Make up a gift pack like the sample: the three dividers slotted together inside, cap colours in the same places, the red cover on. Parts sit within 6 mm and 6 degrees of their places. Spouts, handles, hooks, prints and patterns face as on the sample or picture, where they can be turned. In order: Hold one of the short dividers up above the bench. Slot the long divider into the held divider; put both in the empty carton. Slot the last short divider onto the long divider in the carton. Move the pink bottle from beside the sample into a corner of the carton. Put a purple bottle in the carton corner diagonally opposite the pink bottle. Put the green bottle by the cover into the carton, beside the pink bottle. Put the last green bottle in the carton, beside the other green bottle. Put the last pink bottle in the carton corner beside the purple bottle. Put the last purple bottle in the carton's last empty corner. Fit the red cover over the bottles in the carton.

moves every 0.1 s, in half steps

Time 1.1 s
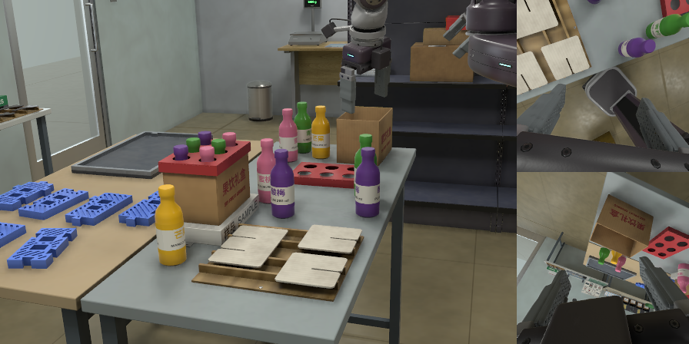C518 R643558725438572531503542409094e662460671 L550566563501597525575483564094e592457537

R500498498 L500500498
B501498495
B503493483
B507486467
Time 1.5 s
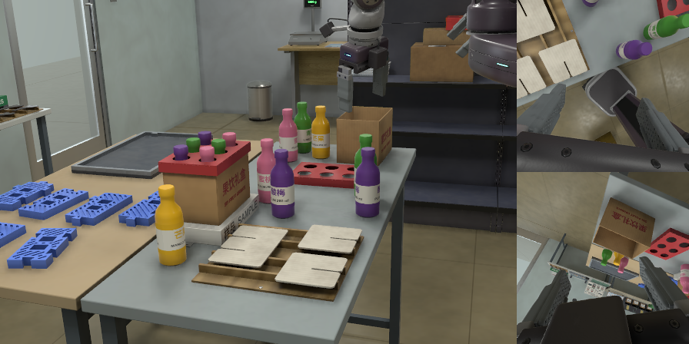C518 R647558727439572534500542409094e664460673 L548566568501597525577483561094e590457540

B509480453
B511475442
B512472435
B513470431
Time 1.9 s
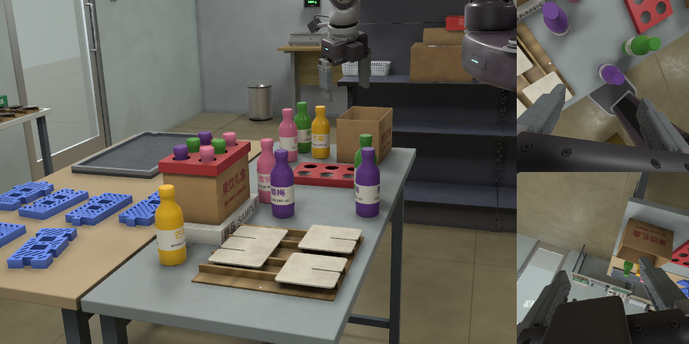C518 R670558738446572544483542411094e676460680 L544566599506597524587483546094e581457561

B513471433
B512474439
B509478449
B507484461
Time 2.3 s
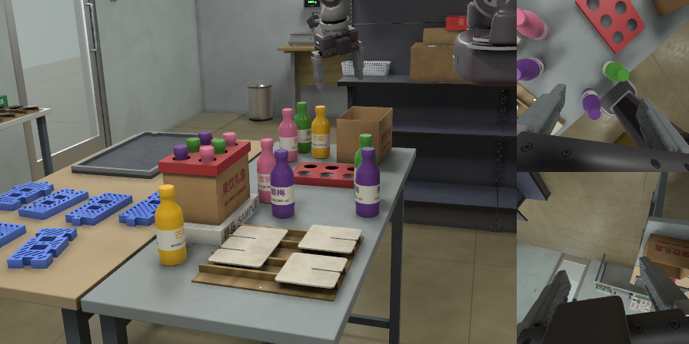C518 R693558743455572552468542415094e690460685 L545566629510597523594483530094e575457586

B504491477
hold
hold
hold
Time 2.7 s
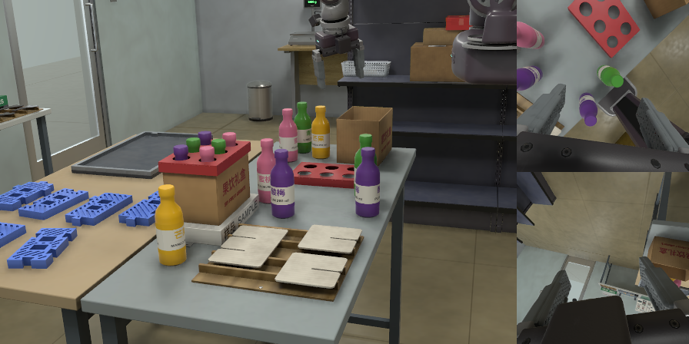C518 R697558742456572554466542416094e693460685 L546566632511597523595483528094e574457591

hold
hold
R489502498495496497500 L500500502506544509500
R476502488492490491500 L500500498510588521500
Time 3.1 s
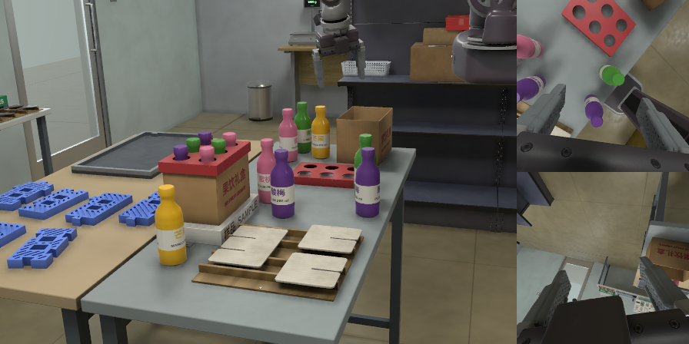C518 R696559743456574551468541414094e692460686 L547566633511597523599487505094e574457591

R457504475487484486500 L497498496512602524500
R444508469483478483500 L497498494512604524500
R440510468481474483500 L497500496512606524500
R444512467481472483500 L498500498512606524500
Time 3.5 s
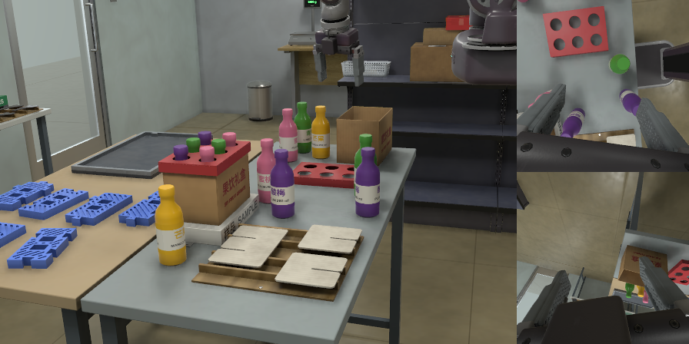C518 R685561737458583537485534407094e684455688 L546566632510597523580505440094e575458591

R448512469482472481500 L500500500512604522500
R450510468482470481500 L502498500512604522500
R451508466483470483500 L501498496512604524500
R453510466485470482500 L499498496514604524500
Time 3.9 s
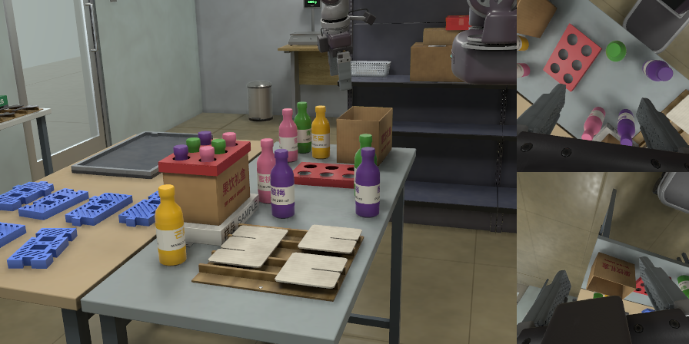C518 R673564730466593514513519403094e675451690 L546566632510597523501523403094e576459590

R454510468486470480500 L499500496512604522500
R456510467488470480500 L500500498512604524500
R458508467491468481500 L500498500512604524500
R460508466491468481500 L502500498512604524500
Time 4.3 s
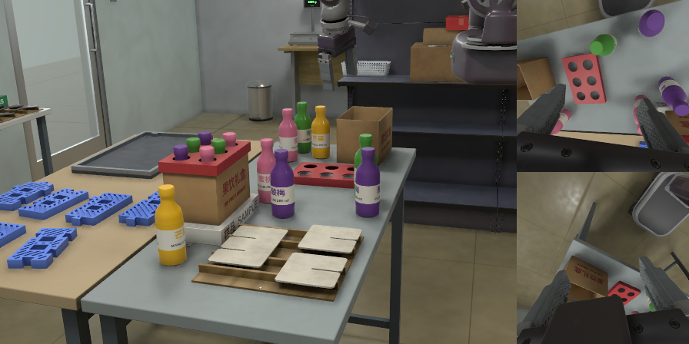C518 R663567723480598499538507408094e665449692 L546566633511597523428523434094e577460590

R462510468493468481500 L499498496512604524500
R464508470495468483493 L499500494510598523500
R464508470497468482500 L499504484503564518500
R464508468497466482500 L495506470496530513500
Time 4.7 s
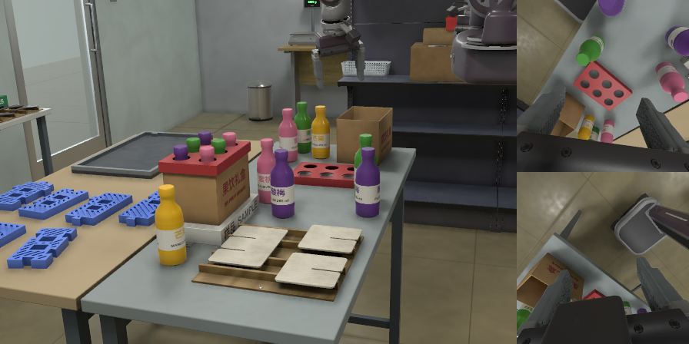C518 R655569717496600493560497420087e655448693 L546567630509597521402512487094e577460589

R464508468499466484500 L489512449491518516500
R464508470502466486500 L484518434485520521500
R464508470504464489500 L481518426482522523500
R462508468505464491491 L479518425480522524500
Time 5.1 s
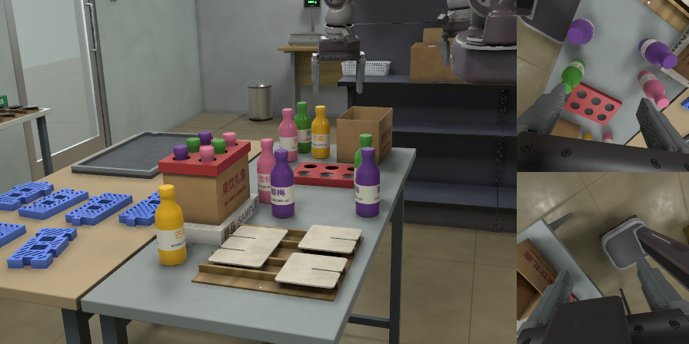C518 R647571711508600495578490438078e645448692 L542571617496599509400496502094e578459586

R460508468507464493500 L474518421480524524500
R459510464507464495500 L473520417480524524500
R454510459506464499500 L470524410482524523500
R450510456505464505491 L467526404487524520500
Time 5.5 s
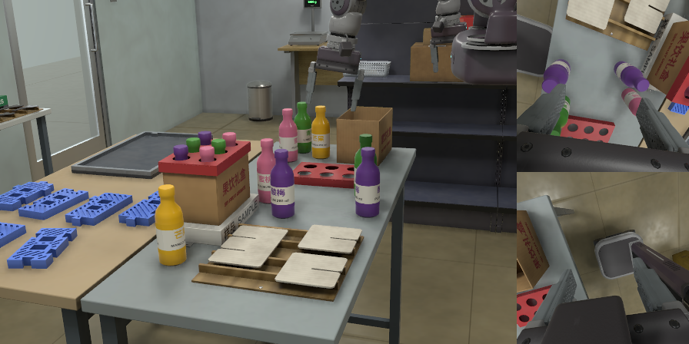C518 R638573705513599502590489459078e636449687 L536575601482598499404482520094e578460582

R445512451504466513500 L468528400499518516500
R438514448502470522500 L472528399510510512500
R435512444499472527500 L474530399516504511500
R433512443497472527491 L472532399520502513500
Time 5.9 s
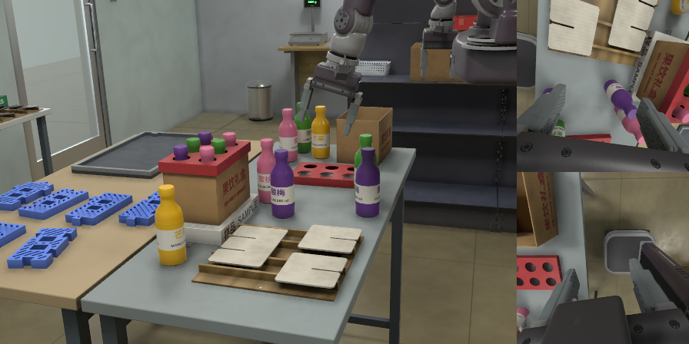C518 R623577692496600505599505484060e632451678 L529583577471595509409470528094e573463569

R435512442495474527500 L475534401521500517500
R435510440491474528500 L476534401522498519500
R436508438487474529500 L483534402524496520500
R438506438482476527491 L489538402524496522500
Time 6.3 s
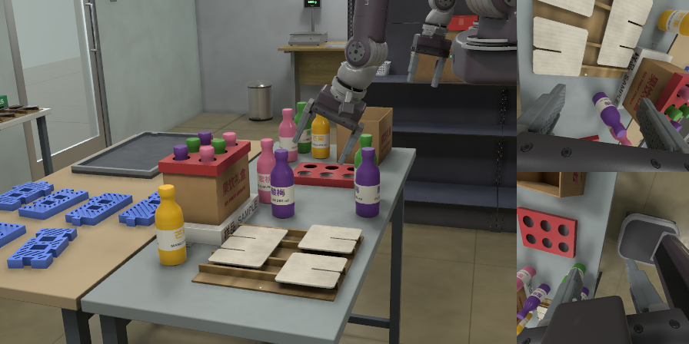C518 R608579679477597496597523503051e626454678 L524591556459588525414454521094e565472549

R441504439478478526500 L495542403523496524500
R443504441476478525500 L502544404523496526500
R447502442475478521500 L508544409520496531500
R449500442475478519492 L515546414516498536500
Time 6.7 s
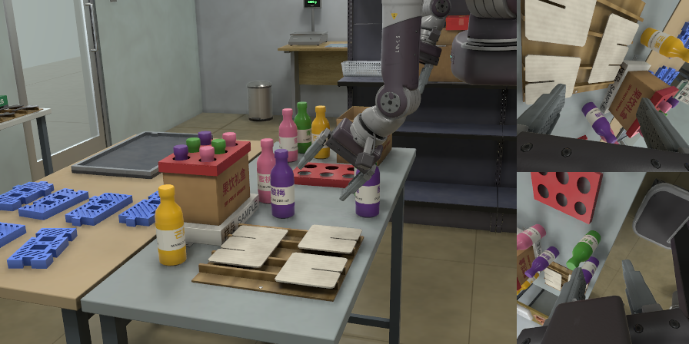C518 R596580665465590474591539514043e615459683 L525601536442572537425434511094e567488524

R452498445475476519500 L521546423511496539500
R454498447475474519500 L526544430507494537500
R455498451476472516500 L528542440501494538500
R457496453478470514493 L530542450497494539500
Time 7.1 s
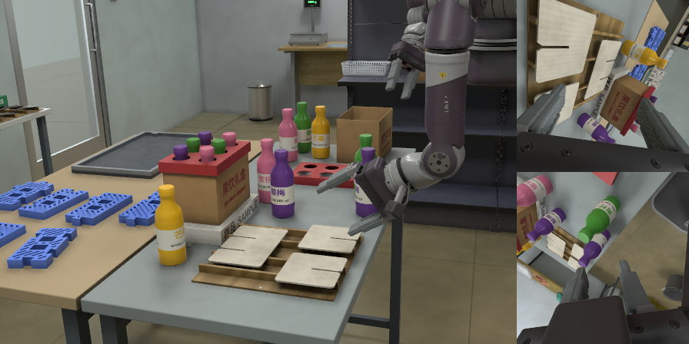C518 R586580653463579451582552524036e605465685 L530611521423551538447415507094e578510506

R459496452480470514500 L528544463494492538500
R462496456482470513500 L523544472492492534500
R470496467486474511500 L517534481490494526500
R478496477491482508500 L512522490491496518500
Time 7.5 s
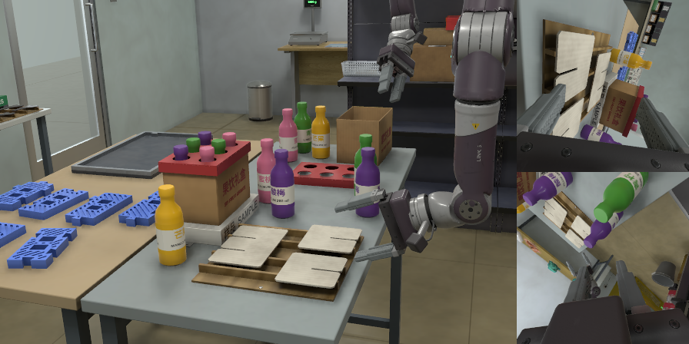C518 R578579643470570435572561533036e596470682 L534619516412534533467406510094e588530502

R488498492495492505500
hold
L502498502
hold
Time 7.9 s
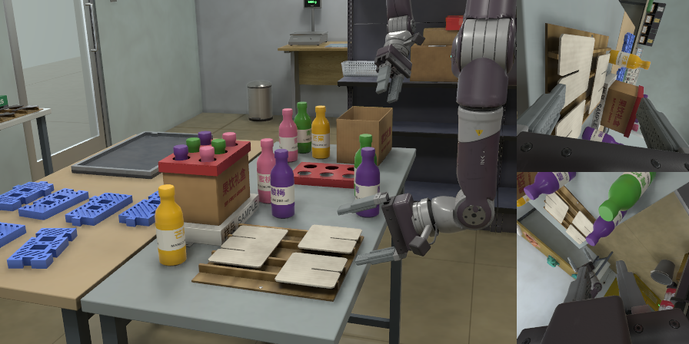C518 R577579643470569434570563534036e594471682 L535620516411533532469406511094e590533502

hold
hold
hold
R502498502 L502496502
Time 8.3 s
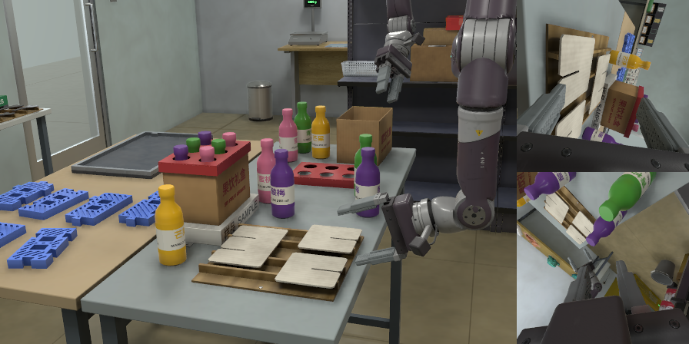C518 R577579643470569434570563534036e594471682 L535620515411533532469406511094e590533502

hold
hold
hold
R494498491496492503500 L496512503
R486496478493484505490 L489526504
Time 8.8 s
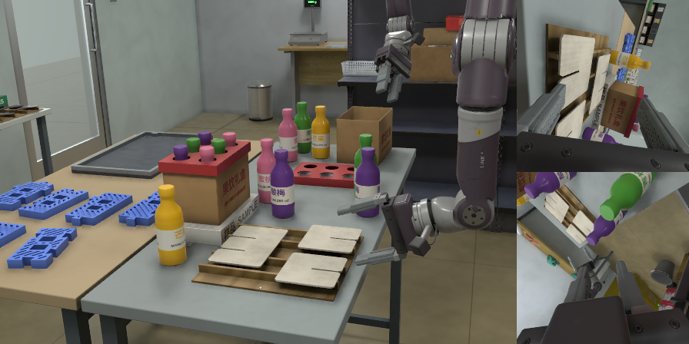C518 R577579642470569433570563534036e594471681 L535620515411533532469406511094e589534503

R476494468489476508500 L480538503
R471492460487468508491 L475544506
R468492459488464510500 L473532509
R468492459488466512500 L473516509
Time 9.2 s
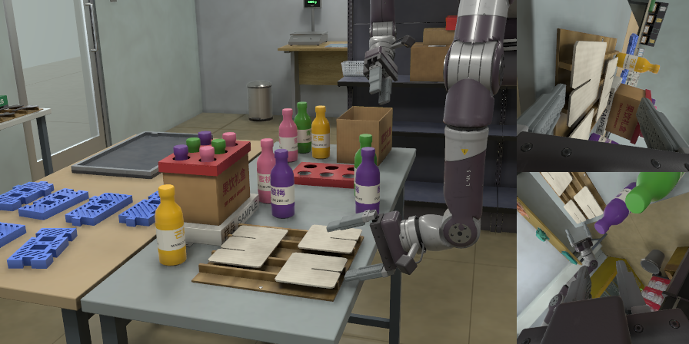C518 R570578633484561422556570544036e587475676 L529629517411533532469405511094e586542506

R471490460488466512500 L477504510
R473490462488466514500 L481500509
R471490462488466514500 L491498506
R469488463491466516500 L498498502500500502460
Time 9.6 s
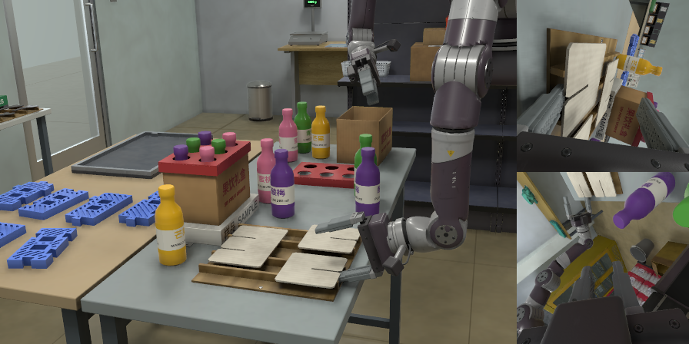C518 R563576624500553415536579550027e580479669 L524630518411533532469406511094e582543508

R471488464491468516500 L502498502500500502460
R472488466491468518500 L504496501500500500460
R472488466493468517500 L502496502500500500460
R472488466493468517500 L502498502500500500460
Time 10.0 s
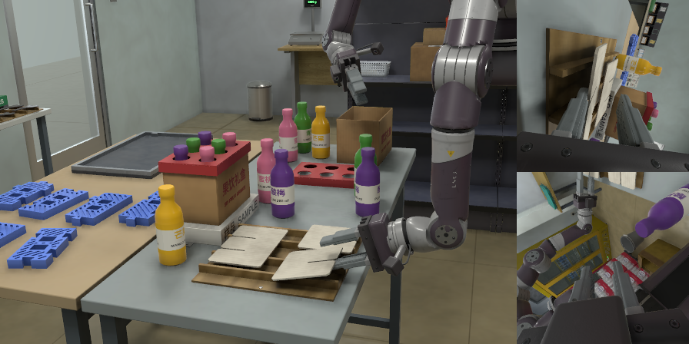C518 R555574616516549415513585551027e576483661 L524630518411532532469405511025e583543508

R468486467491468520500 L502498502500500500475
R468484467491468520500
R468484467491470518500
R468484467489472516500 L502494502500502502500
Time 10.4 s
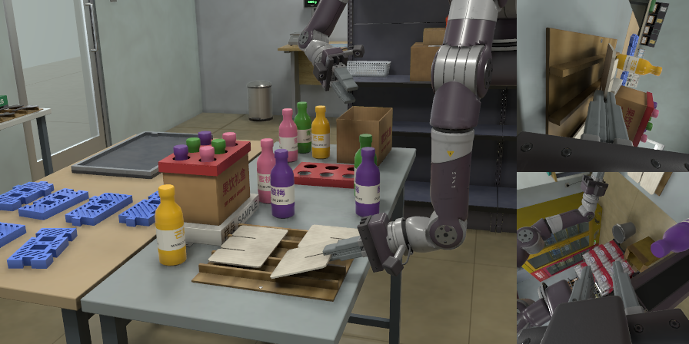C518 R548571608530548417489588546027e572489653 L524630518411533532469405511002e582543508

R475486476490478512500 L505482505503506504500
R485488484494486509500 L510464512505510505500
R495494493497494505500 L520440531508518511500
R500496500498498502500 L529424550511526516500
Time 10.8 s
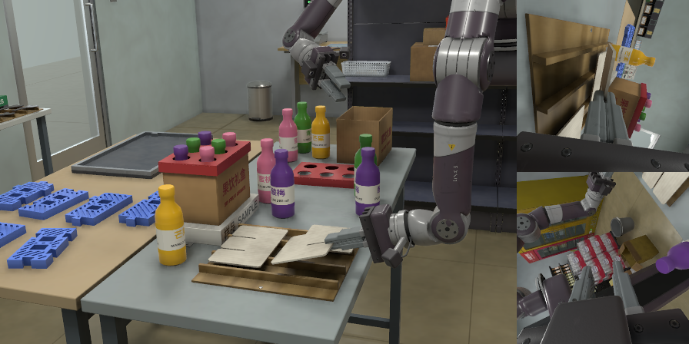C518 R543569604538546420477589540027e570493650 L526623521413528540474404510002e583539507

L538422566513530518500
L541426574513532518500
L540428580516532520500
L541430582516532520500
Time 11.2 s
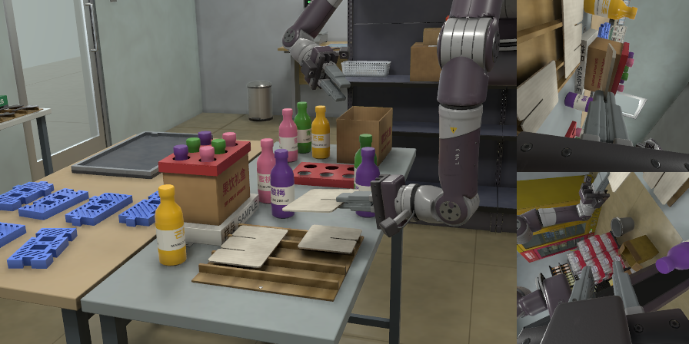C518 R543568604538546419477589540027e570494650 L534607537421513560488401505002e583532506

L542428580515532518500
L544426576515532518500
L546426575516532520500
L548426575514532520500
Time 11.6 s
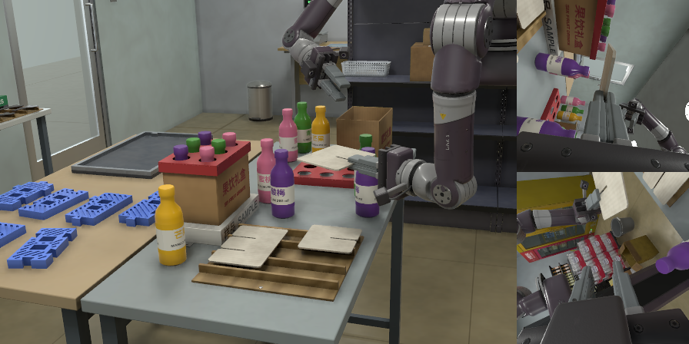C518 R543568604538546419477589540027e570493650 L543592553436497577500400496002e581526508

L545430573513532518500
L543436572515530518500
L529454560513524514500
L514474542508516509500
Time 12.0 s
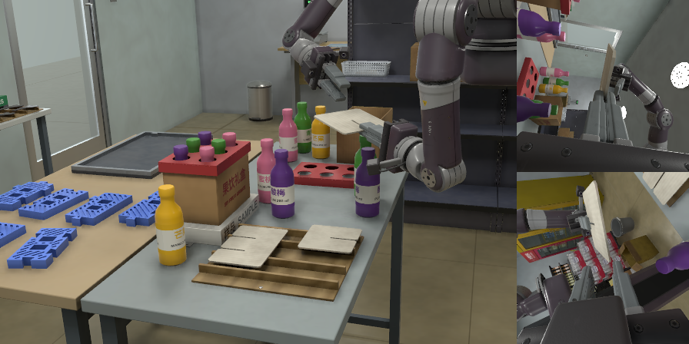C518 R543568604538546419477589540027e570493650 L550581567453484587509401487002e575522514

L506488523
hold
hold
hold
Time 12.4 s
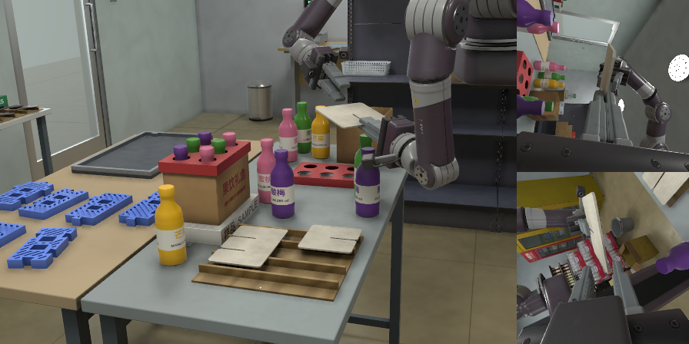C518 R543568604538546419477589540027e570493650 L551578571457481588511402484002e573522515

hold
hold
R504502497495500497500
R505506493489500494500
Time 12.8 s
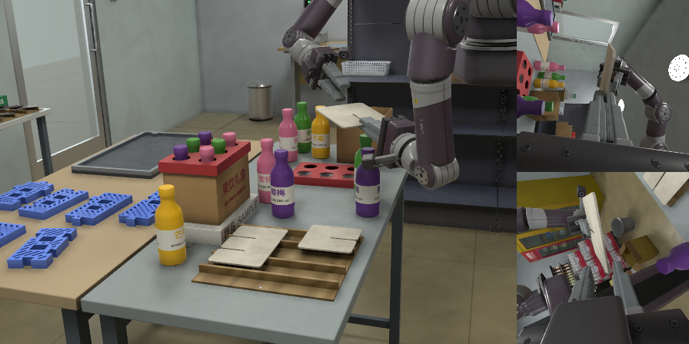C518 R543569604538544419478590539027e570494650 L551578571457481588511402484002e573522515

R506514489480500491500
R505518485474498488500
R512520474473498486500
R518518464478500488500
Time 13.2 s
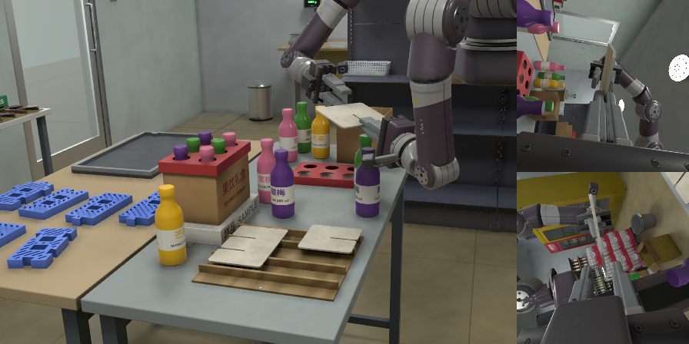C518 R545573599542527413485596522027e568508649 L551578571457481588511402484002e573522515

R518512466487502494500
R517506471
R511502484
R508500497500500500500 L502498502
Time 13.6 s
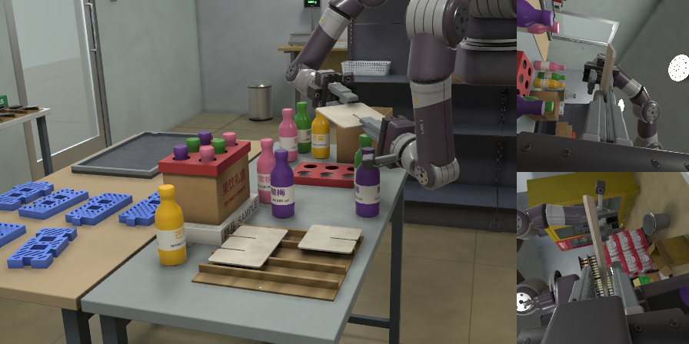C518 R547575593543520412488598517027e568512646 L551578571457481588511402484002e573522515

hold
R502498502500500500473
hold
hold
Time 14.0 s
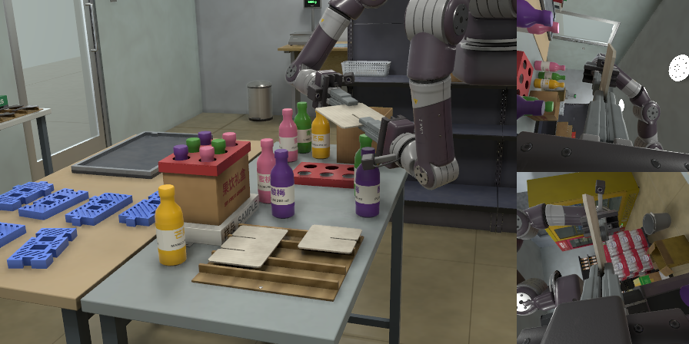C518 R547575593543520412488598517002e568512646 L551579571457481588511402484002e573522515

hold
hold
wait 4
R504498501
hold
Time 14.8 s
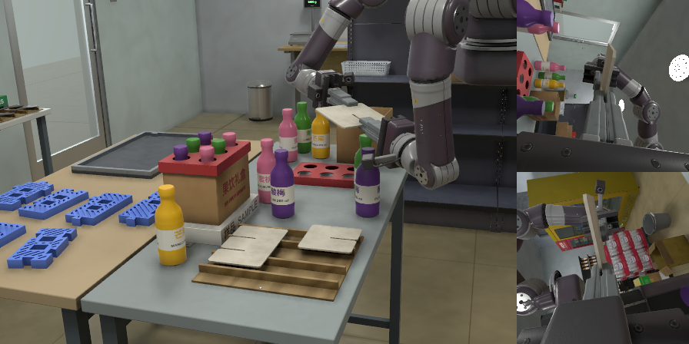C518 R548575593543520412488598517002e568511646 L551579571457481588511402484002e573522515

hold
hold
L502498502500500502522
hold
hold
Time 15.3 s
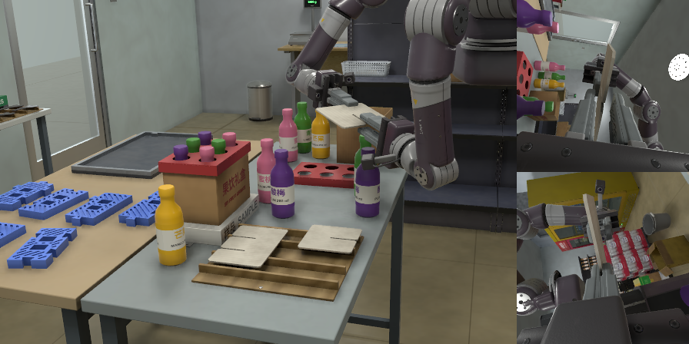C518 R548575593543520412488598517002e568511646 L551578571458480589512402484024e573522516

hold
L507500493
L513502481
L508510464498496498500
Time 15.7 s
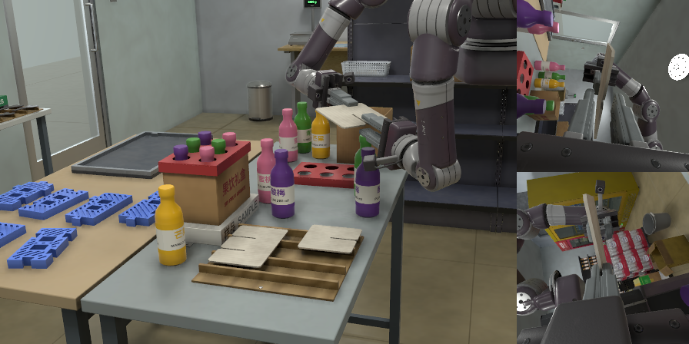C518 R548575593543520412488598517002e568511646 L552579569458480588512402484024e575522514

L497522450495488493500
R503496506499500504500 L475534452492480489512
R500494514495500509500 L448542469489476486500
R500490524493502517500 L430546482487472484528
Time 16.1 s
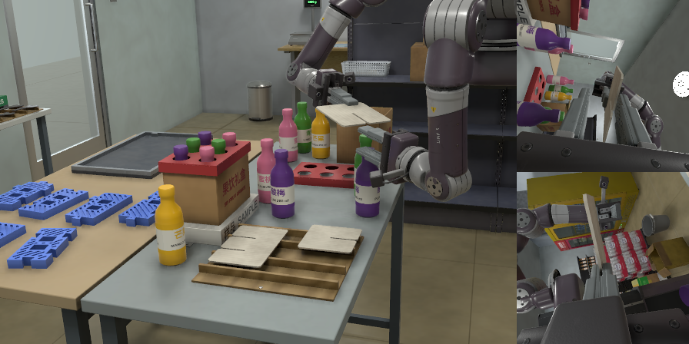C518 R548574594542521412485598516002e568511647 L546586559445488583506401490036e578524510

R503486538491502528500 L427548486485470484500
R506482546489502532500 L430550484485470484515
R510478545488502535500 L431552480485470482500
R512478543488502537500 L433552477487470482515
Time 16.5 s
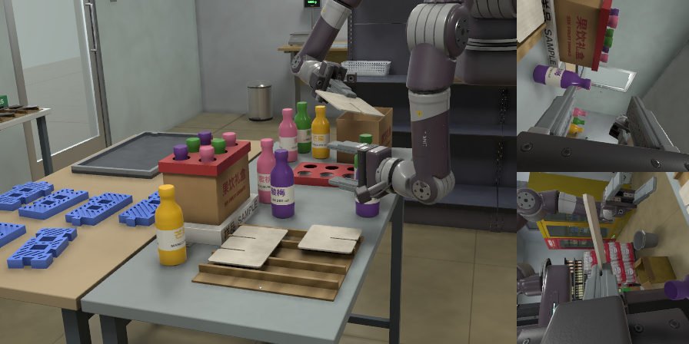C518 R548571603535522409463593509002e569503653 L530597555428504570495400500067e573527514

R510476543486502537500 L431550476487470484500
R508478545486502535500 L431548476485470484512
R508478547488504535500 L429548478485470482500
R510478545488504535500 L434550481485470482500
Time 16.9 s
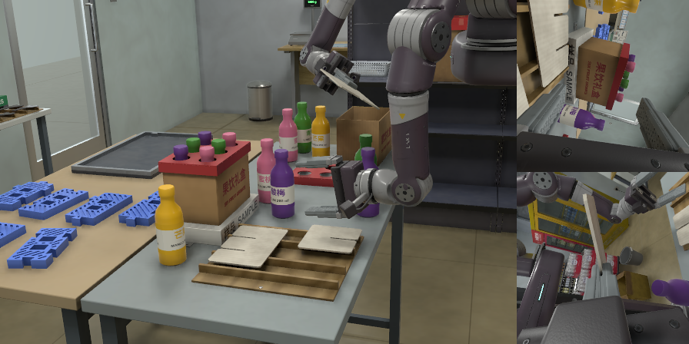C518 R549567613526522406440580502002e572497661 L514608549417519552483402507094e566529521

R508476545488502535500 L445554485487470482500
R508478545488502535500 L459550489487474486500
R508478545486502537500 L476540492490482490500
R510476545486502537500 L491526497495488493500
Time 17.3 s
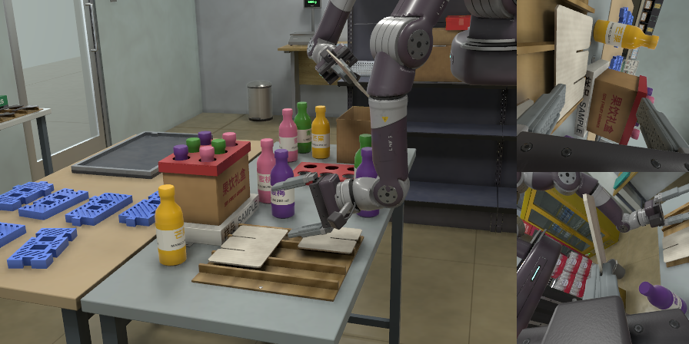C518 R550562623519520404420560497002e575493669 L504619547412531535471405511094e561533529

R510476545488502535500
R508478545488504535500
R508476545486504535500
R509480537489502530500
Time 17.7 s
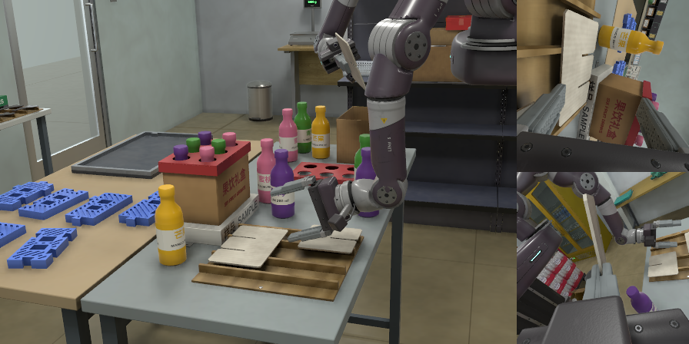C518 R552557633512515402407536494002e578490676 L504620547411532532469405511094e561533530

R507486527494502521500
R505490515496500511500 L502498500
R503496506497500505500
hold
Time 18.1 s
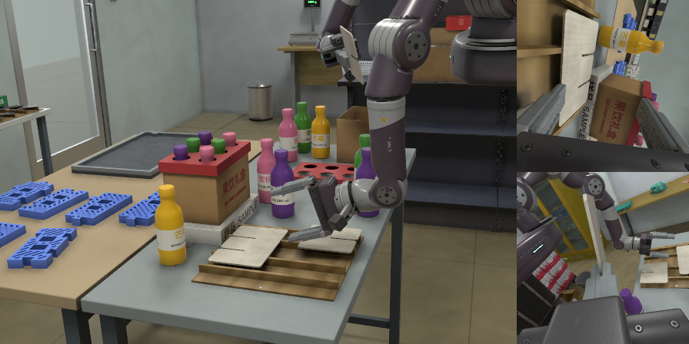C518 R552555636510512401404526494002e580490679 L504620547411532532469405511094e561533530

hold
R504498501
hold
L500500502
L494510503
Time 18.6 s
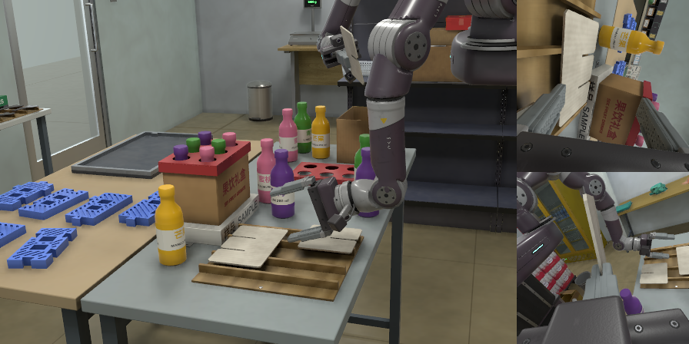C518 R553555636510512401404526494002e580490679 L504621547411532532469405511094e561533530

L487522506
L481534509
L475540510
L473530511
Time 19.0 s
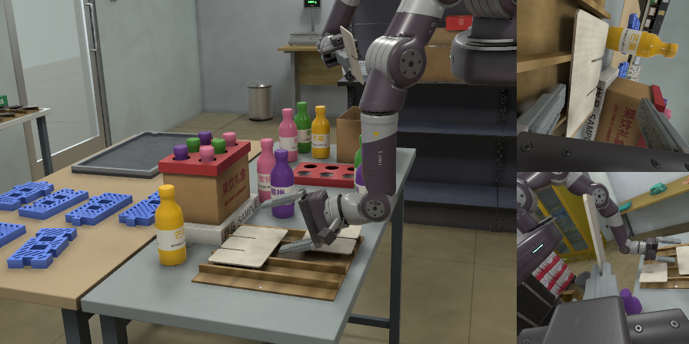C518 R553555636510512401404526494002e580490679 L498629549411532533470405511094e560541533

L476514512498500500500
L477504510
L481498509
L490498504
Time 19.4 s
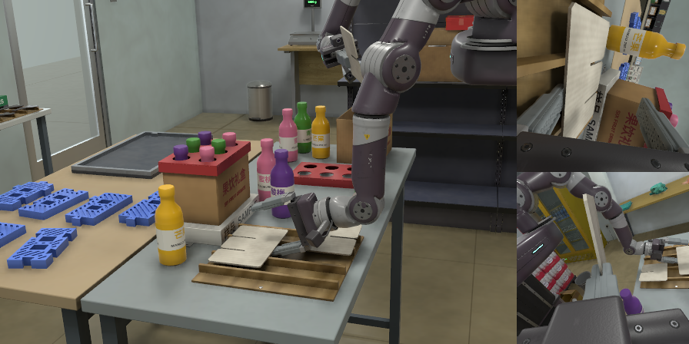C518 R553555636510512401404526494002e580490679 L493630551411532533470405511094e558544536

hold
hold
L502498502500500500460
L502498502500500500460
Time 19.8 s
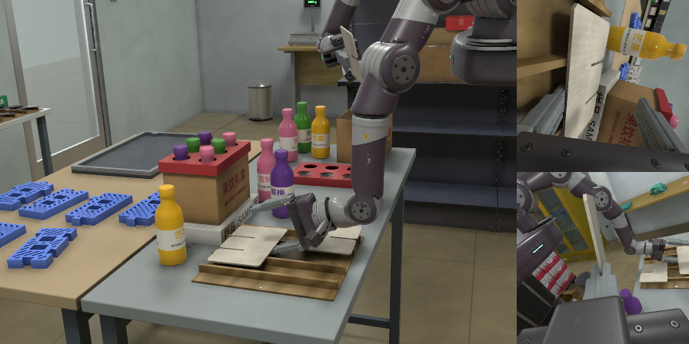C518 R553555636510512401404526494002e580490679 L493630551411532533470405511073e558544537

L502496502500500500460
L502496500500500500460
L502498500500500500460
L502498500500500500481
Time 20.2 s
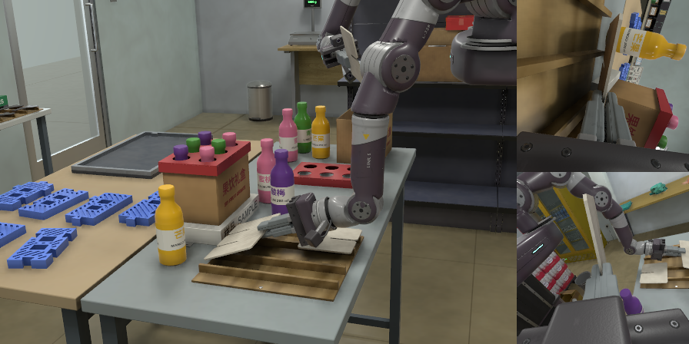C518 R553555636510512401404526494002e580490679 L493630550411533532470405511007e558544536

hold
hold
L502496502
L507484503502506502500
L515466505506512501500
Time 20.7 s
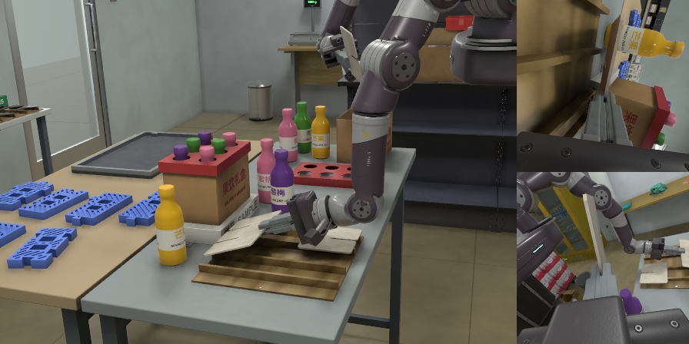C518 R553555636510512401404526494002e580490679 L494628551412532535470405511002e558543536

L526442510511520502500
L539424513515528503500
L550416518517532503500
L558416520519534503500
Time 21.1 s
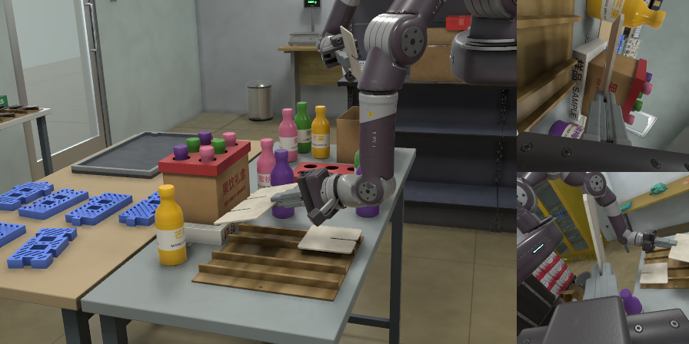C518 R553555636510512401404526494002e580490679 L503612554421527555473404507002e559531528

L563418522519536503500
L563420523519536503500
L566422527519534503500
L566422529519534503500
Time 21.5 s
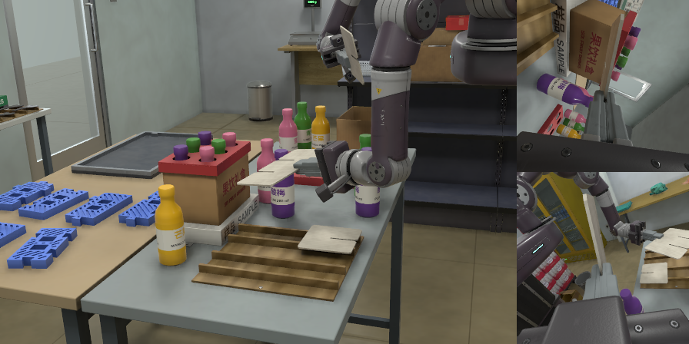C518 R553555636510512401404526494002e580490679 L514598558434519573475403502002e562519521

L566420531519536505500
L567422533519536505500
L567422533519534503500
L565420533517534503500
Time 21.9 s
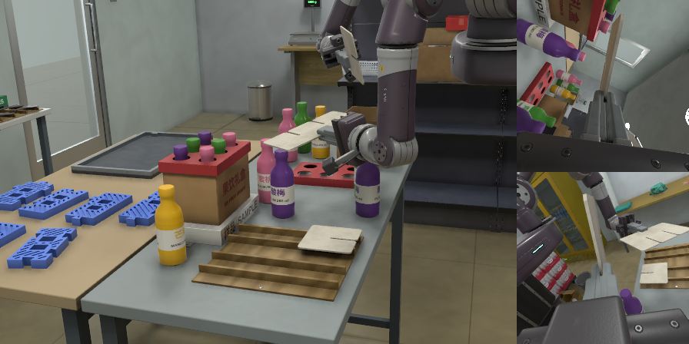C518 R553555636510512401404526494002e580490679 L530579565456506590476403495002e563510519

L566420531519536503500
L568422529519536503500
L568422529519534503500
L564428529517532503500
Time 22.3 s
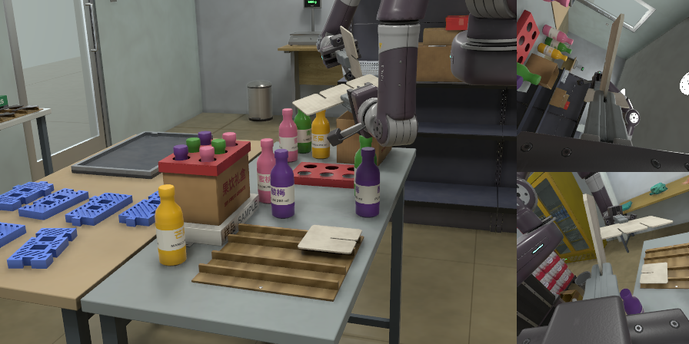C518 R553555636510512401404526494002e580490679 L544563572480494598476404489002e564500520

L548448528515526503500
L527470526511518502500
L513486516
hold
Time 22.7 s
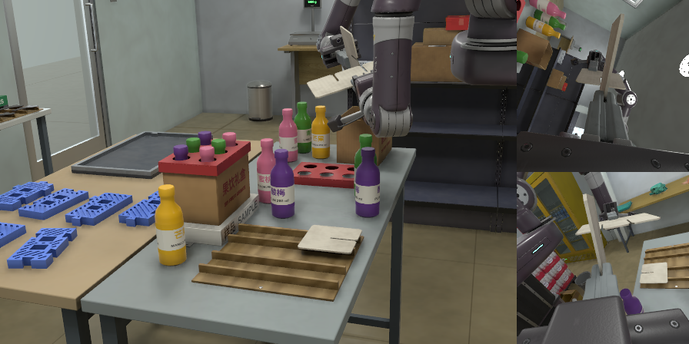C518 R552555636510512401404526494002e580490679 L548558576490488599476404486002e563497523

hold
hold
hold
R503502485
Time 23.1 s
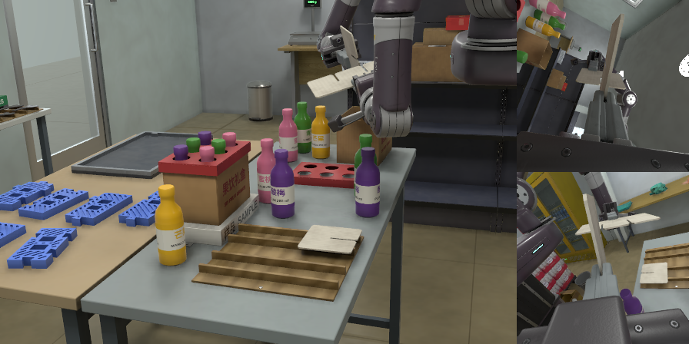C518 R553555636510512401404526494002e580490679 L549558576490488599476404486002e563497523

R503504469502500502500
R503506461
R505506460502500502500
R506506464
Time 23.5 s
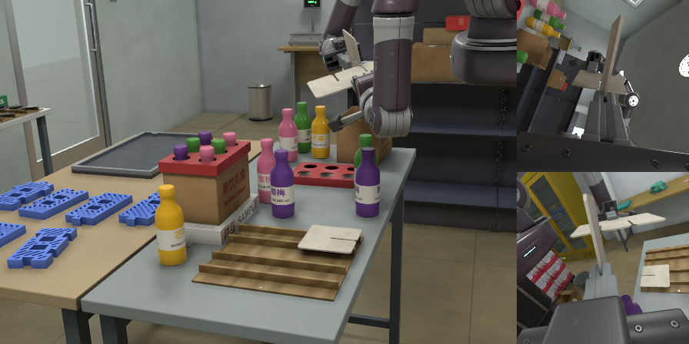C518 R553557627510513401403525494002e578489674 L548558576490488599476404486002e563497523

R507504468
R508504464
R509504456
R509506446
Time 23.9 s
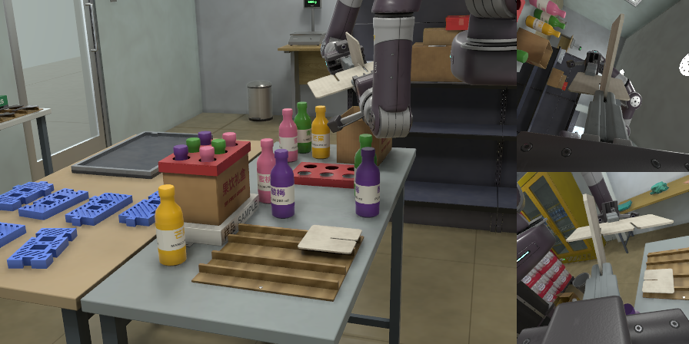C518 R554558619510513401403525494002e577489670 L548558575491488599476404486002e563497523

R509508446
R508506454
R509506456
R508506452
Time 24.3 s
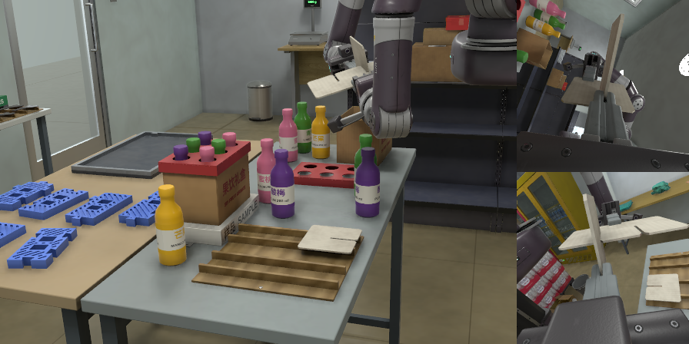C518 R555560609509512401403525494002e576489663 L548558575491488599476404486002e563497523

R509508446
R509508446
R508506454504500499500
R508504464
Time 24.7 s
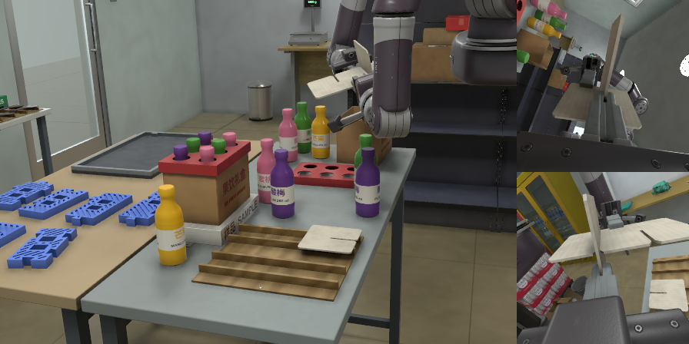C518 R555561600509513401403525494002e575490656 L548558575491488599476404487002e563497523

R507504470
R506504475
R504504479
R505502481
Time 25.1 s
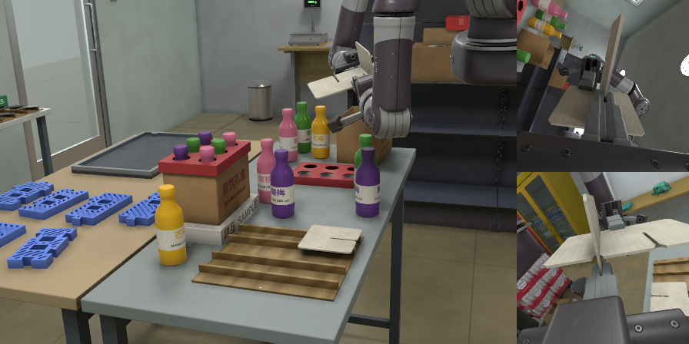C518 R556561596509512401403525495002e574490653 L548558574491489599476404487002e563497523

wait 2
R506502487
R506502489
R504498501502500500500
R504496513500500500500
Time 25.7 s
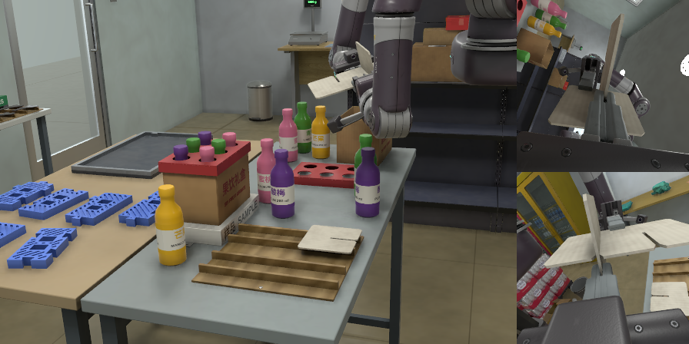C518 R556561597508512401403525495002e574490653 L548558574491488599476404487002e563497523

R504496513
L503496506500500500522
hold
L502498500
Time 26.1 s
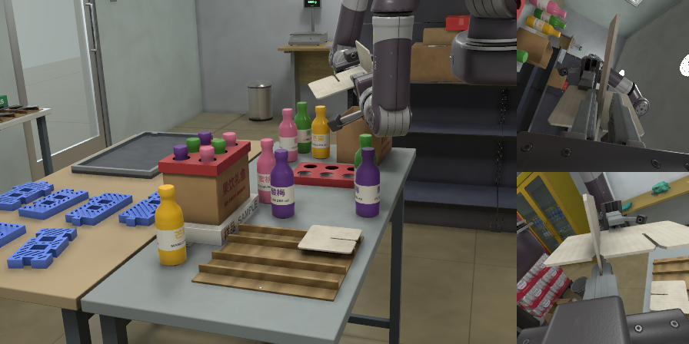C518 R556561598508512401403525495002e575489654 L549558576491488599476404486024e563497524

hold
L504498497
L505500483
L506506466500498500500
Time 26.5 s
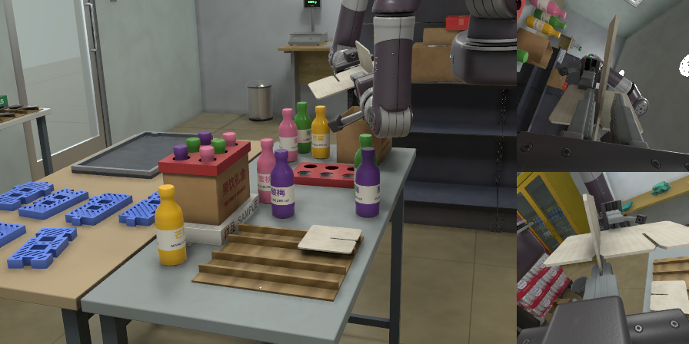C518 R556561599509512401403525495002e575489654 L549558574491488599476404486024e563497522

R504498511 L506520452494488499500
R502498522502502500500 L503536449487476498510
R502500534509510494500 L502552463484470499500
R504506544517518491500 L501564482484468499515
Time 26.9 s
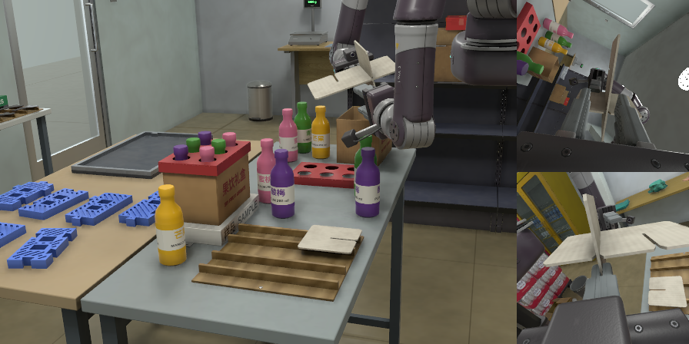C518 R556561603505515401404527499002e576488658 L549566564476495597476403489034e570500514

R507510550522522488500 L500570490481466497500
R509512549524524488500 L501570492481466497514
R510514547524526488500 L500570488481466497500
R512514547524526488500 L501568482481466497513
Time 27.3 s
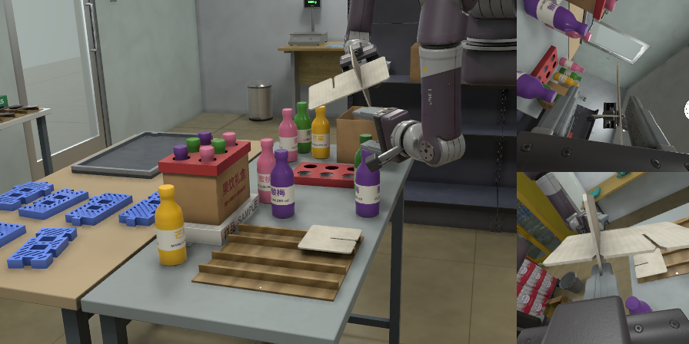C518 R557564614489532406409534522002e581479665 L548581561452508587477403496063e577509510

R515516550524526488500 L500568480481466497500
R517516552524526488500 L501568482481466497518
R517514552524526488500 L503568481481464497500
R518514554525526490500 L503568481481464495500
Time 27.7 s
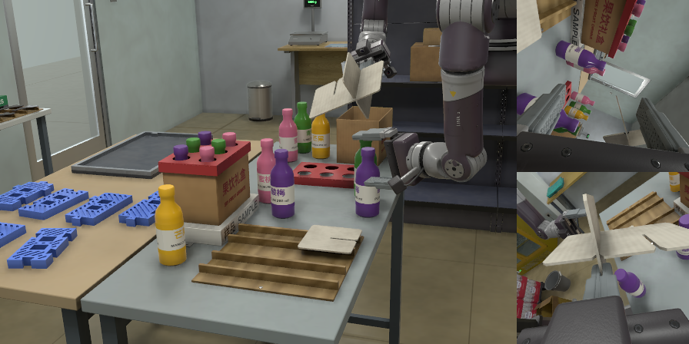C518 R560568625474549417419536546002e588472669 L548597556431519570476403502094e584518508

R520512555525526490500 L503568481481466495500
R522512555525526490500 L503568483481466497500
R522512557527526489500 L502568486481466497500
R523512559527526489500 L502564489481466497500
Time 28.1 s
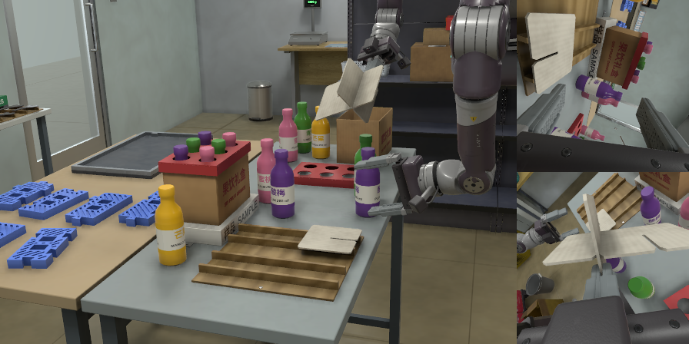C518 R565570637464566434433531568002e596464672 L548612552416528547472404508094e590530510

R523512559529524489500 L503548493485474497500
R523510561529522489500 L501532496491482497500
R524508565529522489500 L500514498496490499500
R524508565530522489500
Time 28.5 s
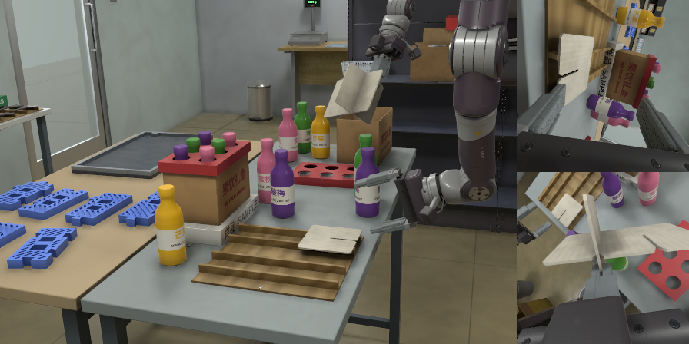C518 R570573651460580456449521584002e603458672 L548620551411532533470405511094e591536514

R524508567530522489500 L502498500
R524506569530520487500
R525504571532520486500
R523504573532520486500
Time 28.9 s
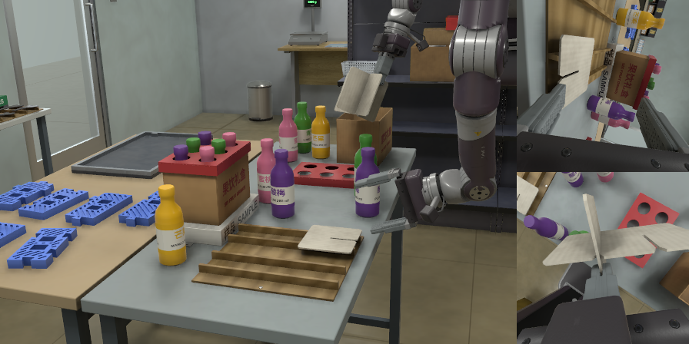C518 R575574665463591481465505594002e609454669 L548620551411532532470405511094e591536514

R521502575532518484500
R520502580531518482500
R518502580529520481500
R518500580527520481500
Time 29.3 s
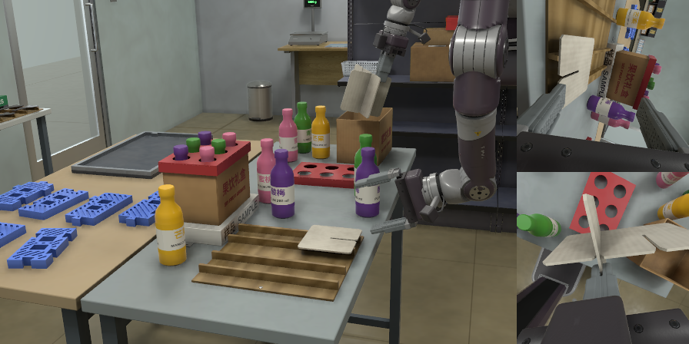C518 R580575680472596503476490597002e614454667 L548620551411532532470405511094e591536514

R516498580527520479500
R514498579524522477500
R510500578517526481500
R506502578507530484500
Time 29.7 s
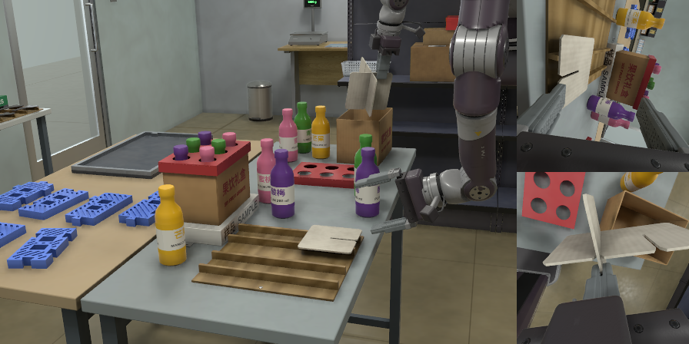C518 R584575698492597524492476597002e615458668 L548620551411532532470405511094e591536514

R501504575496534490500
R498504569489534494500
R495506564486534498500
R494508558484532503500
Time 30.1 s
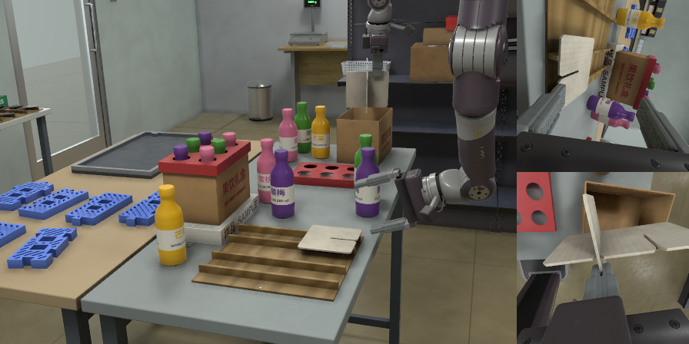C518 R584577713503599516516483597002e609460681 L548620551411532532470405511094e591536514

R493510552483530507500
R492514548481528507500
R494514536485522505500
R496510523490514504500
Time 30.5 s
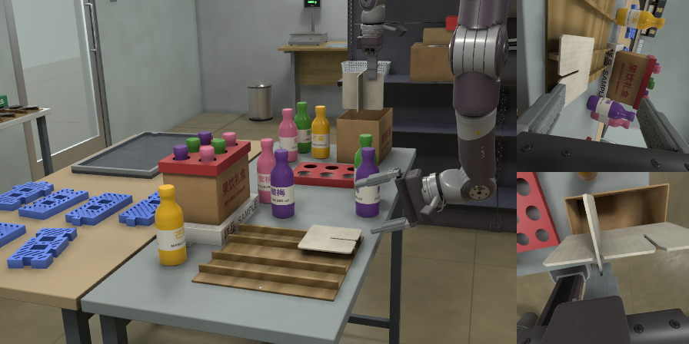C518 R582580722501600502536498593002e608465692 L548620551411532532470405511094e591536514

R500504510496508503500
hold
R502498500
hold
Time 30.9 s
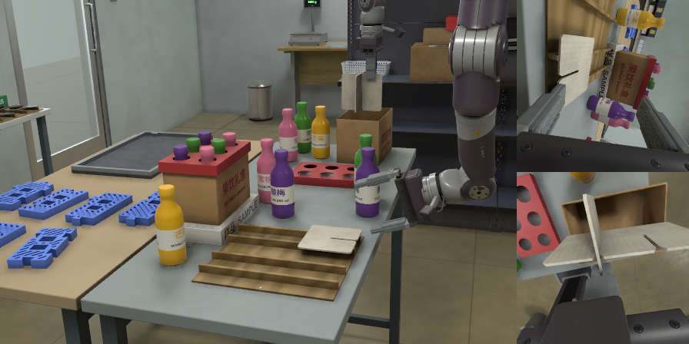C518 R582580724500600500539500592002e608466693 L548620551411532532470405511094e591536514

R502500500
R506510499
R512522500
R510528500
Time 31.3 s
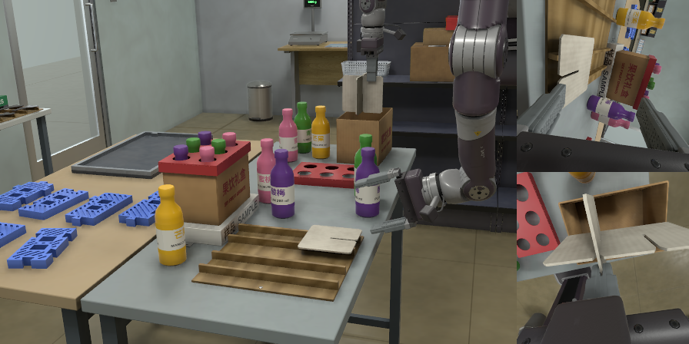C518 R583582724500600500539500592002e608468694 L548620551411532532470405511094e591536514

R504530499
R502534500500498500500
R502542500
R502556502498498502500
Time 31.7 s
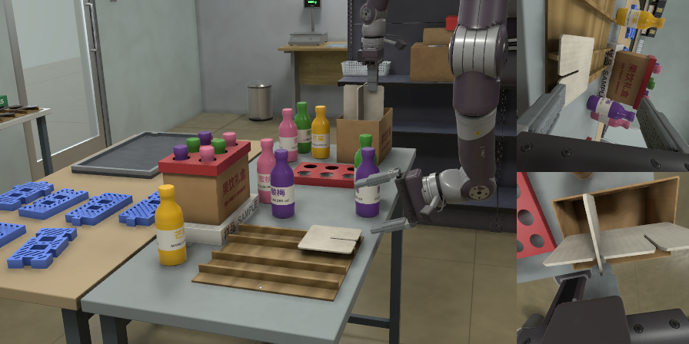C518 R583591724500600500538500592002e606474697 L548620551411532532470405511094e591536514

R502570502
R502578502498498500500
R502578502
R502572502500498502500
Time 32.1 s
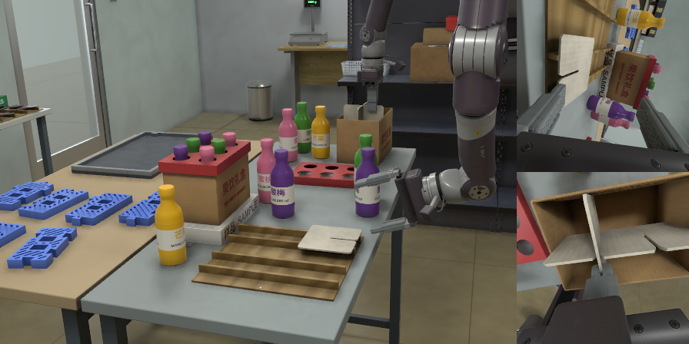C518 R583608724500600498537502593002e603488702 L548620551411532532470405511094e591536514

R502566500
R502548500500498502500
R502528500
R502512500
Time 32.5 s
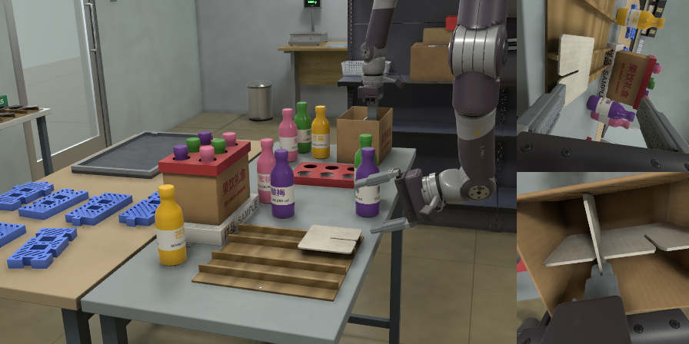C518 R583619725499600498536502593002e602498704 L548620551411532532470405511094e591536514

R502502498500504500500
R502498498500506500500
R500498498500504500500
hold
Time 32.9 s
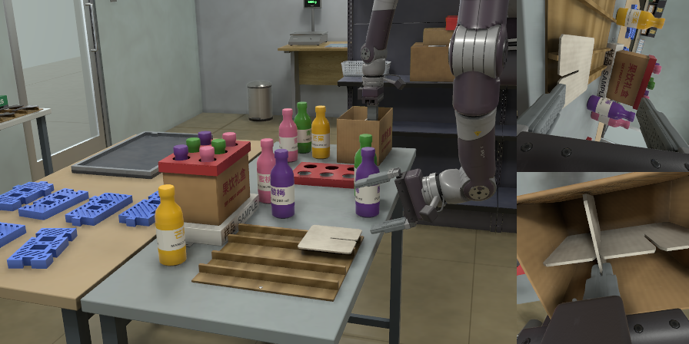C518 R583619724499600498538502592002e601498704 L548620551411532532470405511094e591536514

R502498500500502500500
hold
hold
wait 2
R502498498
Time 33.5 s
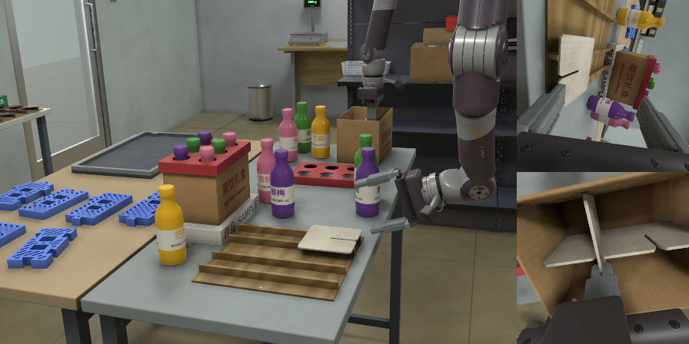C518 R583619724499600498539502592002e601498704 L548620551411532532470405511094e591536514

hold
hold
R500498498500500500516 L494512501
L486528502
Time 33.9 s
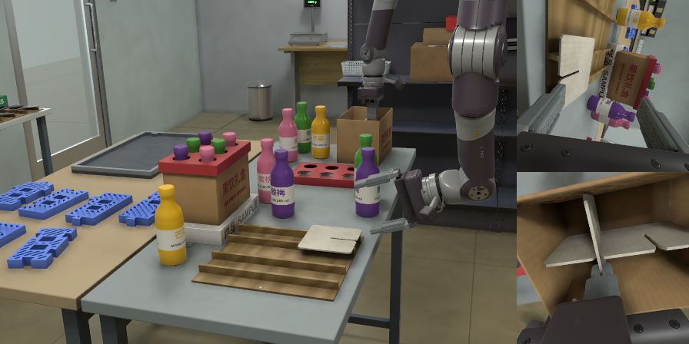C518 R583619724499600498539502592004e601498704 L548621551411532532470405511094e590537515

L480540503
R502496500 L476544504500500498500
R502482500 L475532508
R504464499502500500500 L475516508
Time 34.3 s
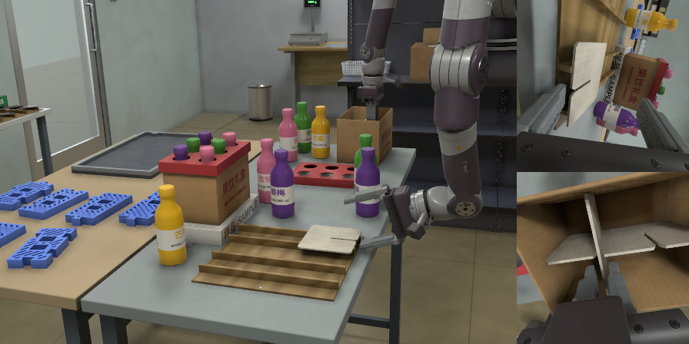C518 R583618724499600498539502592018e601496704 L542630553411532533470405511094e584544521

R505438491510498498500 L477506506
R506422477516494497500 L481500507
R505436446520490497500 L490498504
R504464416520486500500 L498498500500500500460
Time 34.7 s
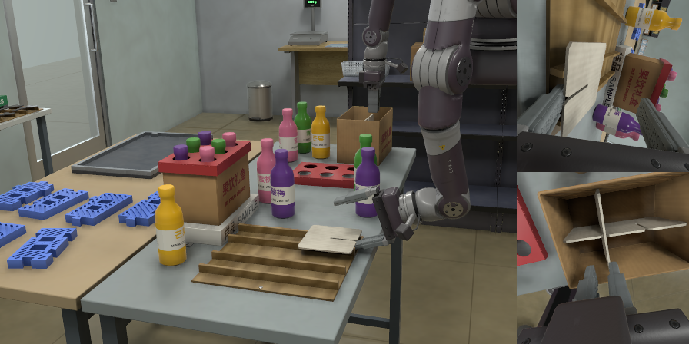C518 R584604719501600509536491593018e601482695 L537630555411533532469405511094e579545525

R497486401512488512500 L502500498500500500460
R492498398500494524500 L504500497500500500460
R486502399489498528500 L504498499500500500460
R482502400479498530500 L502496502500500500460
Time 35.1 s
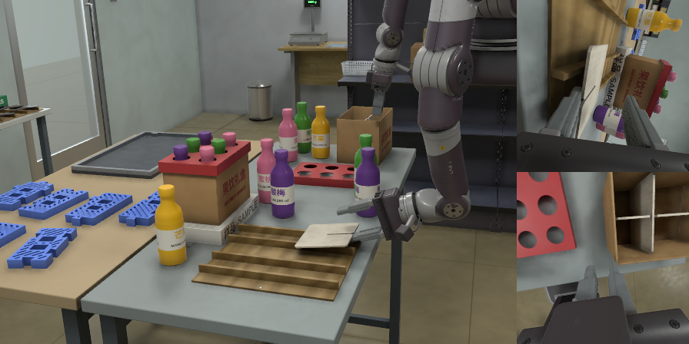C518 R582602700489598514532490594018e608480677 L537631554411533533469405511054e579545525

R479500402472500527500e486492492 L501498504500500500460
R477498405469500522500 L500500502498500500470
R478498408465500518500
R477494417462500515500 L502496500500502500500
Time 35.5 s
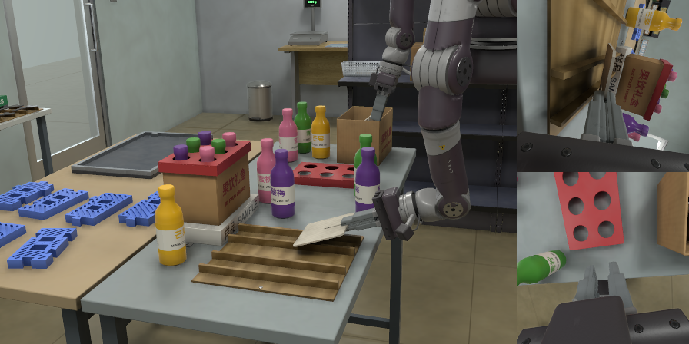C518 R577602677470595493531517593018e603479676 L537631554411533532469406512002e579545525

R476490421461498511500 L503488504502506502500
R476486423461496509500 L503478506505510503500
R477484425461494507500 L504462510507518507500
R477482425462492505500 L506448511510526510500
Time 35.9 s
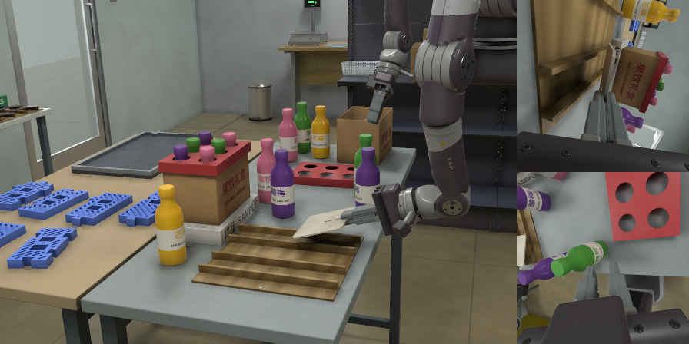C518 R571600660465587466527544586018e595481678 L538626555413530540472405511002e579542522

R475478427462490503500 L511442516512532510500
R475474429464486500508 L514440520514534510500
R476472431465484498500 L514440524512534512500
R476470431467480498500 L515442526512532512500
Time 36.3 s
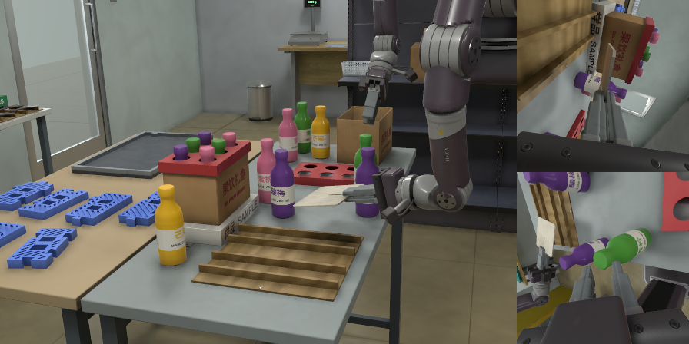C518 R565595645470576442520564574026e588483676 L540614559424520562481402508002e579534516

R474466435469478497500 L517442527512532512500
R475462437469476499500 L519442529514534512500
R477458439471472499500 L519444529514534512500
R479456441475470498500 L517444529512534512500
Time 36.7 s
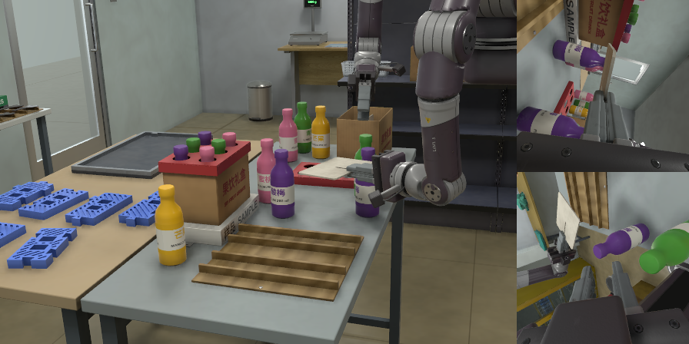C518 R560589632481563425511577563026e582484671 L543603565438509578489401503002e576529515

R480454445477470498500 L517442527512532510500
R480452447477470498500 L519440525514532510500
R483450448478470500500 L520440521514534512500
R485450452480472500500 L520440521512534512500
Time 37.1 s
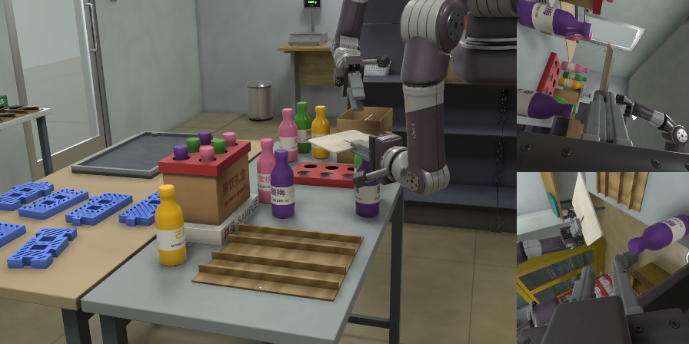C518 R554577618504549413498587549026e578485663 L547590571461497592497400495002e571523517

R490458465484478501500 L519446527512532510500
R494472479488486500500 L518454531512530510500
R498486490 L513468528510522508500
L508482521507514505500
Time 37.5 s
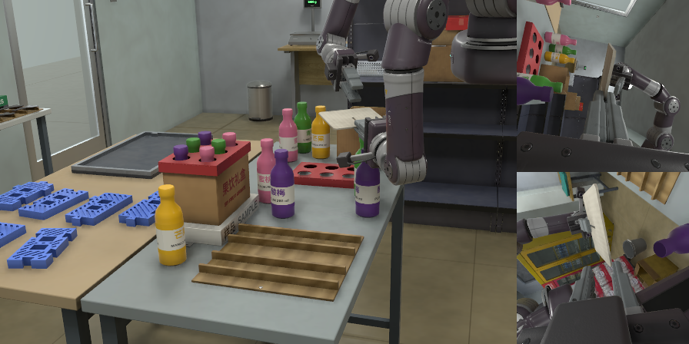C518 R552571612514541410493591541026e576486660 L550580576481488597502401488002e565519522

L504490511505508503500
R504498501
L504498501
hold
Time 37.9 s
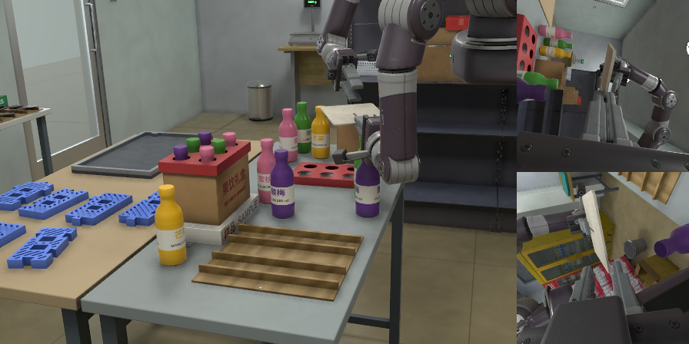C518 R553571612514541410493591541026e576486660 L550579578485485598503401486002e564520524

R502498502
hold
hold
R503498504 L502498502
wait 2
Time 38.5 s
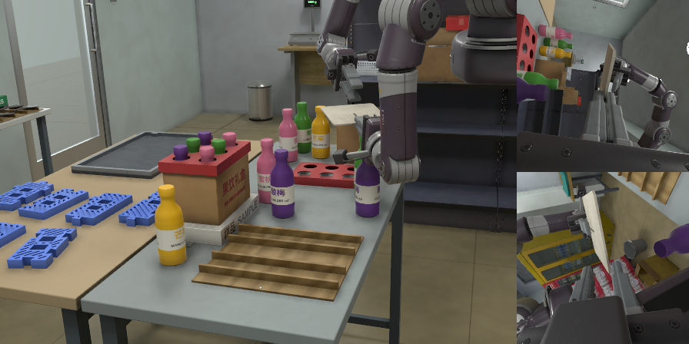C518 R552571612514541410493591541026e576486660 L550579578485485598503401486002e564520524

hold
R502502498494500499500
R501506494487500498500
R502512489477500498500
R501516484471500497500
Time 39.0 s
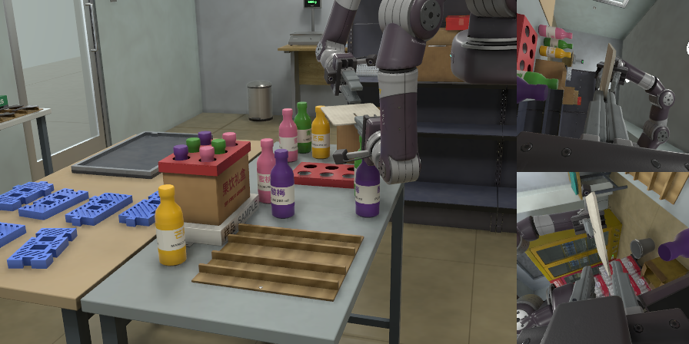C518 R552572611515532407494595532026e574492660 L550579578485486598503401486002e564520524

R503518473471500497500
R506518464475500496500
R508512462
R506506466
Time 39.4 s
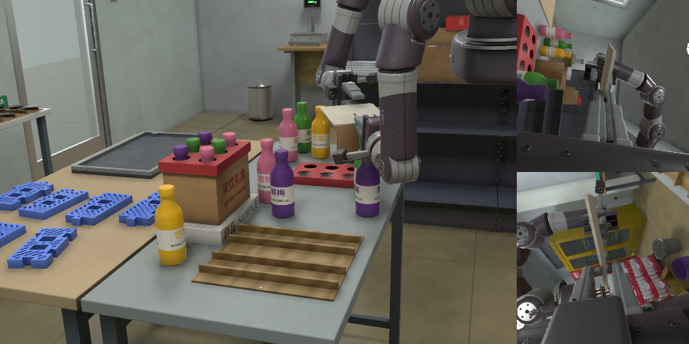C518 R553576603516516403497599515026e571505657 L550579578485486598503401486002e564520524

R507500481
hold
hold
hold
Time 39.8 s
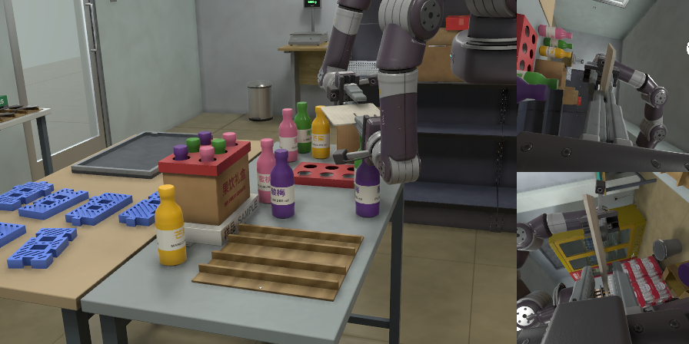C518 R553577601516516403497599516026e571505655 L550579578485485598503401486002e564520524

R502498502498500500474
hold
hold
hold
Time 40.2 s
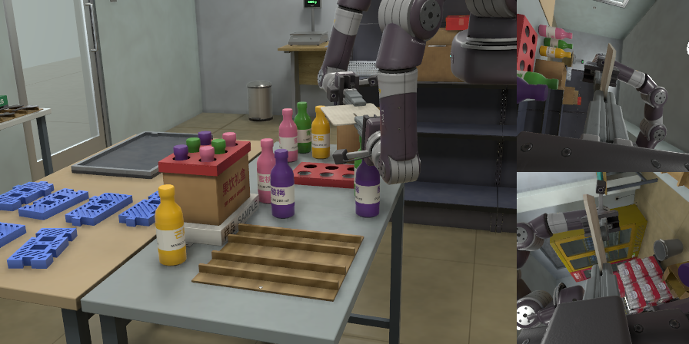C518 R553577601516515402497599515002e571505655 L550579578485485598503401486002e564520524

hold
hold
L502498502500500500522
hold
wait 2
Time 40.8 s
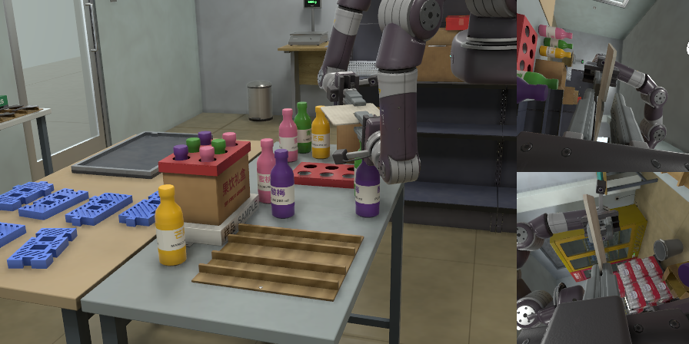C518 R553577601516515402497599515002e571505655 L550579578485485598503401486024e564520524

L504500497
L506500489
R501498508 L506502477498500500500
R501496516 L504506465496500503500
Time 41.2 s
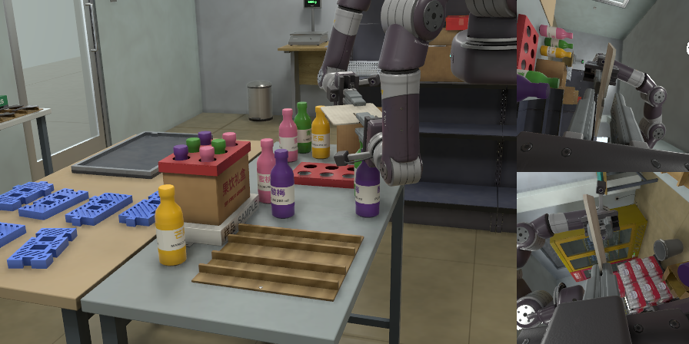C518 R553577601516515402497599515002e571505656 L551580575485486598503401486024e565520521

R501496528506506501500 L498506476493502507500
R499498543513516502500 L485506509488506512500
R503498552516524501500 L480504534483506517500
R506500558520528500500 L479504540481506520500
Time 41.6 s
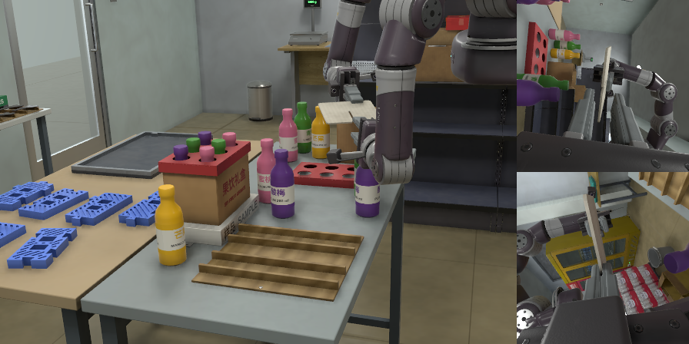C518 R553576609505523403498597523002e573499662 L548582575489493599511401494024e563518523

R510502559522528500500 L478504538481506520500
R512500557522528500500 L478504536481504518500
R514500554523528502500 L480506536481504518500
R516502556523528502500 L480506536481506518500
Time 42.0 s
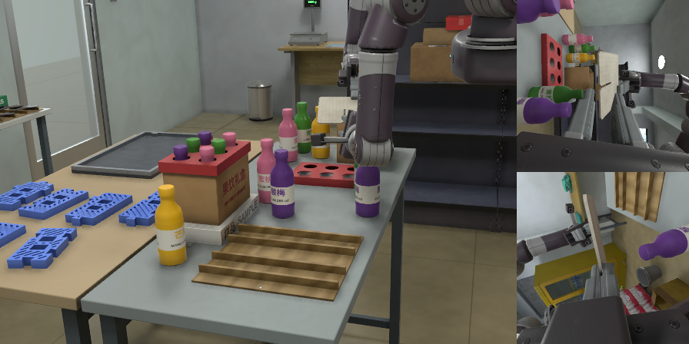C518 R555577622483539409504592538002e580488671 L542583583493506600525403507024e559513531

R516502558525528504500 L478506536481506518506
R517502560527526503500 L476506537481504518500
R519502560527524503500 L476506537481504518500
R521502559529522505500 L476506535481506520500
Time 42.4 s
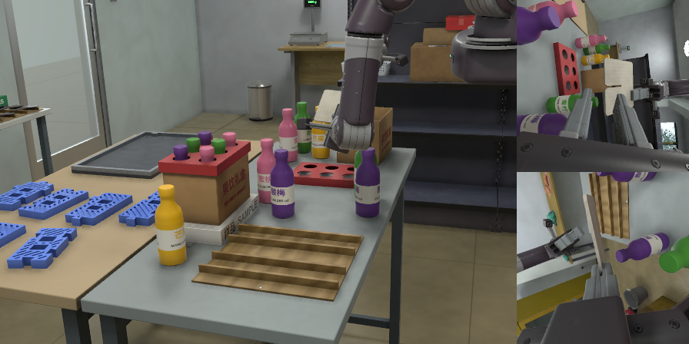C518 R558578636465554424511584554002e588478676 L536585591496519598538410519030e556507540

R521502559531520505500 L476508535481506520500
R523502561533518504500 L475508533481504518500
R523502561533518504500 L475508533483504517500
R523500561535516502500 L475506533483504517500
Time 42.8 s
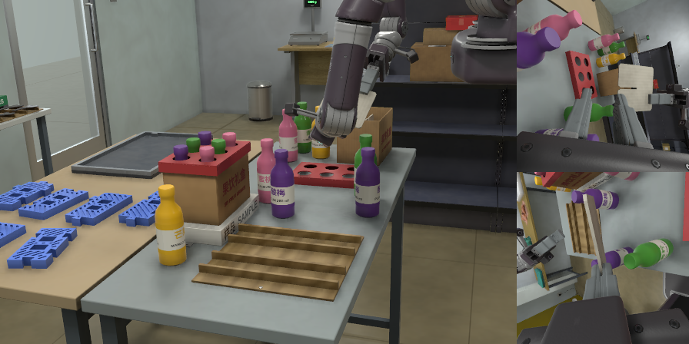C518 R563578649453568444518569570002e597470678 L530587599496532595551419529030e555503548

R523500563535512500500 L475506533481506518508
R526500565536512498500 L475508531481506518500
R526500567538510495500e540472485 L473506531481504520500
R526500567538508495500 L473506531481504520500
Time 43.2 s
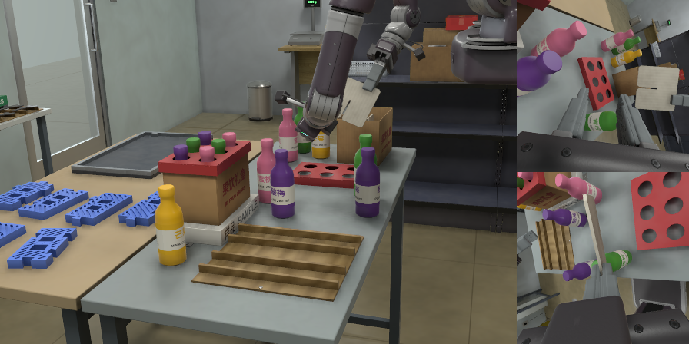C518 R568578664450581469526548584002e605463677 L524589606495544589563432537038e555500555

R526500567537506493500 L473506533481506518500
R526498569537504491500 L471504531481506518500
R527498570536502488500 L471504531483506517500
R527498572536500484500 L473504531483504517500
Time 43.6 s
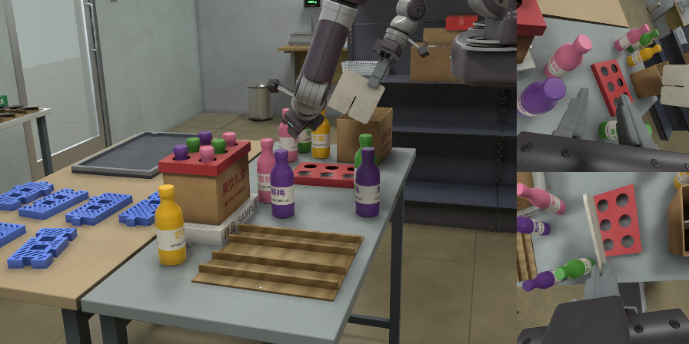C518 R575578678455589493531523592002e613459674 L518590614493556583573446543038e555497563

R527498574535500482500 L473506531481504520511
R528496580533500480500 L473504531481506520500
R529496586528502475500 L473504531481506518500
R530496588525502471500 L473502531481506518500
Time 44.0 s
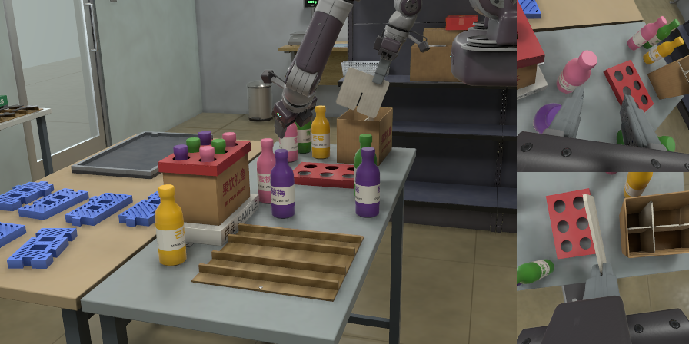C518 R581578695470594514532497595002e618459672 L511591621487566574581463546049e555496570

R528496591521502468500 L471502531483504519500
R526494593516502465500 L473504531483504519500
R523494597507506468500 L473504531481506518500
R520496604494510475500 L471504531481506518500
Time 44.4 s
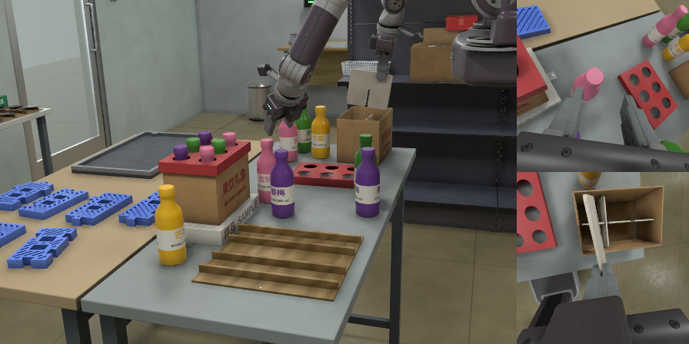C518 R588578715494597523532480593002e615460679 L505593628481573566587481546049e556495577

R516502605481512485500 L473506531483504517500
R508508604475512494500 L479508528485504517500
R501510585476510502500 L485506521488504514500
R498510557483506505500 L492504510492502510500
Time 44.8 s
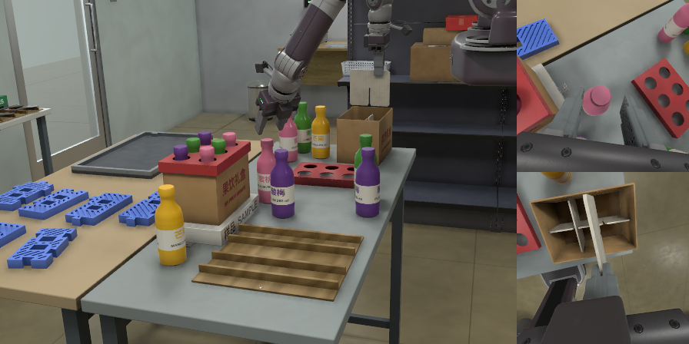C518 R590579734502600507538493592002e613466698 L500595634475577558590496544049e556497583

R499506531490502504500 L496504501495502505500
R499500508
R498498498500500500500
hold
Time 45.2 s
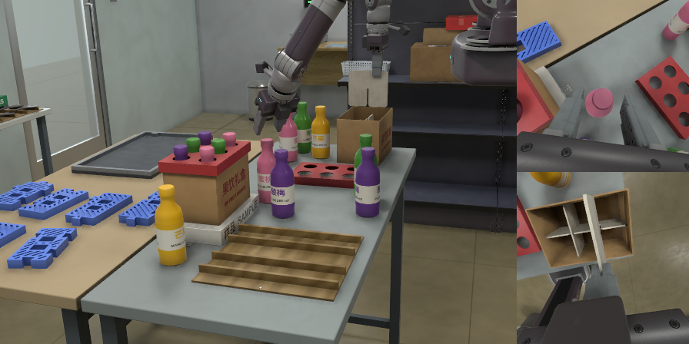C518 R590581740500600500539500592002e613469702 L499595635473579556590500543049e556498584

hold
R502498500
hold
R501496496 L503498493
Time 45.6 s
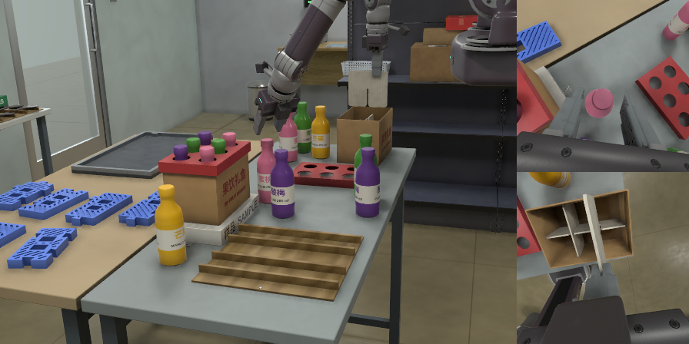C518 R590581740500600500539500592002e613470702 L499595635473579556590500543049e556498584

hold
L501498496
hold
R502498498
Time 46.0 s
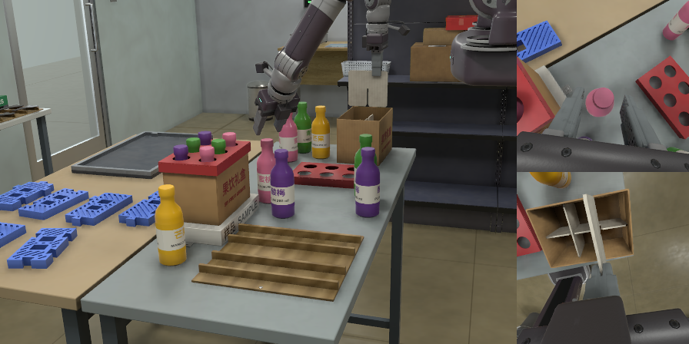C518 R589580740500600500539500592002e613469702 L499595635473579556590500543049e556498584

R504500497
R503510495
R501520494
R501526494502502498500
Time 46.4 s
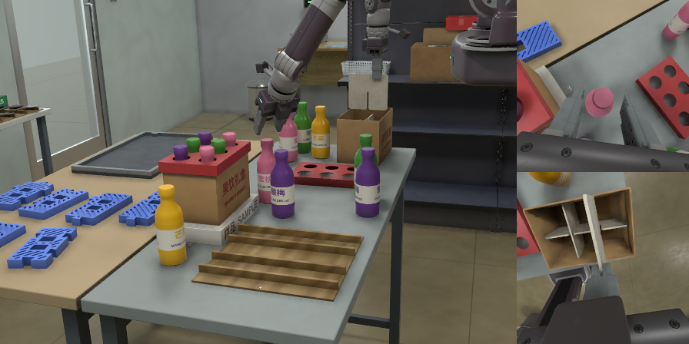C518 R590584739500600500539500592002e613471703 L499595635473579556590500543049e556498584

R501528496
R502528498500500500500
R502528498
R502528498
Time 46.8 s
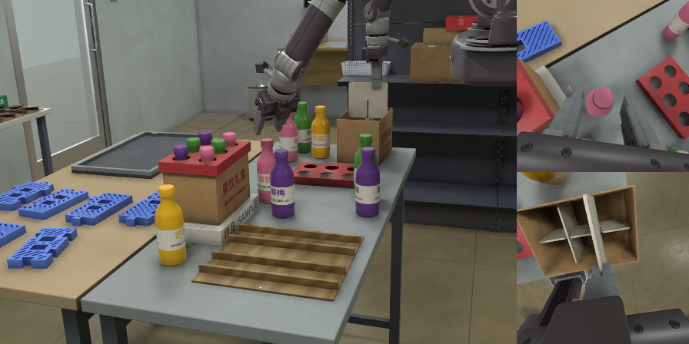C518 R590591739501600500540500592002e611476705 L499595635473579556590500543049e556498584

R501532496
R502538498
R502546498
R504550497
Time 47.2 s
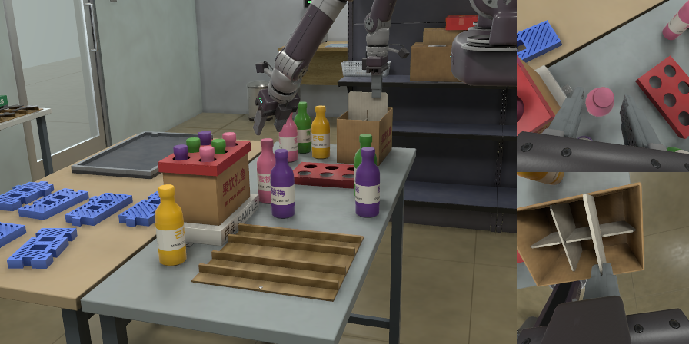C518 R590599739500600500540500592002e610482707 L499595635473578556590500543049e556498584

R502550498
R502548498
R504546497
R504548497
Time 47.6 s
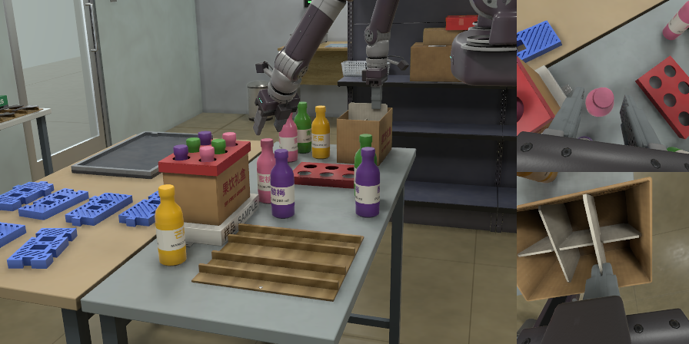C518 R590608739500600500540500592002e608490710 L499595635473578556590500543049e556498584

R504558497
R502552498
R502542498
R502532498
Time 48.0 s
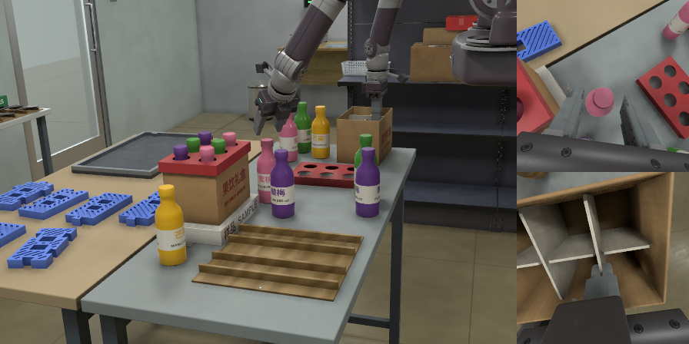C518 R590618739501600500540500592002e607499711 L499595635473579556590500543049e556498584

R502524498
hold
hold
R502508498
hold
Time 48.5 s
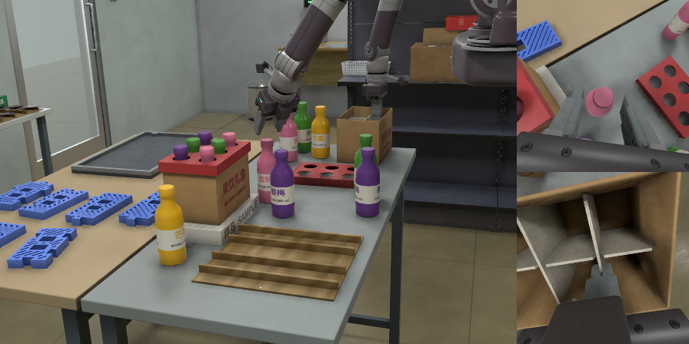C518 R590619739501600500540500592002e607501712 L499595635473578556590500543049e556498584

R502508498500500500516 L500500500
L501512504
L500524510
L498536513
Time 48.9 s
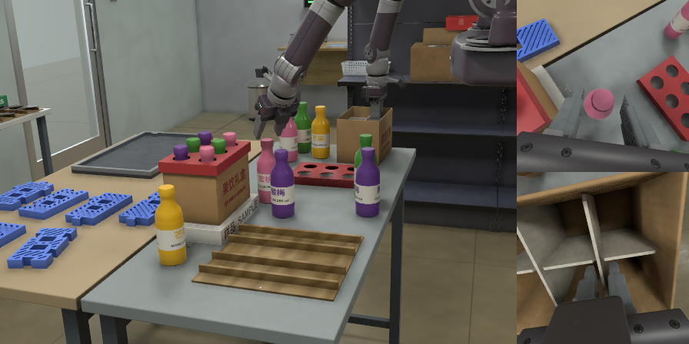C518 R590621739501600500540500592018e607502712 L498598636473579556590500543049e556501585

L498540511
R502490498 L497536509
R502484498 L497528509502498500460
R502474498 L501516504502498500460
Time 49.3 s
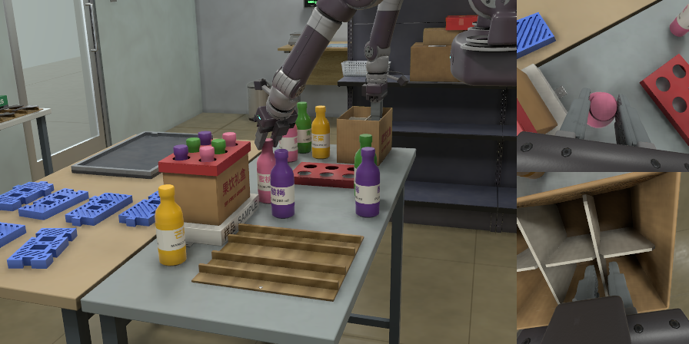C518 R590619739501600500540500592018e607500712 L497607639473578556590499544033e554509587

R502462498 L502506500500500502466
R500436498
R500420498
R500430498500500500500
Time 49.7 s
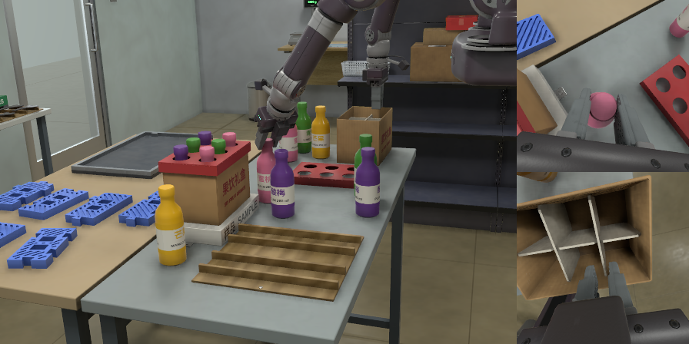C518 R590605739500600500540500592018e608489709 L497607639473578557590500544033e554509587

R500452498500492500500
R500474498498454500500
R500490500500414500500
R500498500500396500500 L504498497
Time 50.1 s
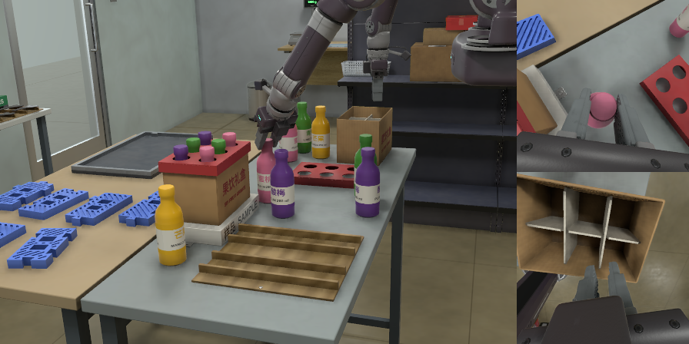C518 R590600739500600500497500600018e610484708 L497607639473578556590500544033e554509587

R502500498500392500500 L506486499
R501498496500392500500 L511468506500502498500
R503496495500392500500 L519448517500506500500
R504496497500392500500 L535446528500510502500
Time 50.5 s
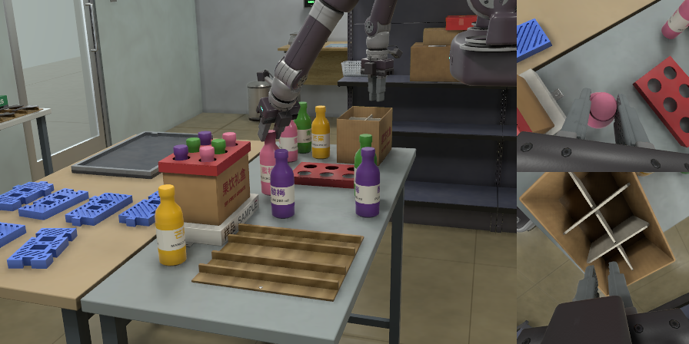C518 R589600739500600500425500566018e610484708 L500600642475579556591500541033e556503588

R504498497500392500500 L548456540502510502500
R502498498502392500500 L551464548502510500500
R502498498502398500500 L553470550500512500500
R501496496502432500500 L553472550500512502500
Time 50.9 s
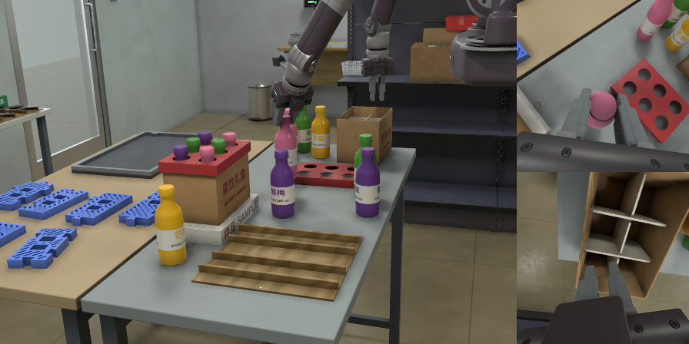C518 R590601739500600500400500496018e610484708 L512594653479579558594500534033e561496593

R503494495506466499500 L553474548502510500500
R507490495512476498500 L555472545502512500500
R511486494516474497500 L555472545502512500500
R509484492517470495500 L555472545502510500500
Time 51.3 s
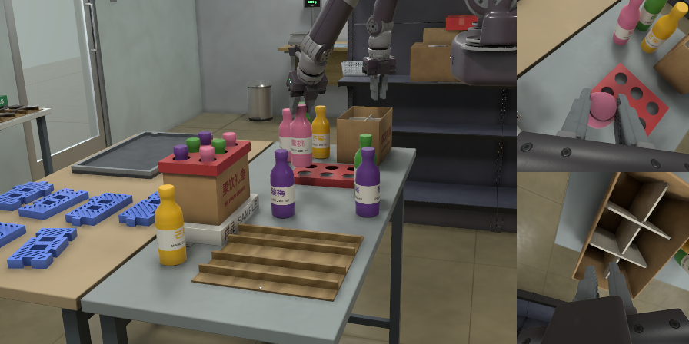C518 R591599739502600510403504476018e609481705 L523589664484579560596500526033e567492598

R509484492517468495500 L553472548502510500500
R509484492516466497500 L551470548500512500500
R511486492514466498500 L553470546500512502500
R508484490514466500500 L553468546502510502500
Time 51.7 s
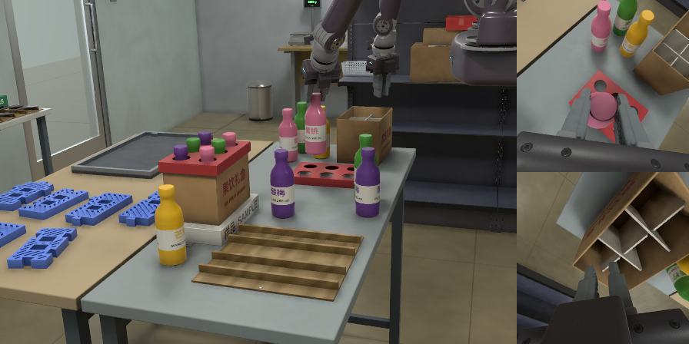C518 R593596738500598522413511453018e610477700 L535583675488579561598500518033e573488604

R508482490513466506510 L552466544502510500500
R510480488510468512500 L552464544502510500500
R510480486509468517500 L552466544502510500500
R508480486509468517500 L550466544500512500500
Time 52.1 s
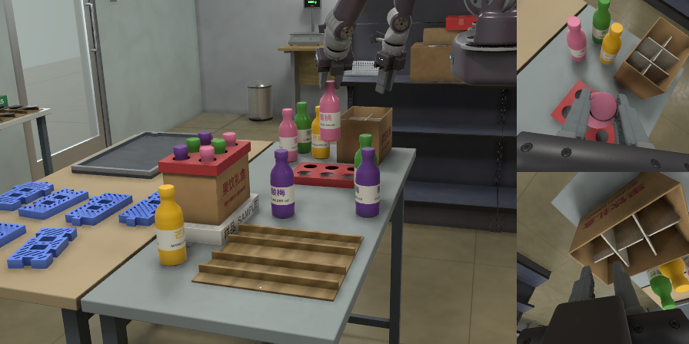C518 R595592736485595528426508433028e618475694 L546577685494578562599500511033e578483609

R508480486509468517510 L551466546500512500500
R509478484507468517500 L551468546502510500500
R509478484507468517500 L551468546502510500500
R509478484505468515500 L553472546500510502500
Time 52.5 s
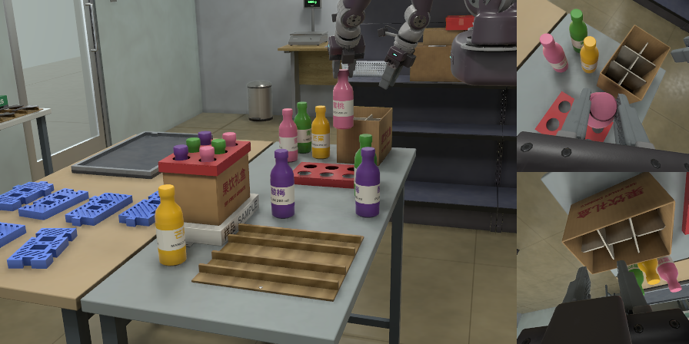C518 R596587734466590528444505417038e628473689 L557571696499579562600499502033e583479614

R509476482501466516511 L553472548502510502500
R509476482499466516500 L553474548502512500500
R511478482498466514500 L553476548502512500500
R511478482498464513500 L553482548502510500500
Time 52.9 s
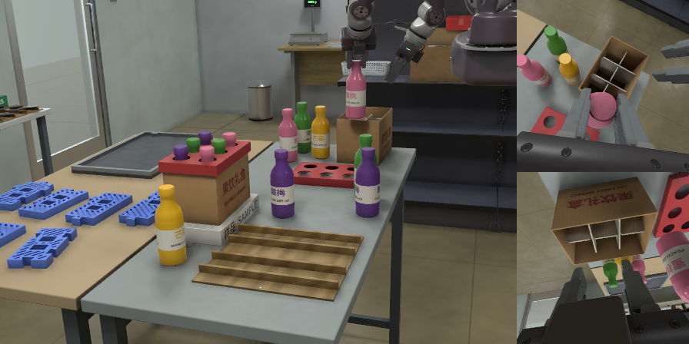C518 R598583731451586517467500406049e634470693 L569566707504578562600500494033e588478620

R509478482500464512500 L555486547500510500500
R509478484502466514500 L550490544500510500500
R509480484502468514500 L543494539502508500500
R506484487502476510500 L531498525502506500500
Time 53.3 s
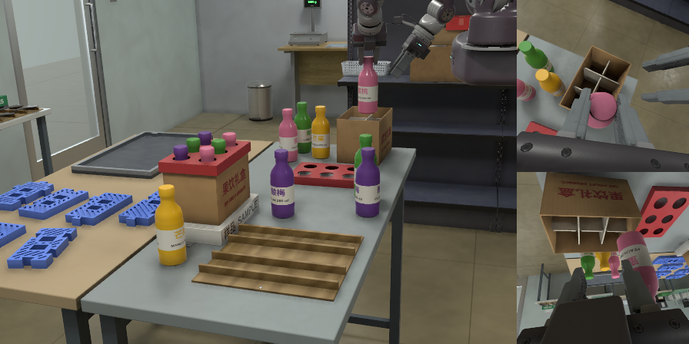C518 R600579728441580505492500400049e639469696 L579566717508579561599499488033e592481626

R504488489501484508500 L519498513
L509498503
R501496496500498502500
hold
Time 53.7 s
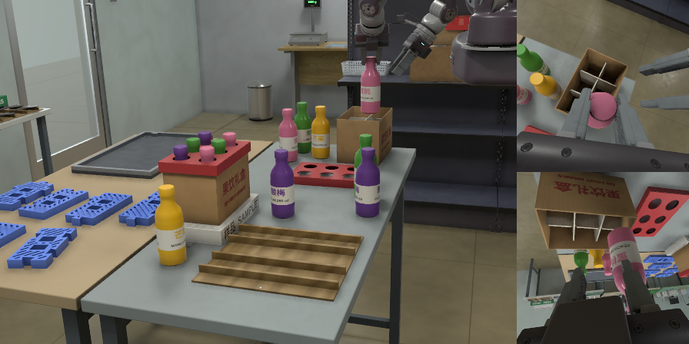C518 R600578728439579502497500400049e641469697 L580566719509579561599499487033e593483628

hold
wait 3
R499496496 L501494494
hold
hold
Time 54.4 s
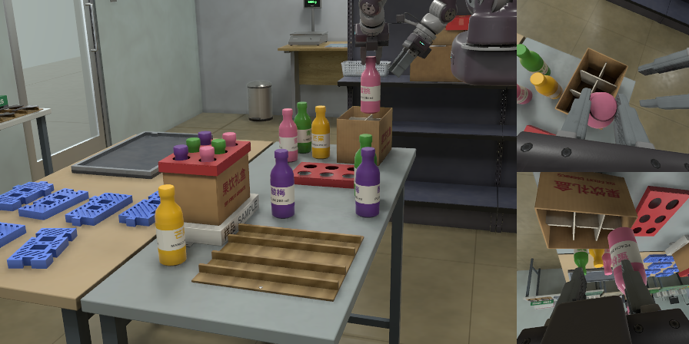C518 R600578728438579502497500400049e640469697 L580566719509578561599499487033e593482627

R501498496
hold
L501506496
L501522496
L503540495
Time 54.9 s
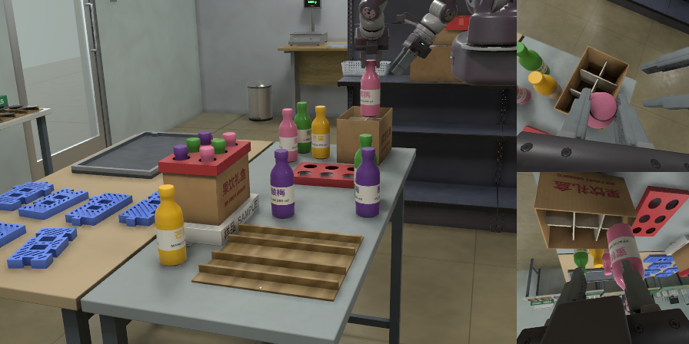C518 R600578727438579502497500400049e640469697 L580570719509578562599499487033e593484628

L503552495
L501556496
L501558494
L501566494
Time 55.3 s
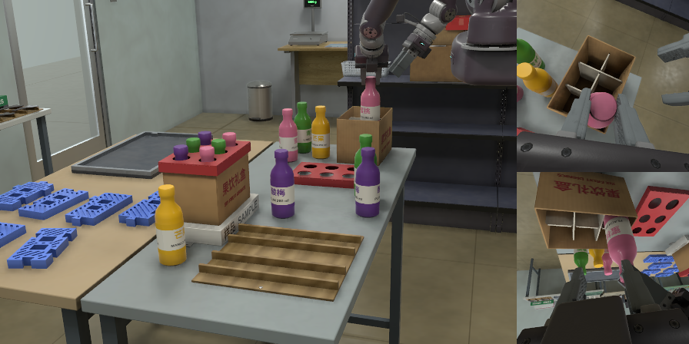C518 R600578727438579502497500400049e640469697 L580583719509578562599499487033e592494630

L501582494
L501588494
L501580494
L503560493
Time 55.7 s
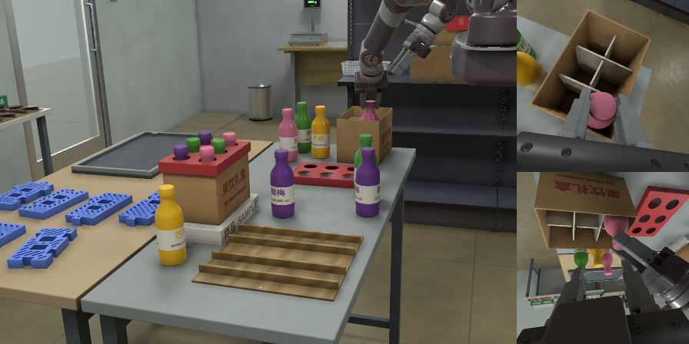C518 R600578728438579502497500400049e640469697 L580602719509578562599499487033e592511632

L503534493
L501516494500500500510
L501506496
hold
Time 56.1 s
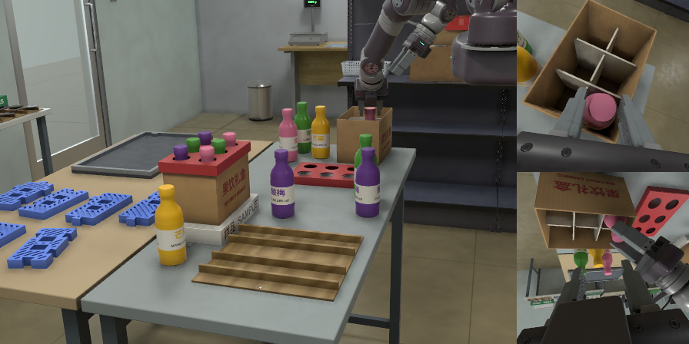C518 R600578727438579502497500400049e640469697 L580606719509578562599499487043e592516632

hold
hold
hold
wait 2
L501494496
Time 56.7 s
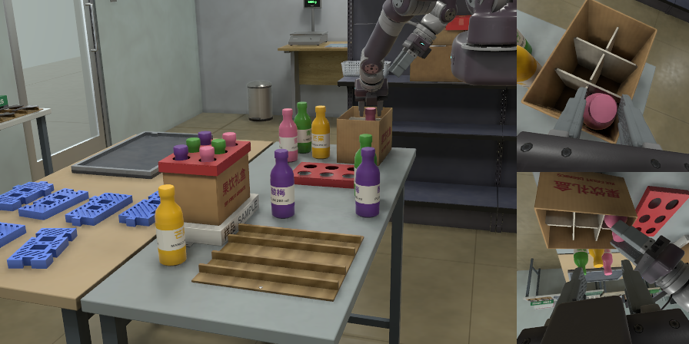C518 R600578727438579502497500400049e640469697 L581606719509578561599499487043e592516632

L501480494
R501498496 L498462486
R498498490500498500500 L487452462500498500500
R492498479502494500500 L474452431500496500500
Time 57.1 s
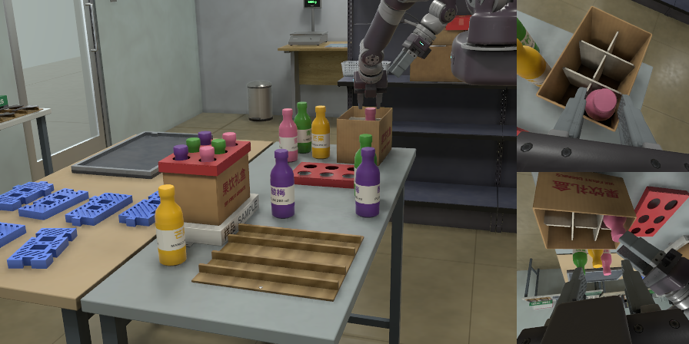C518 R600578727438579501497500400049e640469697 L579599716508578562599499488043e591508630

R484496464502488500500 L462464409500494500500
R477496449502484500500 L456478398500494500500
R471498440502480498500 L453484396498494500500
R470500434500478498500 L453486396498492500500
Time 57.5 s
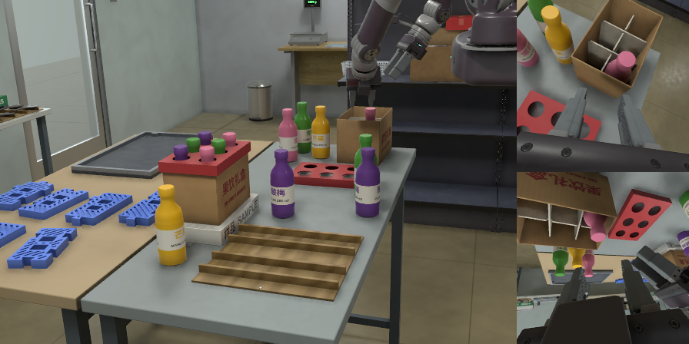C518 R594578716440580494511501401049e636468693 L568593693505578562600500493043e587498616

R468502435500478500500 L453488396498492500500
R468502433502476500500 L454488398498494500500
R470500432502476500500 L454486398498494500500
R469502430502476500500 L453484396498492498500
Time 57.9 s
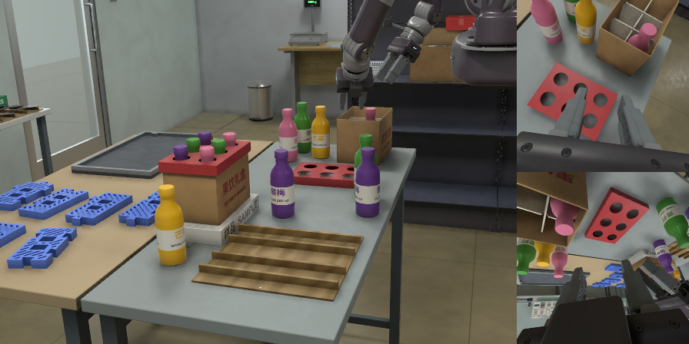C518 R586579701443580484529502404049e630467689 L558590671501578562600500499043e584492602

R470502432500476500500 L453484396498492498500
R470504432500478498500 L454484398500494500500
R470504434502478498500 L454482398500494500500
R472504432502476500500 L454482398498492500500
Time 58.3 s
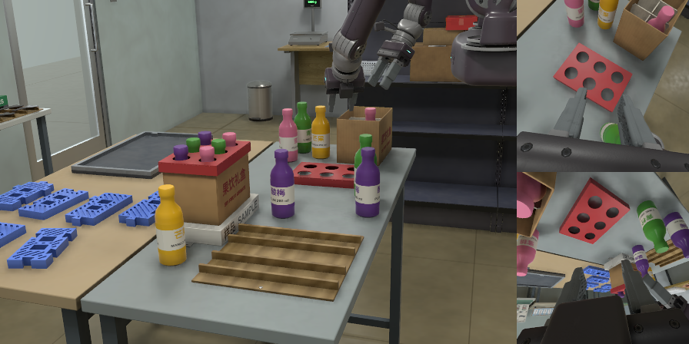C518 R580580689447581477543502410049e624468683 L549587652499578563600499503043e580486589

R474506431500476500500 L454482398498492500500
R474506431500476500500 L456482398498492500500
R476506431502476500500 L454482398498494500500
R478506431502478500500 L454482398498494500500
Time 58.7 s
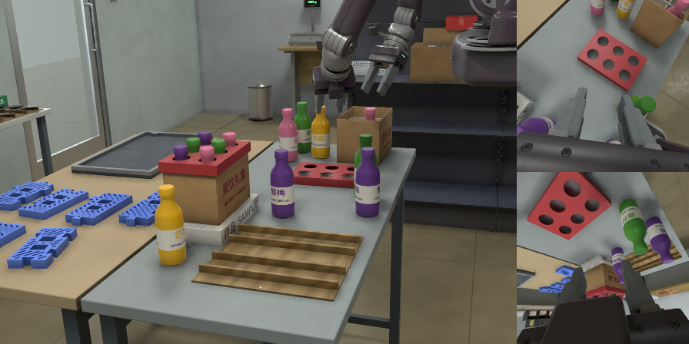C518 R573582672454582467560502420049e617469677 L537582628494578562600500509043e577481577

R478508433500478500500 L454482398498492500500
R478508433500476500500 L454482398498492500506
R482508430500476498500 L454484400498492500500
R484510430502476498500 L455486406500492498500
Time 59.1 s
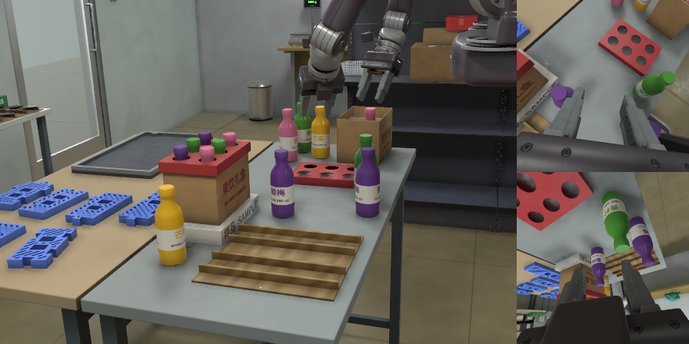C518 R568584657461583460574502432049e610470670 L526579606491578561599500515049e573478566

R484510432502478500500 L467490427
R486510431500478500500 L479494449498496500500
R488510433500476500500 L491498473
R490510433500476500500 L499498492
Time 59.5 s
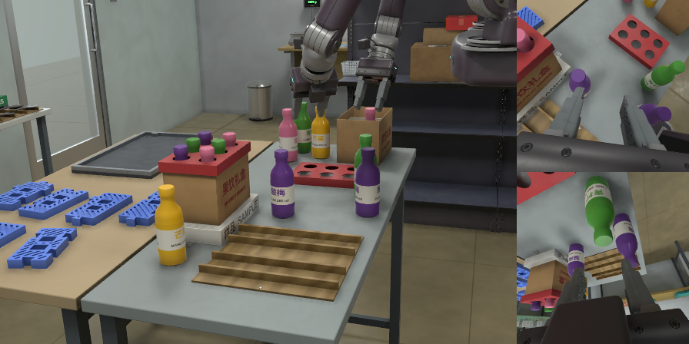C518 R564587641470584455584502446049e604473662 L522578597489579561598500517049e570477560

R490510433500476498500
R490512431500478498500
R490512431500478500500
R494512432500476500500
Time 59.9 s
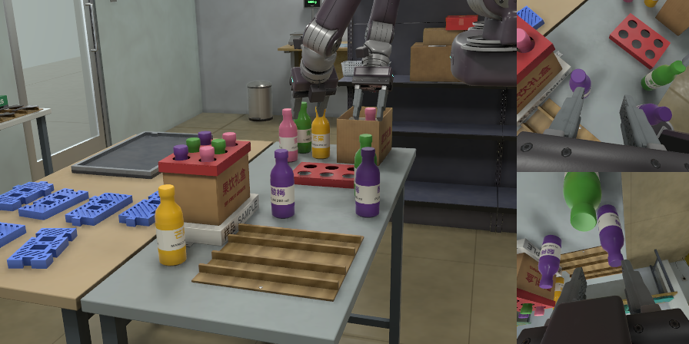C518 R561590626479585451593501462049e598476653 L522578597489579561598500517049e570477560

R494512432500476500500
R495514434500478498500
R496516440500480498500
R497518450500482500500
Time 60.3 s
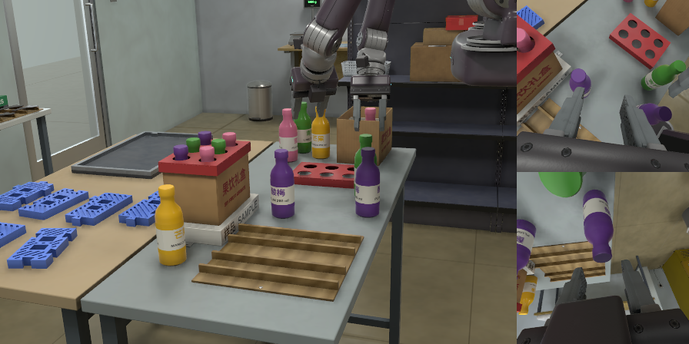C518 R560594611489585449598500478049e593479644 L522578597489579560598500517049e570477560

R500514467500486500500
R501510482500492500500
R501506494
hold
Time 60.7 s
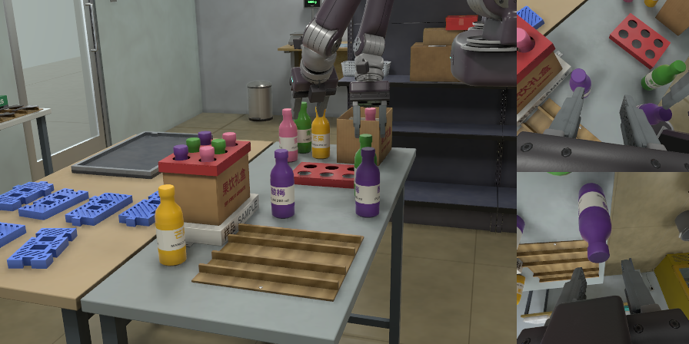C518 R560596608491585449599500483049e590482641 L522578597489579561598500517049e570477560

R502498502
hold
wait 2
R502498502 L503498504
R503498504 L503498506
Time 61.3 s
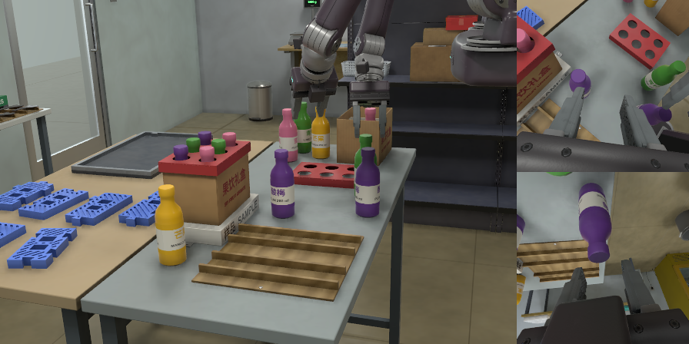C518 R560596608491585449599500483049e590482641 L522578597489579561598500517049e570477560

hold
hold
hold
R502512498
R499528492
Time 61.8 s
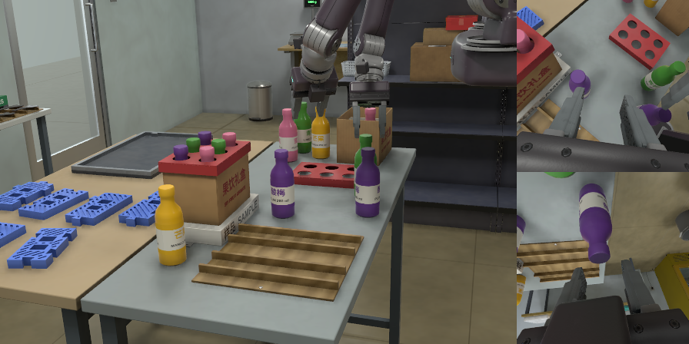C518 R560596608491585449599500483049e590483641 L522578598489579561598500517049e570477561

R498538488
R496542487
R496538489500500502500
R498528490500500502460
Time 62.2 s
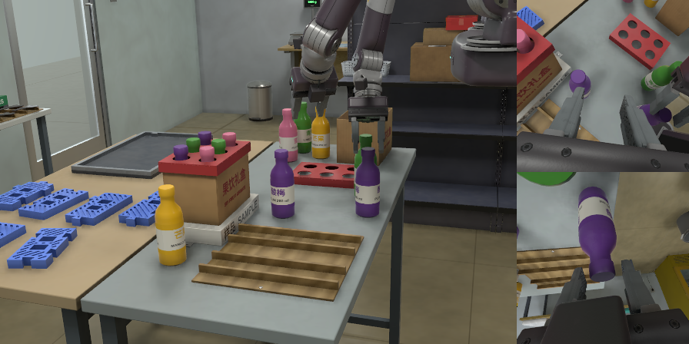C518 R558606605491585449599500483049e587492639 L522578598489579561598500517049e570477561

R501514496500500502460
R502504500500500500460e506510501 Le496500501
R502502502500500500490
R502502500500500500490
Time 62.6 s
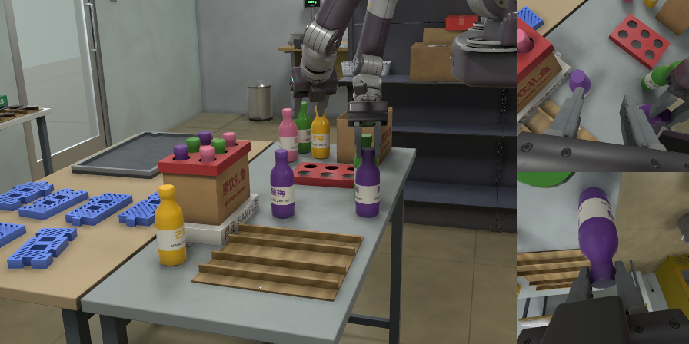C518 R558608604491585449599500483033e588494638 L522578598489579561598500517049e570477561

R502502500500500500490
hold
hold
R502500502
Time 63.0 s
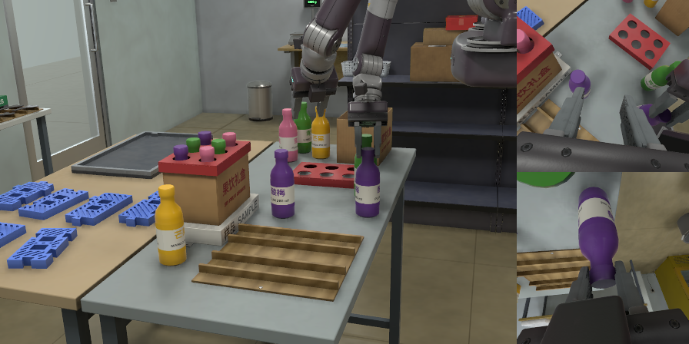C518 R558608604491585449599500484033e588494638 L522578598489579561598500517049e570477561

R502486502
R503464504500504500500
R506430509500510502500
R511404518498516502500 L507498503500502500500
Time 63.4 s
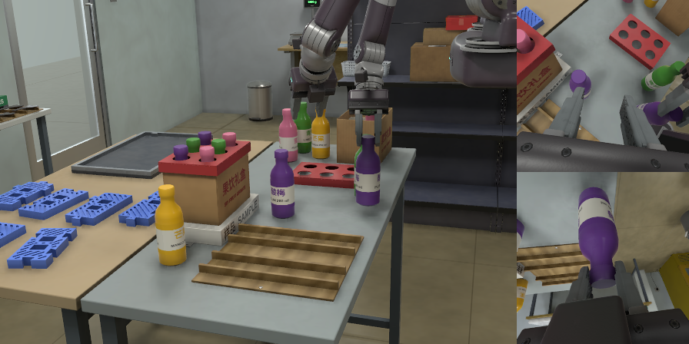C518 R559598606489586450598500478033e591487639 L522578598490579561599500517049e570477561

R515396528498518500500 L516500511500506500500
R514398536498518500500 L527504524498510500500
R514402544498520500500 L544512541496520501500
R515406550498520500500 L559520557496528503500
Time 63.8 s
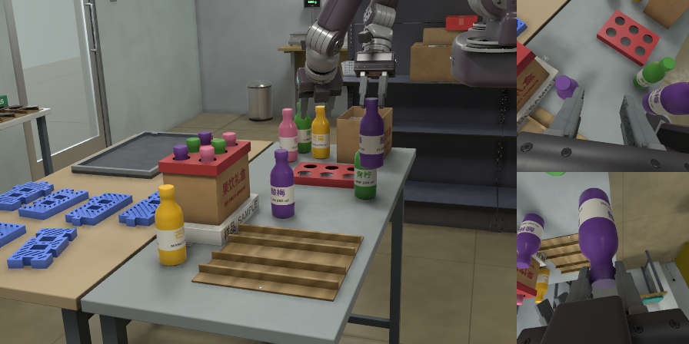C518 R562577614482585451593500464033e602467644 L529580604496580560600500506049e570477563

R516412558500520502500 L566524564494532503500
R516416566500520502500 L568526563494534501500
R517424576498520500500 L570526563496534501500
R516434582498520500500 L570524565496534501500
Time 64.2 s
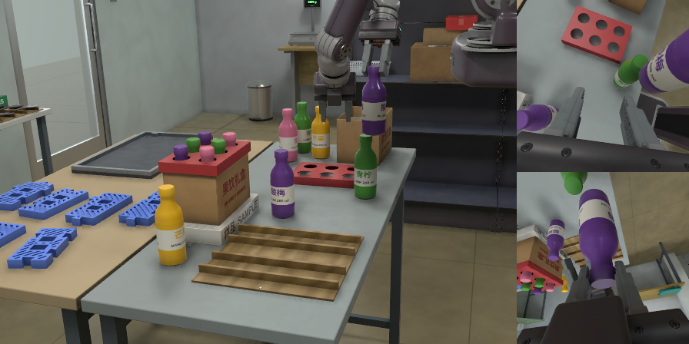C518 R565560629475585455587499450033e615453651 L543586618510582556598501480049e572480572

R514446589500520502500e538462532 L570522565496534501500
R513456595500520502500 L568520563496534501500
R512468602500520502500 L566522562496534501500
R512478603500520500500 L563522556496532501500
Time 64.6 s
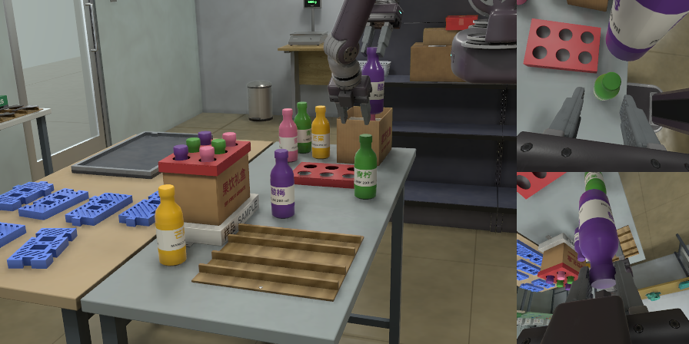C518 R568552651468585459579500438033e623446658 L557592632523585548590500456049e573483584

R510484604500520500500 L546520541498524500500
R510492604500522502500 L526518522498514500500
R508498604502522502500 L512510508500506500500
R508504604502520500500
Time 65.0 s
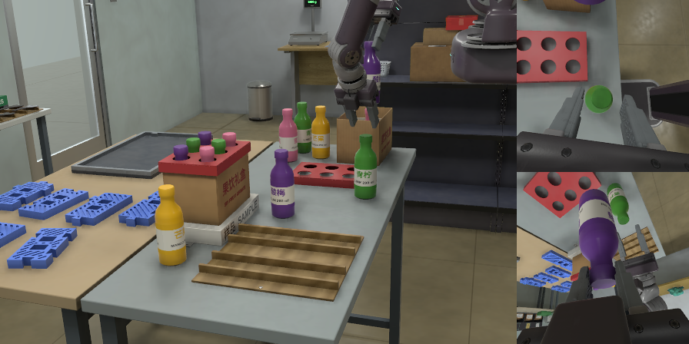C518 R570551674462585464568500427033e624446666 L562595637528585544585500448049e574486590

R506506606500520500500
R506508606500522502500
R506512606502522502500
R508514606502520500500
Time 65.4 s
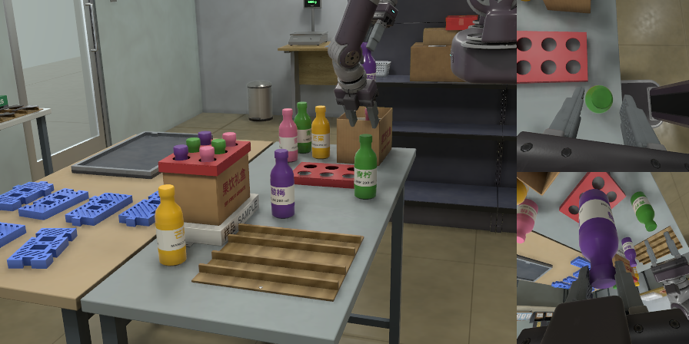C518 R571554697457585470556500417033e623451678 L562595637527585545585500448049e574486590

R508512606502520500500
R508512606502522500500
R508512606502522500500
R508512606502520502500
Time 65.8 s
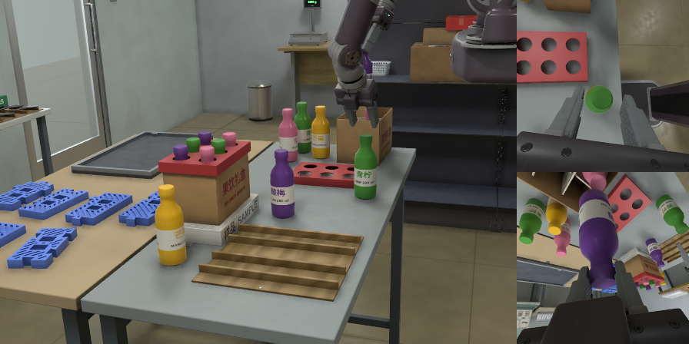C518 R573558721453585477543499410033e623457691 L562595637527585545585500448049e574486590

R508508606502520502500
R510506606500522500500
R512504605502522500500
R511502600502520502500
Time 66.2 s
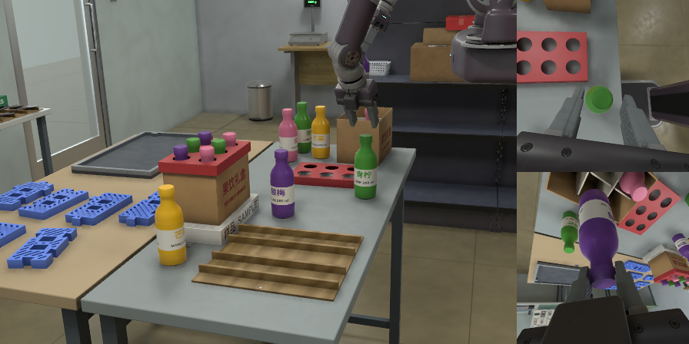C518 R575560744450585484529499404033e624466702 L562595637527585545585500448049e574486590

R511500575502516502500
R509498549502510500500
R506494523
hold
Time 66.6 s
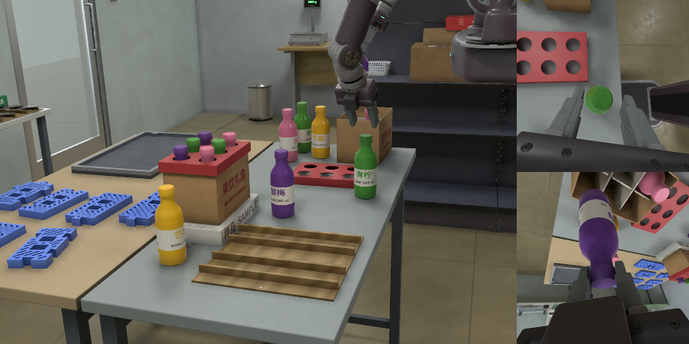C518 R576561754449585487524500403033e625471708 L562595637527585545585500448049e574486590

R502494498502502502500
hold
hold
hold
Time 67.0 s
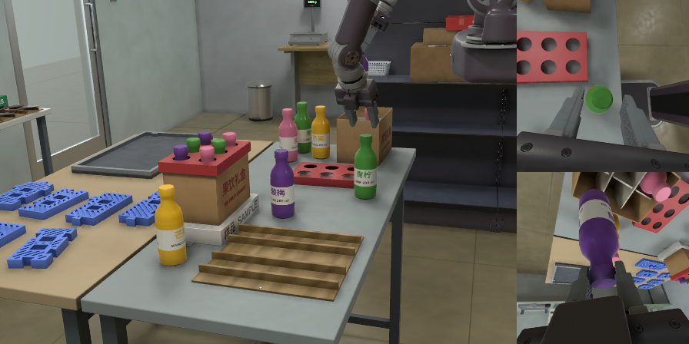C518 R576561754449585488523500403033e625471708 L562595637527585545585500448049e574486590

hold
R501494496 L501498496
R501492494 L501498494
L501498494
hold
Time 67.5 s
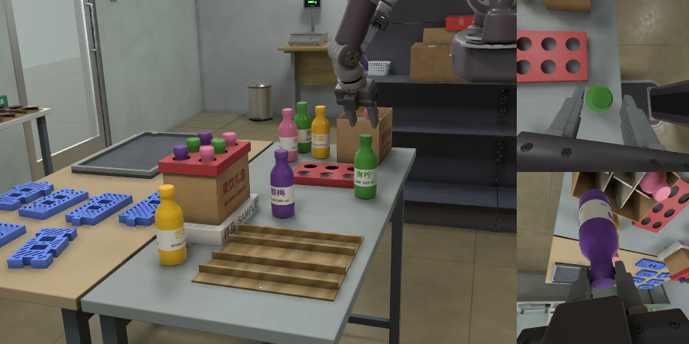C518 R576561753449585488523500403033e625471707 L562595637527585545585500448049e574486589

hold
hold
R504512497 L504512499
R506530497 L505528503
R506550497502500498500 L507540505
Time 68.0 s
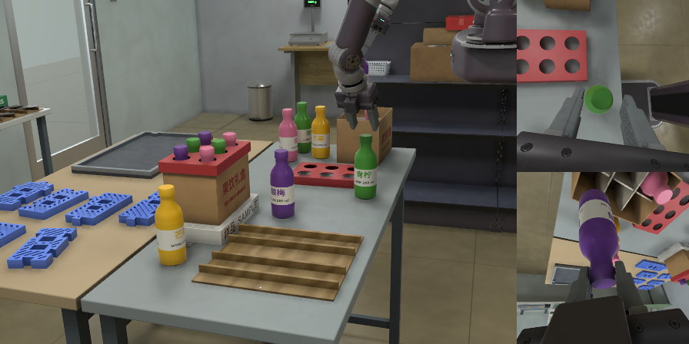C518 R576565753449585488523501403033e625473709 L563598638528585545585500448049e574489590

R506558497 L507544507
R505558495 L507538507
R503554495 L507530503500500502460
R504554497 L504516499500500502460
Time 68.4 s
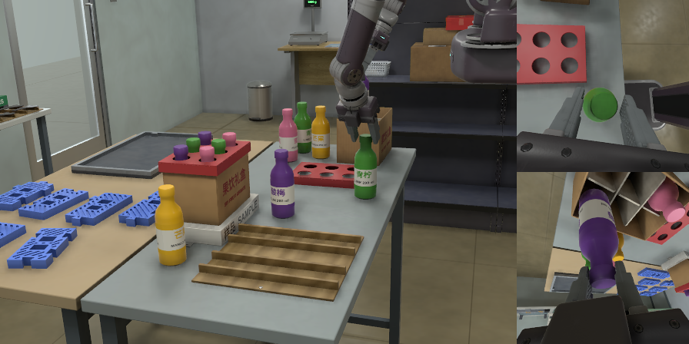C518 R576578754450586489523501403033e624481712 L564607640527585544585500448037e573496593

R503560495 L502506498500500500463
R501572496 L502504498500500500500
R499584496
R502580498
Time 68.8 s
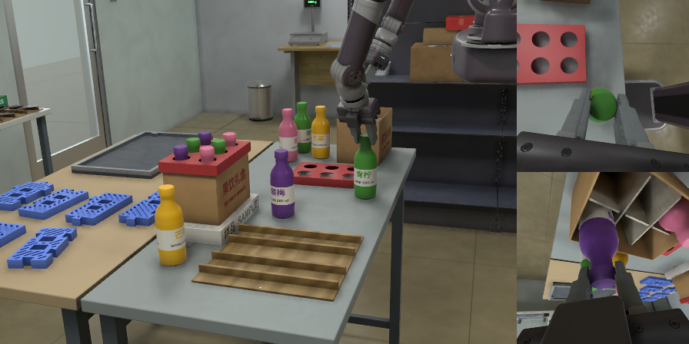C518 R577595753450586489523501403033e622494716 L564607640527585545585500448033e573496593

R502564498
R503540495
R501522496500500500510
R502510498 L502498498
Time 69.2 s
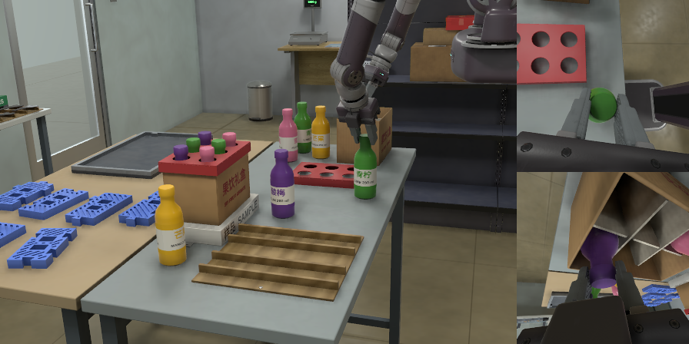C518 R576606753450586489523501403043e622504717 L564607640527585545585500448033e573496593

L502490498
L500472500500496500500
L499456504500492500500
L496442511502488500500
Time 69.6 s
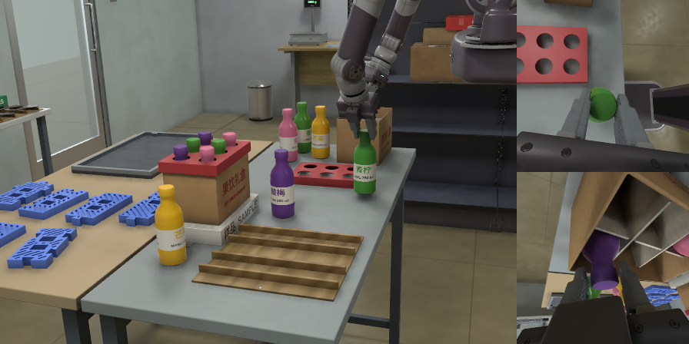C518 R576607754450586489523501403043e622505718 L564603640526586545587500450033e574492593

R503494495 L493436519502484500500
R503482495 L490438526502480500500
R503466493e500492500 L489444532502480500500e522466500
R496450476500496500500 L488446535500482502500
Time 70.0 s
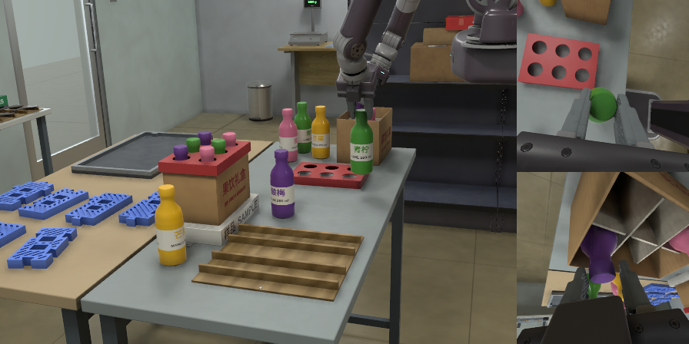C518 R577604753450586489523501403043e622502717 L562590646520585548593500463033e578483592

R490440453500492502500 L488446535500480502500
R479446427499490504500 L488444537502480500500
R472462409497488505500 L488446537502480500500
R469468404497486505500 L486446537502482500500
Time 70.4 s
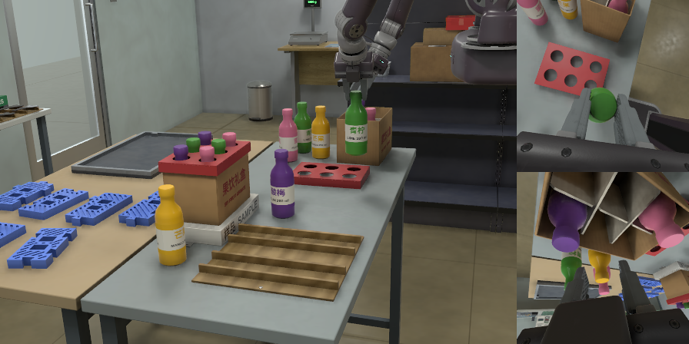C518 R572593740449585485529501404043e620489710 L559579655512586550597500477033e582475594

R469468402495484507500 L486446537502482502500
R471468402495484507500 L490444534502480502500
R471464404497486507500 L491442532502480500500
R471462404497486507500 L491442530500482500500
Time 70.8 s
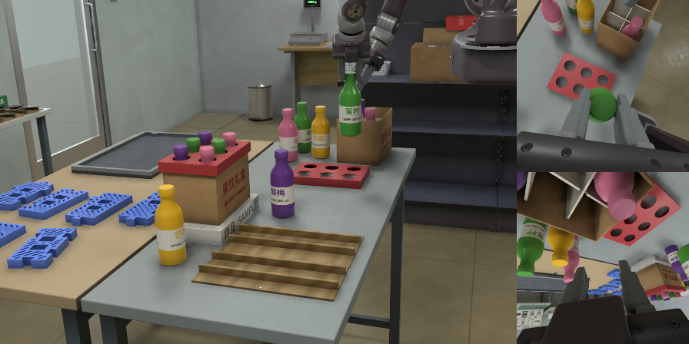C518 R565587719447582478539500408043e616481700 L556568663505585552600500492033e584468596

R471462402495484505506 L489444528500482502500
R471464406495484505500 L490450526502482502500
R472468411497486507500 L492456524502486500500
R480476430497490505500 L495470517502490500500
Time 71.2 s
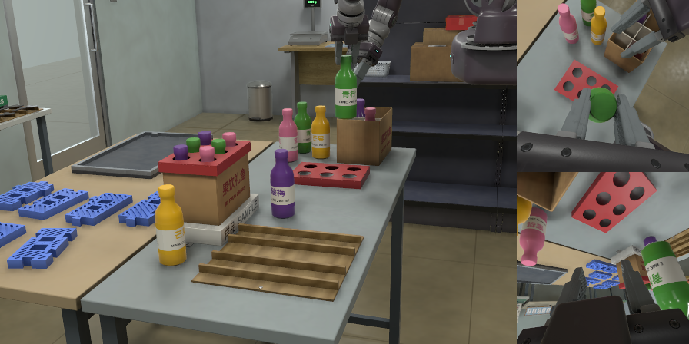C518 R559580699447580471549500413049e612474690 L554557669498586552600500504033e586461598

R488484453498494502500 L498482511502494500500
R496492474498496502500
hold
L502496498
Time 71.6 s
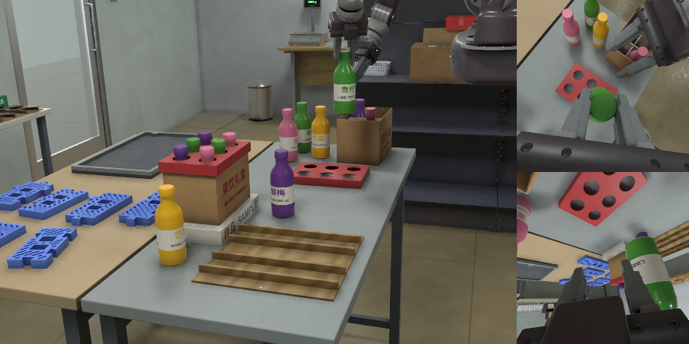C518 R557578693447579468551500414049e611472687 L553556671497585552600500507033e586461598

hold
B500499499
B503494491
B507483475
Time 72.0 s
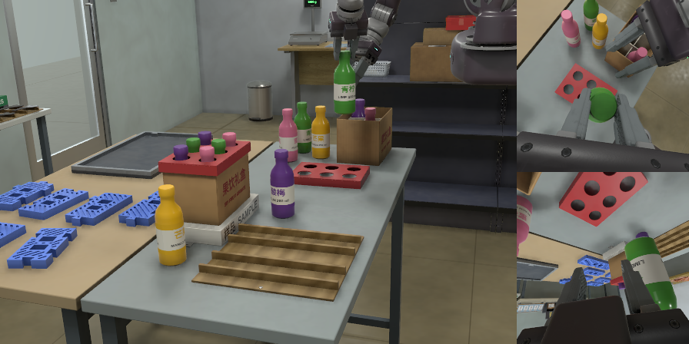C518 R558578695447579469551500414049e612472688 L554555672497585552600500506033e586461600

B511471459
B515462446
B517456438
B517454435
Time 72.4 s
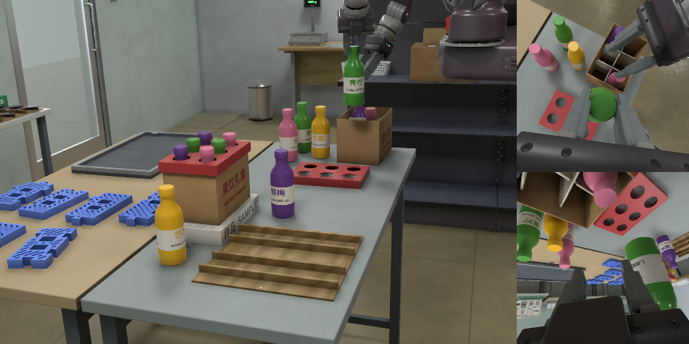C518 R574578724443579477537500407049e627472709 L566556703505585552600500490033e587461626

B516457438
B514463446
B511472459
B506484476
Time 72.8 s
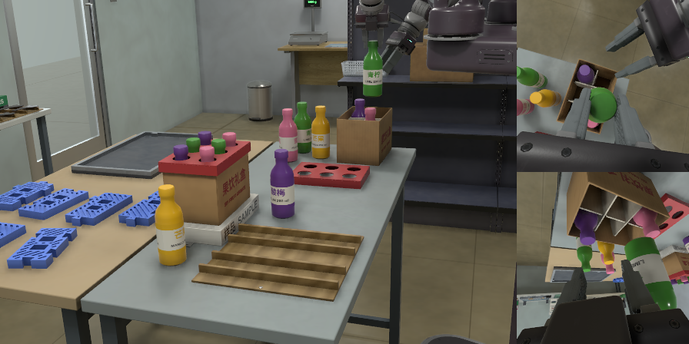C518 R597578752439578486521500402049e645472727 L586556732513586550597500475033e593460651

hold
hold
R497496492
hold
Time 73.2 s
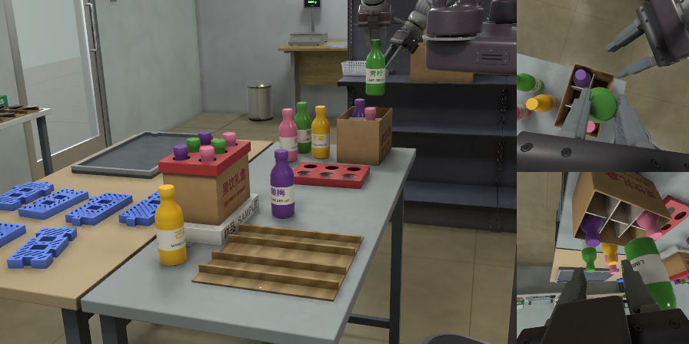C518 R598577752439579488520500402049e647472729 L587555732514585550596500473033e594460654

hold
hold
hold
hold
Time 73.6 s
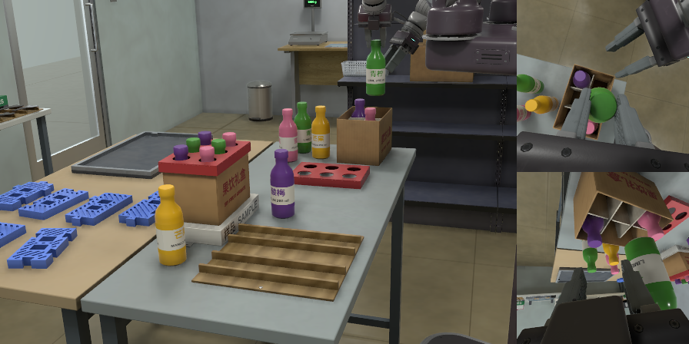C518 R598578754439578487520500402049e647472729 L587556734514585550596500473033e594461654

hold
L499510492
L501530496
L501548496
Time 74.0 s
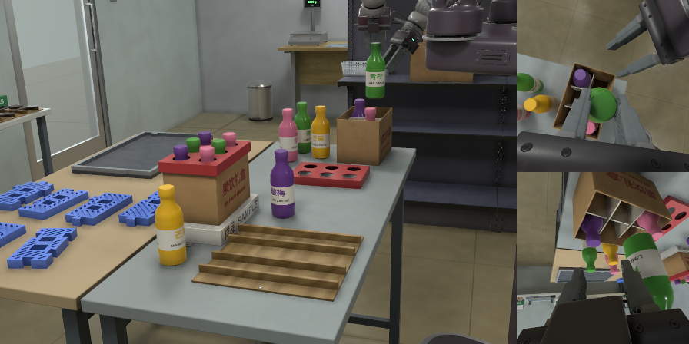C518 R598578753439579488520500402049e647472729 L587559733514585550596500473033e593463655

L501556494
L501562492
L501562492
L501554492
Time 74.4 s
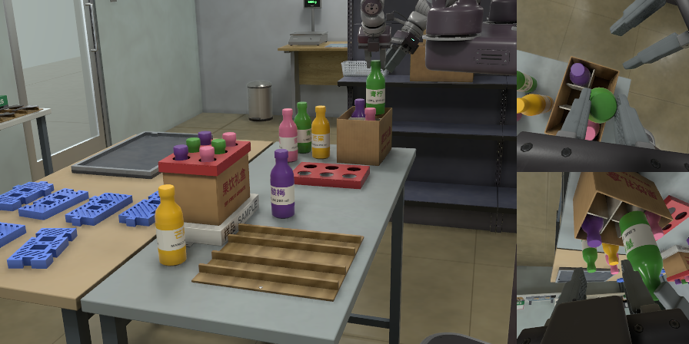C518 R598578754439579488520500402049e647472729 L587573733514585550596500473033e592473658

L499546494
L499554494
L501564494
L501576494
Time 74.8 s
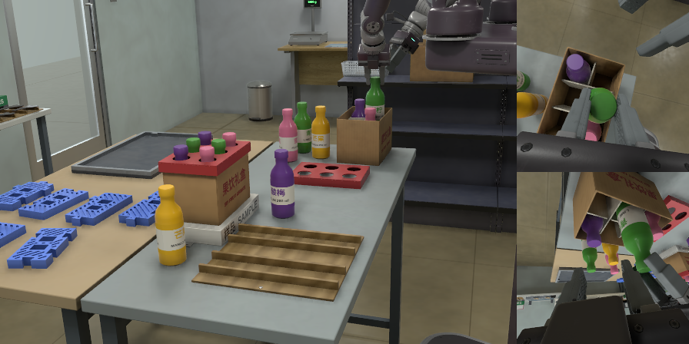C518 R598578754439579488520500402049e647472729 L587584733514585550596500473033e592484661

L501580494
L501574494
L501558494
L501538492
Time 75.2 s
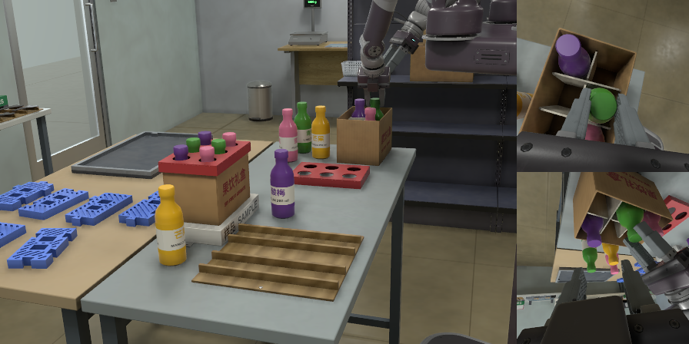C518 R598578754439579488520500402049e647472729 L587602733514585550596500473033e591499663

L501522494498500500510
R497498496 L501510496
R489500498 L501504496500500500500
R480502500500502500500
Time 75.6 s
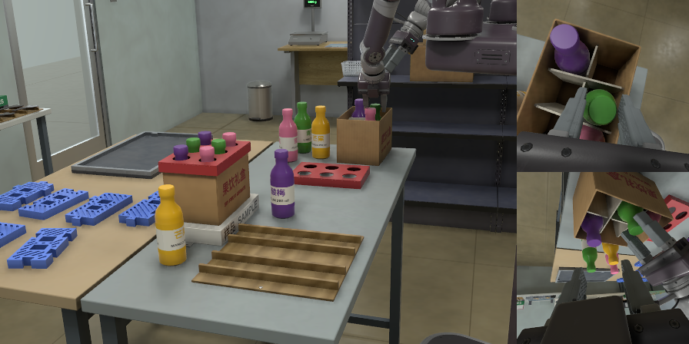C518 R598578754439579488520500402049e646473729 L587606733514586550596500473043e591502663

R471504499500504500500
R461506497500506498500 L499498496
R453510496502506498500 L499494496
R449512497502506500500 L499480494
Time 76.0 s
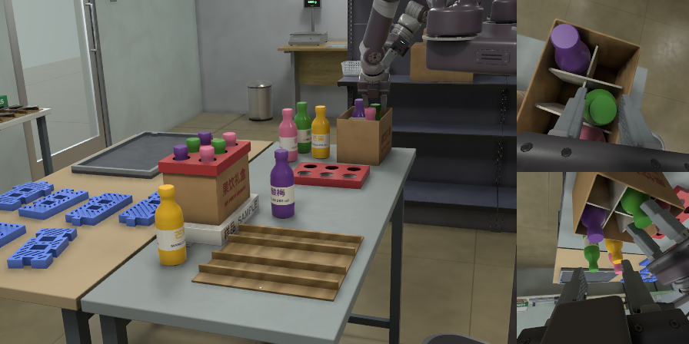C518 R589580754440579490516500401049e641475728 L587606733514585550596500473043e591502663

R449512499502506500500 L495466493
R449512499500506498500 L472452493502496500500
R449512499500506500500 L444446492502490500500
R447514499502506500500 L415460492502486500500
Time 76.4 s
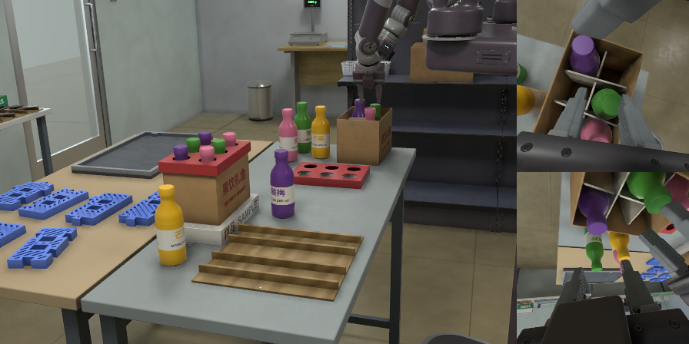C518 R577583754440580492512499401049e634479728 L581597732512585551597500476043e588494661

R447514499502506500500 L399480491502484500500
R447514499502506498500 L391492493502482500500
R447512499502506498500 L391496493502482500500
R447510501502506500500 L393500492502482502500
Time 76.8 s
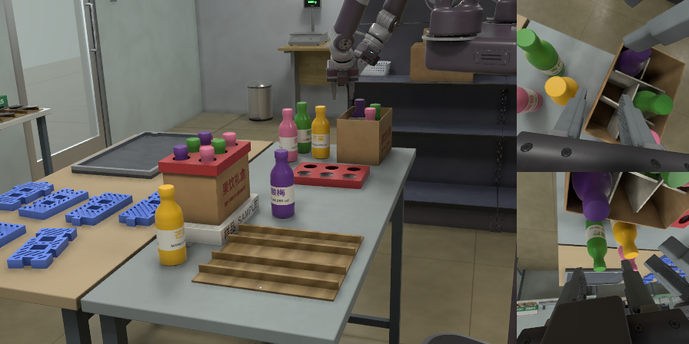C518 R565587754441581495508500400049e626483727 L558594731507584554599499489043e577493660

R449510499500506500500 L393500492504482501500
R451510498500506500500 L393496492504482501500
R449510499502506500500 L393492492504482501506
R447510499502506500500 L393492492502482502500
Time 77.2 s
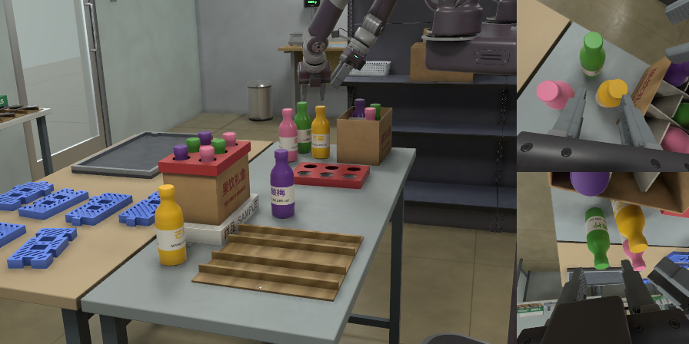C518 R553590755441581498503500400049e619488726 L534594729499583556600500502049e566497659

R447508499500508500500 L399492493502484502500
R449508501500508498500 L426500495502488502500
R449508499502506498500 L455506496502492502500
R451508500502506500500 L479504498
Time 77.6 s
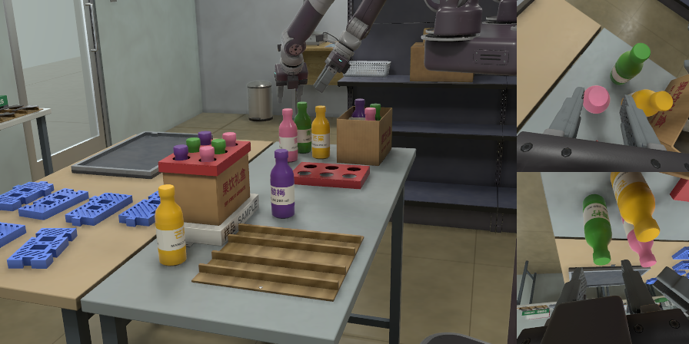C518 R541592755442582501498500400049e612493725 L517595729494582557599500511049e557501658

R455510500
R463512498500504500500 L504498499500498500500
R474512501500504500500
R482510501502504500500
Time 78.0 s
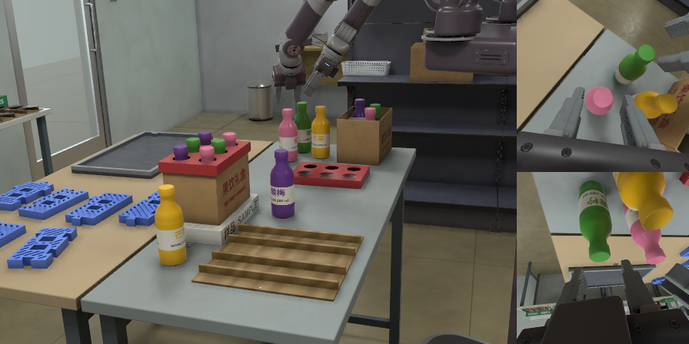C518 R533594755443582502495500400049e606499724 L516595729493582557599500512049e557502658

R492506499
R498502498
hold
R504498497
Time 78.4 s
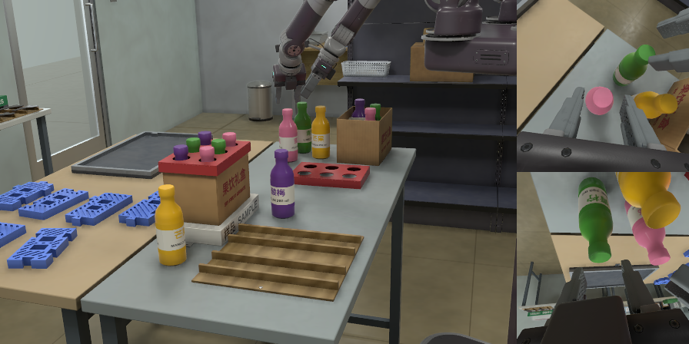C518 R531596755443582504494500400049e605501724 L516595729493582557599500512049e557502658

hold
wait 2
R504498499
L504496499
R504498499
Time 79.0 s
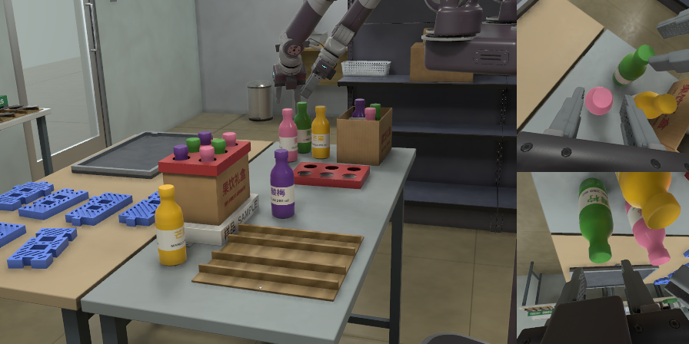C518 R531596755443582504494500400049e606500724 L516595729493582557599500512049e557502658

hold
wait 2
R500512498
R496526499
R492536499
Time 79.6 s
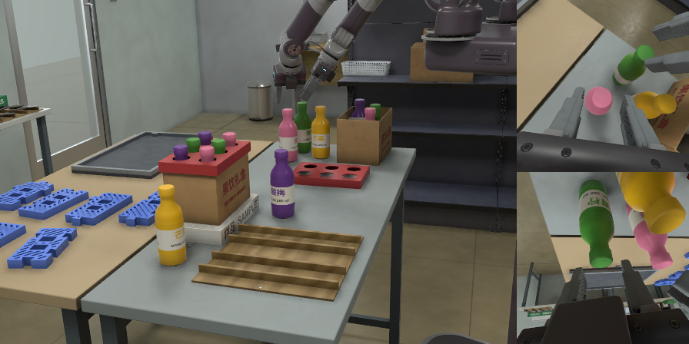C518 R531598755443582504494500400049e605504724 L516595729493582557599500512049e557502658

R488540500
R489536498
R493528497500500500460 L502498498
R498516498500500500460
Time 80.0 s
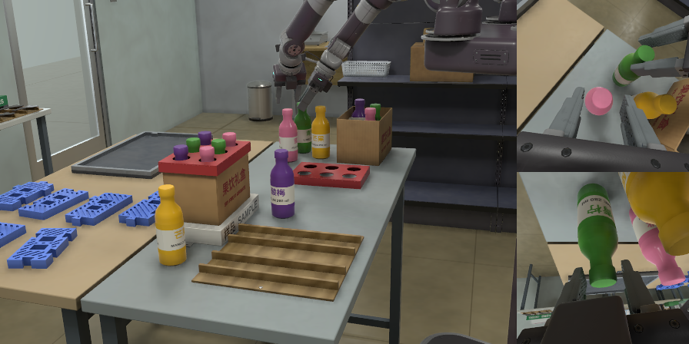C518 R528607756443582503494500400037e603513724 L516595729493582557599500512049e557502658

R500504498500500502463
hold
R502504498500500500500
hold
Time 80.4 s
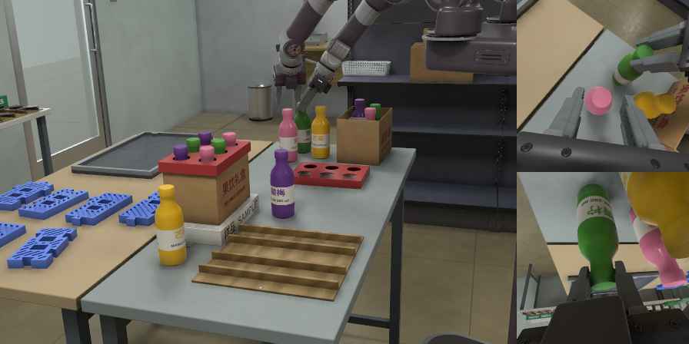C518 R528607756443582503494500400033e603514725 L516595729493582557599500512049e557502658

hold
hold
R502500498
R504488497
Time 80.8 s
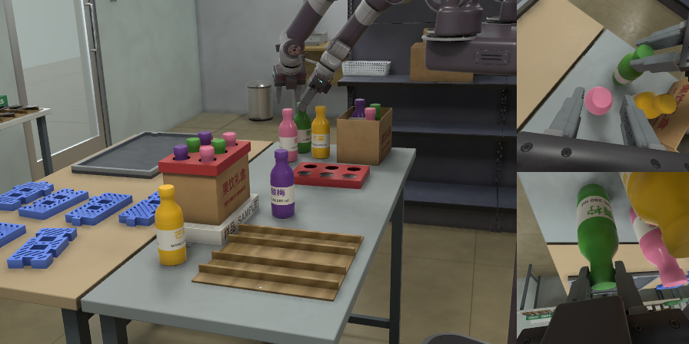C518 R528607756443582503494500400033e603514725 L516595729493582557599500512049e557502658

R506470497
R516436499500498500500
R531414501500496502500
R549404502500494502500
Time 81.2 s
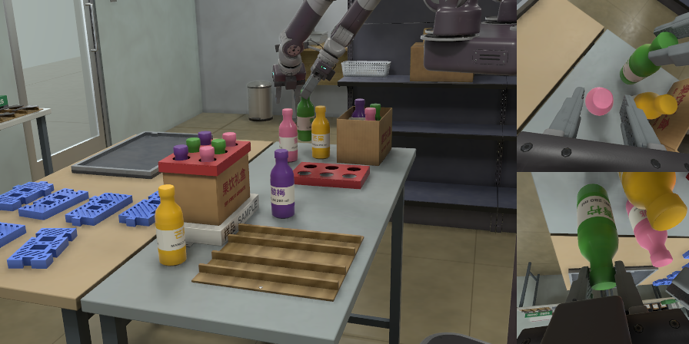C518 R531597756443582503496500400033e605502725 L516595729494582557599500512049e557501658

R561410501500494502500
R562414497500494502500
R563418491500494502500
R564420483500494500500
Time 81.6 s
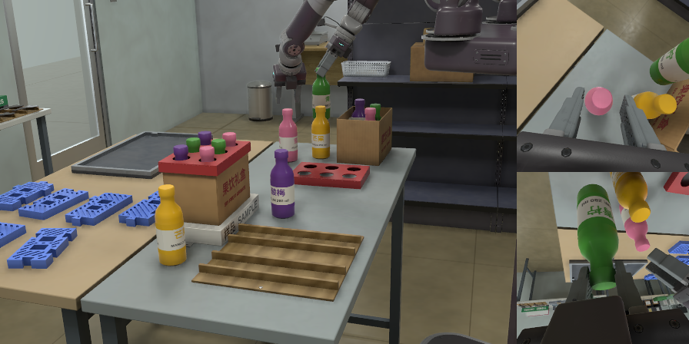C518 R546577755443582500500500400033e615482724 L516595729494582557599500512049e557502658

R566422472500494500500
R566426462500494502500
R569434451498494502500
R570448445498494500500
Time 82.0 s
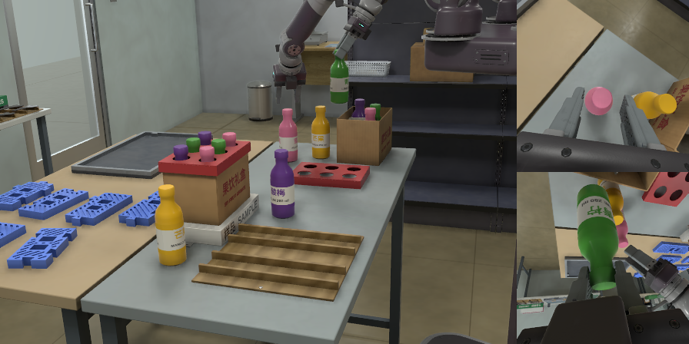C518 R558565748443582498504500400033e626465718 L516595729494582557599500512049e557502658

R565462444500494500500
R551480455
R535492469500496502500
R518498485
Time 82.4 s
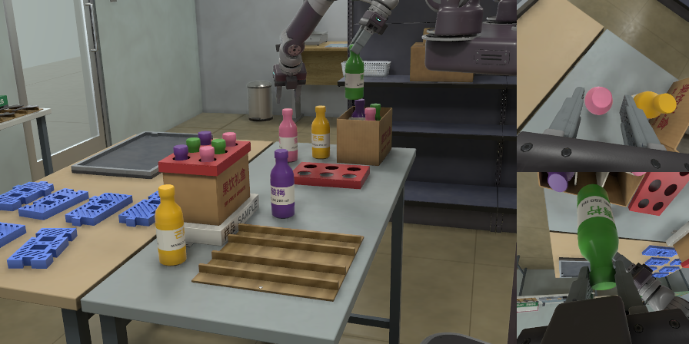C518 R570561739443582496507500400033e634458712 L516595729493582557599500512049e557502658

hold
hold
hold
hold
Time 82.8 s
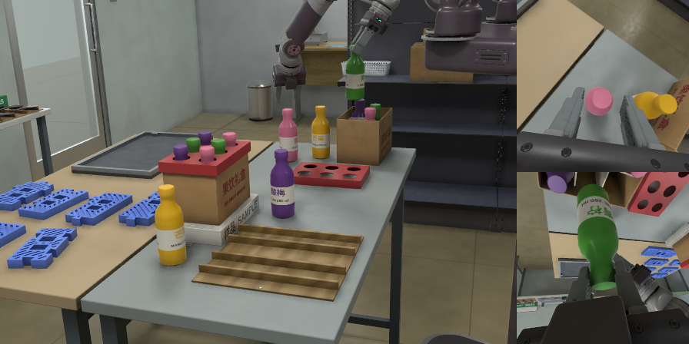C518 R570561739443582496507500400033e634458712 L516595729493582557599500512049e557502658

hold
R503494495
hold
hold
hold
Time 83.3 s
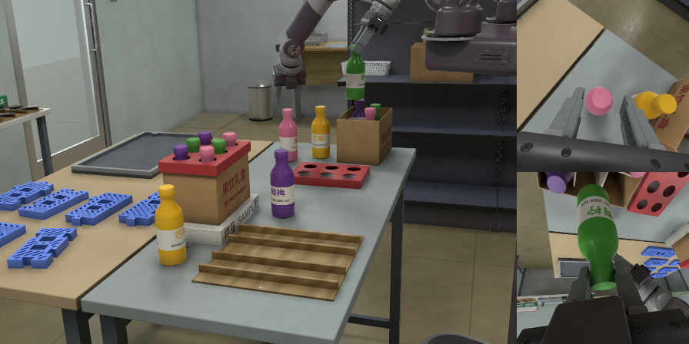C518 R570561738443582496507500400033e634458712 L516595729493582557599500512049e557502658

R502512498 L502512502
R502532498 L501528506
R502552498500500498500 L502540510
R502562500 L500542510
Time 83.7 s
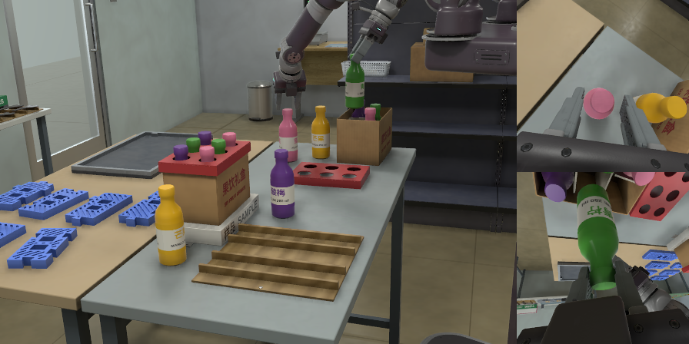C518 R570570739443582496507500400033e632463714 L516602731494582557599499512049e557507660

R502562498 L499538508
R504556497 L501528508500500502460
R506558497 L503516504500500502460
R506562497 L502504500502500502463
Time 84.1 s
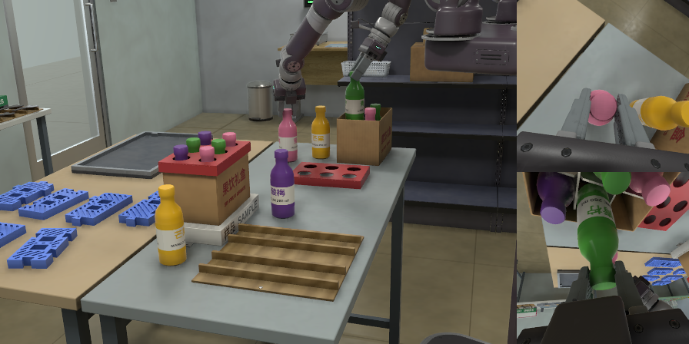C518 R570583739443582496508500400033e629474717 L516607733493582557599500512033e557514661

R504576497 L501504496500500500500
R502586498 L502504498
R504582497
R503568495
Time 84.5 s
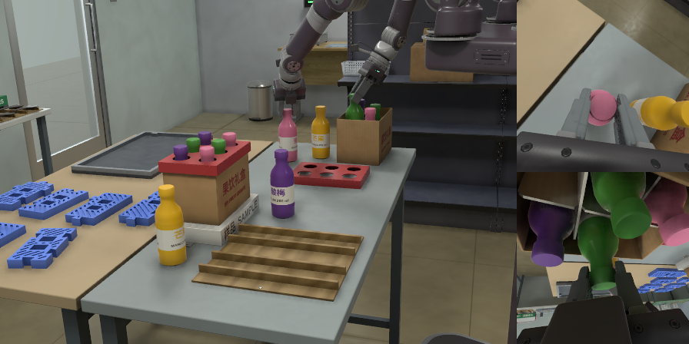C518 R570602739443582496508500400033e625490720 L516607733493582557599500512033e556514661

R503544495
R504526497502500498510 L504500497
R502510498 L504486497
R504504497 L504464499500502500500
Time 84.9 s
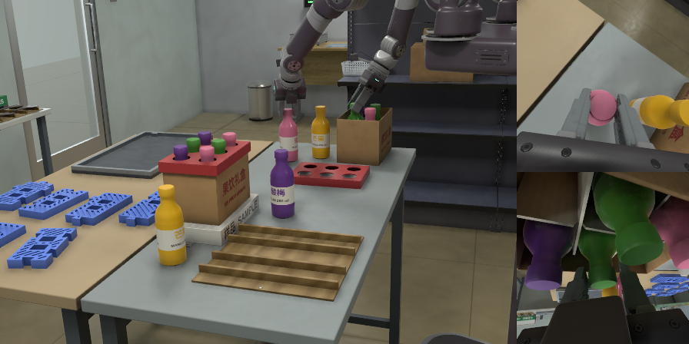C518 R569607739444583496508501400043e624496720 L516606732493582557599500512033e557513661

R504500497 L505426505502508500500
L512396508502512500500
L516384511502514502500
R504496497 L523386516502516502500
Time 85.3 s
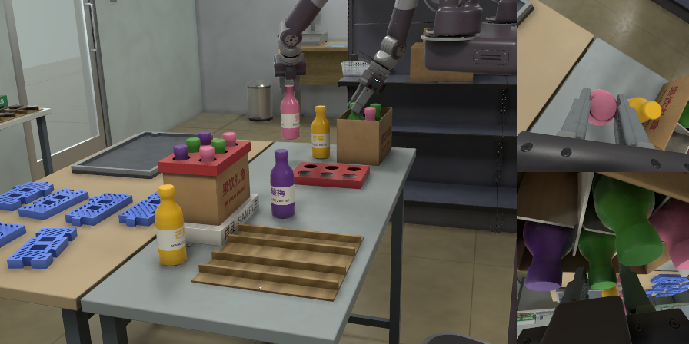C518 R570607738444583496508500400043e624496720 L518588734498582557600500504033e558498660

R504482497 L530388519502516500500
R508466501 L538392520500516500500
R527448505 L552398519502516502500
R551438513 L568408519502516502500e540444495
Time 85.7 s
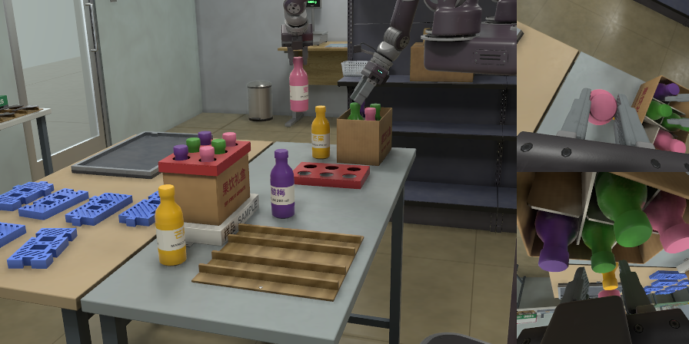C518 R572601739444583496507501400043e627490720 L527567738504582557600500493033e563483660

R573446522 L584422516502516500500
R586458528 L596438516502516500500
R592464528498500500500 L604460514502514500500
R590464529 L608478514500514500500
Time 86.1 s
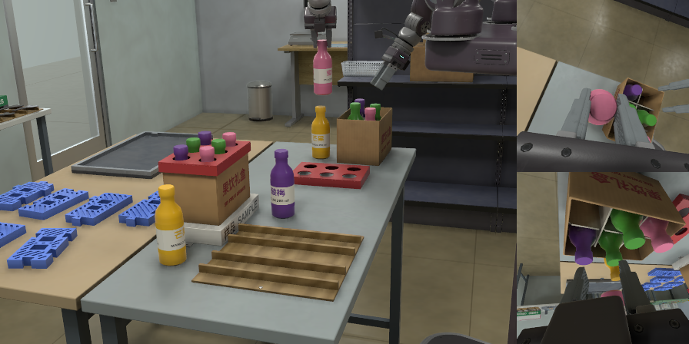C518 R590590745444583496507501400043e639480724 L546555742510582556598500482033e573472659

R588462529 L609494509500516500500
R588458529500500500497 L611502507502516500500
R588460527 L609506507502516500500
R584462526 L609510507500516498500
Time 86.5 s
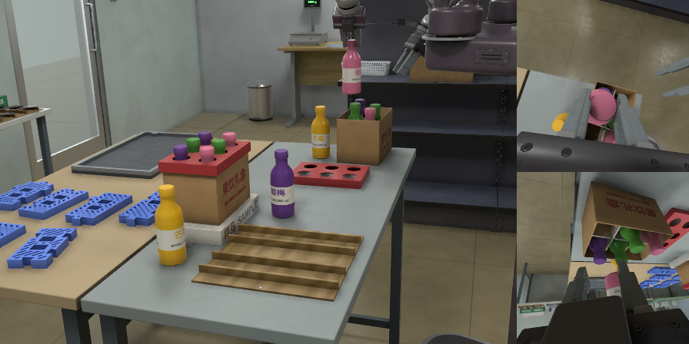C518 R611581753443582497507501400040e652472727 L573556745517582555595501469033e584469660

R564472519 L607512508500516498500
R541482513 L601512509500514500500
R519492505 L576510507500512500500
L548506506500508500500
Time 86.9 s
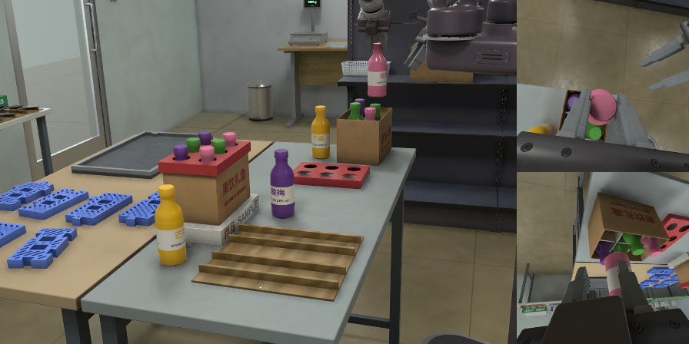C518 R619578756444582496507501400040e658468728 L591560748522582553592500461033e593470663

L522500500
R499498496
hold
hold
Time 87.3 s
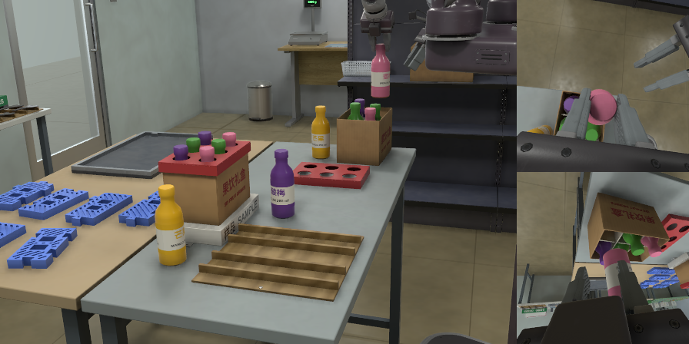C518 R619578756444583496507500400040e658468728 L594560748523582552591500460033e594471664

hold
L500494498
hold
R499498496
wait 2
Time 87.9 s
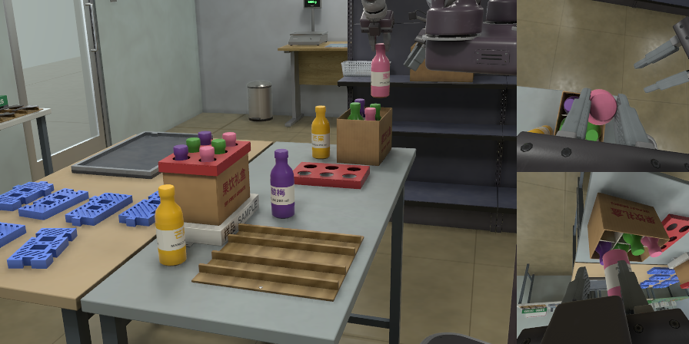C518 R619578756444583496507500400040e658468728 L594560749523582552591500460033e594471664

L501512496
R500498498496506499500 L499532496
R500498498475538498500 L499550494
R500498498453572496500 L497560496498500500500
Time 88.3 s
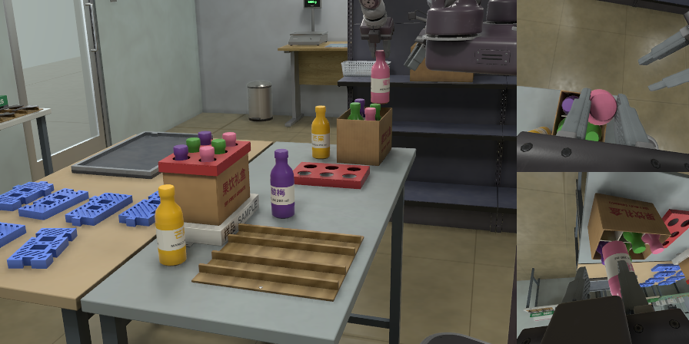C518 R619578756444583496502496400040e658468728 L594565749523582553591500460033e593476666

R501498496440586494500 L499560494
R499498496438588495500 L501554494
R499498496440588494500 L501556494
R501498496440588494500 L501562494
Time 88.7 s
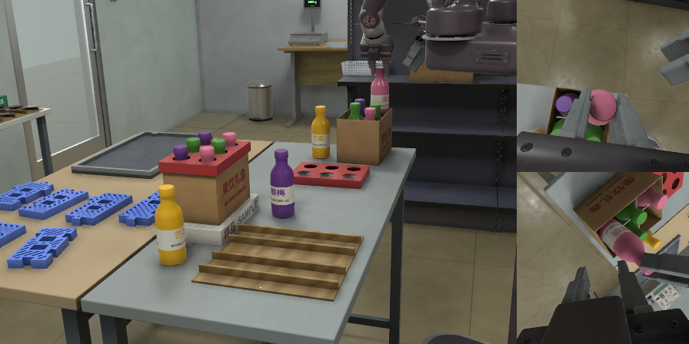C518 R619578756444583496437454437040e657466732 L594581749523582552591500460033e593486669

R501496496440590494500 L501574494
R499498496438590495500 L499584494
R500498498438588495500 L499580494
R500498498444582494500 L499566494
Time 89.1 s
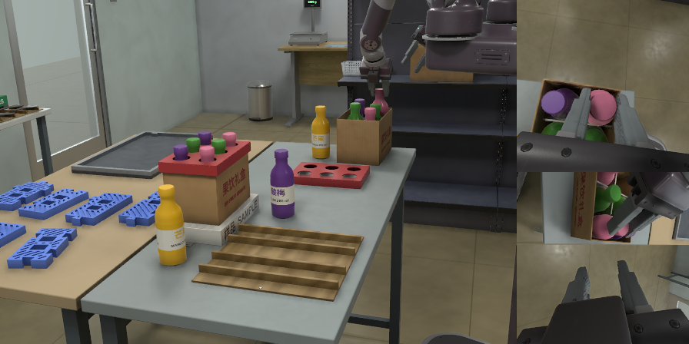C518 R619578756444583496418445514040e657465735 L594599749523582552591500459033e592501672

R499500492466556492500 L501544494
R498500488490526492500 L501522494
L501506494
R501498494
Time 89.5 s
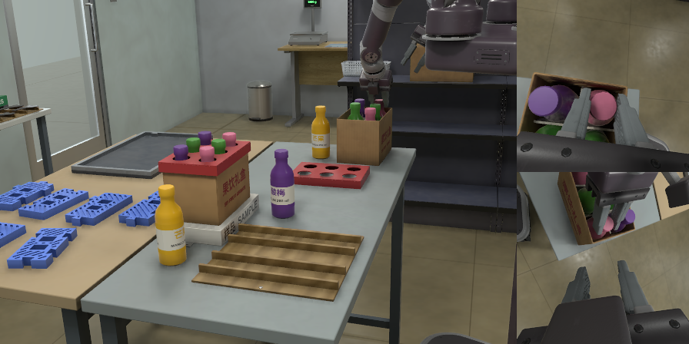C518 R619579755447585499423453543040e655464734 L594606749523582552591500460033e592507673

hold
hold
hold
hold
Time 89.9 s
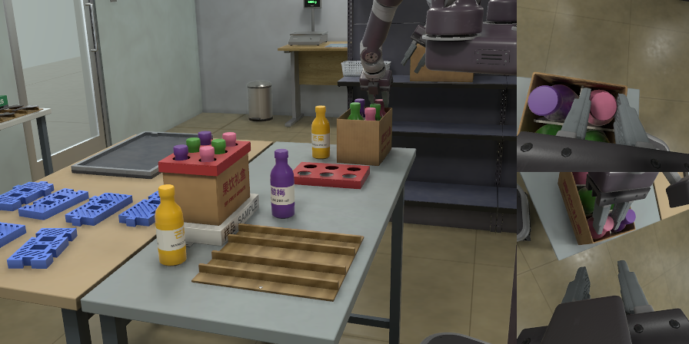C518 R619579755447585499423452543040e655464734 L594606749523583552591500460033e592507673

R494502487505512491500 L499500496500500500510
R488506478509524482500
R485506470512528478500
R485504470514526475512
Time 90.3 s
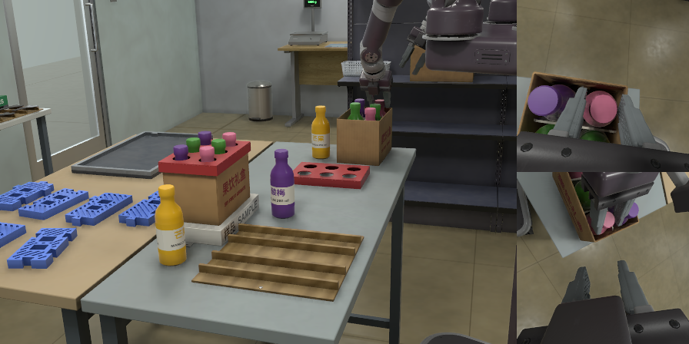C518 R616580752457590510425458551040e649462726 L594606749523583552591500460043e592507673

R482502469512524474500
R480500467507524472522 L502496498
R480496467501524471500 L501482496
R480494469499522472500 L494466491
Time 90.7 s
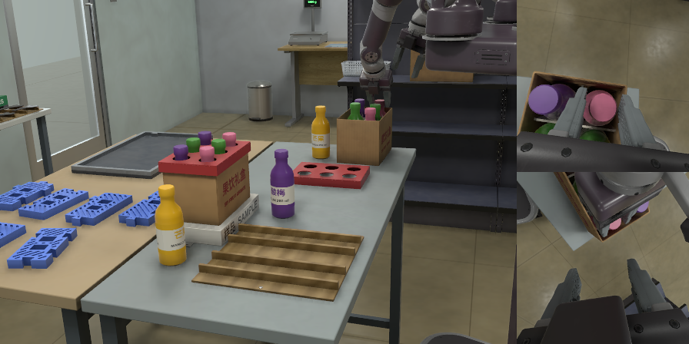C518 R612580745479595521428470563064e642461711 L594605748523583552591500460043e592506673

R481496471496522474500 L472454479500494500500
R483496471492526479500 L448452460500488500500
R483496471486528488500 L429464443500486500500
R483496473481528495500 L421482431500484500500
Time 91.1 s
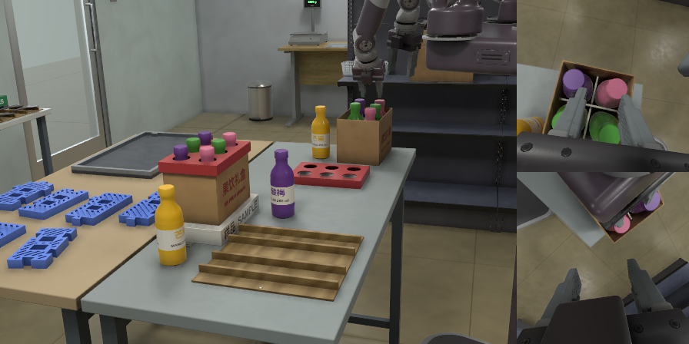C518 R608579739497599517439485577064e632460709 L584596741519582553594500466043e588496666

R487498474479528498500 L422490424500482500500
R490500477480528500500 L425494420500480500500
R493500481484522501500 L428494415500480500500e477488441
R494498487490514502500 L432494412500480500500e480490443
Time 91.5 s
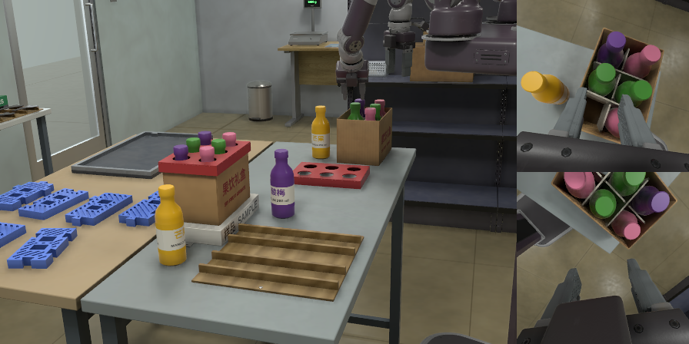C518 R605580734500600502455498589064e628459713 L567594724512582556598500480043e582492654

R499498492494508501500 L435496410498482500500e482488444
R501498496498502500500e501502504 L439498409498482500500e479482451
Re504504497 L441498407498480500500e474478458
R500498500e506502497 L445498406500480500500e471474460
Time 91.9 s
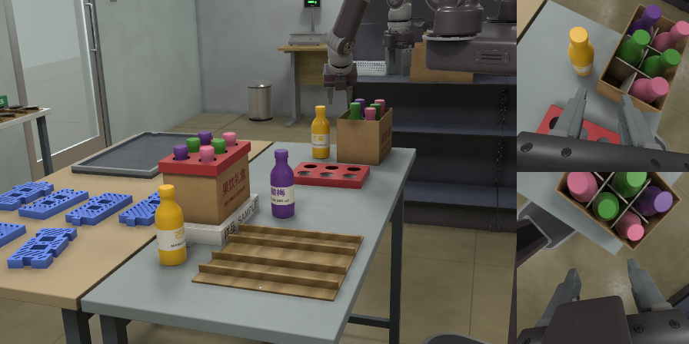C518 R604579733500600500458500591064e628460713 L553593705504582557600500494043e577489642

Re504502499 L449498403500480500500e469476461
Re502500500 L448496401498480502500e474480456
Re502502500 L450498401498482502500e474482454
R502498498 L454498400498482500500
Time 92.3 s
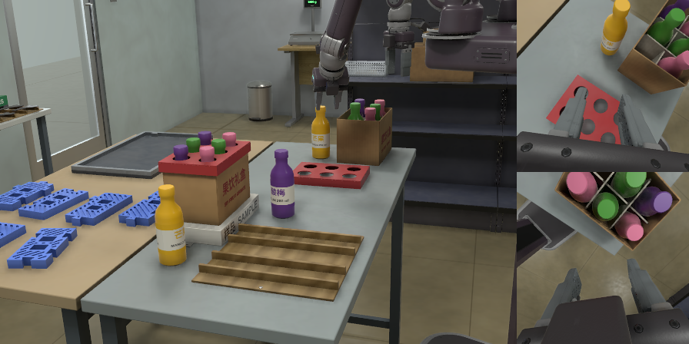C518 R604580733500600500457500590064e629460713 L542593684495582557600500508043e571484632

L456498400500480500500
L458498400500480500500
L460498399498480500500
L460498397498480500500
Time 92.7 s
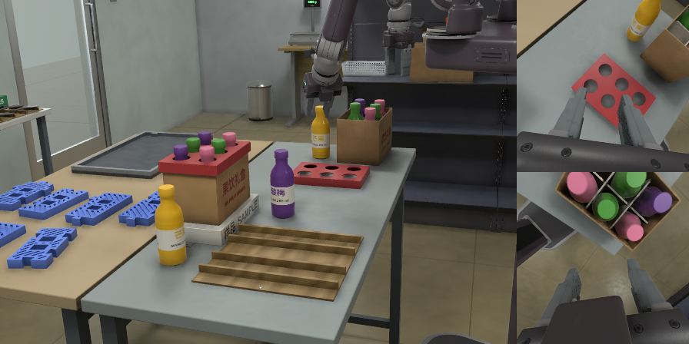C518 R604579733500600500457500590064e629460713 L532592662487582556597500523043e567482620

L460498397498482500500
L460498397498482500500
L460498399500480500500
L458498398500480500500
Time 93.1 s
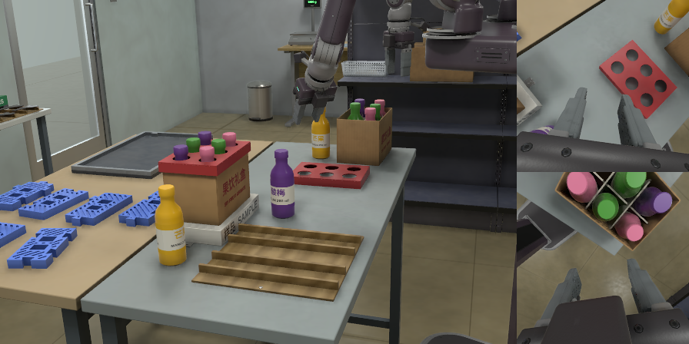C518 R604579733500600500457500590064e629460713 L524592643480582554594500534043e564482608

L458498398498480500500
L456498398498480500506
L454502402498482500500
L456506408498482500500
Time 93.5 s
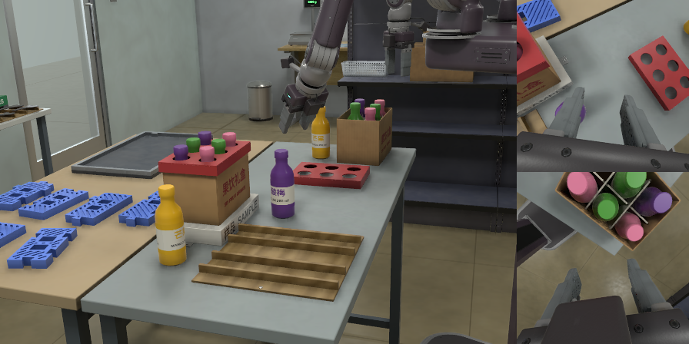C518 R604579733500600500457500590064e629460713 L514592618472581551587499549049e560483596

L464512431498484500500
L476516457498490500500
L488510480
hold
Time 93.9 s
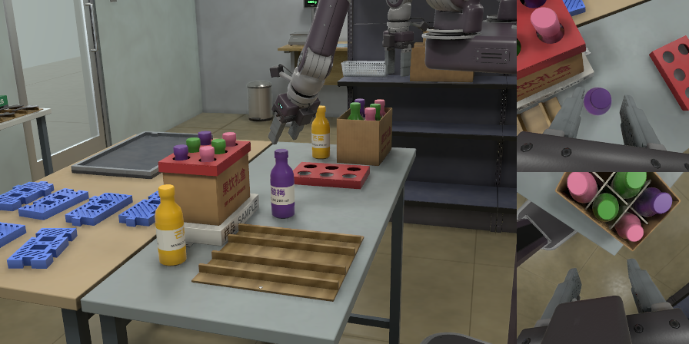C518 R604579733500600500457500590064e629460713 L507595608469582548583499555049e557487590

hold
hold
hold
hold
R504500501 L502498502
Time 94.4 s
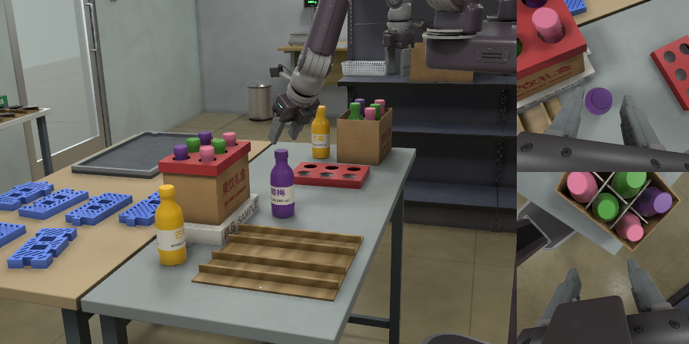C518 R604579733500600500457500590064e629460713 L507595608468582548583500555049e557486590

hold
R504498501
hold
hold
L501510504
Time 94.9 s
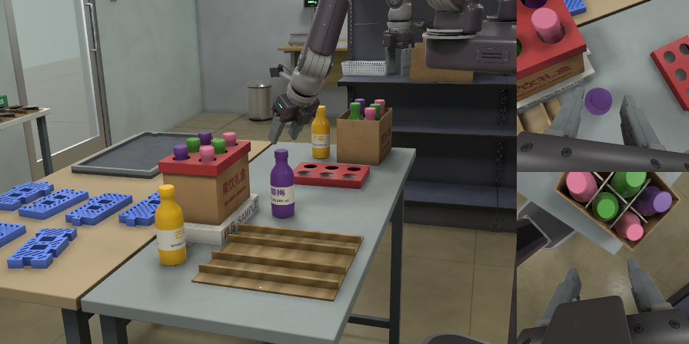C518 R604579733500600500457500590064e629460713 L507595608468582548583500555049e557486590

L497526507
L495538509
L495542509500498500500
L497538509
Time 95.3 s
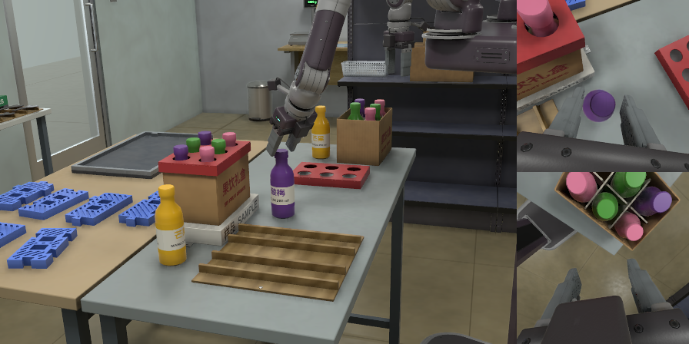C518 R604579733500600500457500590064e629460713 L506604610469582548583499556049e554493591

L499530506
L501516504
hold
hold
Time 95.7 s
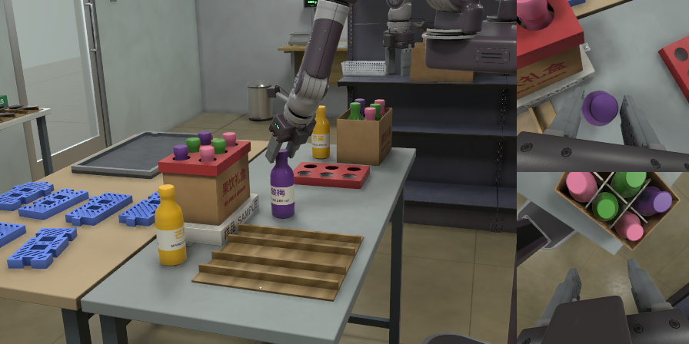C518 R604579733500600500457500590064e629460713 L505607611468582548583499556049e553498591

L502496500500500502460
L502498500500500502460
L502500502500500500463
hold
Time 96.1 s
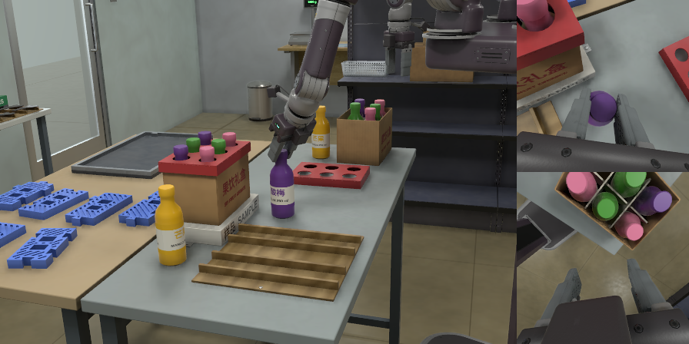C518 R604579733500600500457500590064e629460713 L505607611468582548583500556033e553498591

hold
L504500499
hold
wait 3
L504496501
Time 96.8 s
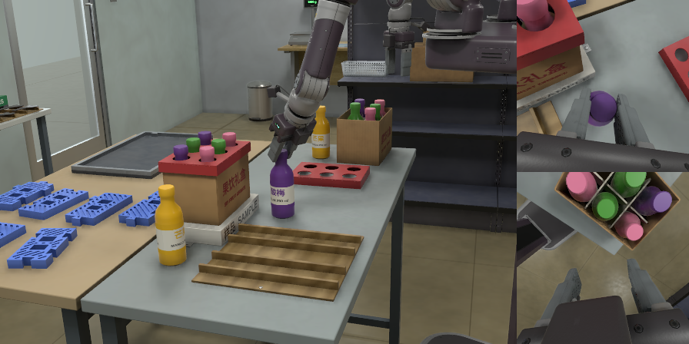C518 R604579733500600500457500590064e629460713 L505607611468582548583500556033e553498591

L505482503
L508464511500502500500
L520446533500508502500
L537436561500512502500
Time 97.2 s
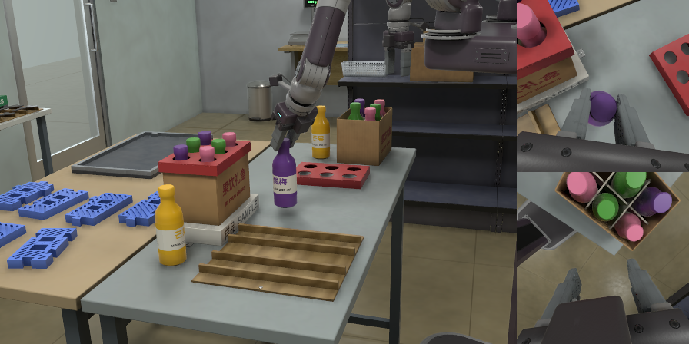C518 R604579733500600500457500590064e629460713 L508599616470582548585500553033e555491594

L547444581502516500500
L548456591502518500500
L549464595502516500500
L551468595502516502500
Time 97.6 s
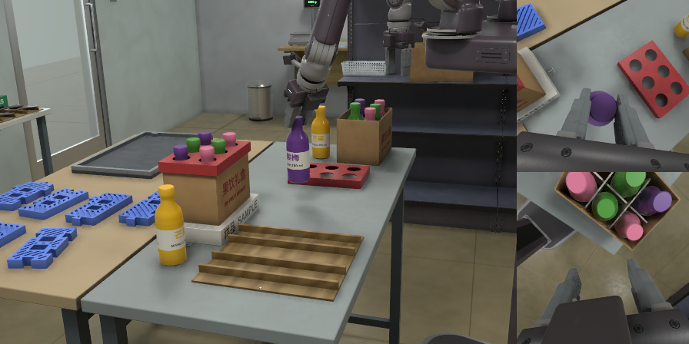C518 R604579733500600500457500590064e629460713 L518591636476582552590500543033e561482605

L553468592502516502500
L553468592502516500500
L553466594502518500500
L551464595502518500500
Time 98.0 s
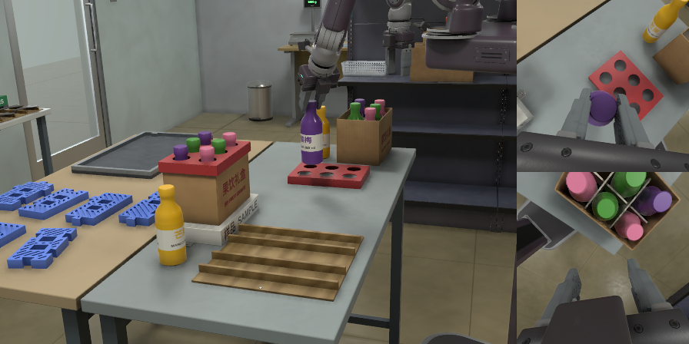C518 R604579733500600500457500590064e629460713 L529585656482582554595500531033e569476616

L551464593502516500500
L551462593502516502500
L550460591502516502500
L550458591502516500500
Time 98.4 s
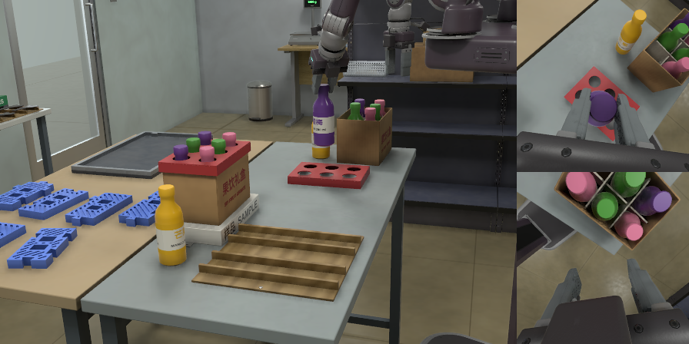C518 R604579733500600500457500590064e629460713 L540577677488582556598500520033e576471625

L548458591502516500500
L548458591502516500500
L548456591502518502500
L548456591502518502500
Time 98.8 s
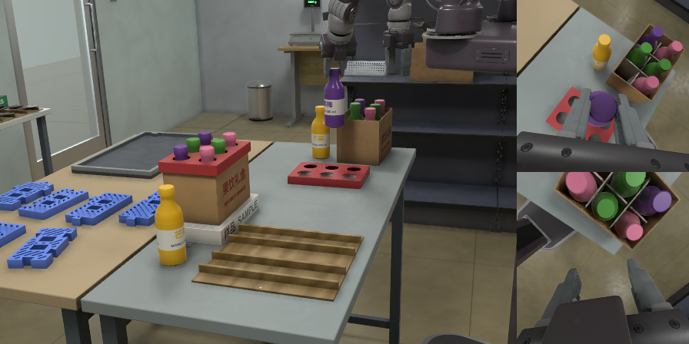C518 R604579734500600500457500590064e629460713 L550569696495582557600500508033e580465634

L548456591502516500500
L550456591502516500500
L550460591502516502500
L547464585502514502500
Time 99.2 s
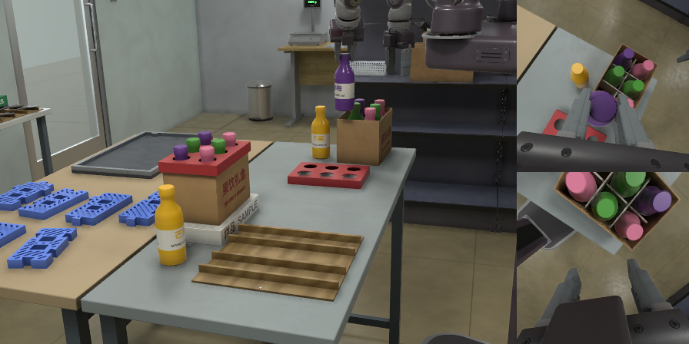C518 R605579734500600500457500590064e629460713 L560563714501582557600500498033e583461644

L536474567502512500500
L524484545502508500500
L512492522502504500500
hold
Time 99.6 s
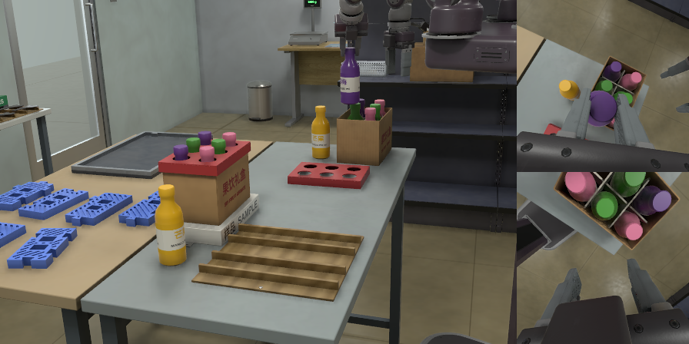C518 R605580734500600500457500590064e629460713 L565560725505582557600500492033e584461651

hold
L501494496
L502498498
L502512498
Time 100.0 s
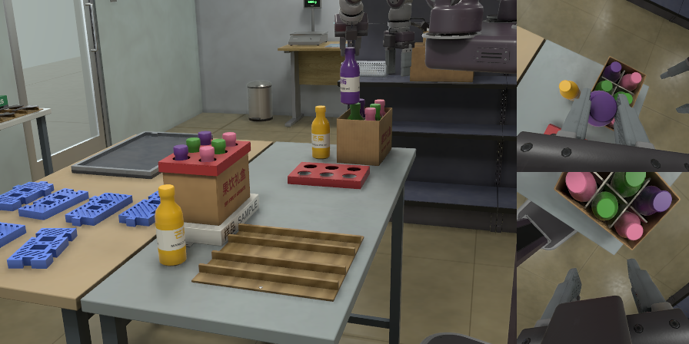C518 R605579734500600500457500590064e629460713 L565560725505582557600500491033e584461651

L502532498
L504550497
L504560497
L503562495
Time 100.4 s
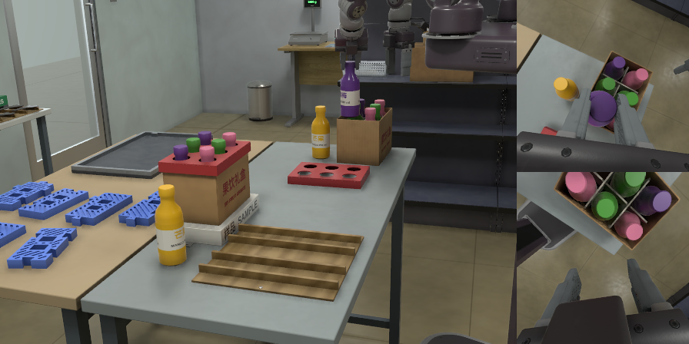C518 R605579734500600500457500590064e629460713 L566572725505582558600500491033e583469653

L501558496
L501558496
L501562494
L503576493
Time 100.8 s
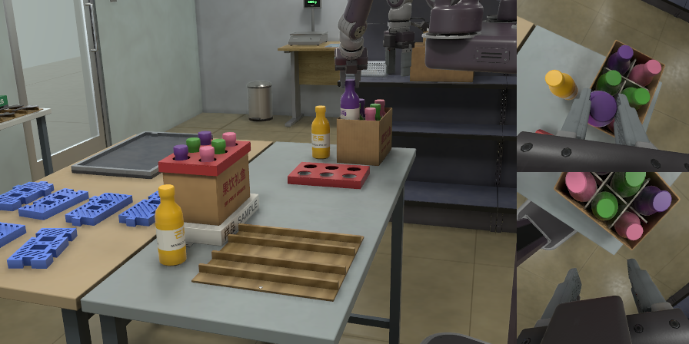C518 R605579734500600500457500590064e629460713 L565587725505582558600500491033e582481655

L503584495
L503580495
L501568494
L501546494
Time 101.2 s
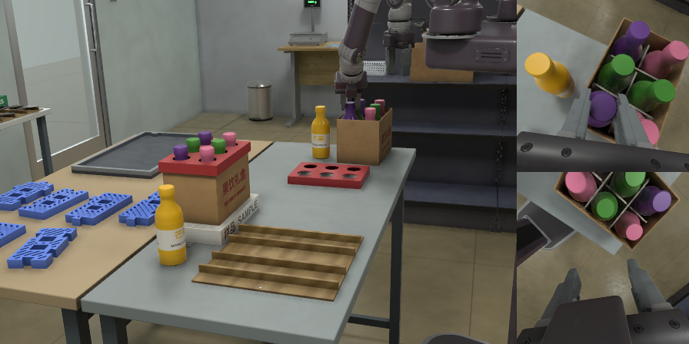C518 R605579734500600500457500590064e629460713 L565604725505582558600500491033e581497658

L503526495500500500510
L501510496
L503504493
hold
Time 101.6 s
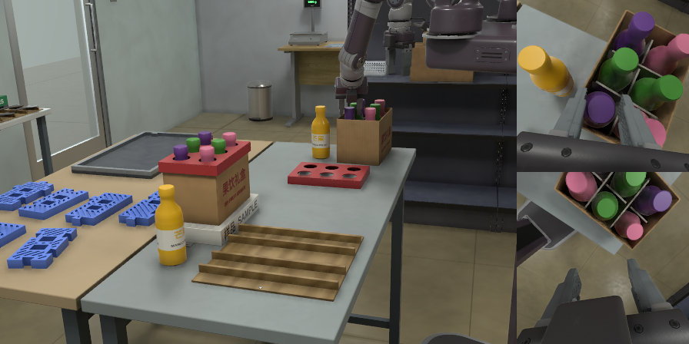C518 R605579733500600500457500590064e629460713 L566606725505582558600500491043e581501658

hold
L500500498
hold
hold
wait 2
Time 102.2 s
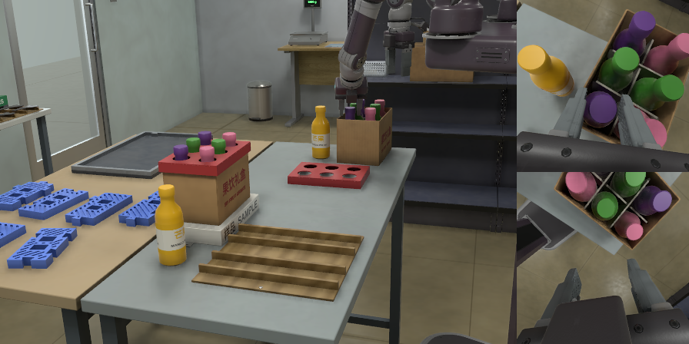C518 R605579734500600500457500590064e629460713 L566606725505582558600500491043e581501658

L502498498
R499498496 L501498496
hold
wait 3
L500496498
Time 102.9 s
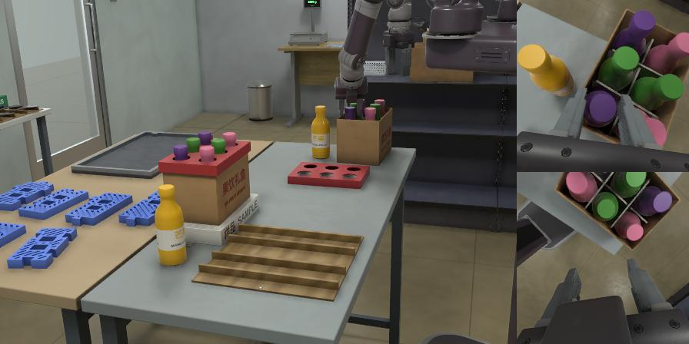C518 R604579733500600500457500590064e629460712 L566606725505582558600500491043e581501658

L499484496
L501470494
R499500494 L503464493
R499502492 L501466494499494496500
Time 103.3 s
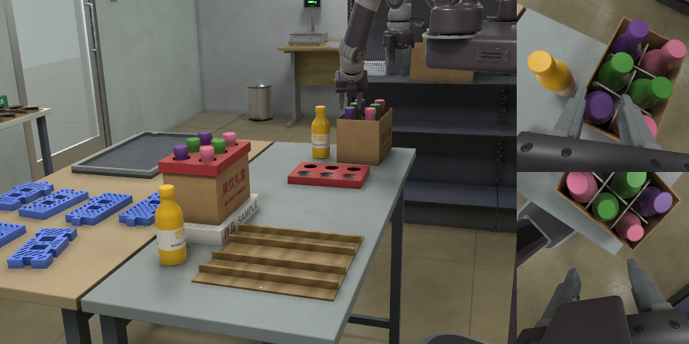C518 R604580733500600500457500590064e629460712 L565600724505582558600500492043e581496657

R496504487 L501478496497462474500
R493506481 L500492498495430450500
R492510475 L500498500496414440500
R489514471 L500500498495412438500
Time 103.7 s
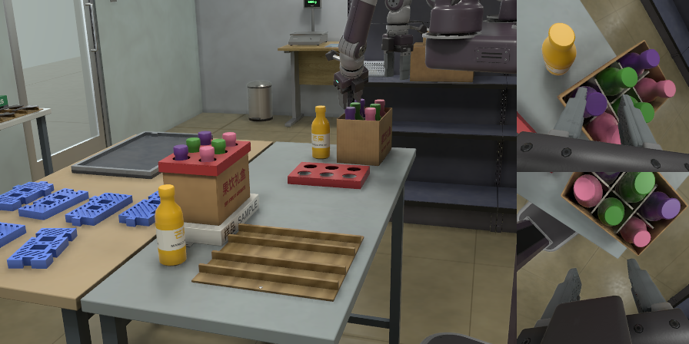C518 R602582729500600500457500590064e627461711 L565599724505581558584465542043e579492659

R486514466 L501498496496412440500
R485516460 L501498496494418444500
R485516460 L494498487494446467500
R485516462 L481498473493474493500
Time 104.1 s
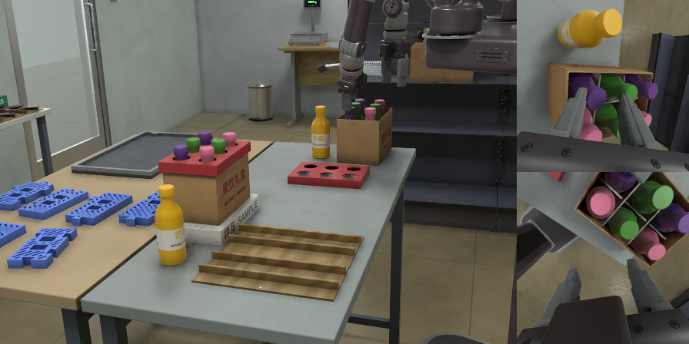C518 R599586721500600500458500591064e623464707 L564598722503582556539447575043e578489662

R485516462 L465500453487480508500
R483516460 L450506438482476513500
R483516460 L441516431480474512500
R483516460 L437524428477474510508
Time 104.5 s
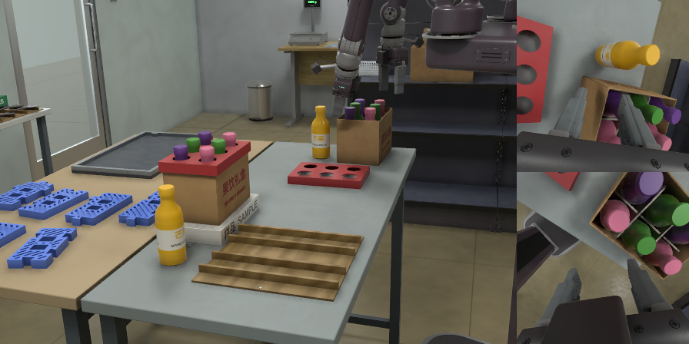C518 R595590713500600500457500590064e618467703 L553601709487589544527460588044e577488657

R483518462 L435530432477474510500
R483518462 L434536436475474508500
R485518462 L437540440473474507500
R484518464 L441542443472474505513
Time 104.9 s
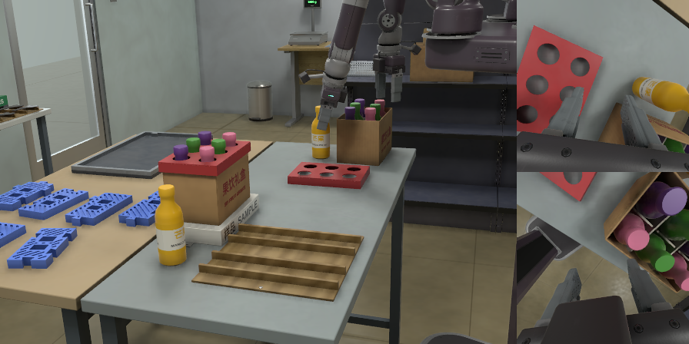C518 R591594705500600500457500591064e613470698 L539610696476594524510478597063e574494654

R482520467 L442544447476472502500
R482522467 L442546449479472498500
R482524469 L445546451484470491500
R483526471 L447546452489470486500
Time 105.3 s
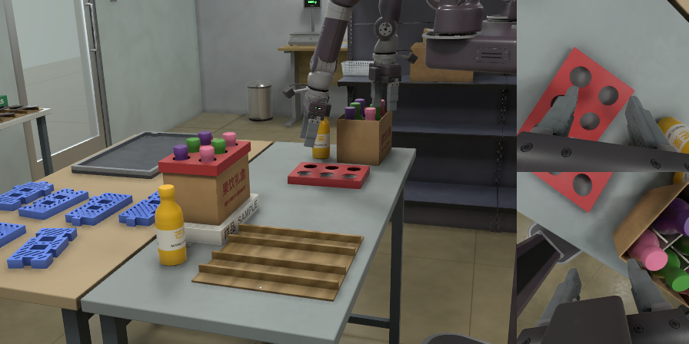C518 R587600698500600500457500590064e609475693 L526620685479598505488492599064e564502657

R483528471 L454542455495470483500
R483530473 L458538457499470482500
R483530474 L462536458500472480500
R484532478 L469532461500474480500
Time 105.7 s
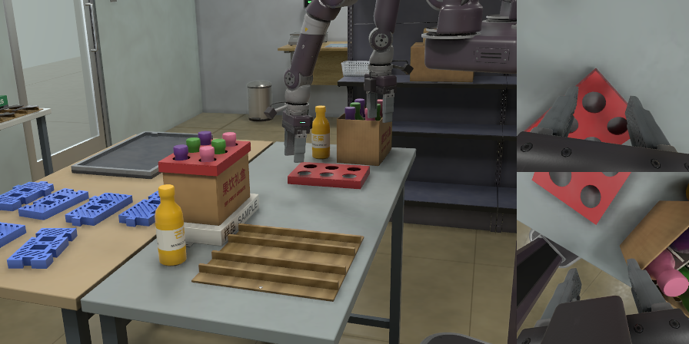C518 R582607692500600500457500590064e604482689 L517629676494600501465497594064e550511654

R484534480 L478526469500480486500
R485536482 L488520480498486490500
R485536486 L496510490
R486536488
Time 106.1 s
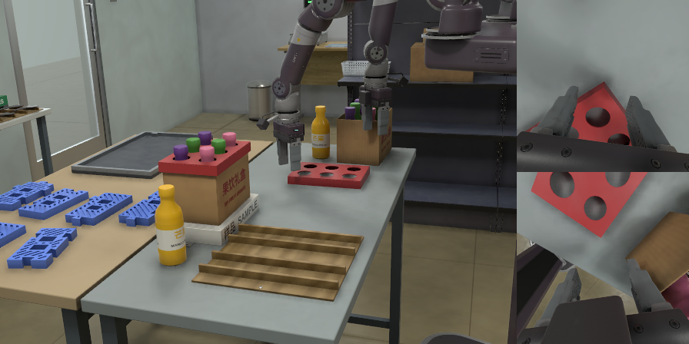C518 R578615689500600500458500591064e600490687 L514633672500600500457500590064e546517650

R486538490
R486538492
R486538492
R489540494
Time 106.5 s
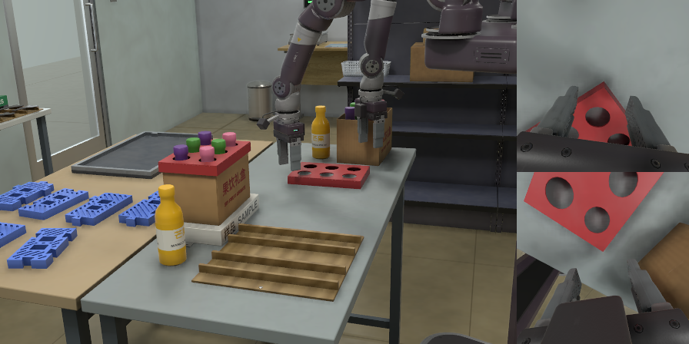C518 R575624687500600500457500590064e597499685 L514633672500600500457500590064e546517650

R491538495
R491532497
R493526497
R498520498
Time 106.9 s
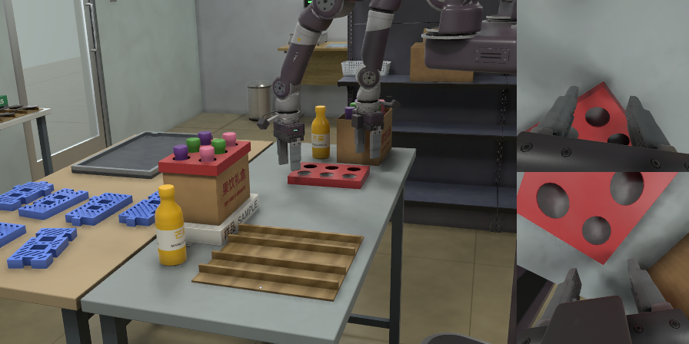C518 R573631686500600500457500590064e596507684 L514633672500600500457500591064e546517650

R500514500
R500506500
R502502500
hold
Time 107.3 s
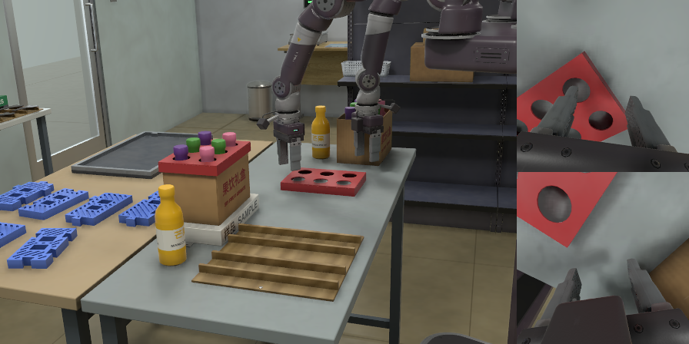C518 R572633686500600500457500590064e596510684 L514633672500600500457500591064e546517650

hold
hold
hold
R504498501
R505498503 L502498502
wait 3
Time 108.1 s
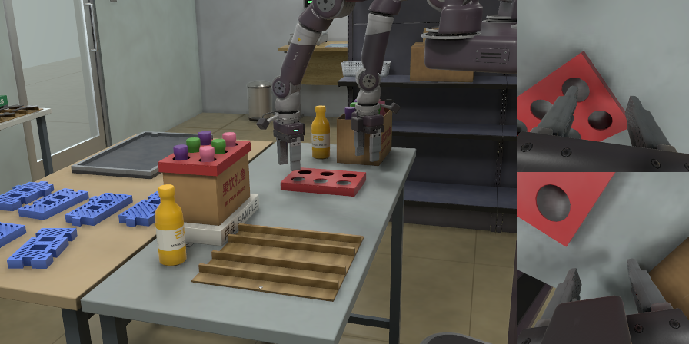C518 R573633686500600500457500590064e596510685 L514633672500600500457500591064e546517650

R502484502500506500500 L502496498
R503464504500512500500 L501496494
R504440511500520500500 L498498488
R505418519500528500500 L495498481500502500500
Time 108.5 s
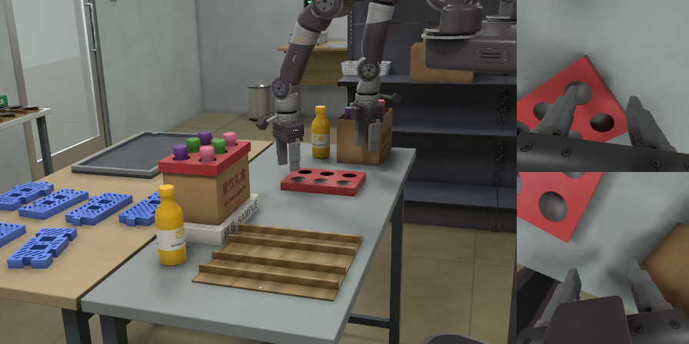C518 R573626688500600500466500594064e597503686 L513633671500600500458500591064e545517649

R506408525500532500500 L492498475
R506406532500532498500 L491498471500502500500
R507410541500534498500 L488498468500504500500
R511416551500534498484 L489498470
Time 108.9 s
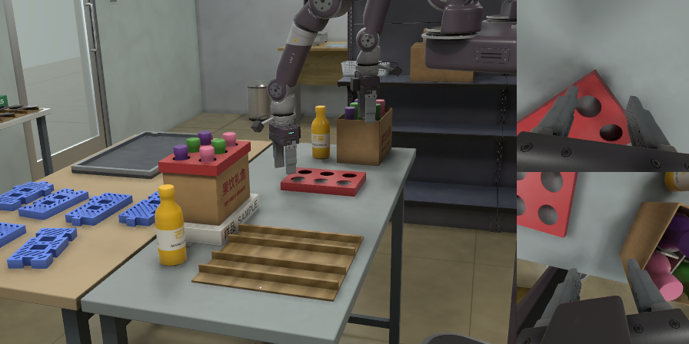C518 R574604696499600500493500600064e602485690 L510633664500600500460500592064e543517645

R521432563500534498500 L491498473500502502500
R528452578500534500488 L494498479
R536474589502534500500 L498498486
R539490593502534498500 L499496492500502500500
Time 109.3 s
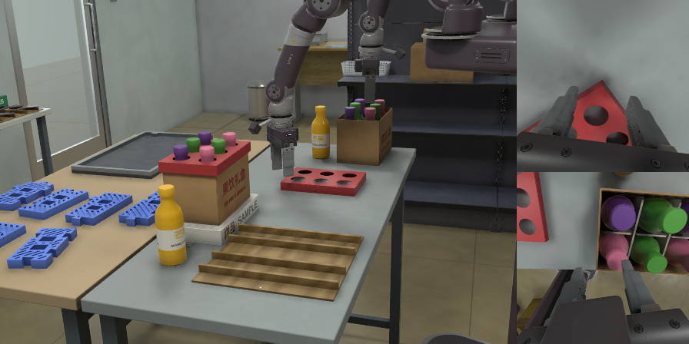C518 R580595713499600500518500598050e609475700 L509633660500600500461500592064e542516642

R538494591500532498500
R535494585500530500500
R530496566502524500500
R520500543502516498500
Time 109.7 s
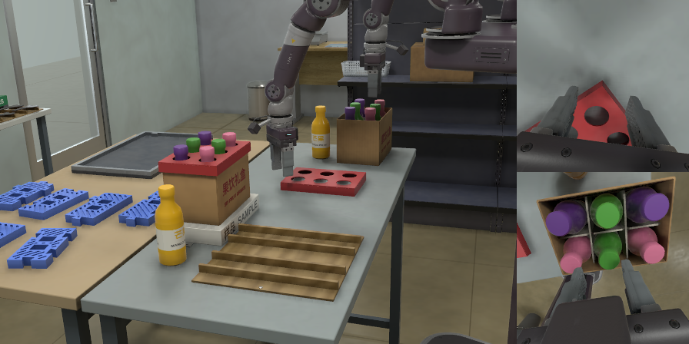C518 R586594729500600499537501593050e614475712 L508633659500600500461500592064e541516642

R510500521
R505498505502502500500
hold
R502500500
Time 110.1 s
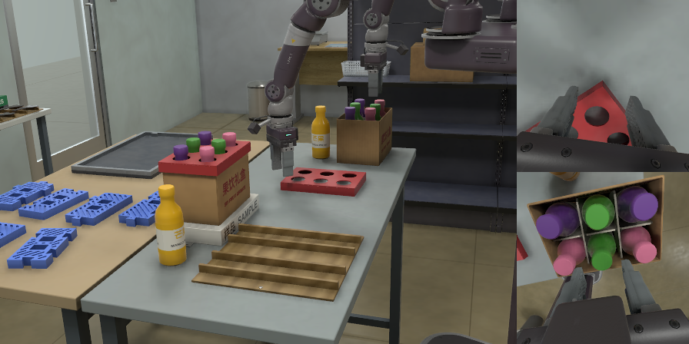C518 R587594731500600500539500592050e615475713 L508633659500600500461500592064e541516642

hold
R502512500
R502526500
R502538498
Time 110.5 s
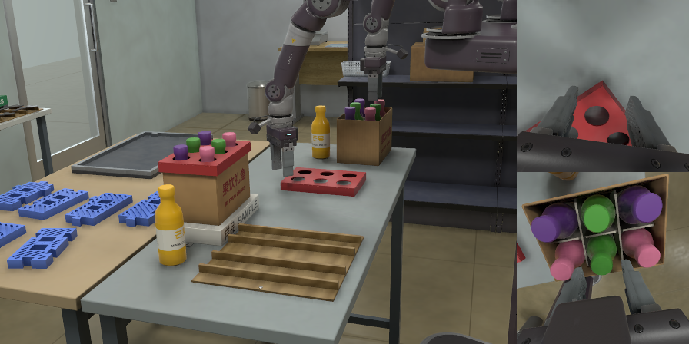C518 R586598731500600500539500592050e613478714 L508633659500600500461500592064e541516642

R504542497
R504538497
R504530497500500502460
R504516497500500502460
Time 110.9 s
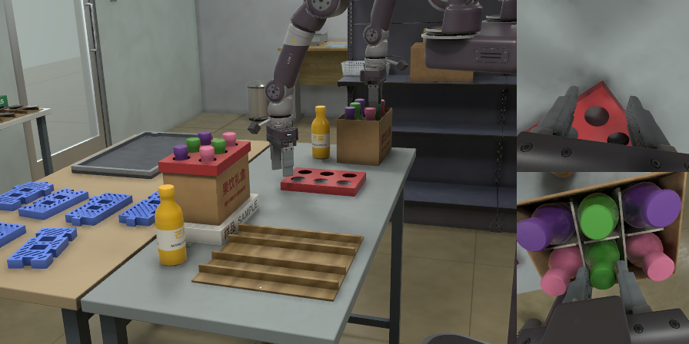C518 R586606730500600500539500592033e611485715 L508633659500600500461500592064e541516642

R502504500500500500462
R504504499
hold
hold
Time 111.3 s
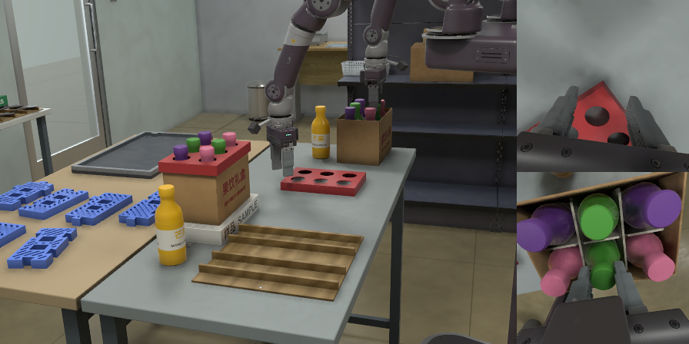C518 R586606730500600500539500592033e611485715 L508633659500600501461499592064e541516642

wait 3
R504500499
R504498501
R505498503 L502498500
R505498505500500500500
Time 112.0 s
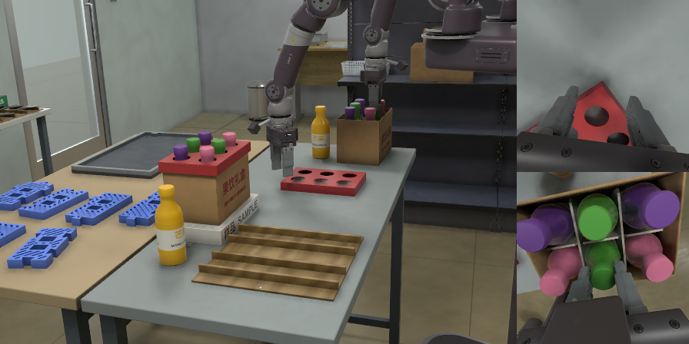C518 R586606731500600499539501592033e611485716 L508633659500600500461500592064e541516642

R505502505
R505504503
hold
hold
hold
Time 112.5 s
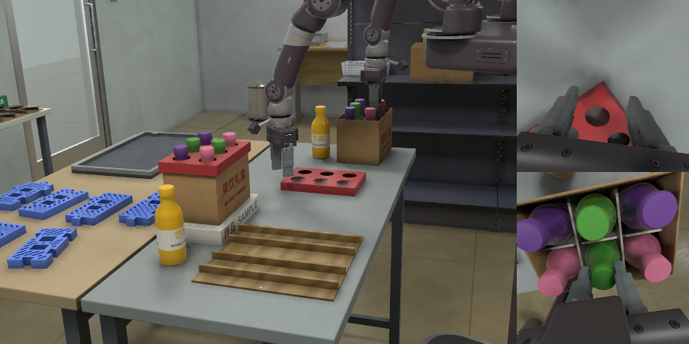C518 R587606731500600499539501592033e611485716 L508633659500600501461499592064e541516642

R502504502502500500511
hold
hold
hold
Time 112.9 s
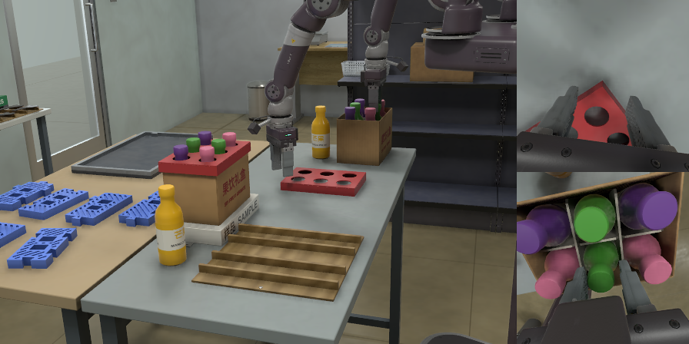C518 R587607732500600500539500592044e611486716 L508633659500600500461500592064e541516642

R504498497
hold
R502488498
R502472500
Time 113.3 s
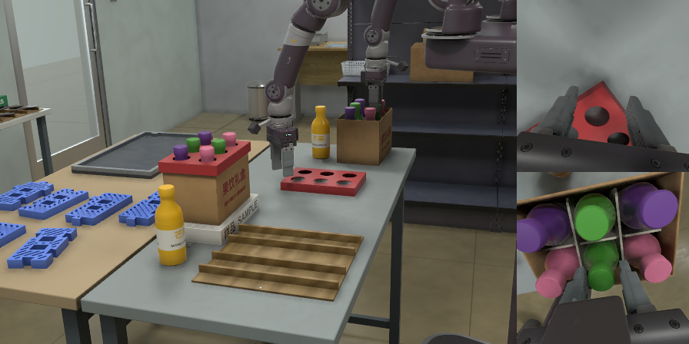C518 R587606731500600500539500592044e611485716 L508633659500600500461500592064e541516642

R498458486500496500500
R490446463500488500500
R483450436500480500500
R477468413500474500500
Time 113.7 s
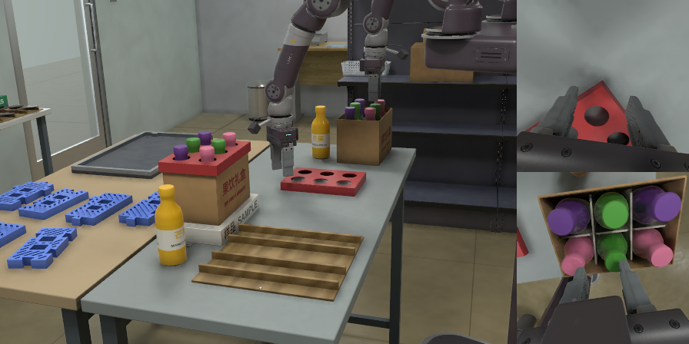C518 R584596724500600501531500595044e612476709 L509633659500600500461500592064e541516642

R473488401498470498508
R472504397498468498500
R473522403498470500500
R474542411498470500500
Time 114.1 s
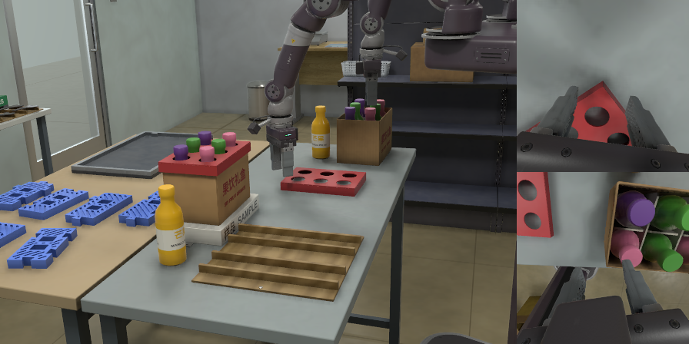C518 R578596703500600501509499600052e607476695 L508633659500600500461500592064e541516642

R475560417498470500513
R479572425498470502500
R480578430498468502500
R482580434498468502500
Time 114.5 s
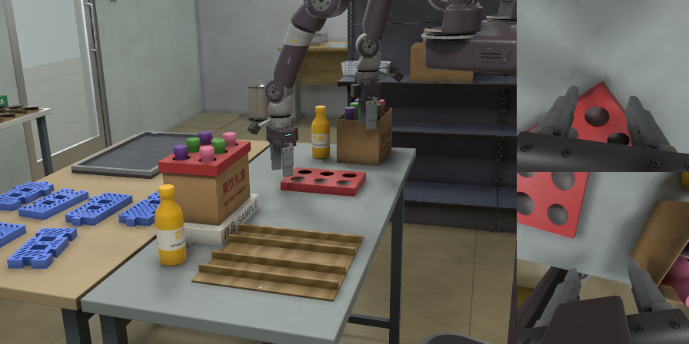C518 R573609688501600500489500599065e599490684 L508633659500600500461500592064e541516642

R483582436498470502500
R483582438498470502500
R485572450498474502500
R493554469500482502500
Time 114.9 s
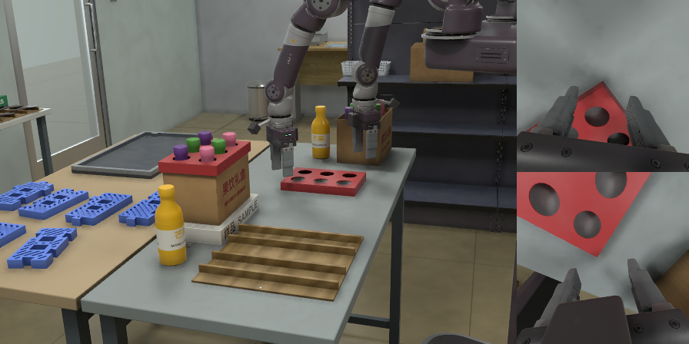C518 R568629673501600500465500594065e595507675 L508633659500600501461499592064e541516642

R497532484500490502500
hold
hold
hold
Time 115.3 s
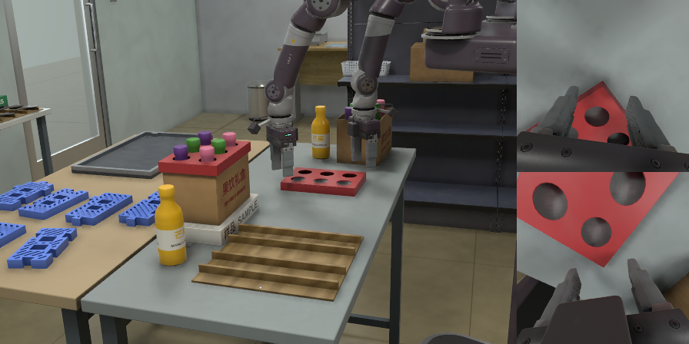C518 R568633671500600501461500592065e595511673 L508633659500600500461500592064e541516642

R502512500 L504510499
R502526500 L504524499
R502536500498498500500 L504536499
R500540500 L504540501
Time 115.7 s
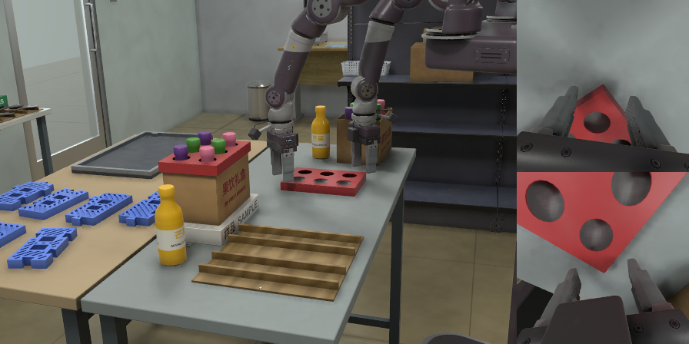C518 R568638671500600500461500592065e595516673 L509638659500600500461500592064e541521642

R500536500e494538501 L506536501500498500500
R502526500 L506526499
R504512499 L504512499
hold
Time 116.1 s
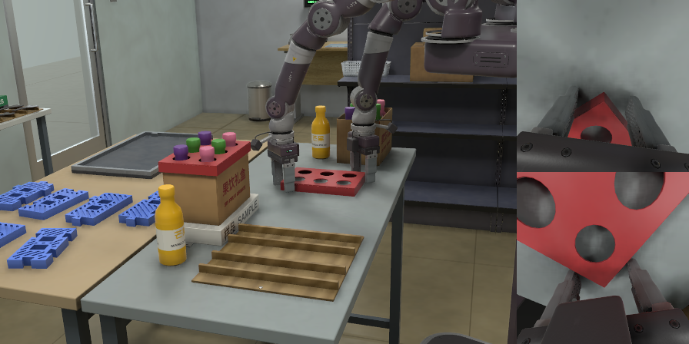C518 R567644671500600500461500592065e594522673 L509644659500600500460500592064e542527642

hold
R502500502500500500497 L502498500500500502497
R502500502500500500496 L502498502500500500496
R502500500 L502498502
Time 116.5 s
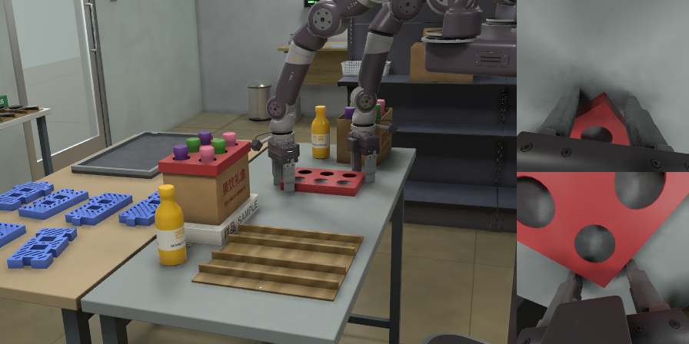C518 R567644671500600500461500592061e594523674 L509644659500600500460500592060e542528642

R502500500500500500497 L502498500500500500497
hold
R502498500500500500497 L504498499500500502497
hold
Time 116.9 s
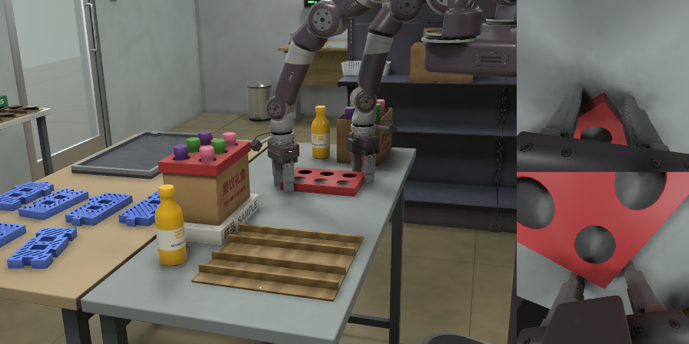C518 R567644671500600500461501592055e594523673 L509645659500600501460499592054e542528642

R502498502500500500497 L502498502498500500497
hold
R504498499500500500497 L502498500500500500497
R504498499
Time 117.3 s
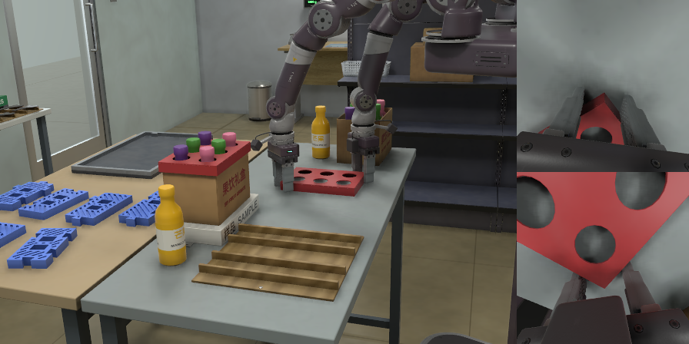C518 R567644671501600500461501592049e594523673 L509645659500600500460500592049e542528642

hold
R502498500500500502497
L504496501500500500497
L504496501500500500496
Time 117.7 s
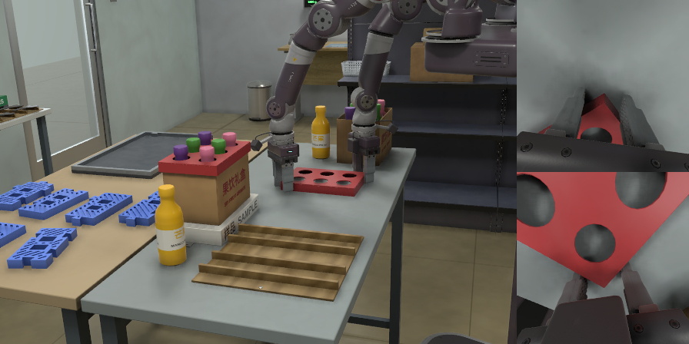C518 R568644671500600500460500592047e594523673 L509644659500600500460500592047e542528642

L504498499
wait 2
L504498501500500500496
L504498501500500500509
R500498500500500500497
R500490500500500500496 L504490499
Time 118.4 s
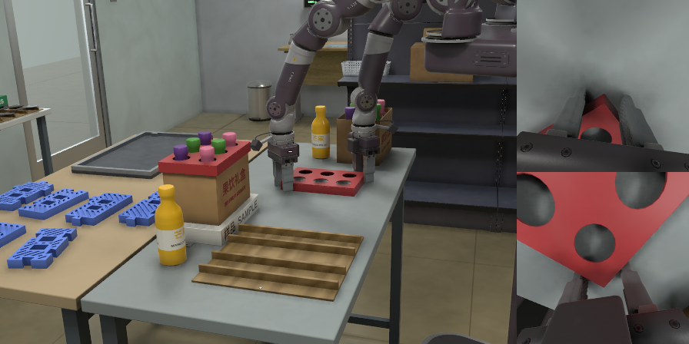C518 R568644671501600500460500592045e594523673 L509644659500600500460500592045e542528642

R500478502500500500509 L504476499
R499458504500498502497 L506458497500498500497
R499440506500494502500 L505442495500494500500
R498430513500488500500 L508432488500488498500
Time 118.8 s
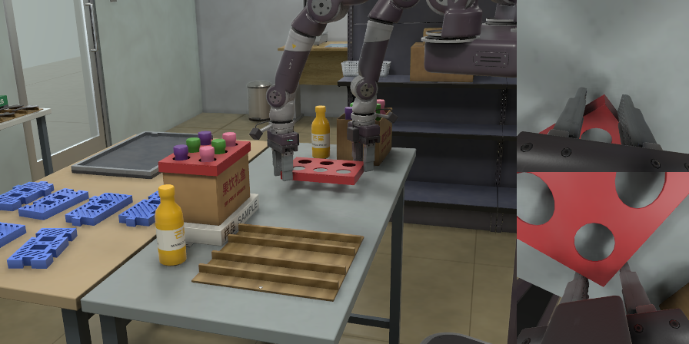C518 R567635672500600500457500590043e594515674 L509635658499600501457499590043e541519642

R498428521500480500500 L511428482500480498496
R493428530500476500500 L514428477500474498509
R492426534500472500500 L519428478498472498497
R492426538500472500500 L523428482498472498500
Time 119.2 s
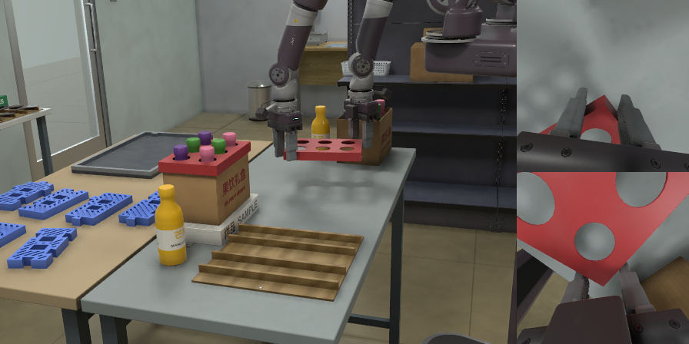C518 R567621678500600500443500582042e595500678 L511621654499600501443499582042e542503639

R493428540500472502500 L528430487500472498496
R496430547500472502500 L533432494500472498509
R497434553500470500500 L539436501499472496500
R502442560500472500500 L545444512499472496500
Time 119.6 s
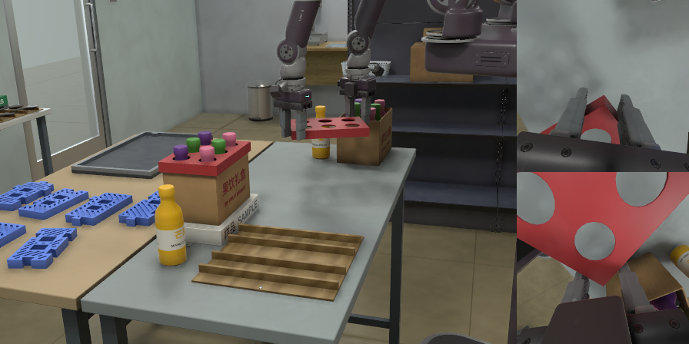C518 R566605689501600500424501565042e599488685 L518605653499600501424499566041e547487638

R506450568500472502500 L550452522500472498500
R507458574500472502497 L556460529500472498500
R510466578500472502496 L559468536500472498500
R510474578500472500509 L564476540500472498500
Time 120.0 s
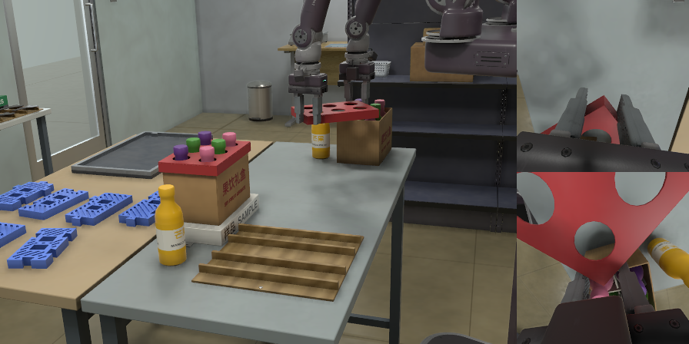C518 R568597706500600499412501547041e603481695 L529597659499600500412499547041e555478641

R510480578500470500500 L564480542500472498497
R510486578500470502500 L565486545500472498509
R509490576502472502500 L565490547502472498500
R509492576502472502497 L567492549502472498497
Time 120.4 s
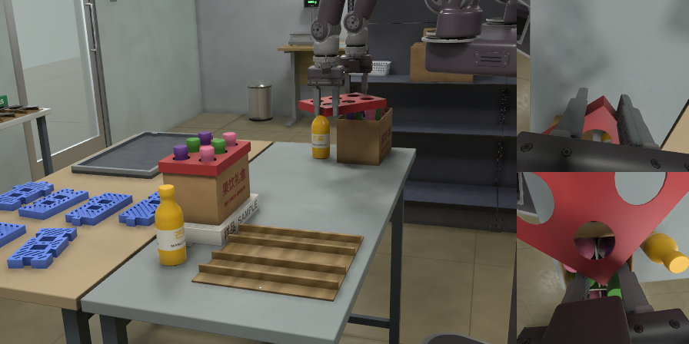C518 R570595723500600500403501526040e606480705 L542595668499600500404499527040e563474647

R509494574500472502500 L568494551502472498500
R510496569500472500496 L566496553502470500496
R510498567500472500500 L567498555500470500500
R508500568500472502500 L567500557502472498500
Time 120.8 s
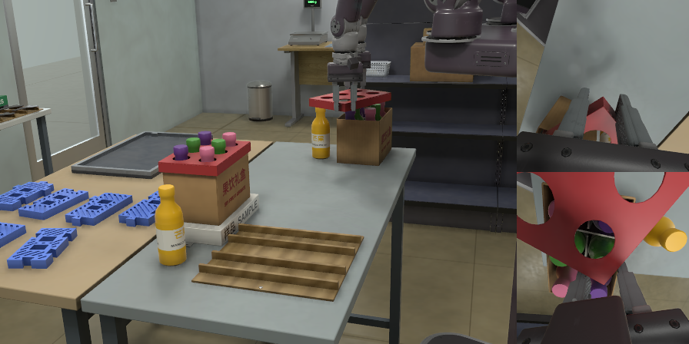C518 R572594739500600499400500505037e609483715 L557594679499600499400499504037e573473655

R507502566500472502500 L567500559502472498500
R507504564502472500500 L569502559502472500500
R507506562502470500500 L570504561502472500500
R506506560500470500500 L568506563502472500497
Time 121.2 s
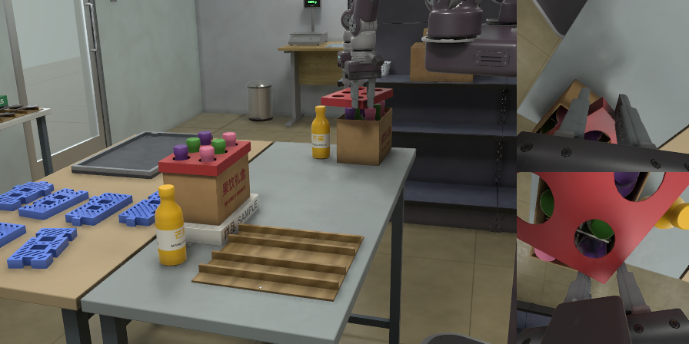C518 R573595753500600500402500482036e611487723 L571595692499600499402499482035e583475663

R508506556500472500500 L566506562502472500496
R506508548500476500500 L559506557504476499509
R507508537500480500497 L549504548504480499497
R504504524500486500496 L534504535502486500500
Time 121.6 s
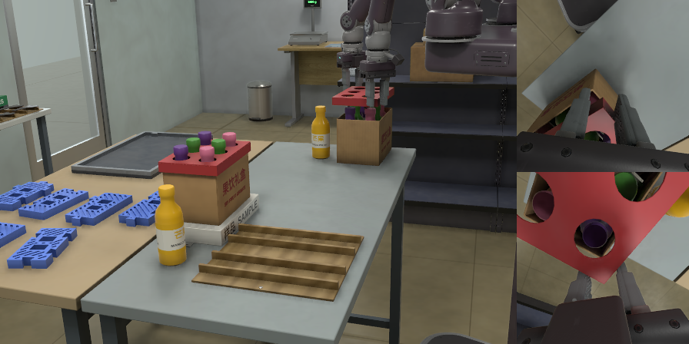C518 R574597764500600500406500466035e612493729 L583597703499600499406499465034e592479669

R502502514500490500509 L520502521502492500500
R502500502500496500497 L508500511504496497496
L503498504504498497509
R503500493500500500500 L500496500502500500497
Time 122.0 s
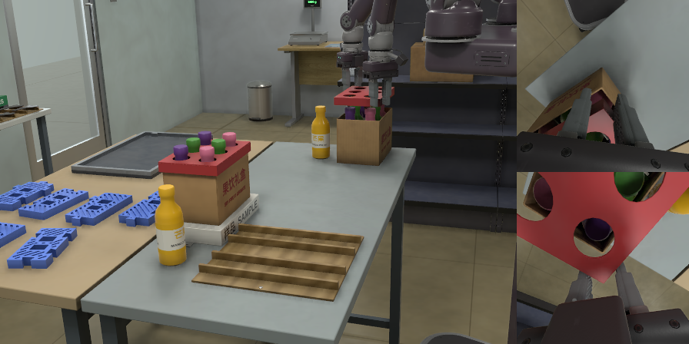C518 R574597765500600500407500463033e612494730 L585597705500600500407500462032e593480670

R503500493500500500496
R503500493500500500509
R503500493500500500497 L498498502
R503500493498500498496
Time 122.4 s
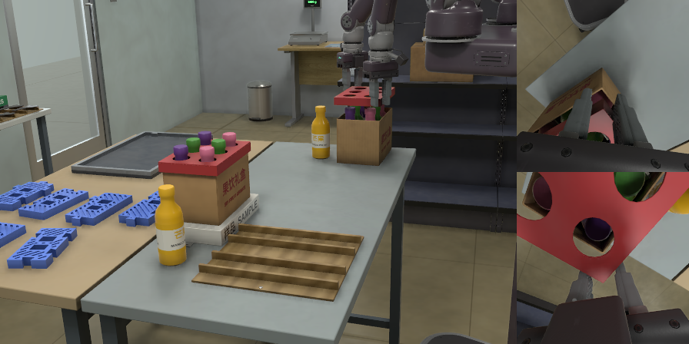C518 R574597765499600500407500463032e613494730 L585597705500600499407500462030e593480670

R503498493498500498509 L498498500502502500496
L498498500502502500509
R503500493500500500497
R503500493500500500509
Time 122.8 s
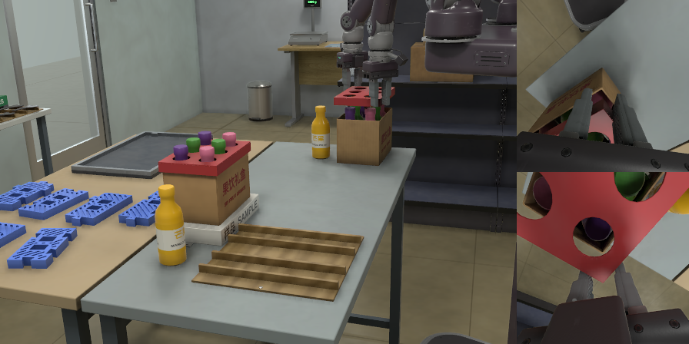C518 R574597765500600500407500463032e613494730 L585597705500600500407500463030e593480670

hold
R503500493
R501508494 L500506500
R499518494500498500500 L502516500500498500500
R499526494 L502524500
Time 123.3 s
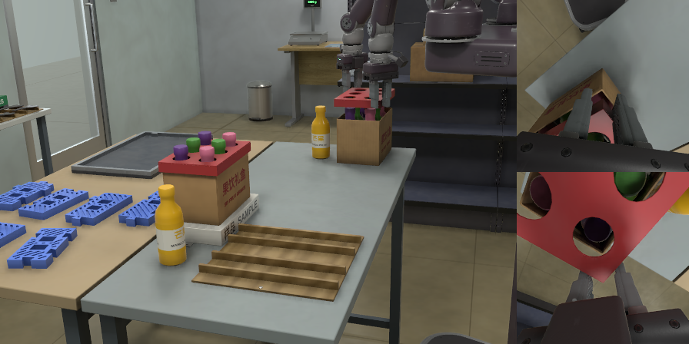C518 R573599765500600500407500463032e612496730 L585599705500600500407500463030e593481671

R501528494500498500500 L502528500502498502500
R501524492500496500500 L502524498502498502500
R501522492 L502520498502498500500
R501518492 L500516498
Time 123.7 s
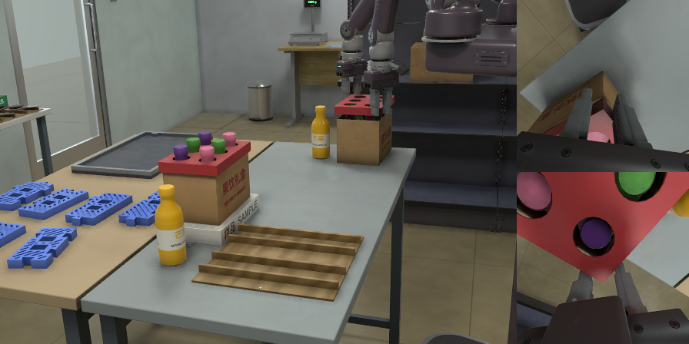C518 R573605765499600501408500461032e611500730 L586605705500600500408500461030e593486673

R501514494 L500512498
R503512495 L500510498
R503510495 L500508498
R503510495 L502508498
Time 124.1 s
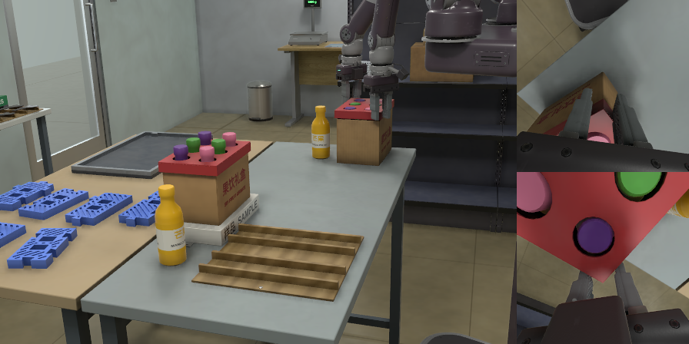C518 R573608765499600501408500460032e611503731 L586608705500600500408500461030e593488674

R503510495 L502510498
R503512495 L502512498
R503516495 L500516498
R503520495 L500522500
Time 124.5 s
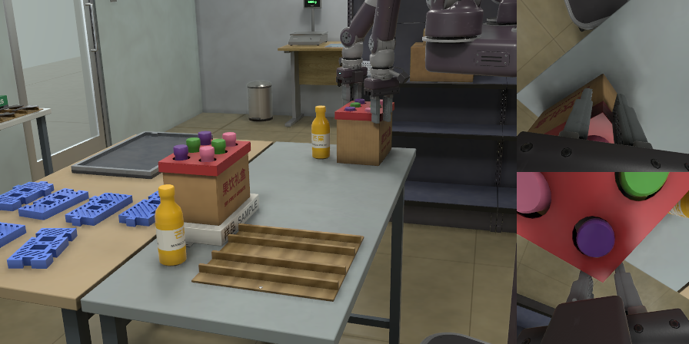C518 R573611765499600501408500460031e611505731 L586611704500600500408500461030e593491674

R501520496 L498520500
R503514493 L500510500
R503506495500500500510 L500502500500500500510
R500500498500500500508 L503500495502500502507
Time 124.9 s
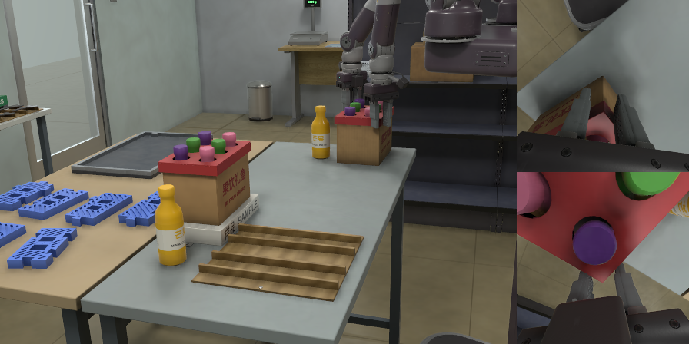C518 R573614765500600500408500460041e611508731 L586614705500600500408500461040e593493675

R498496502 L504498489
R499482504 L503484491500500500500
R500466500500502498500 L499468496
R503446493 L496446501500502500500
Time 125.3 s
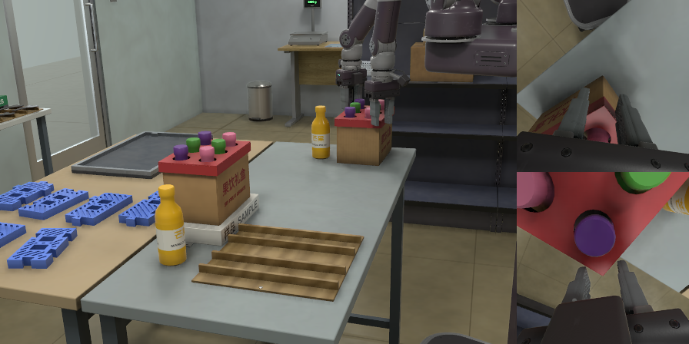C518 R573611766500600500408500461039e611506731 L586611704500600500408500461037e593490674

R506434487498502500500 L495434507
R510450476498502500500 L491452516500502500500
R513476471 L490480522
R509494480 L493494516
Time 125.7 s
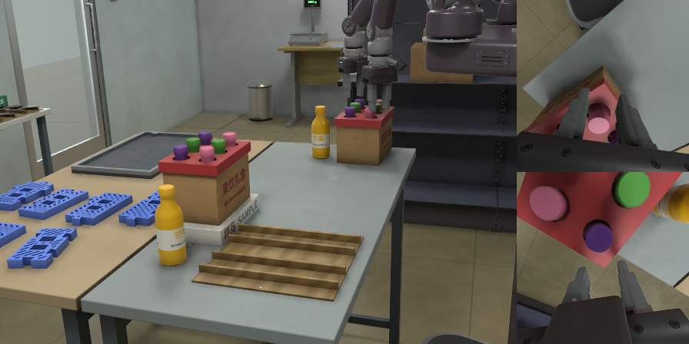C518 R574601763500600500407500462039e612495729 L585601706500600500408500462037e593484672

hold
hold
hold
hold
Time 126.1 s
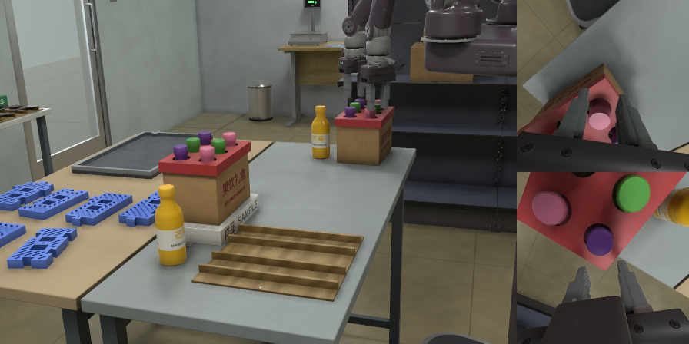C518 R575601762500600499407500462039e612495729 L584601708500600500408500462037e593484673

hold
R499496496 L499500496
R497496494 L499500496
hold
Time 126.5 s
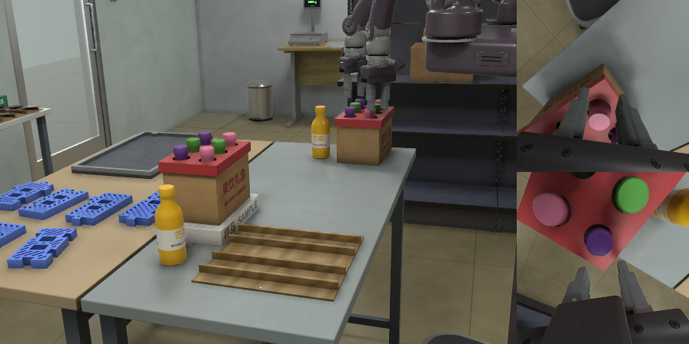C518 R575601761500600499407500462039e612495729 L584601708500600500407500462037e593484673

hold
hold
R502510498 L501510496
R502524498 L501524496
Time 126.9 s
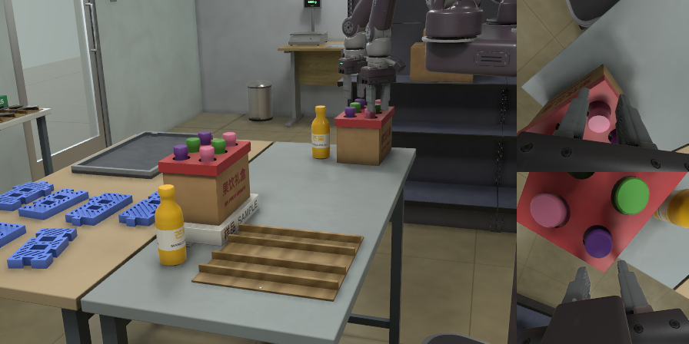C518 R575602761500600499407500462039e612495729 L584602708500600500408500462037e593485673

R502532498 L501532496
R500532500 L501532496500498498500
R500524498 L501524496
R501514496 L502514498500500500500
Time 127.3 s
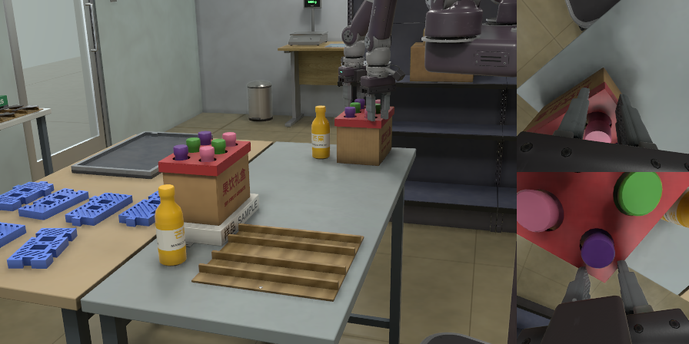C518 R574609762500600499407500462039e611501730 L584609707501600500408501461037e592490675

R501504496
R502500498
R502488498 L501488496
R500472500 L501472494
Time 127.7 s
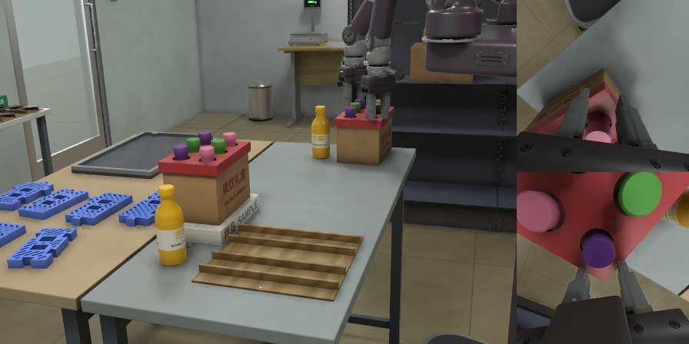C518 R575608762500600499407500462039e611501730 L584608707501600500408500461037e592490675

R497444507 L503444491
R497420509502500500523 L505422485500500500525
R494410513 L508414478
R493418516500500500531 L510418474500500500515
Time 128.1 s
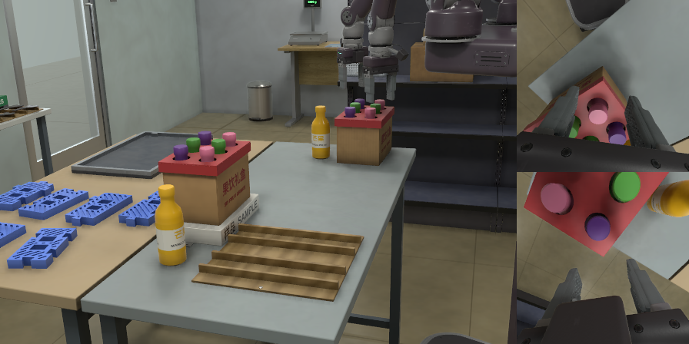C518 R574591765500600500407500462070e613490729 L586592704500600500408500461070e594477669

R491438516 L509436480
R494462511 L506460487
R497482507 L501480492
hold
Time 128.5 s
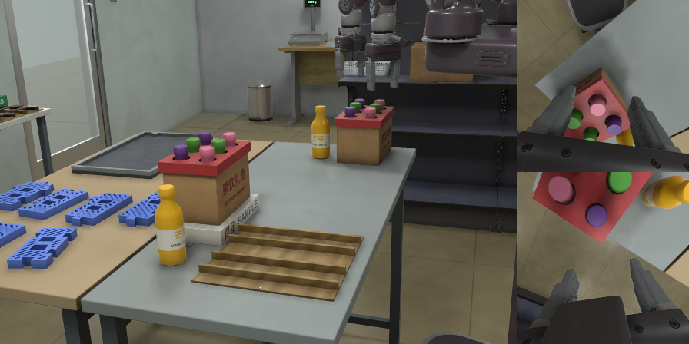C518 R572584767500600500408500462070e614486729 L586584702500600500408501461070e595469664

hold
hold
R501496496
hold
hold
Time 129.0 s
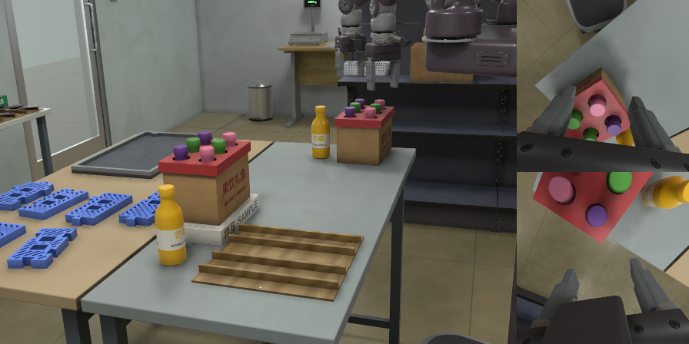C518 R572584767500600500407500462070e614486729 L587584702501600500408500461070e595469664

hold
hold
hold
hold
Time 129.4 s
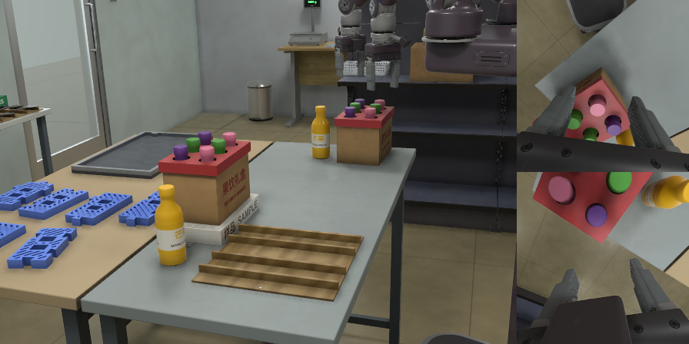C518 R572584767500600500407500462070e614486729 L586584702501600500408500461070e595469664

hold
hold
hold
hold
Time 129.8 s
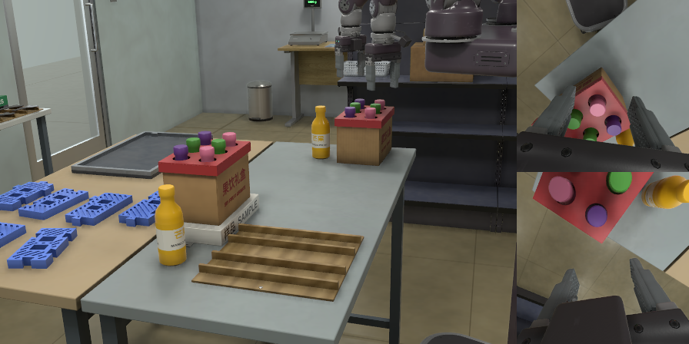C518 R572584767500600500407500462070e614486729 L586584702501600500408500461070e595469664

done
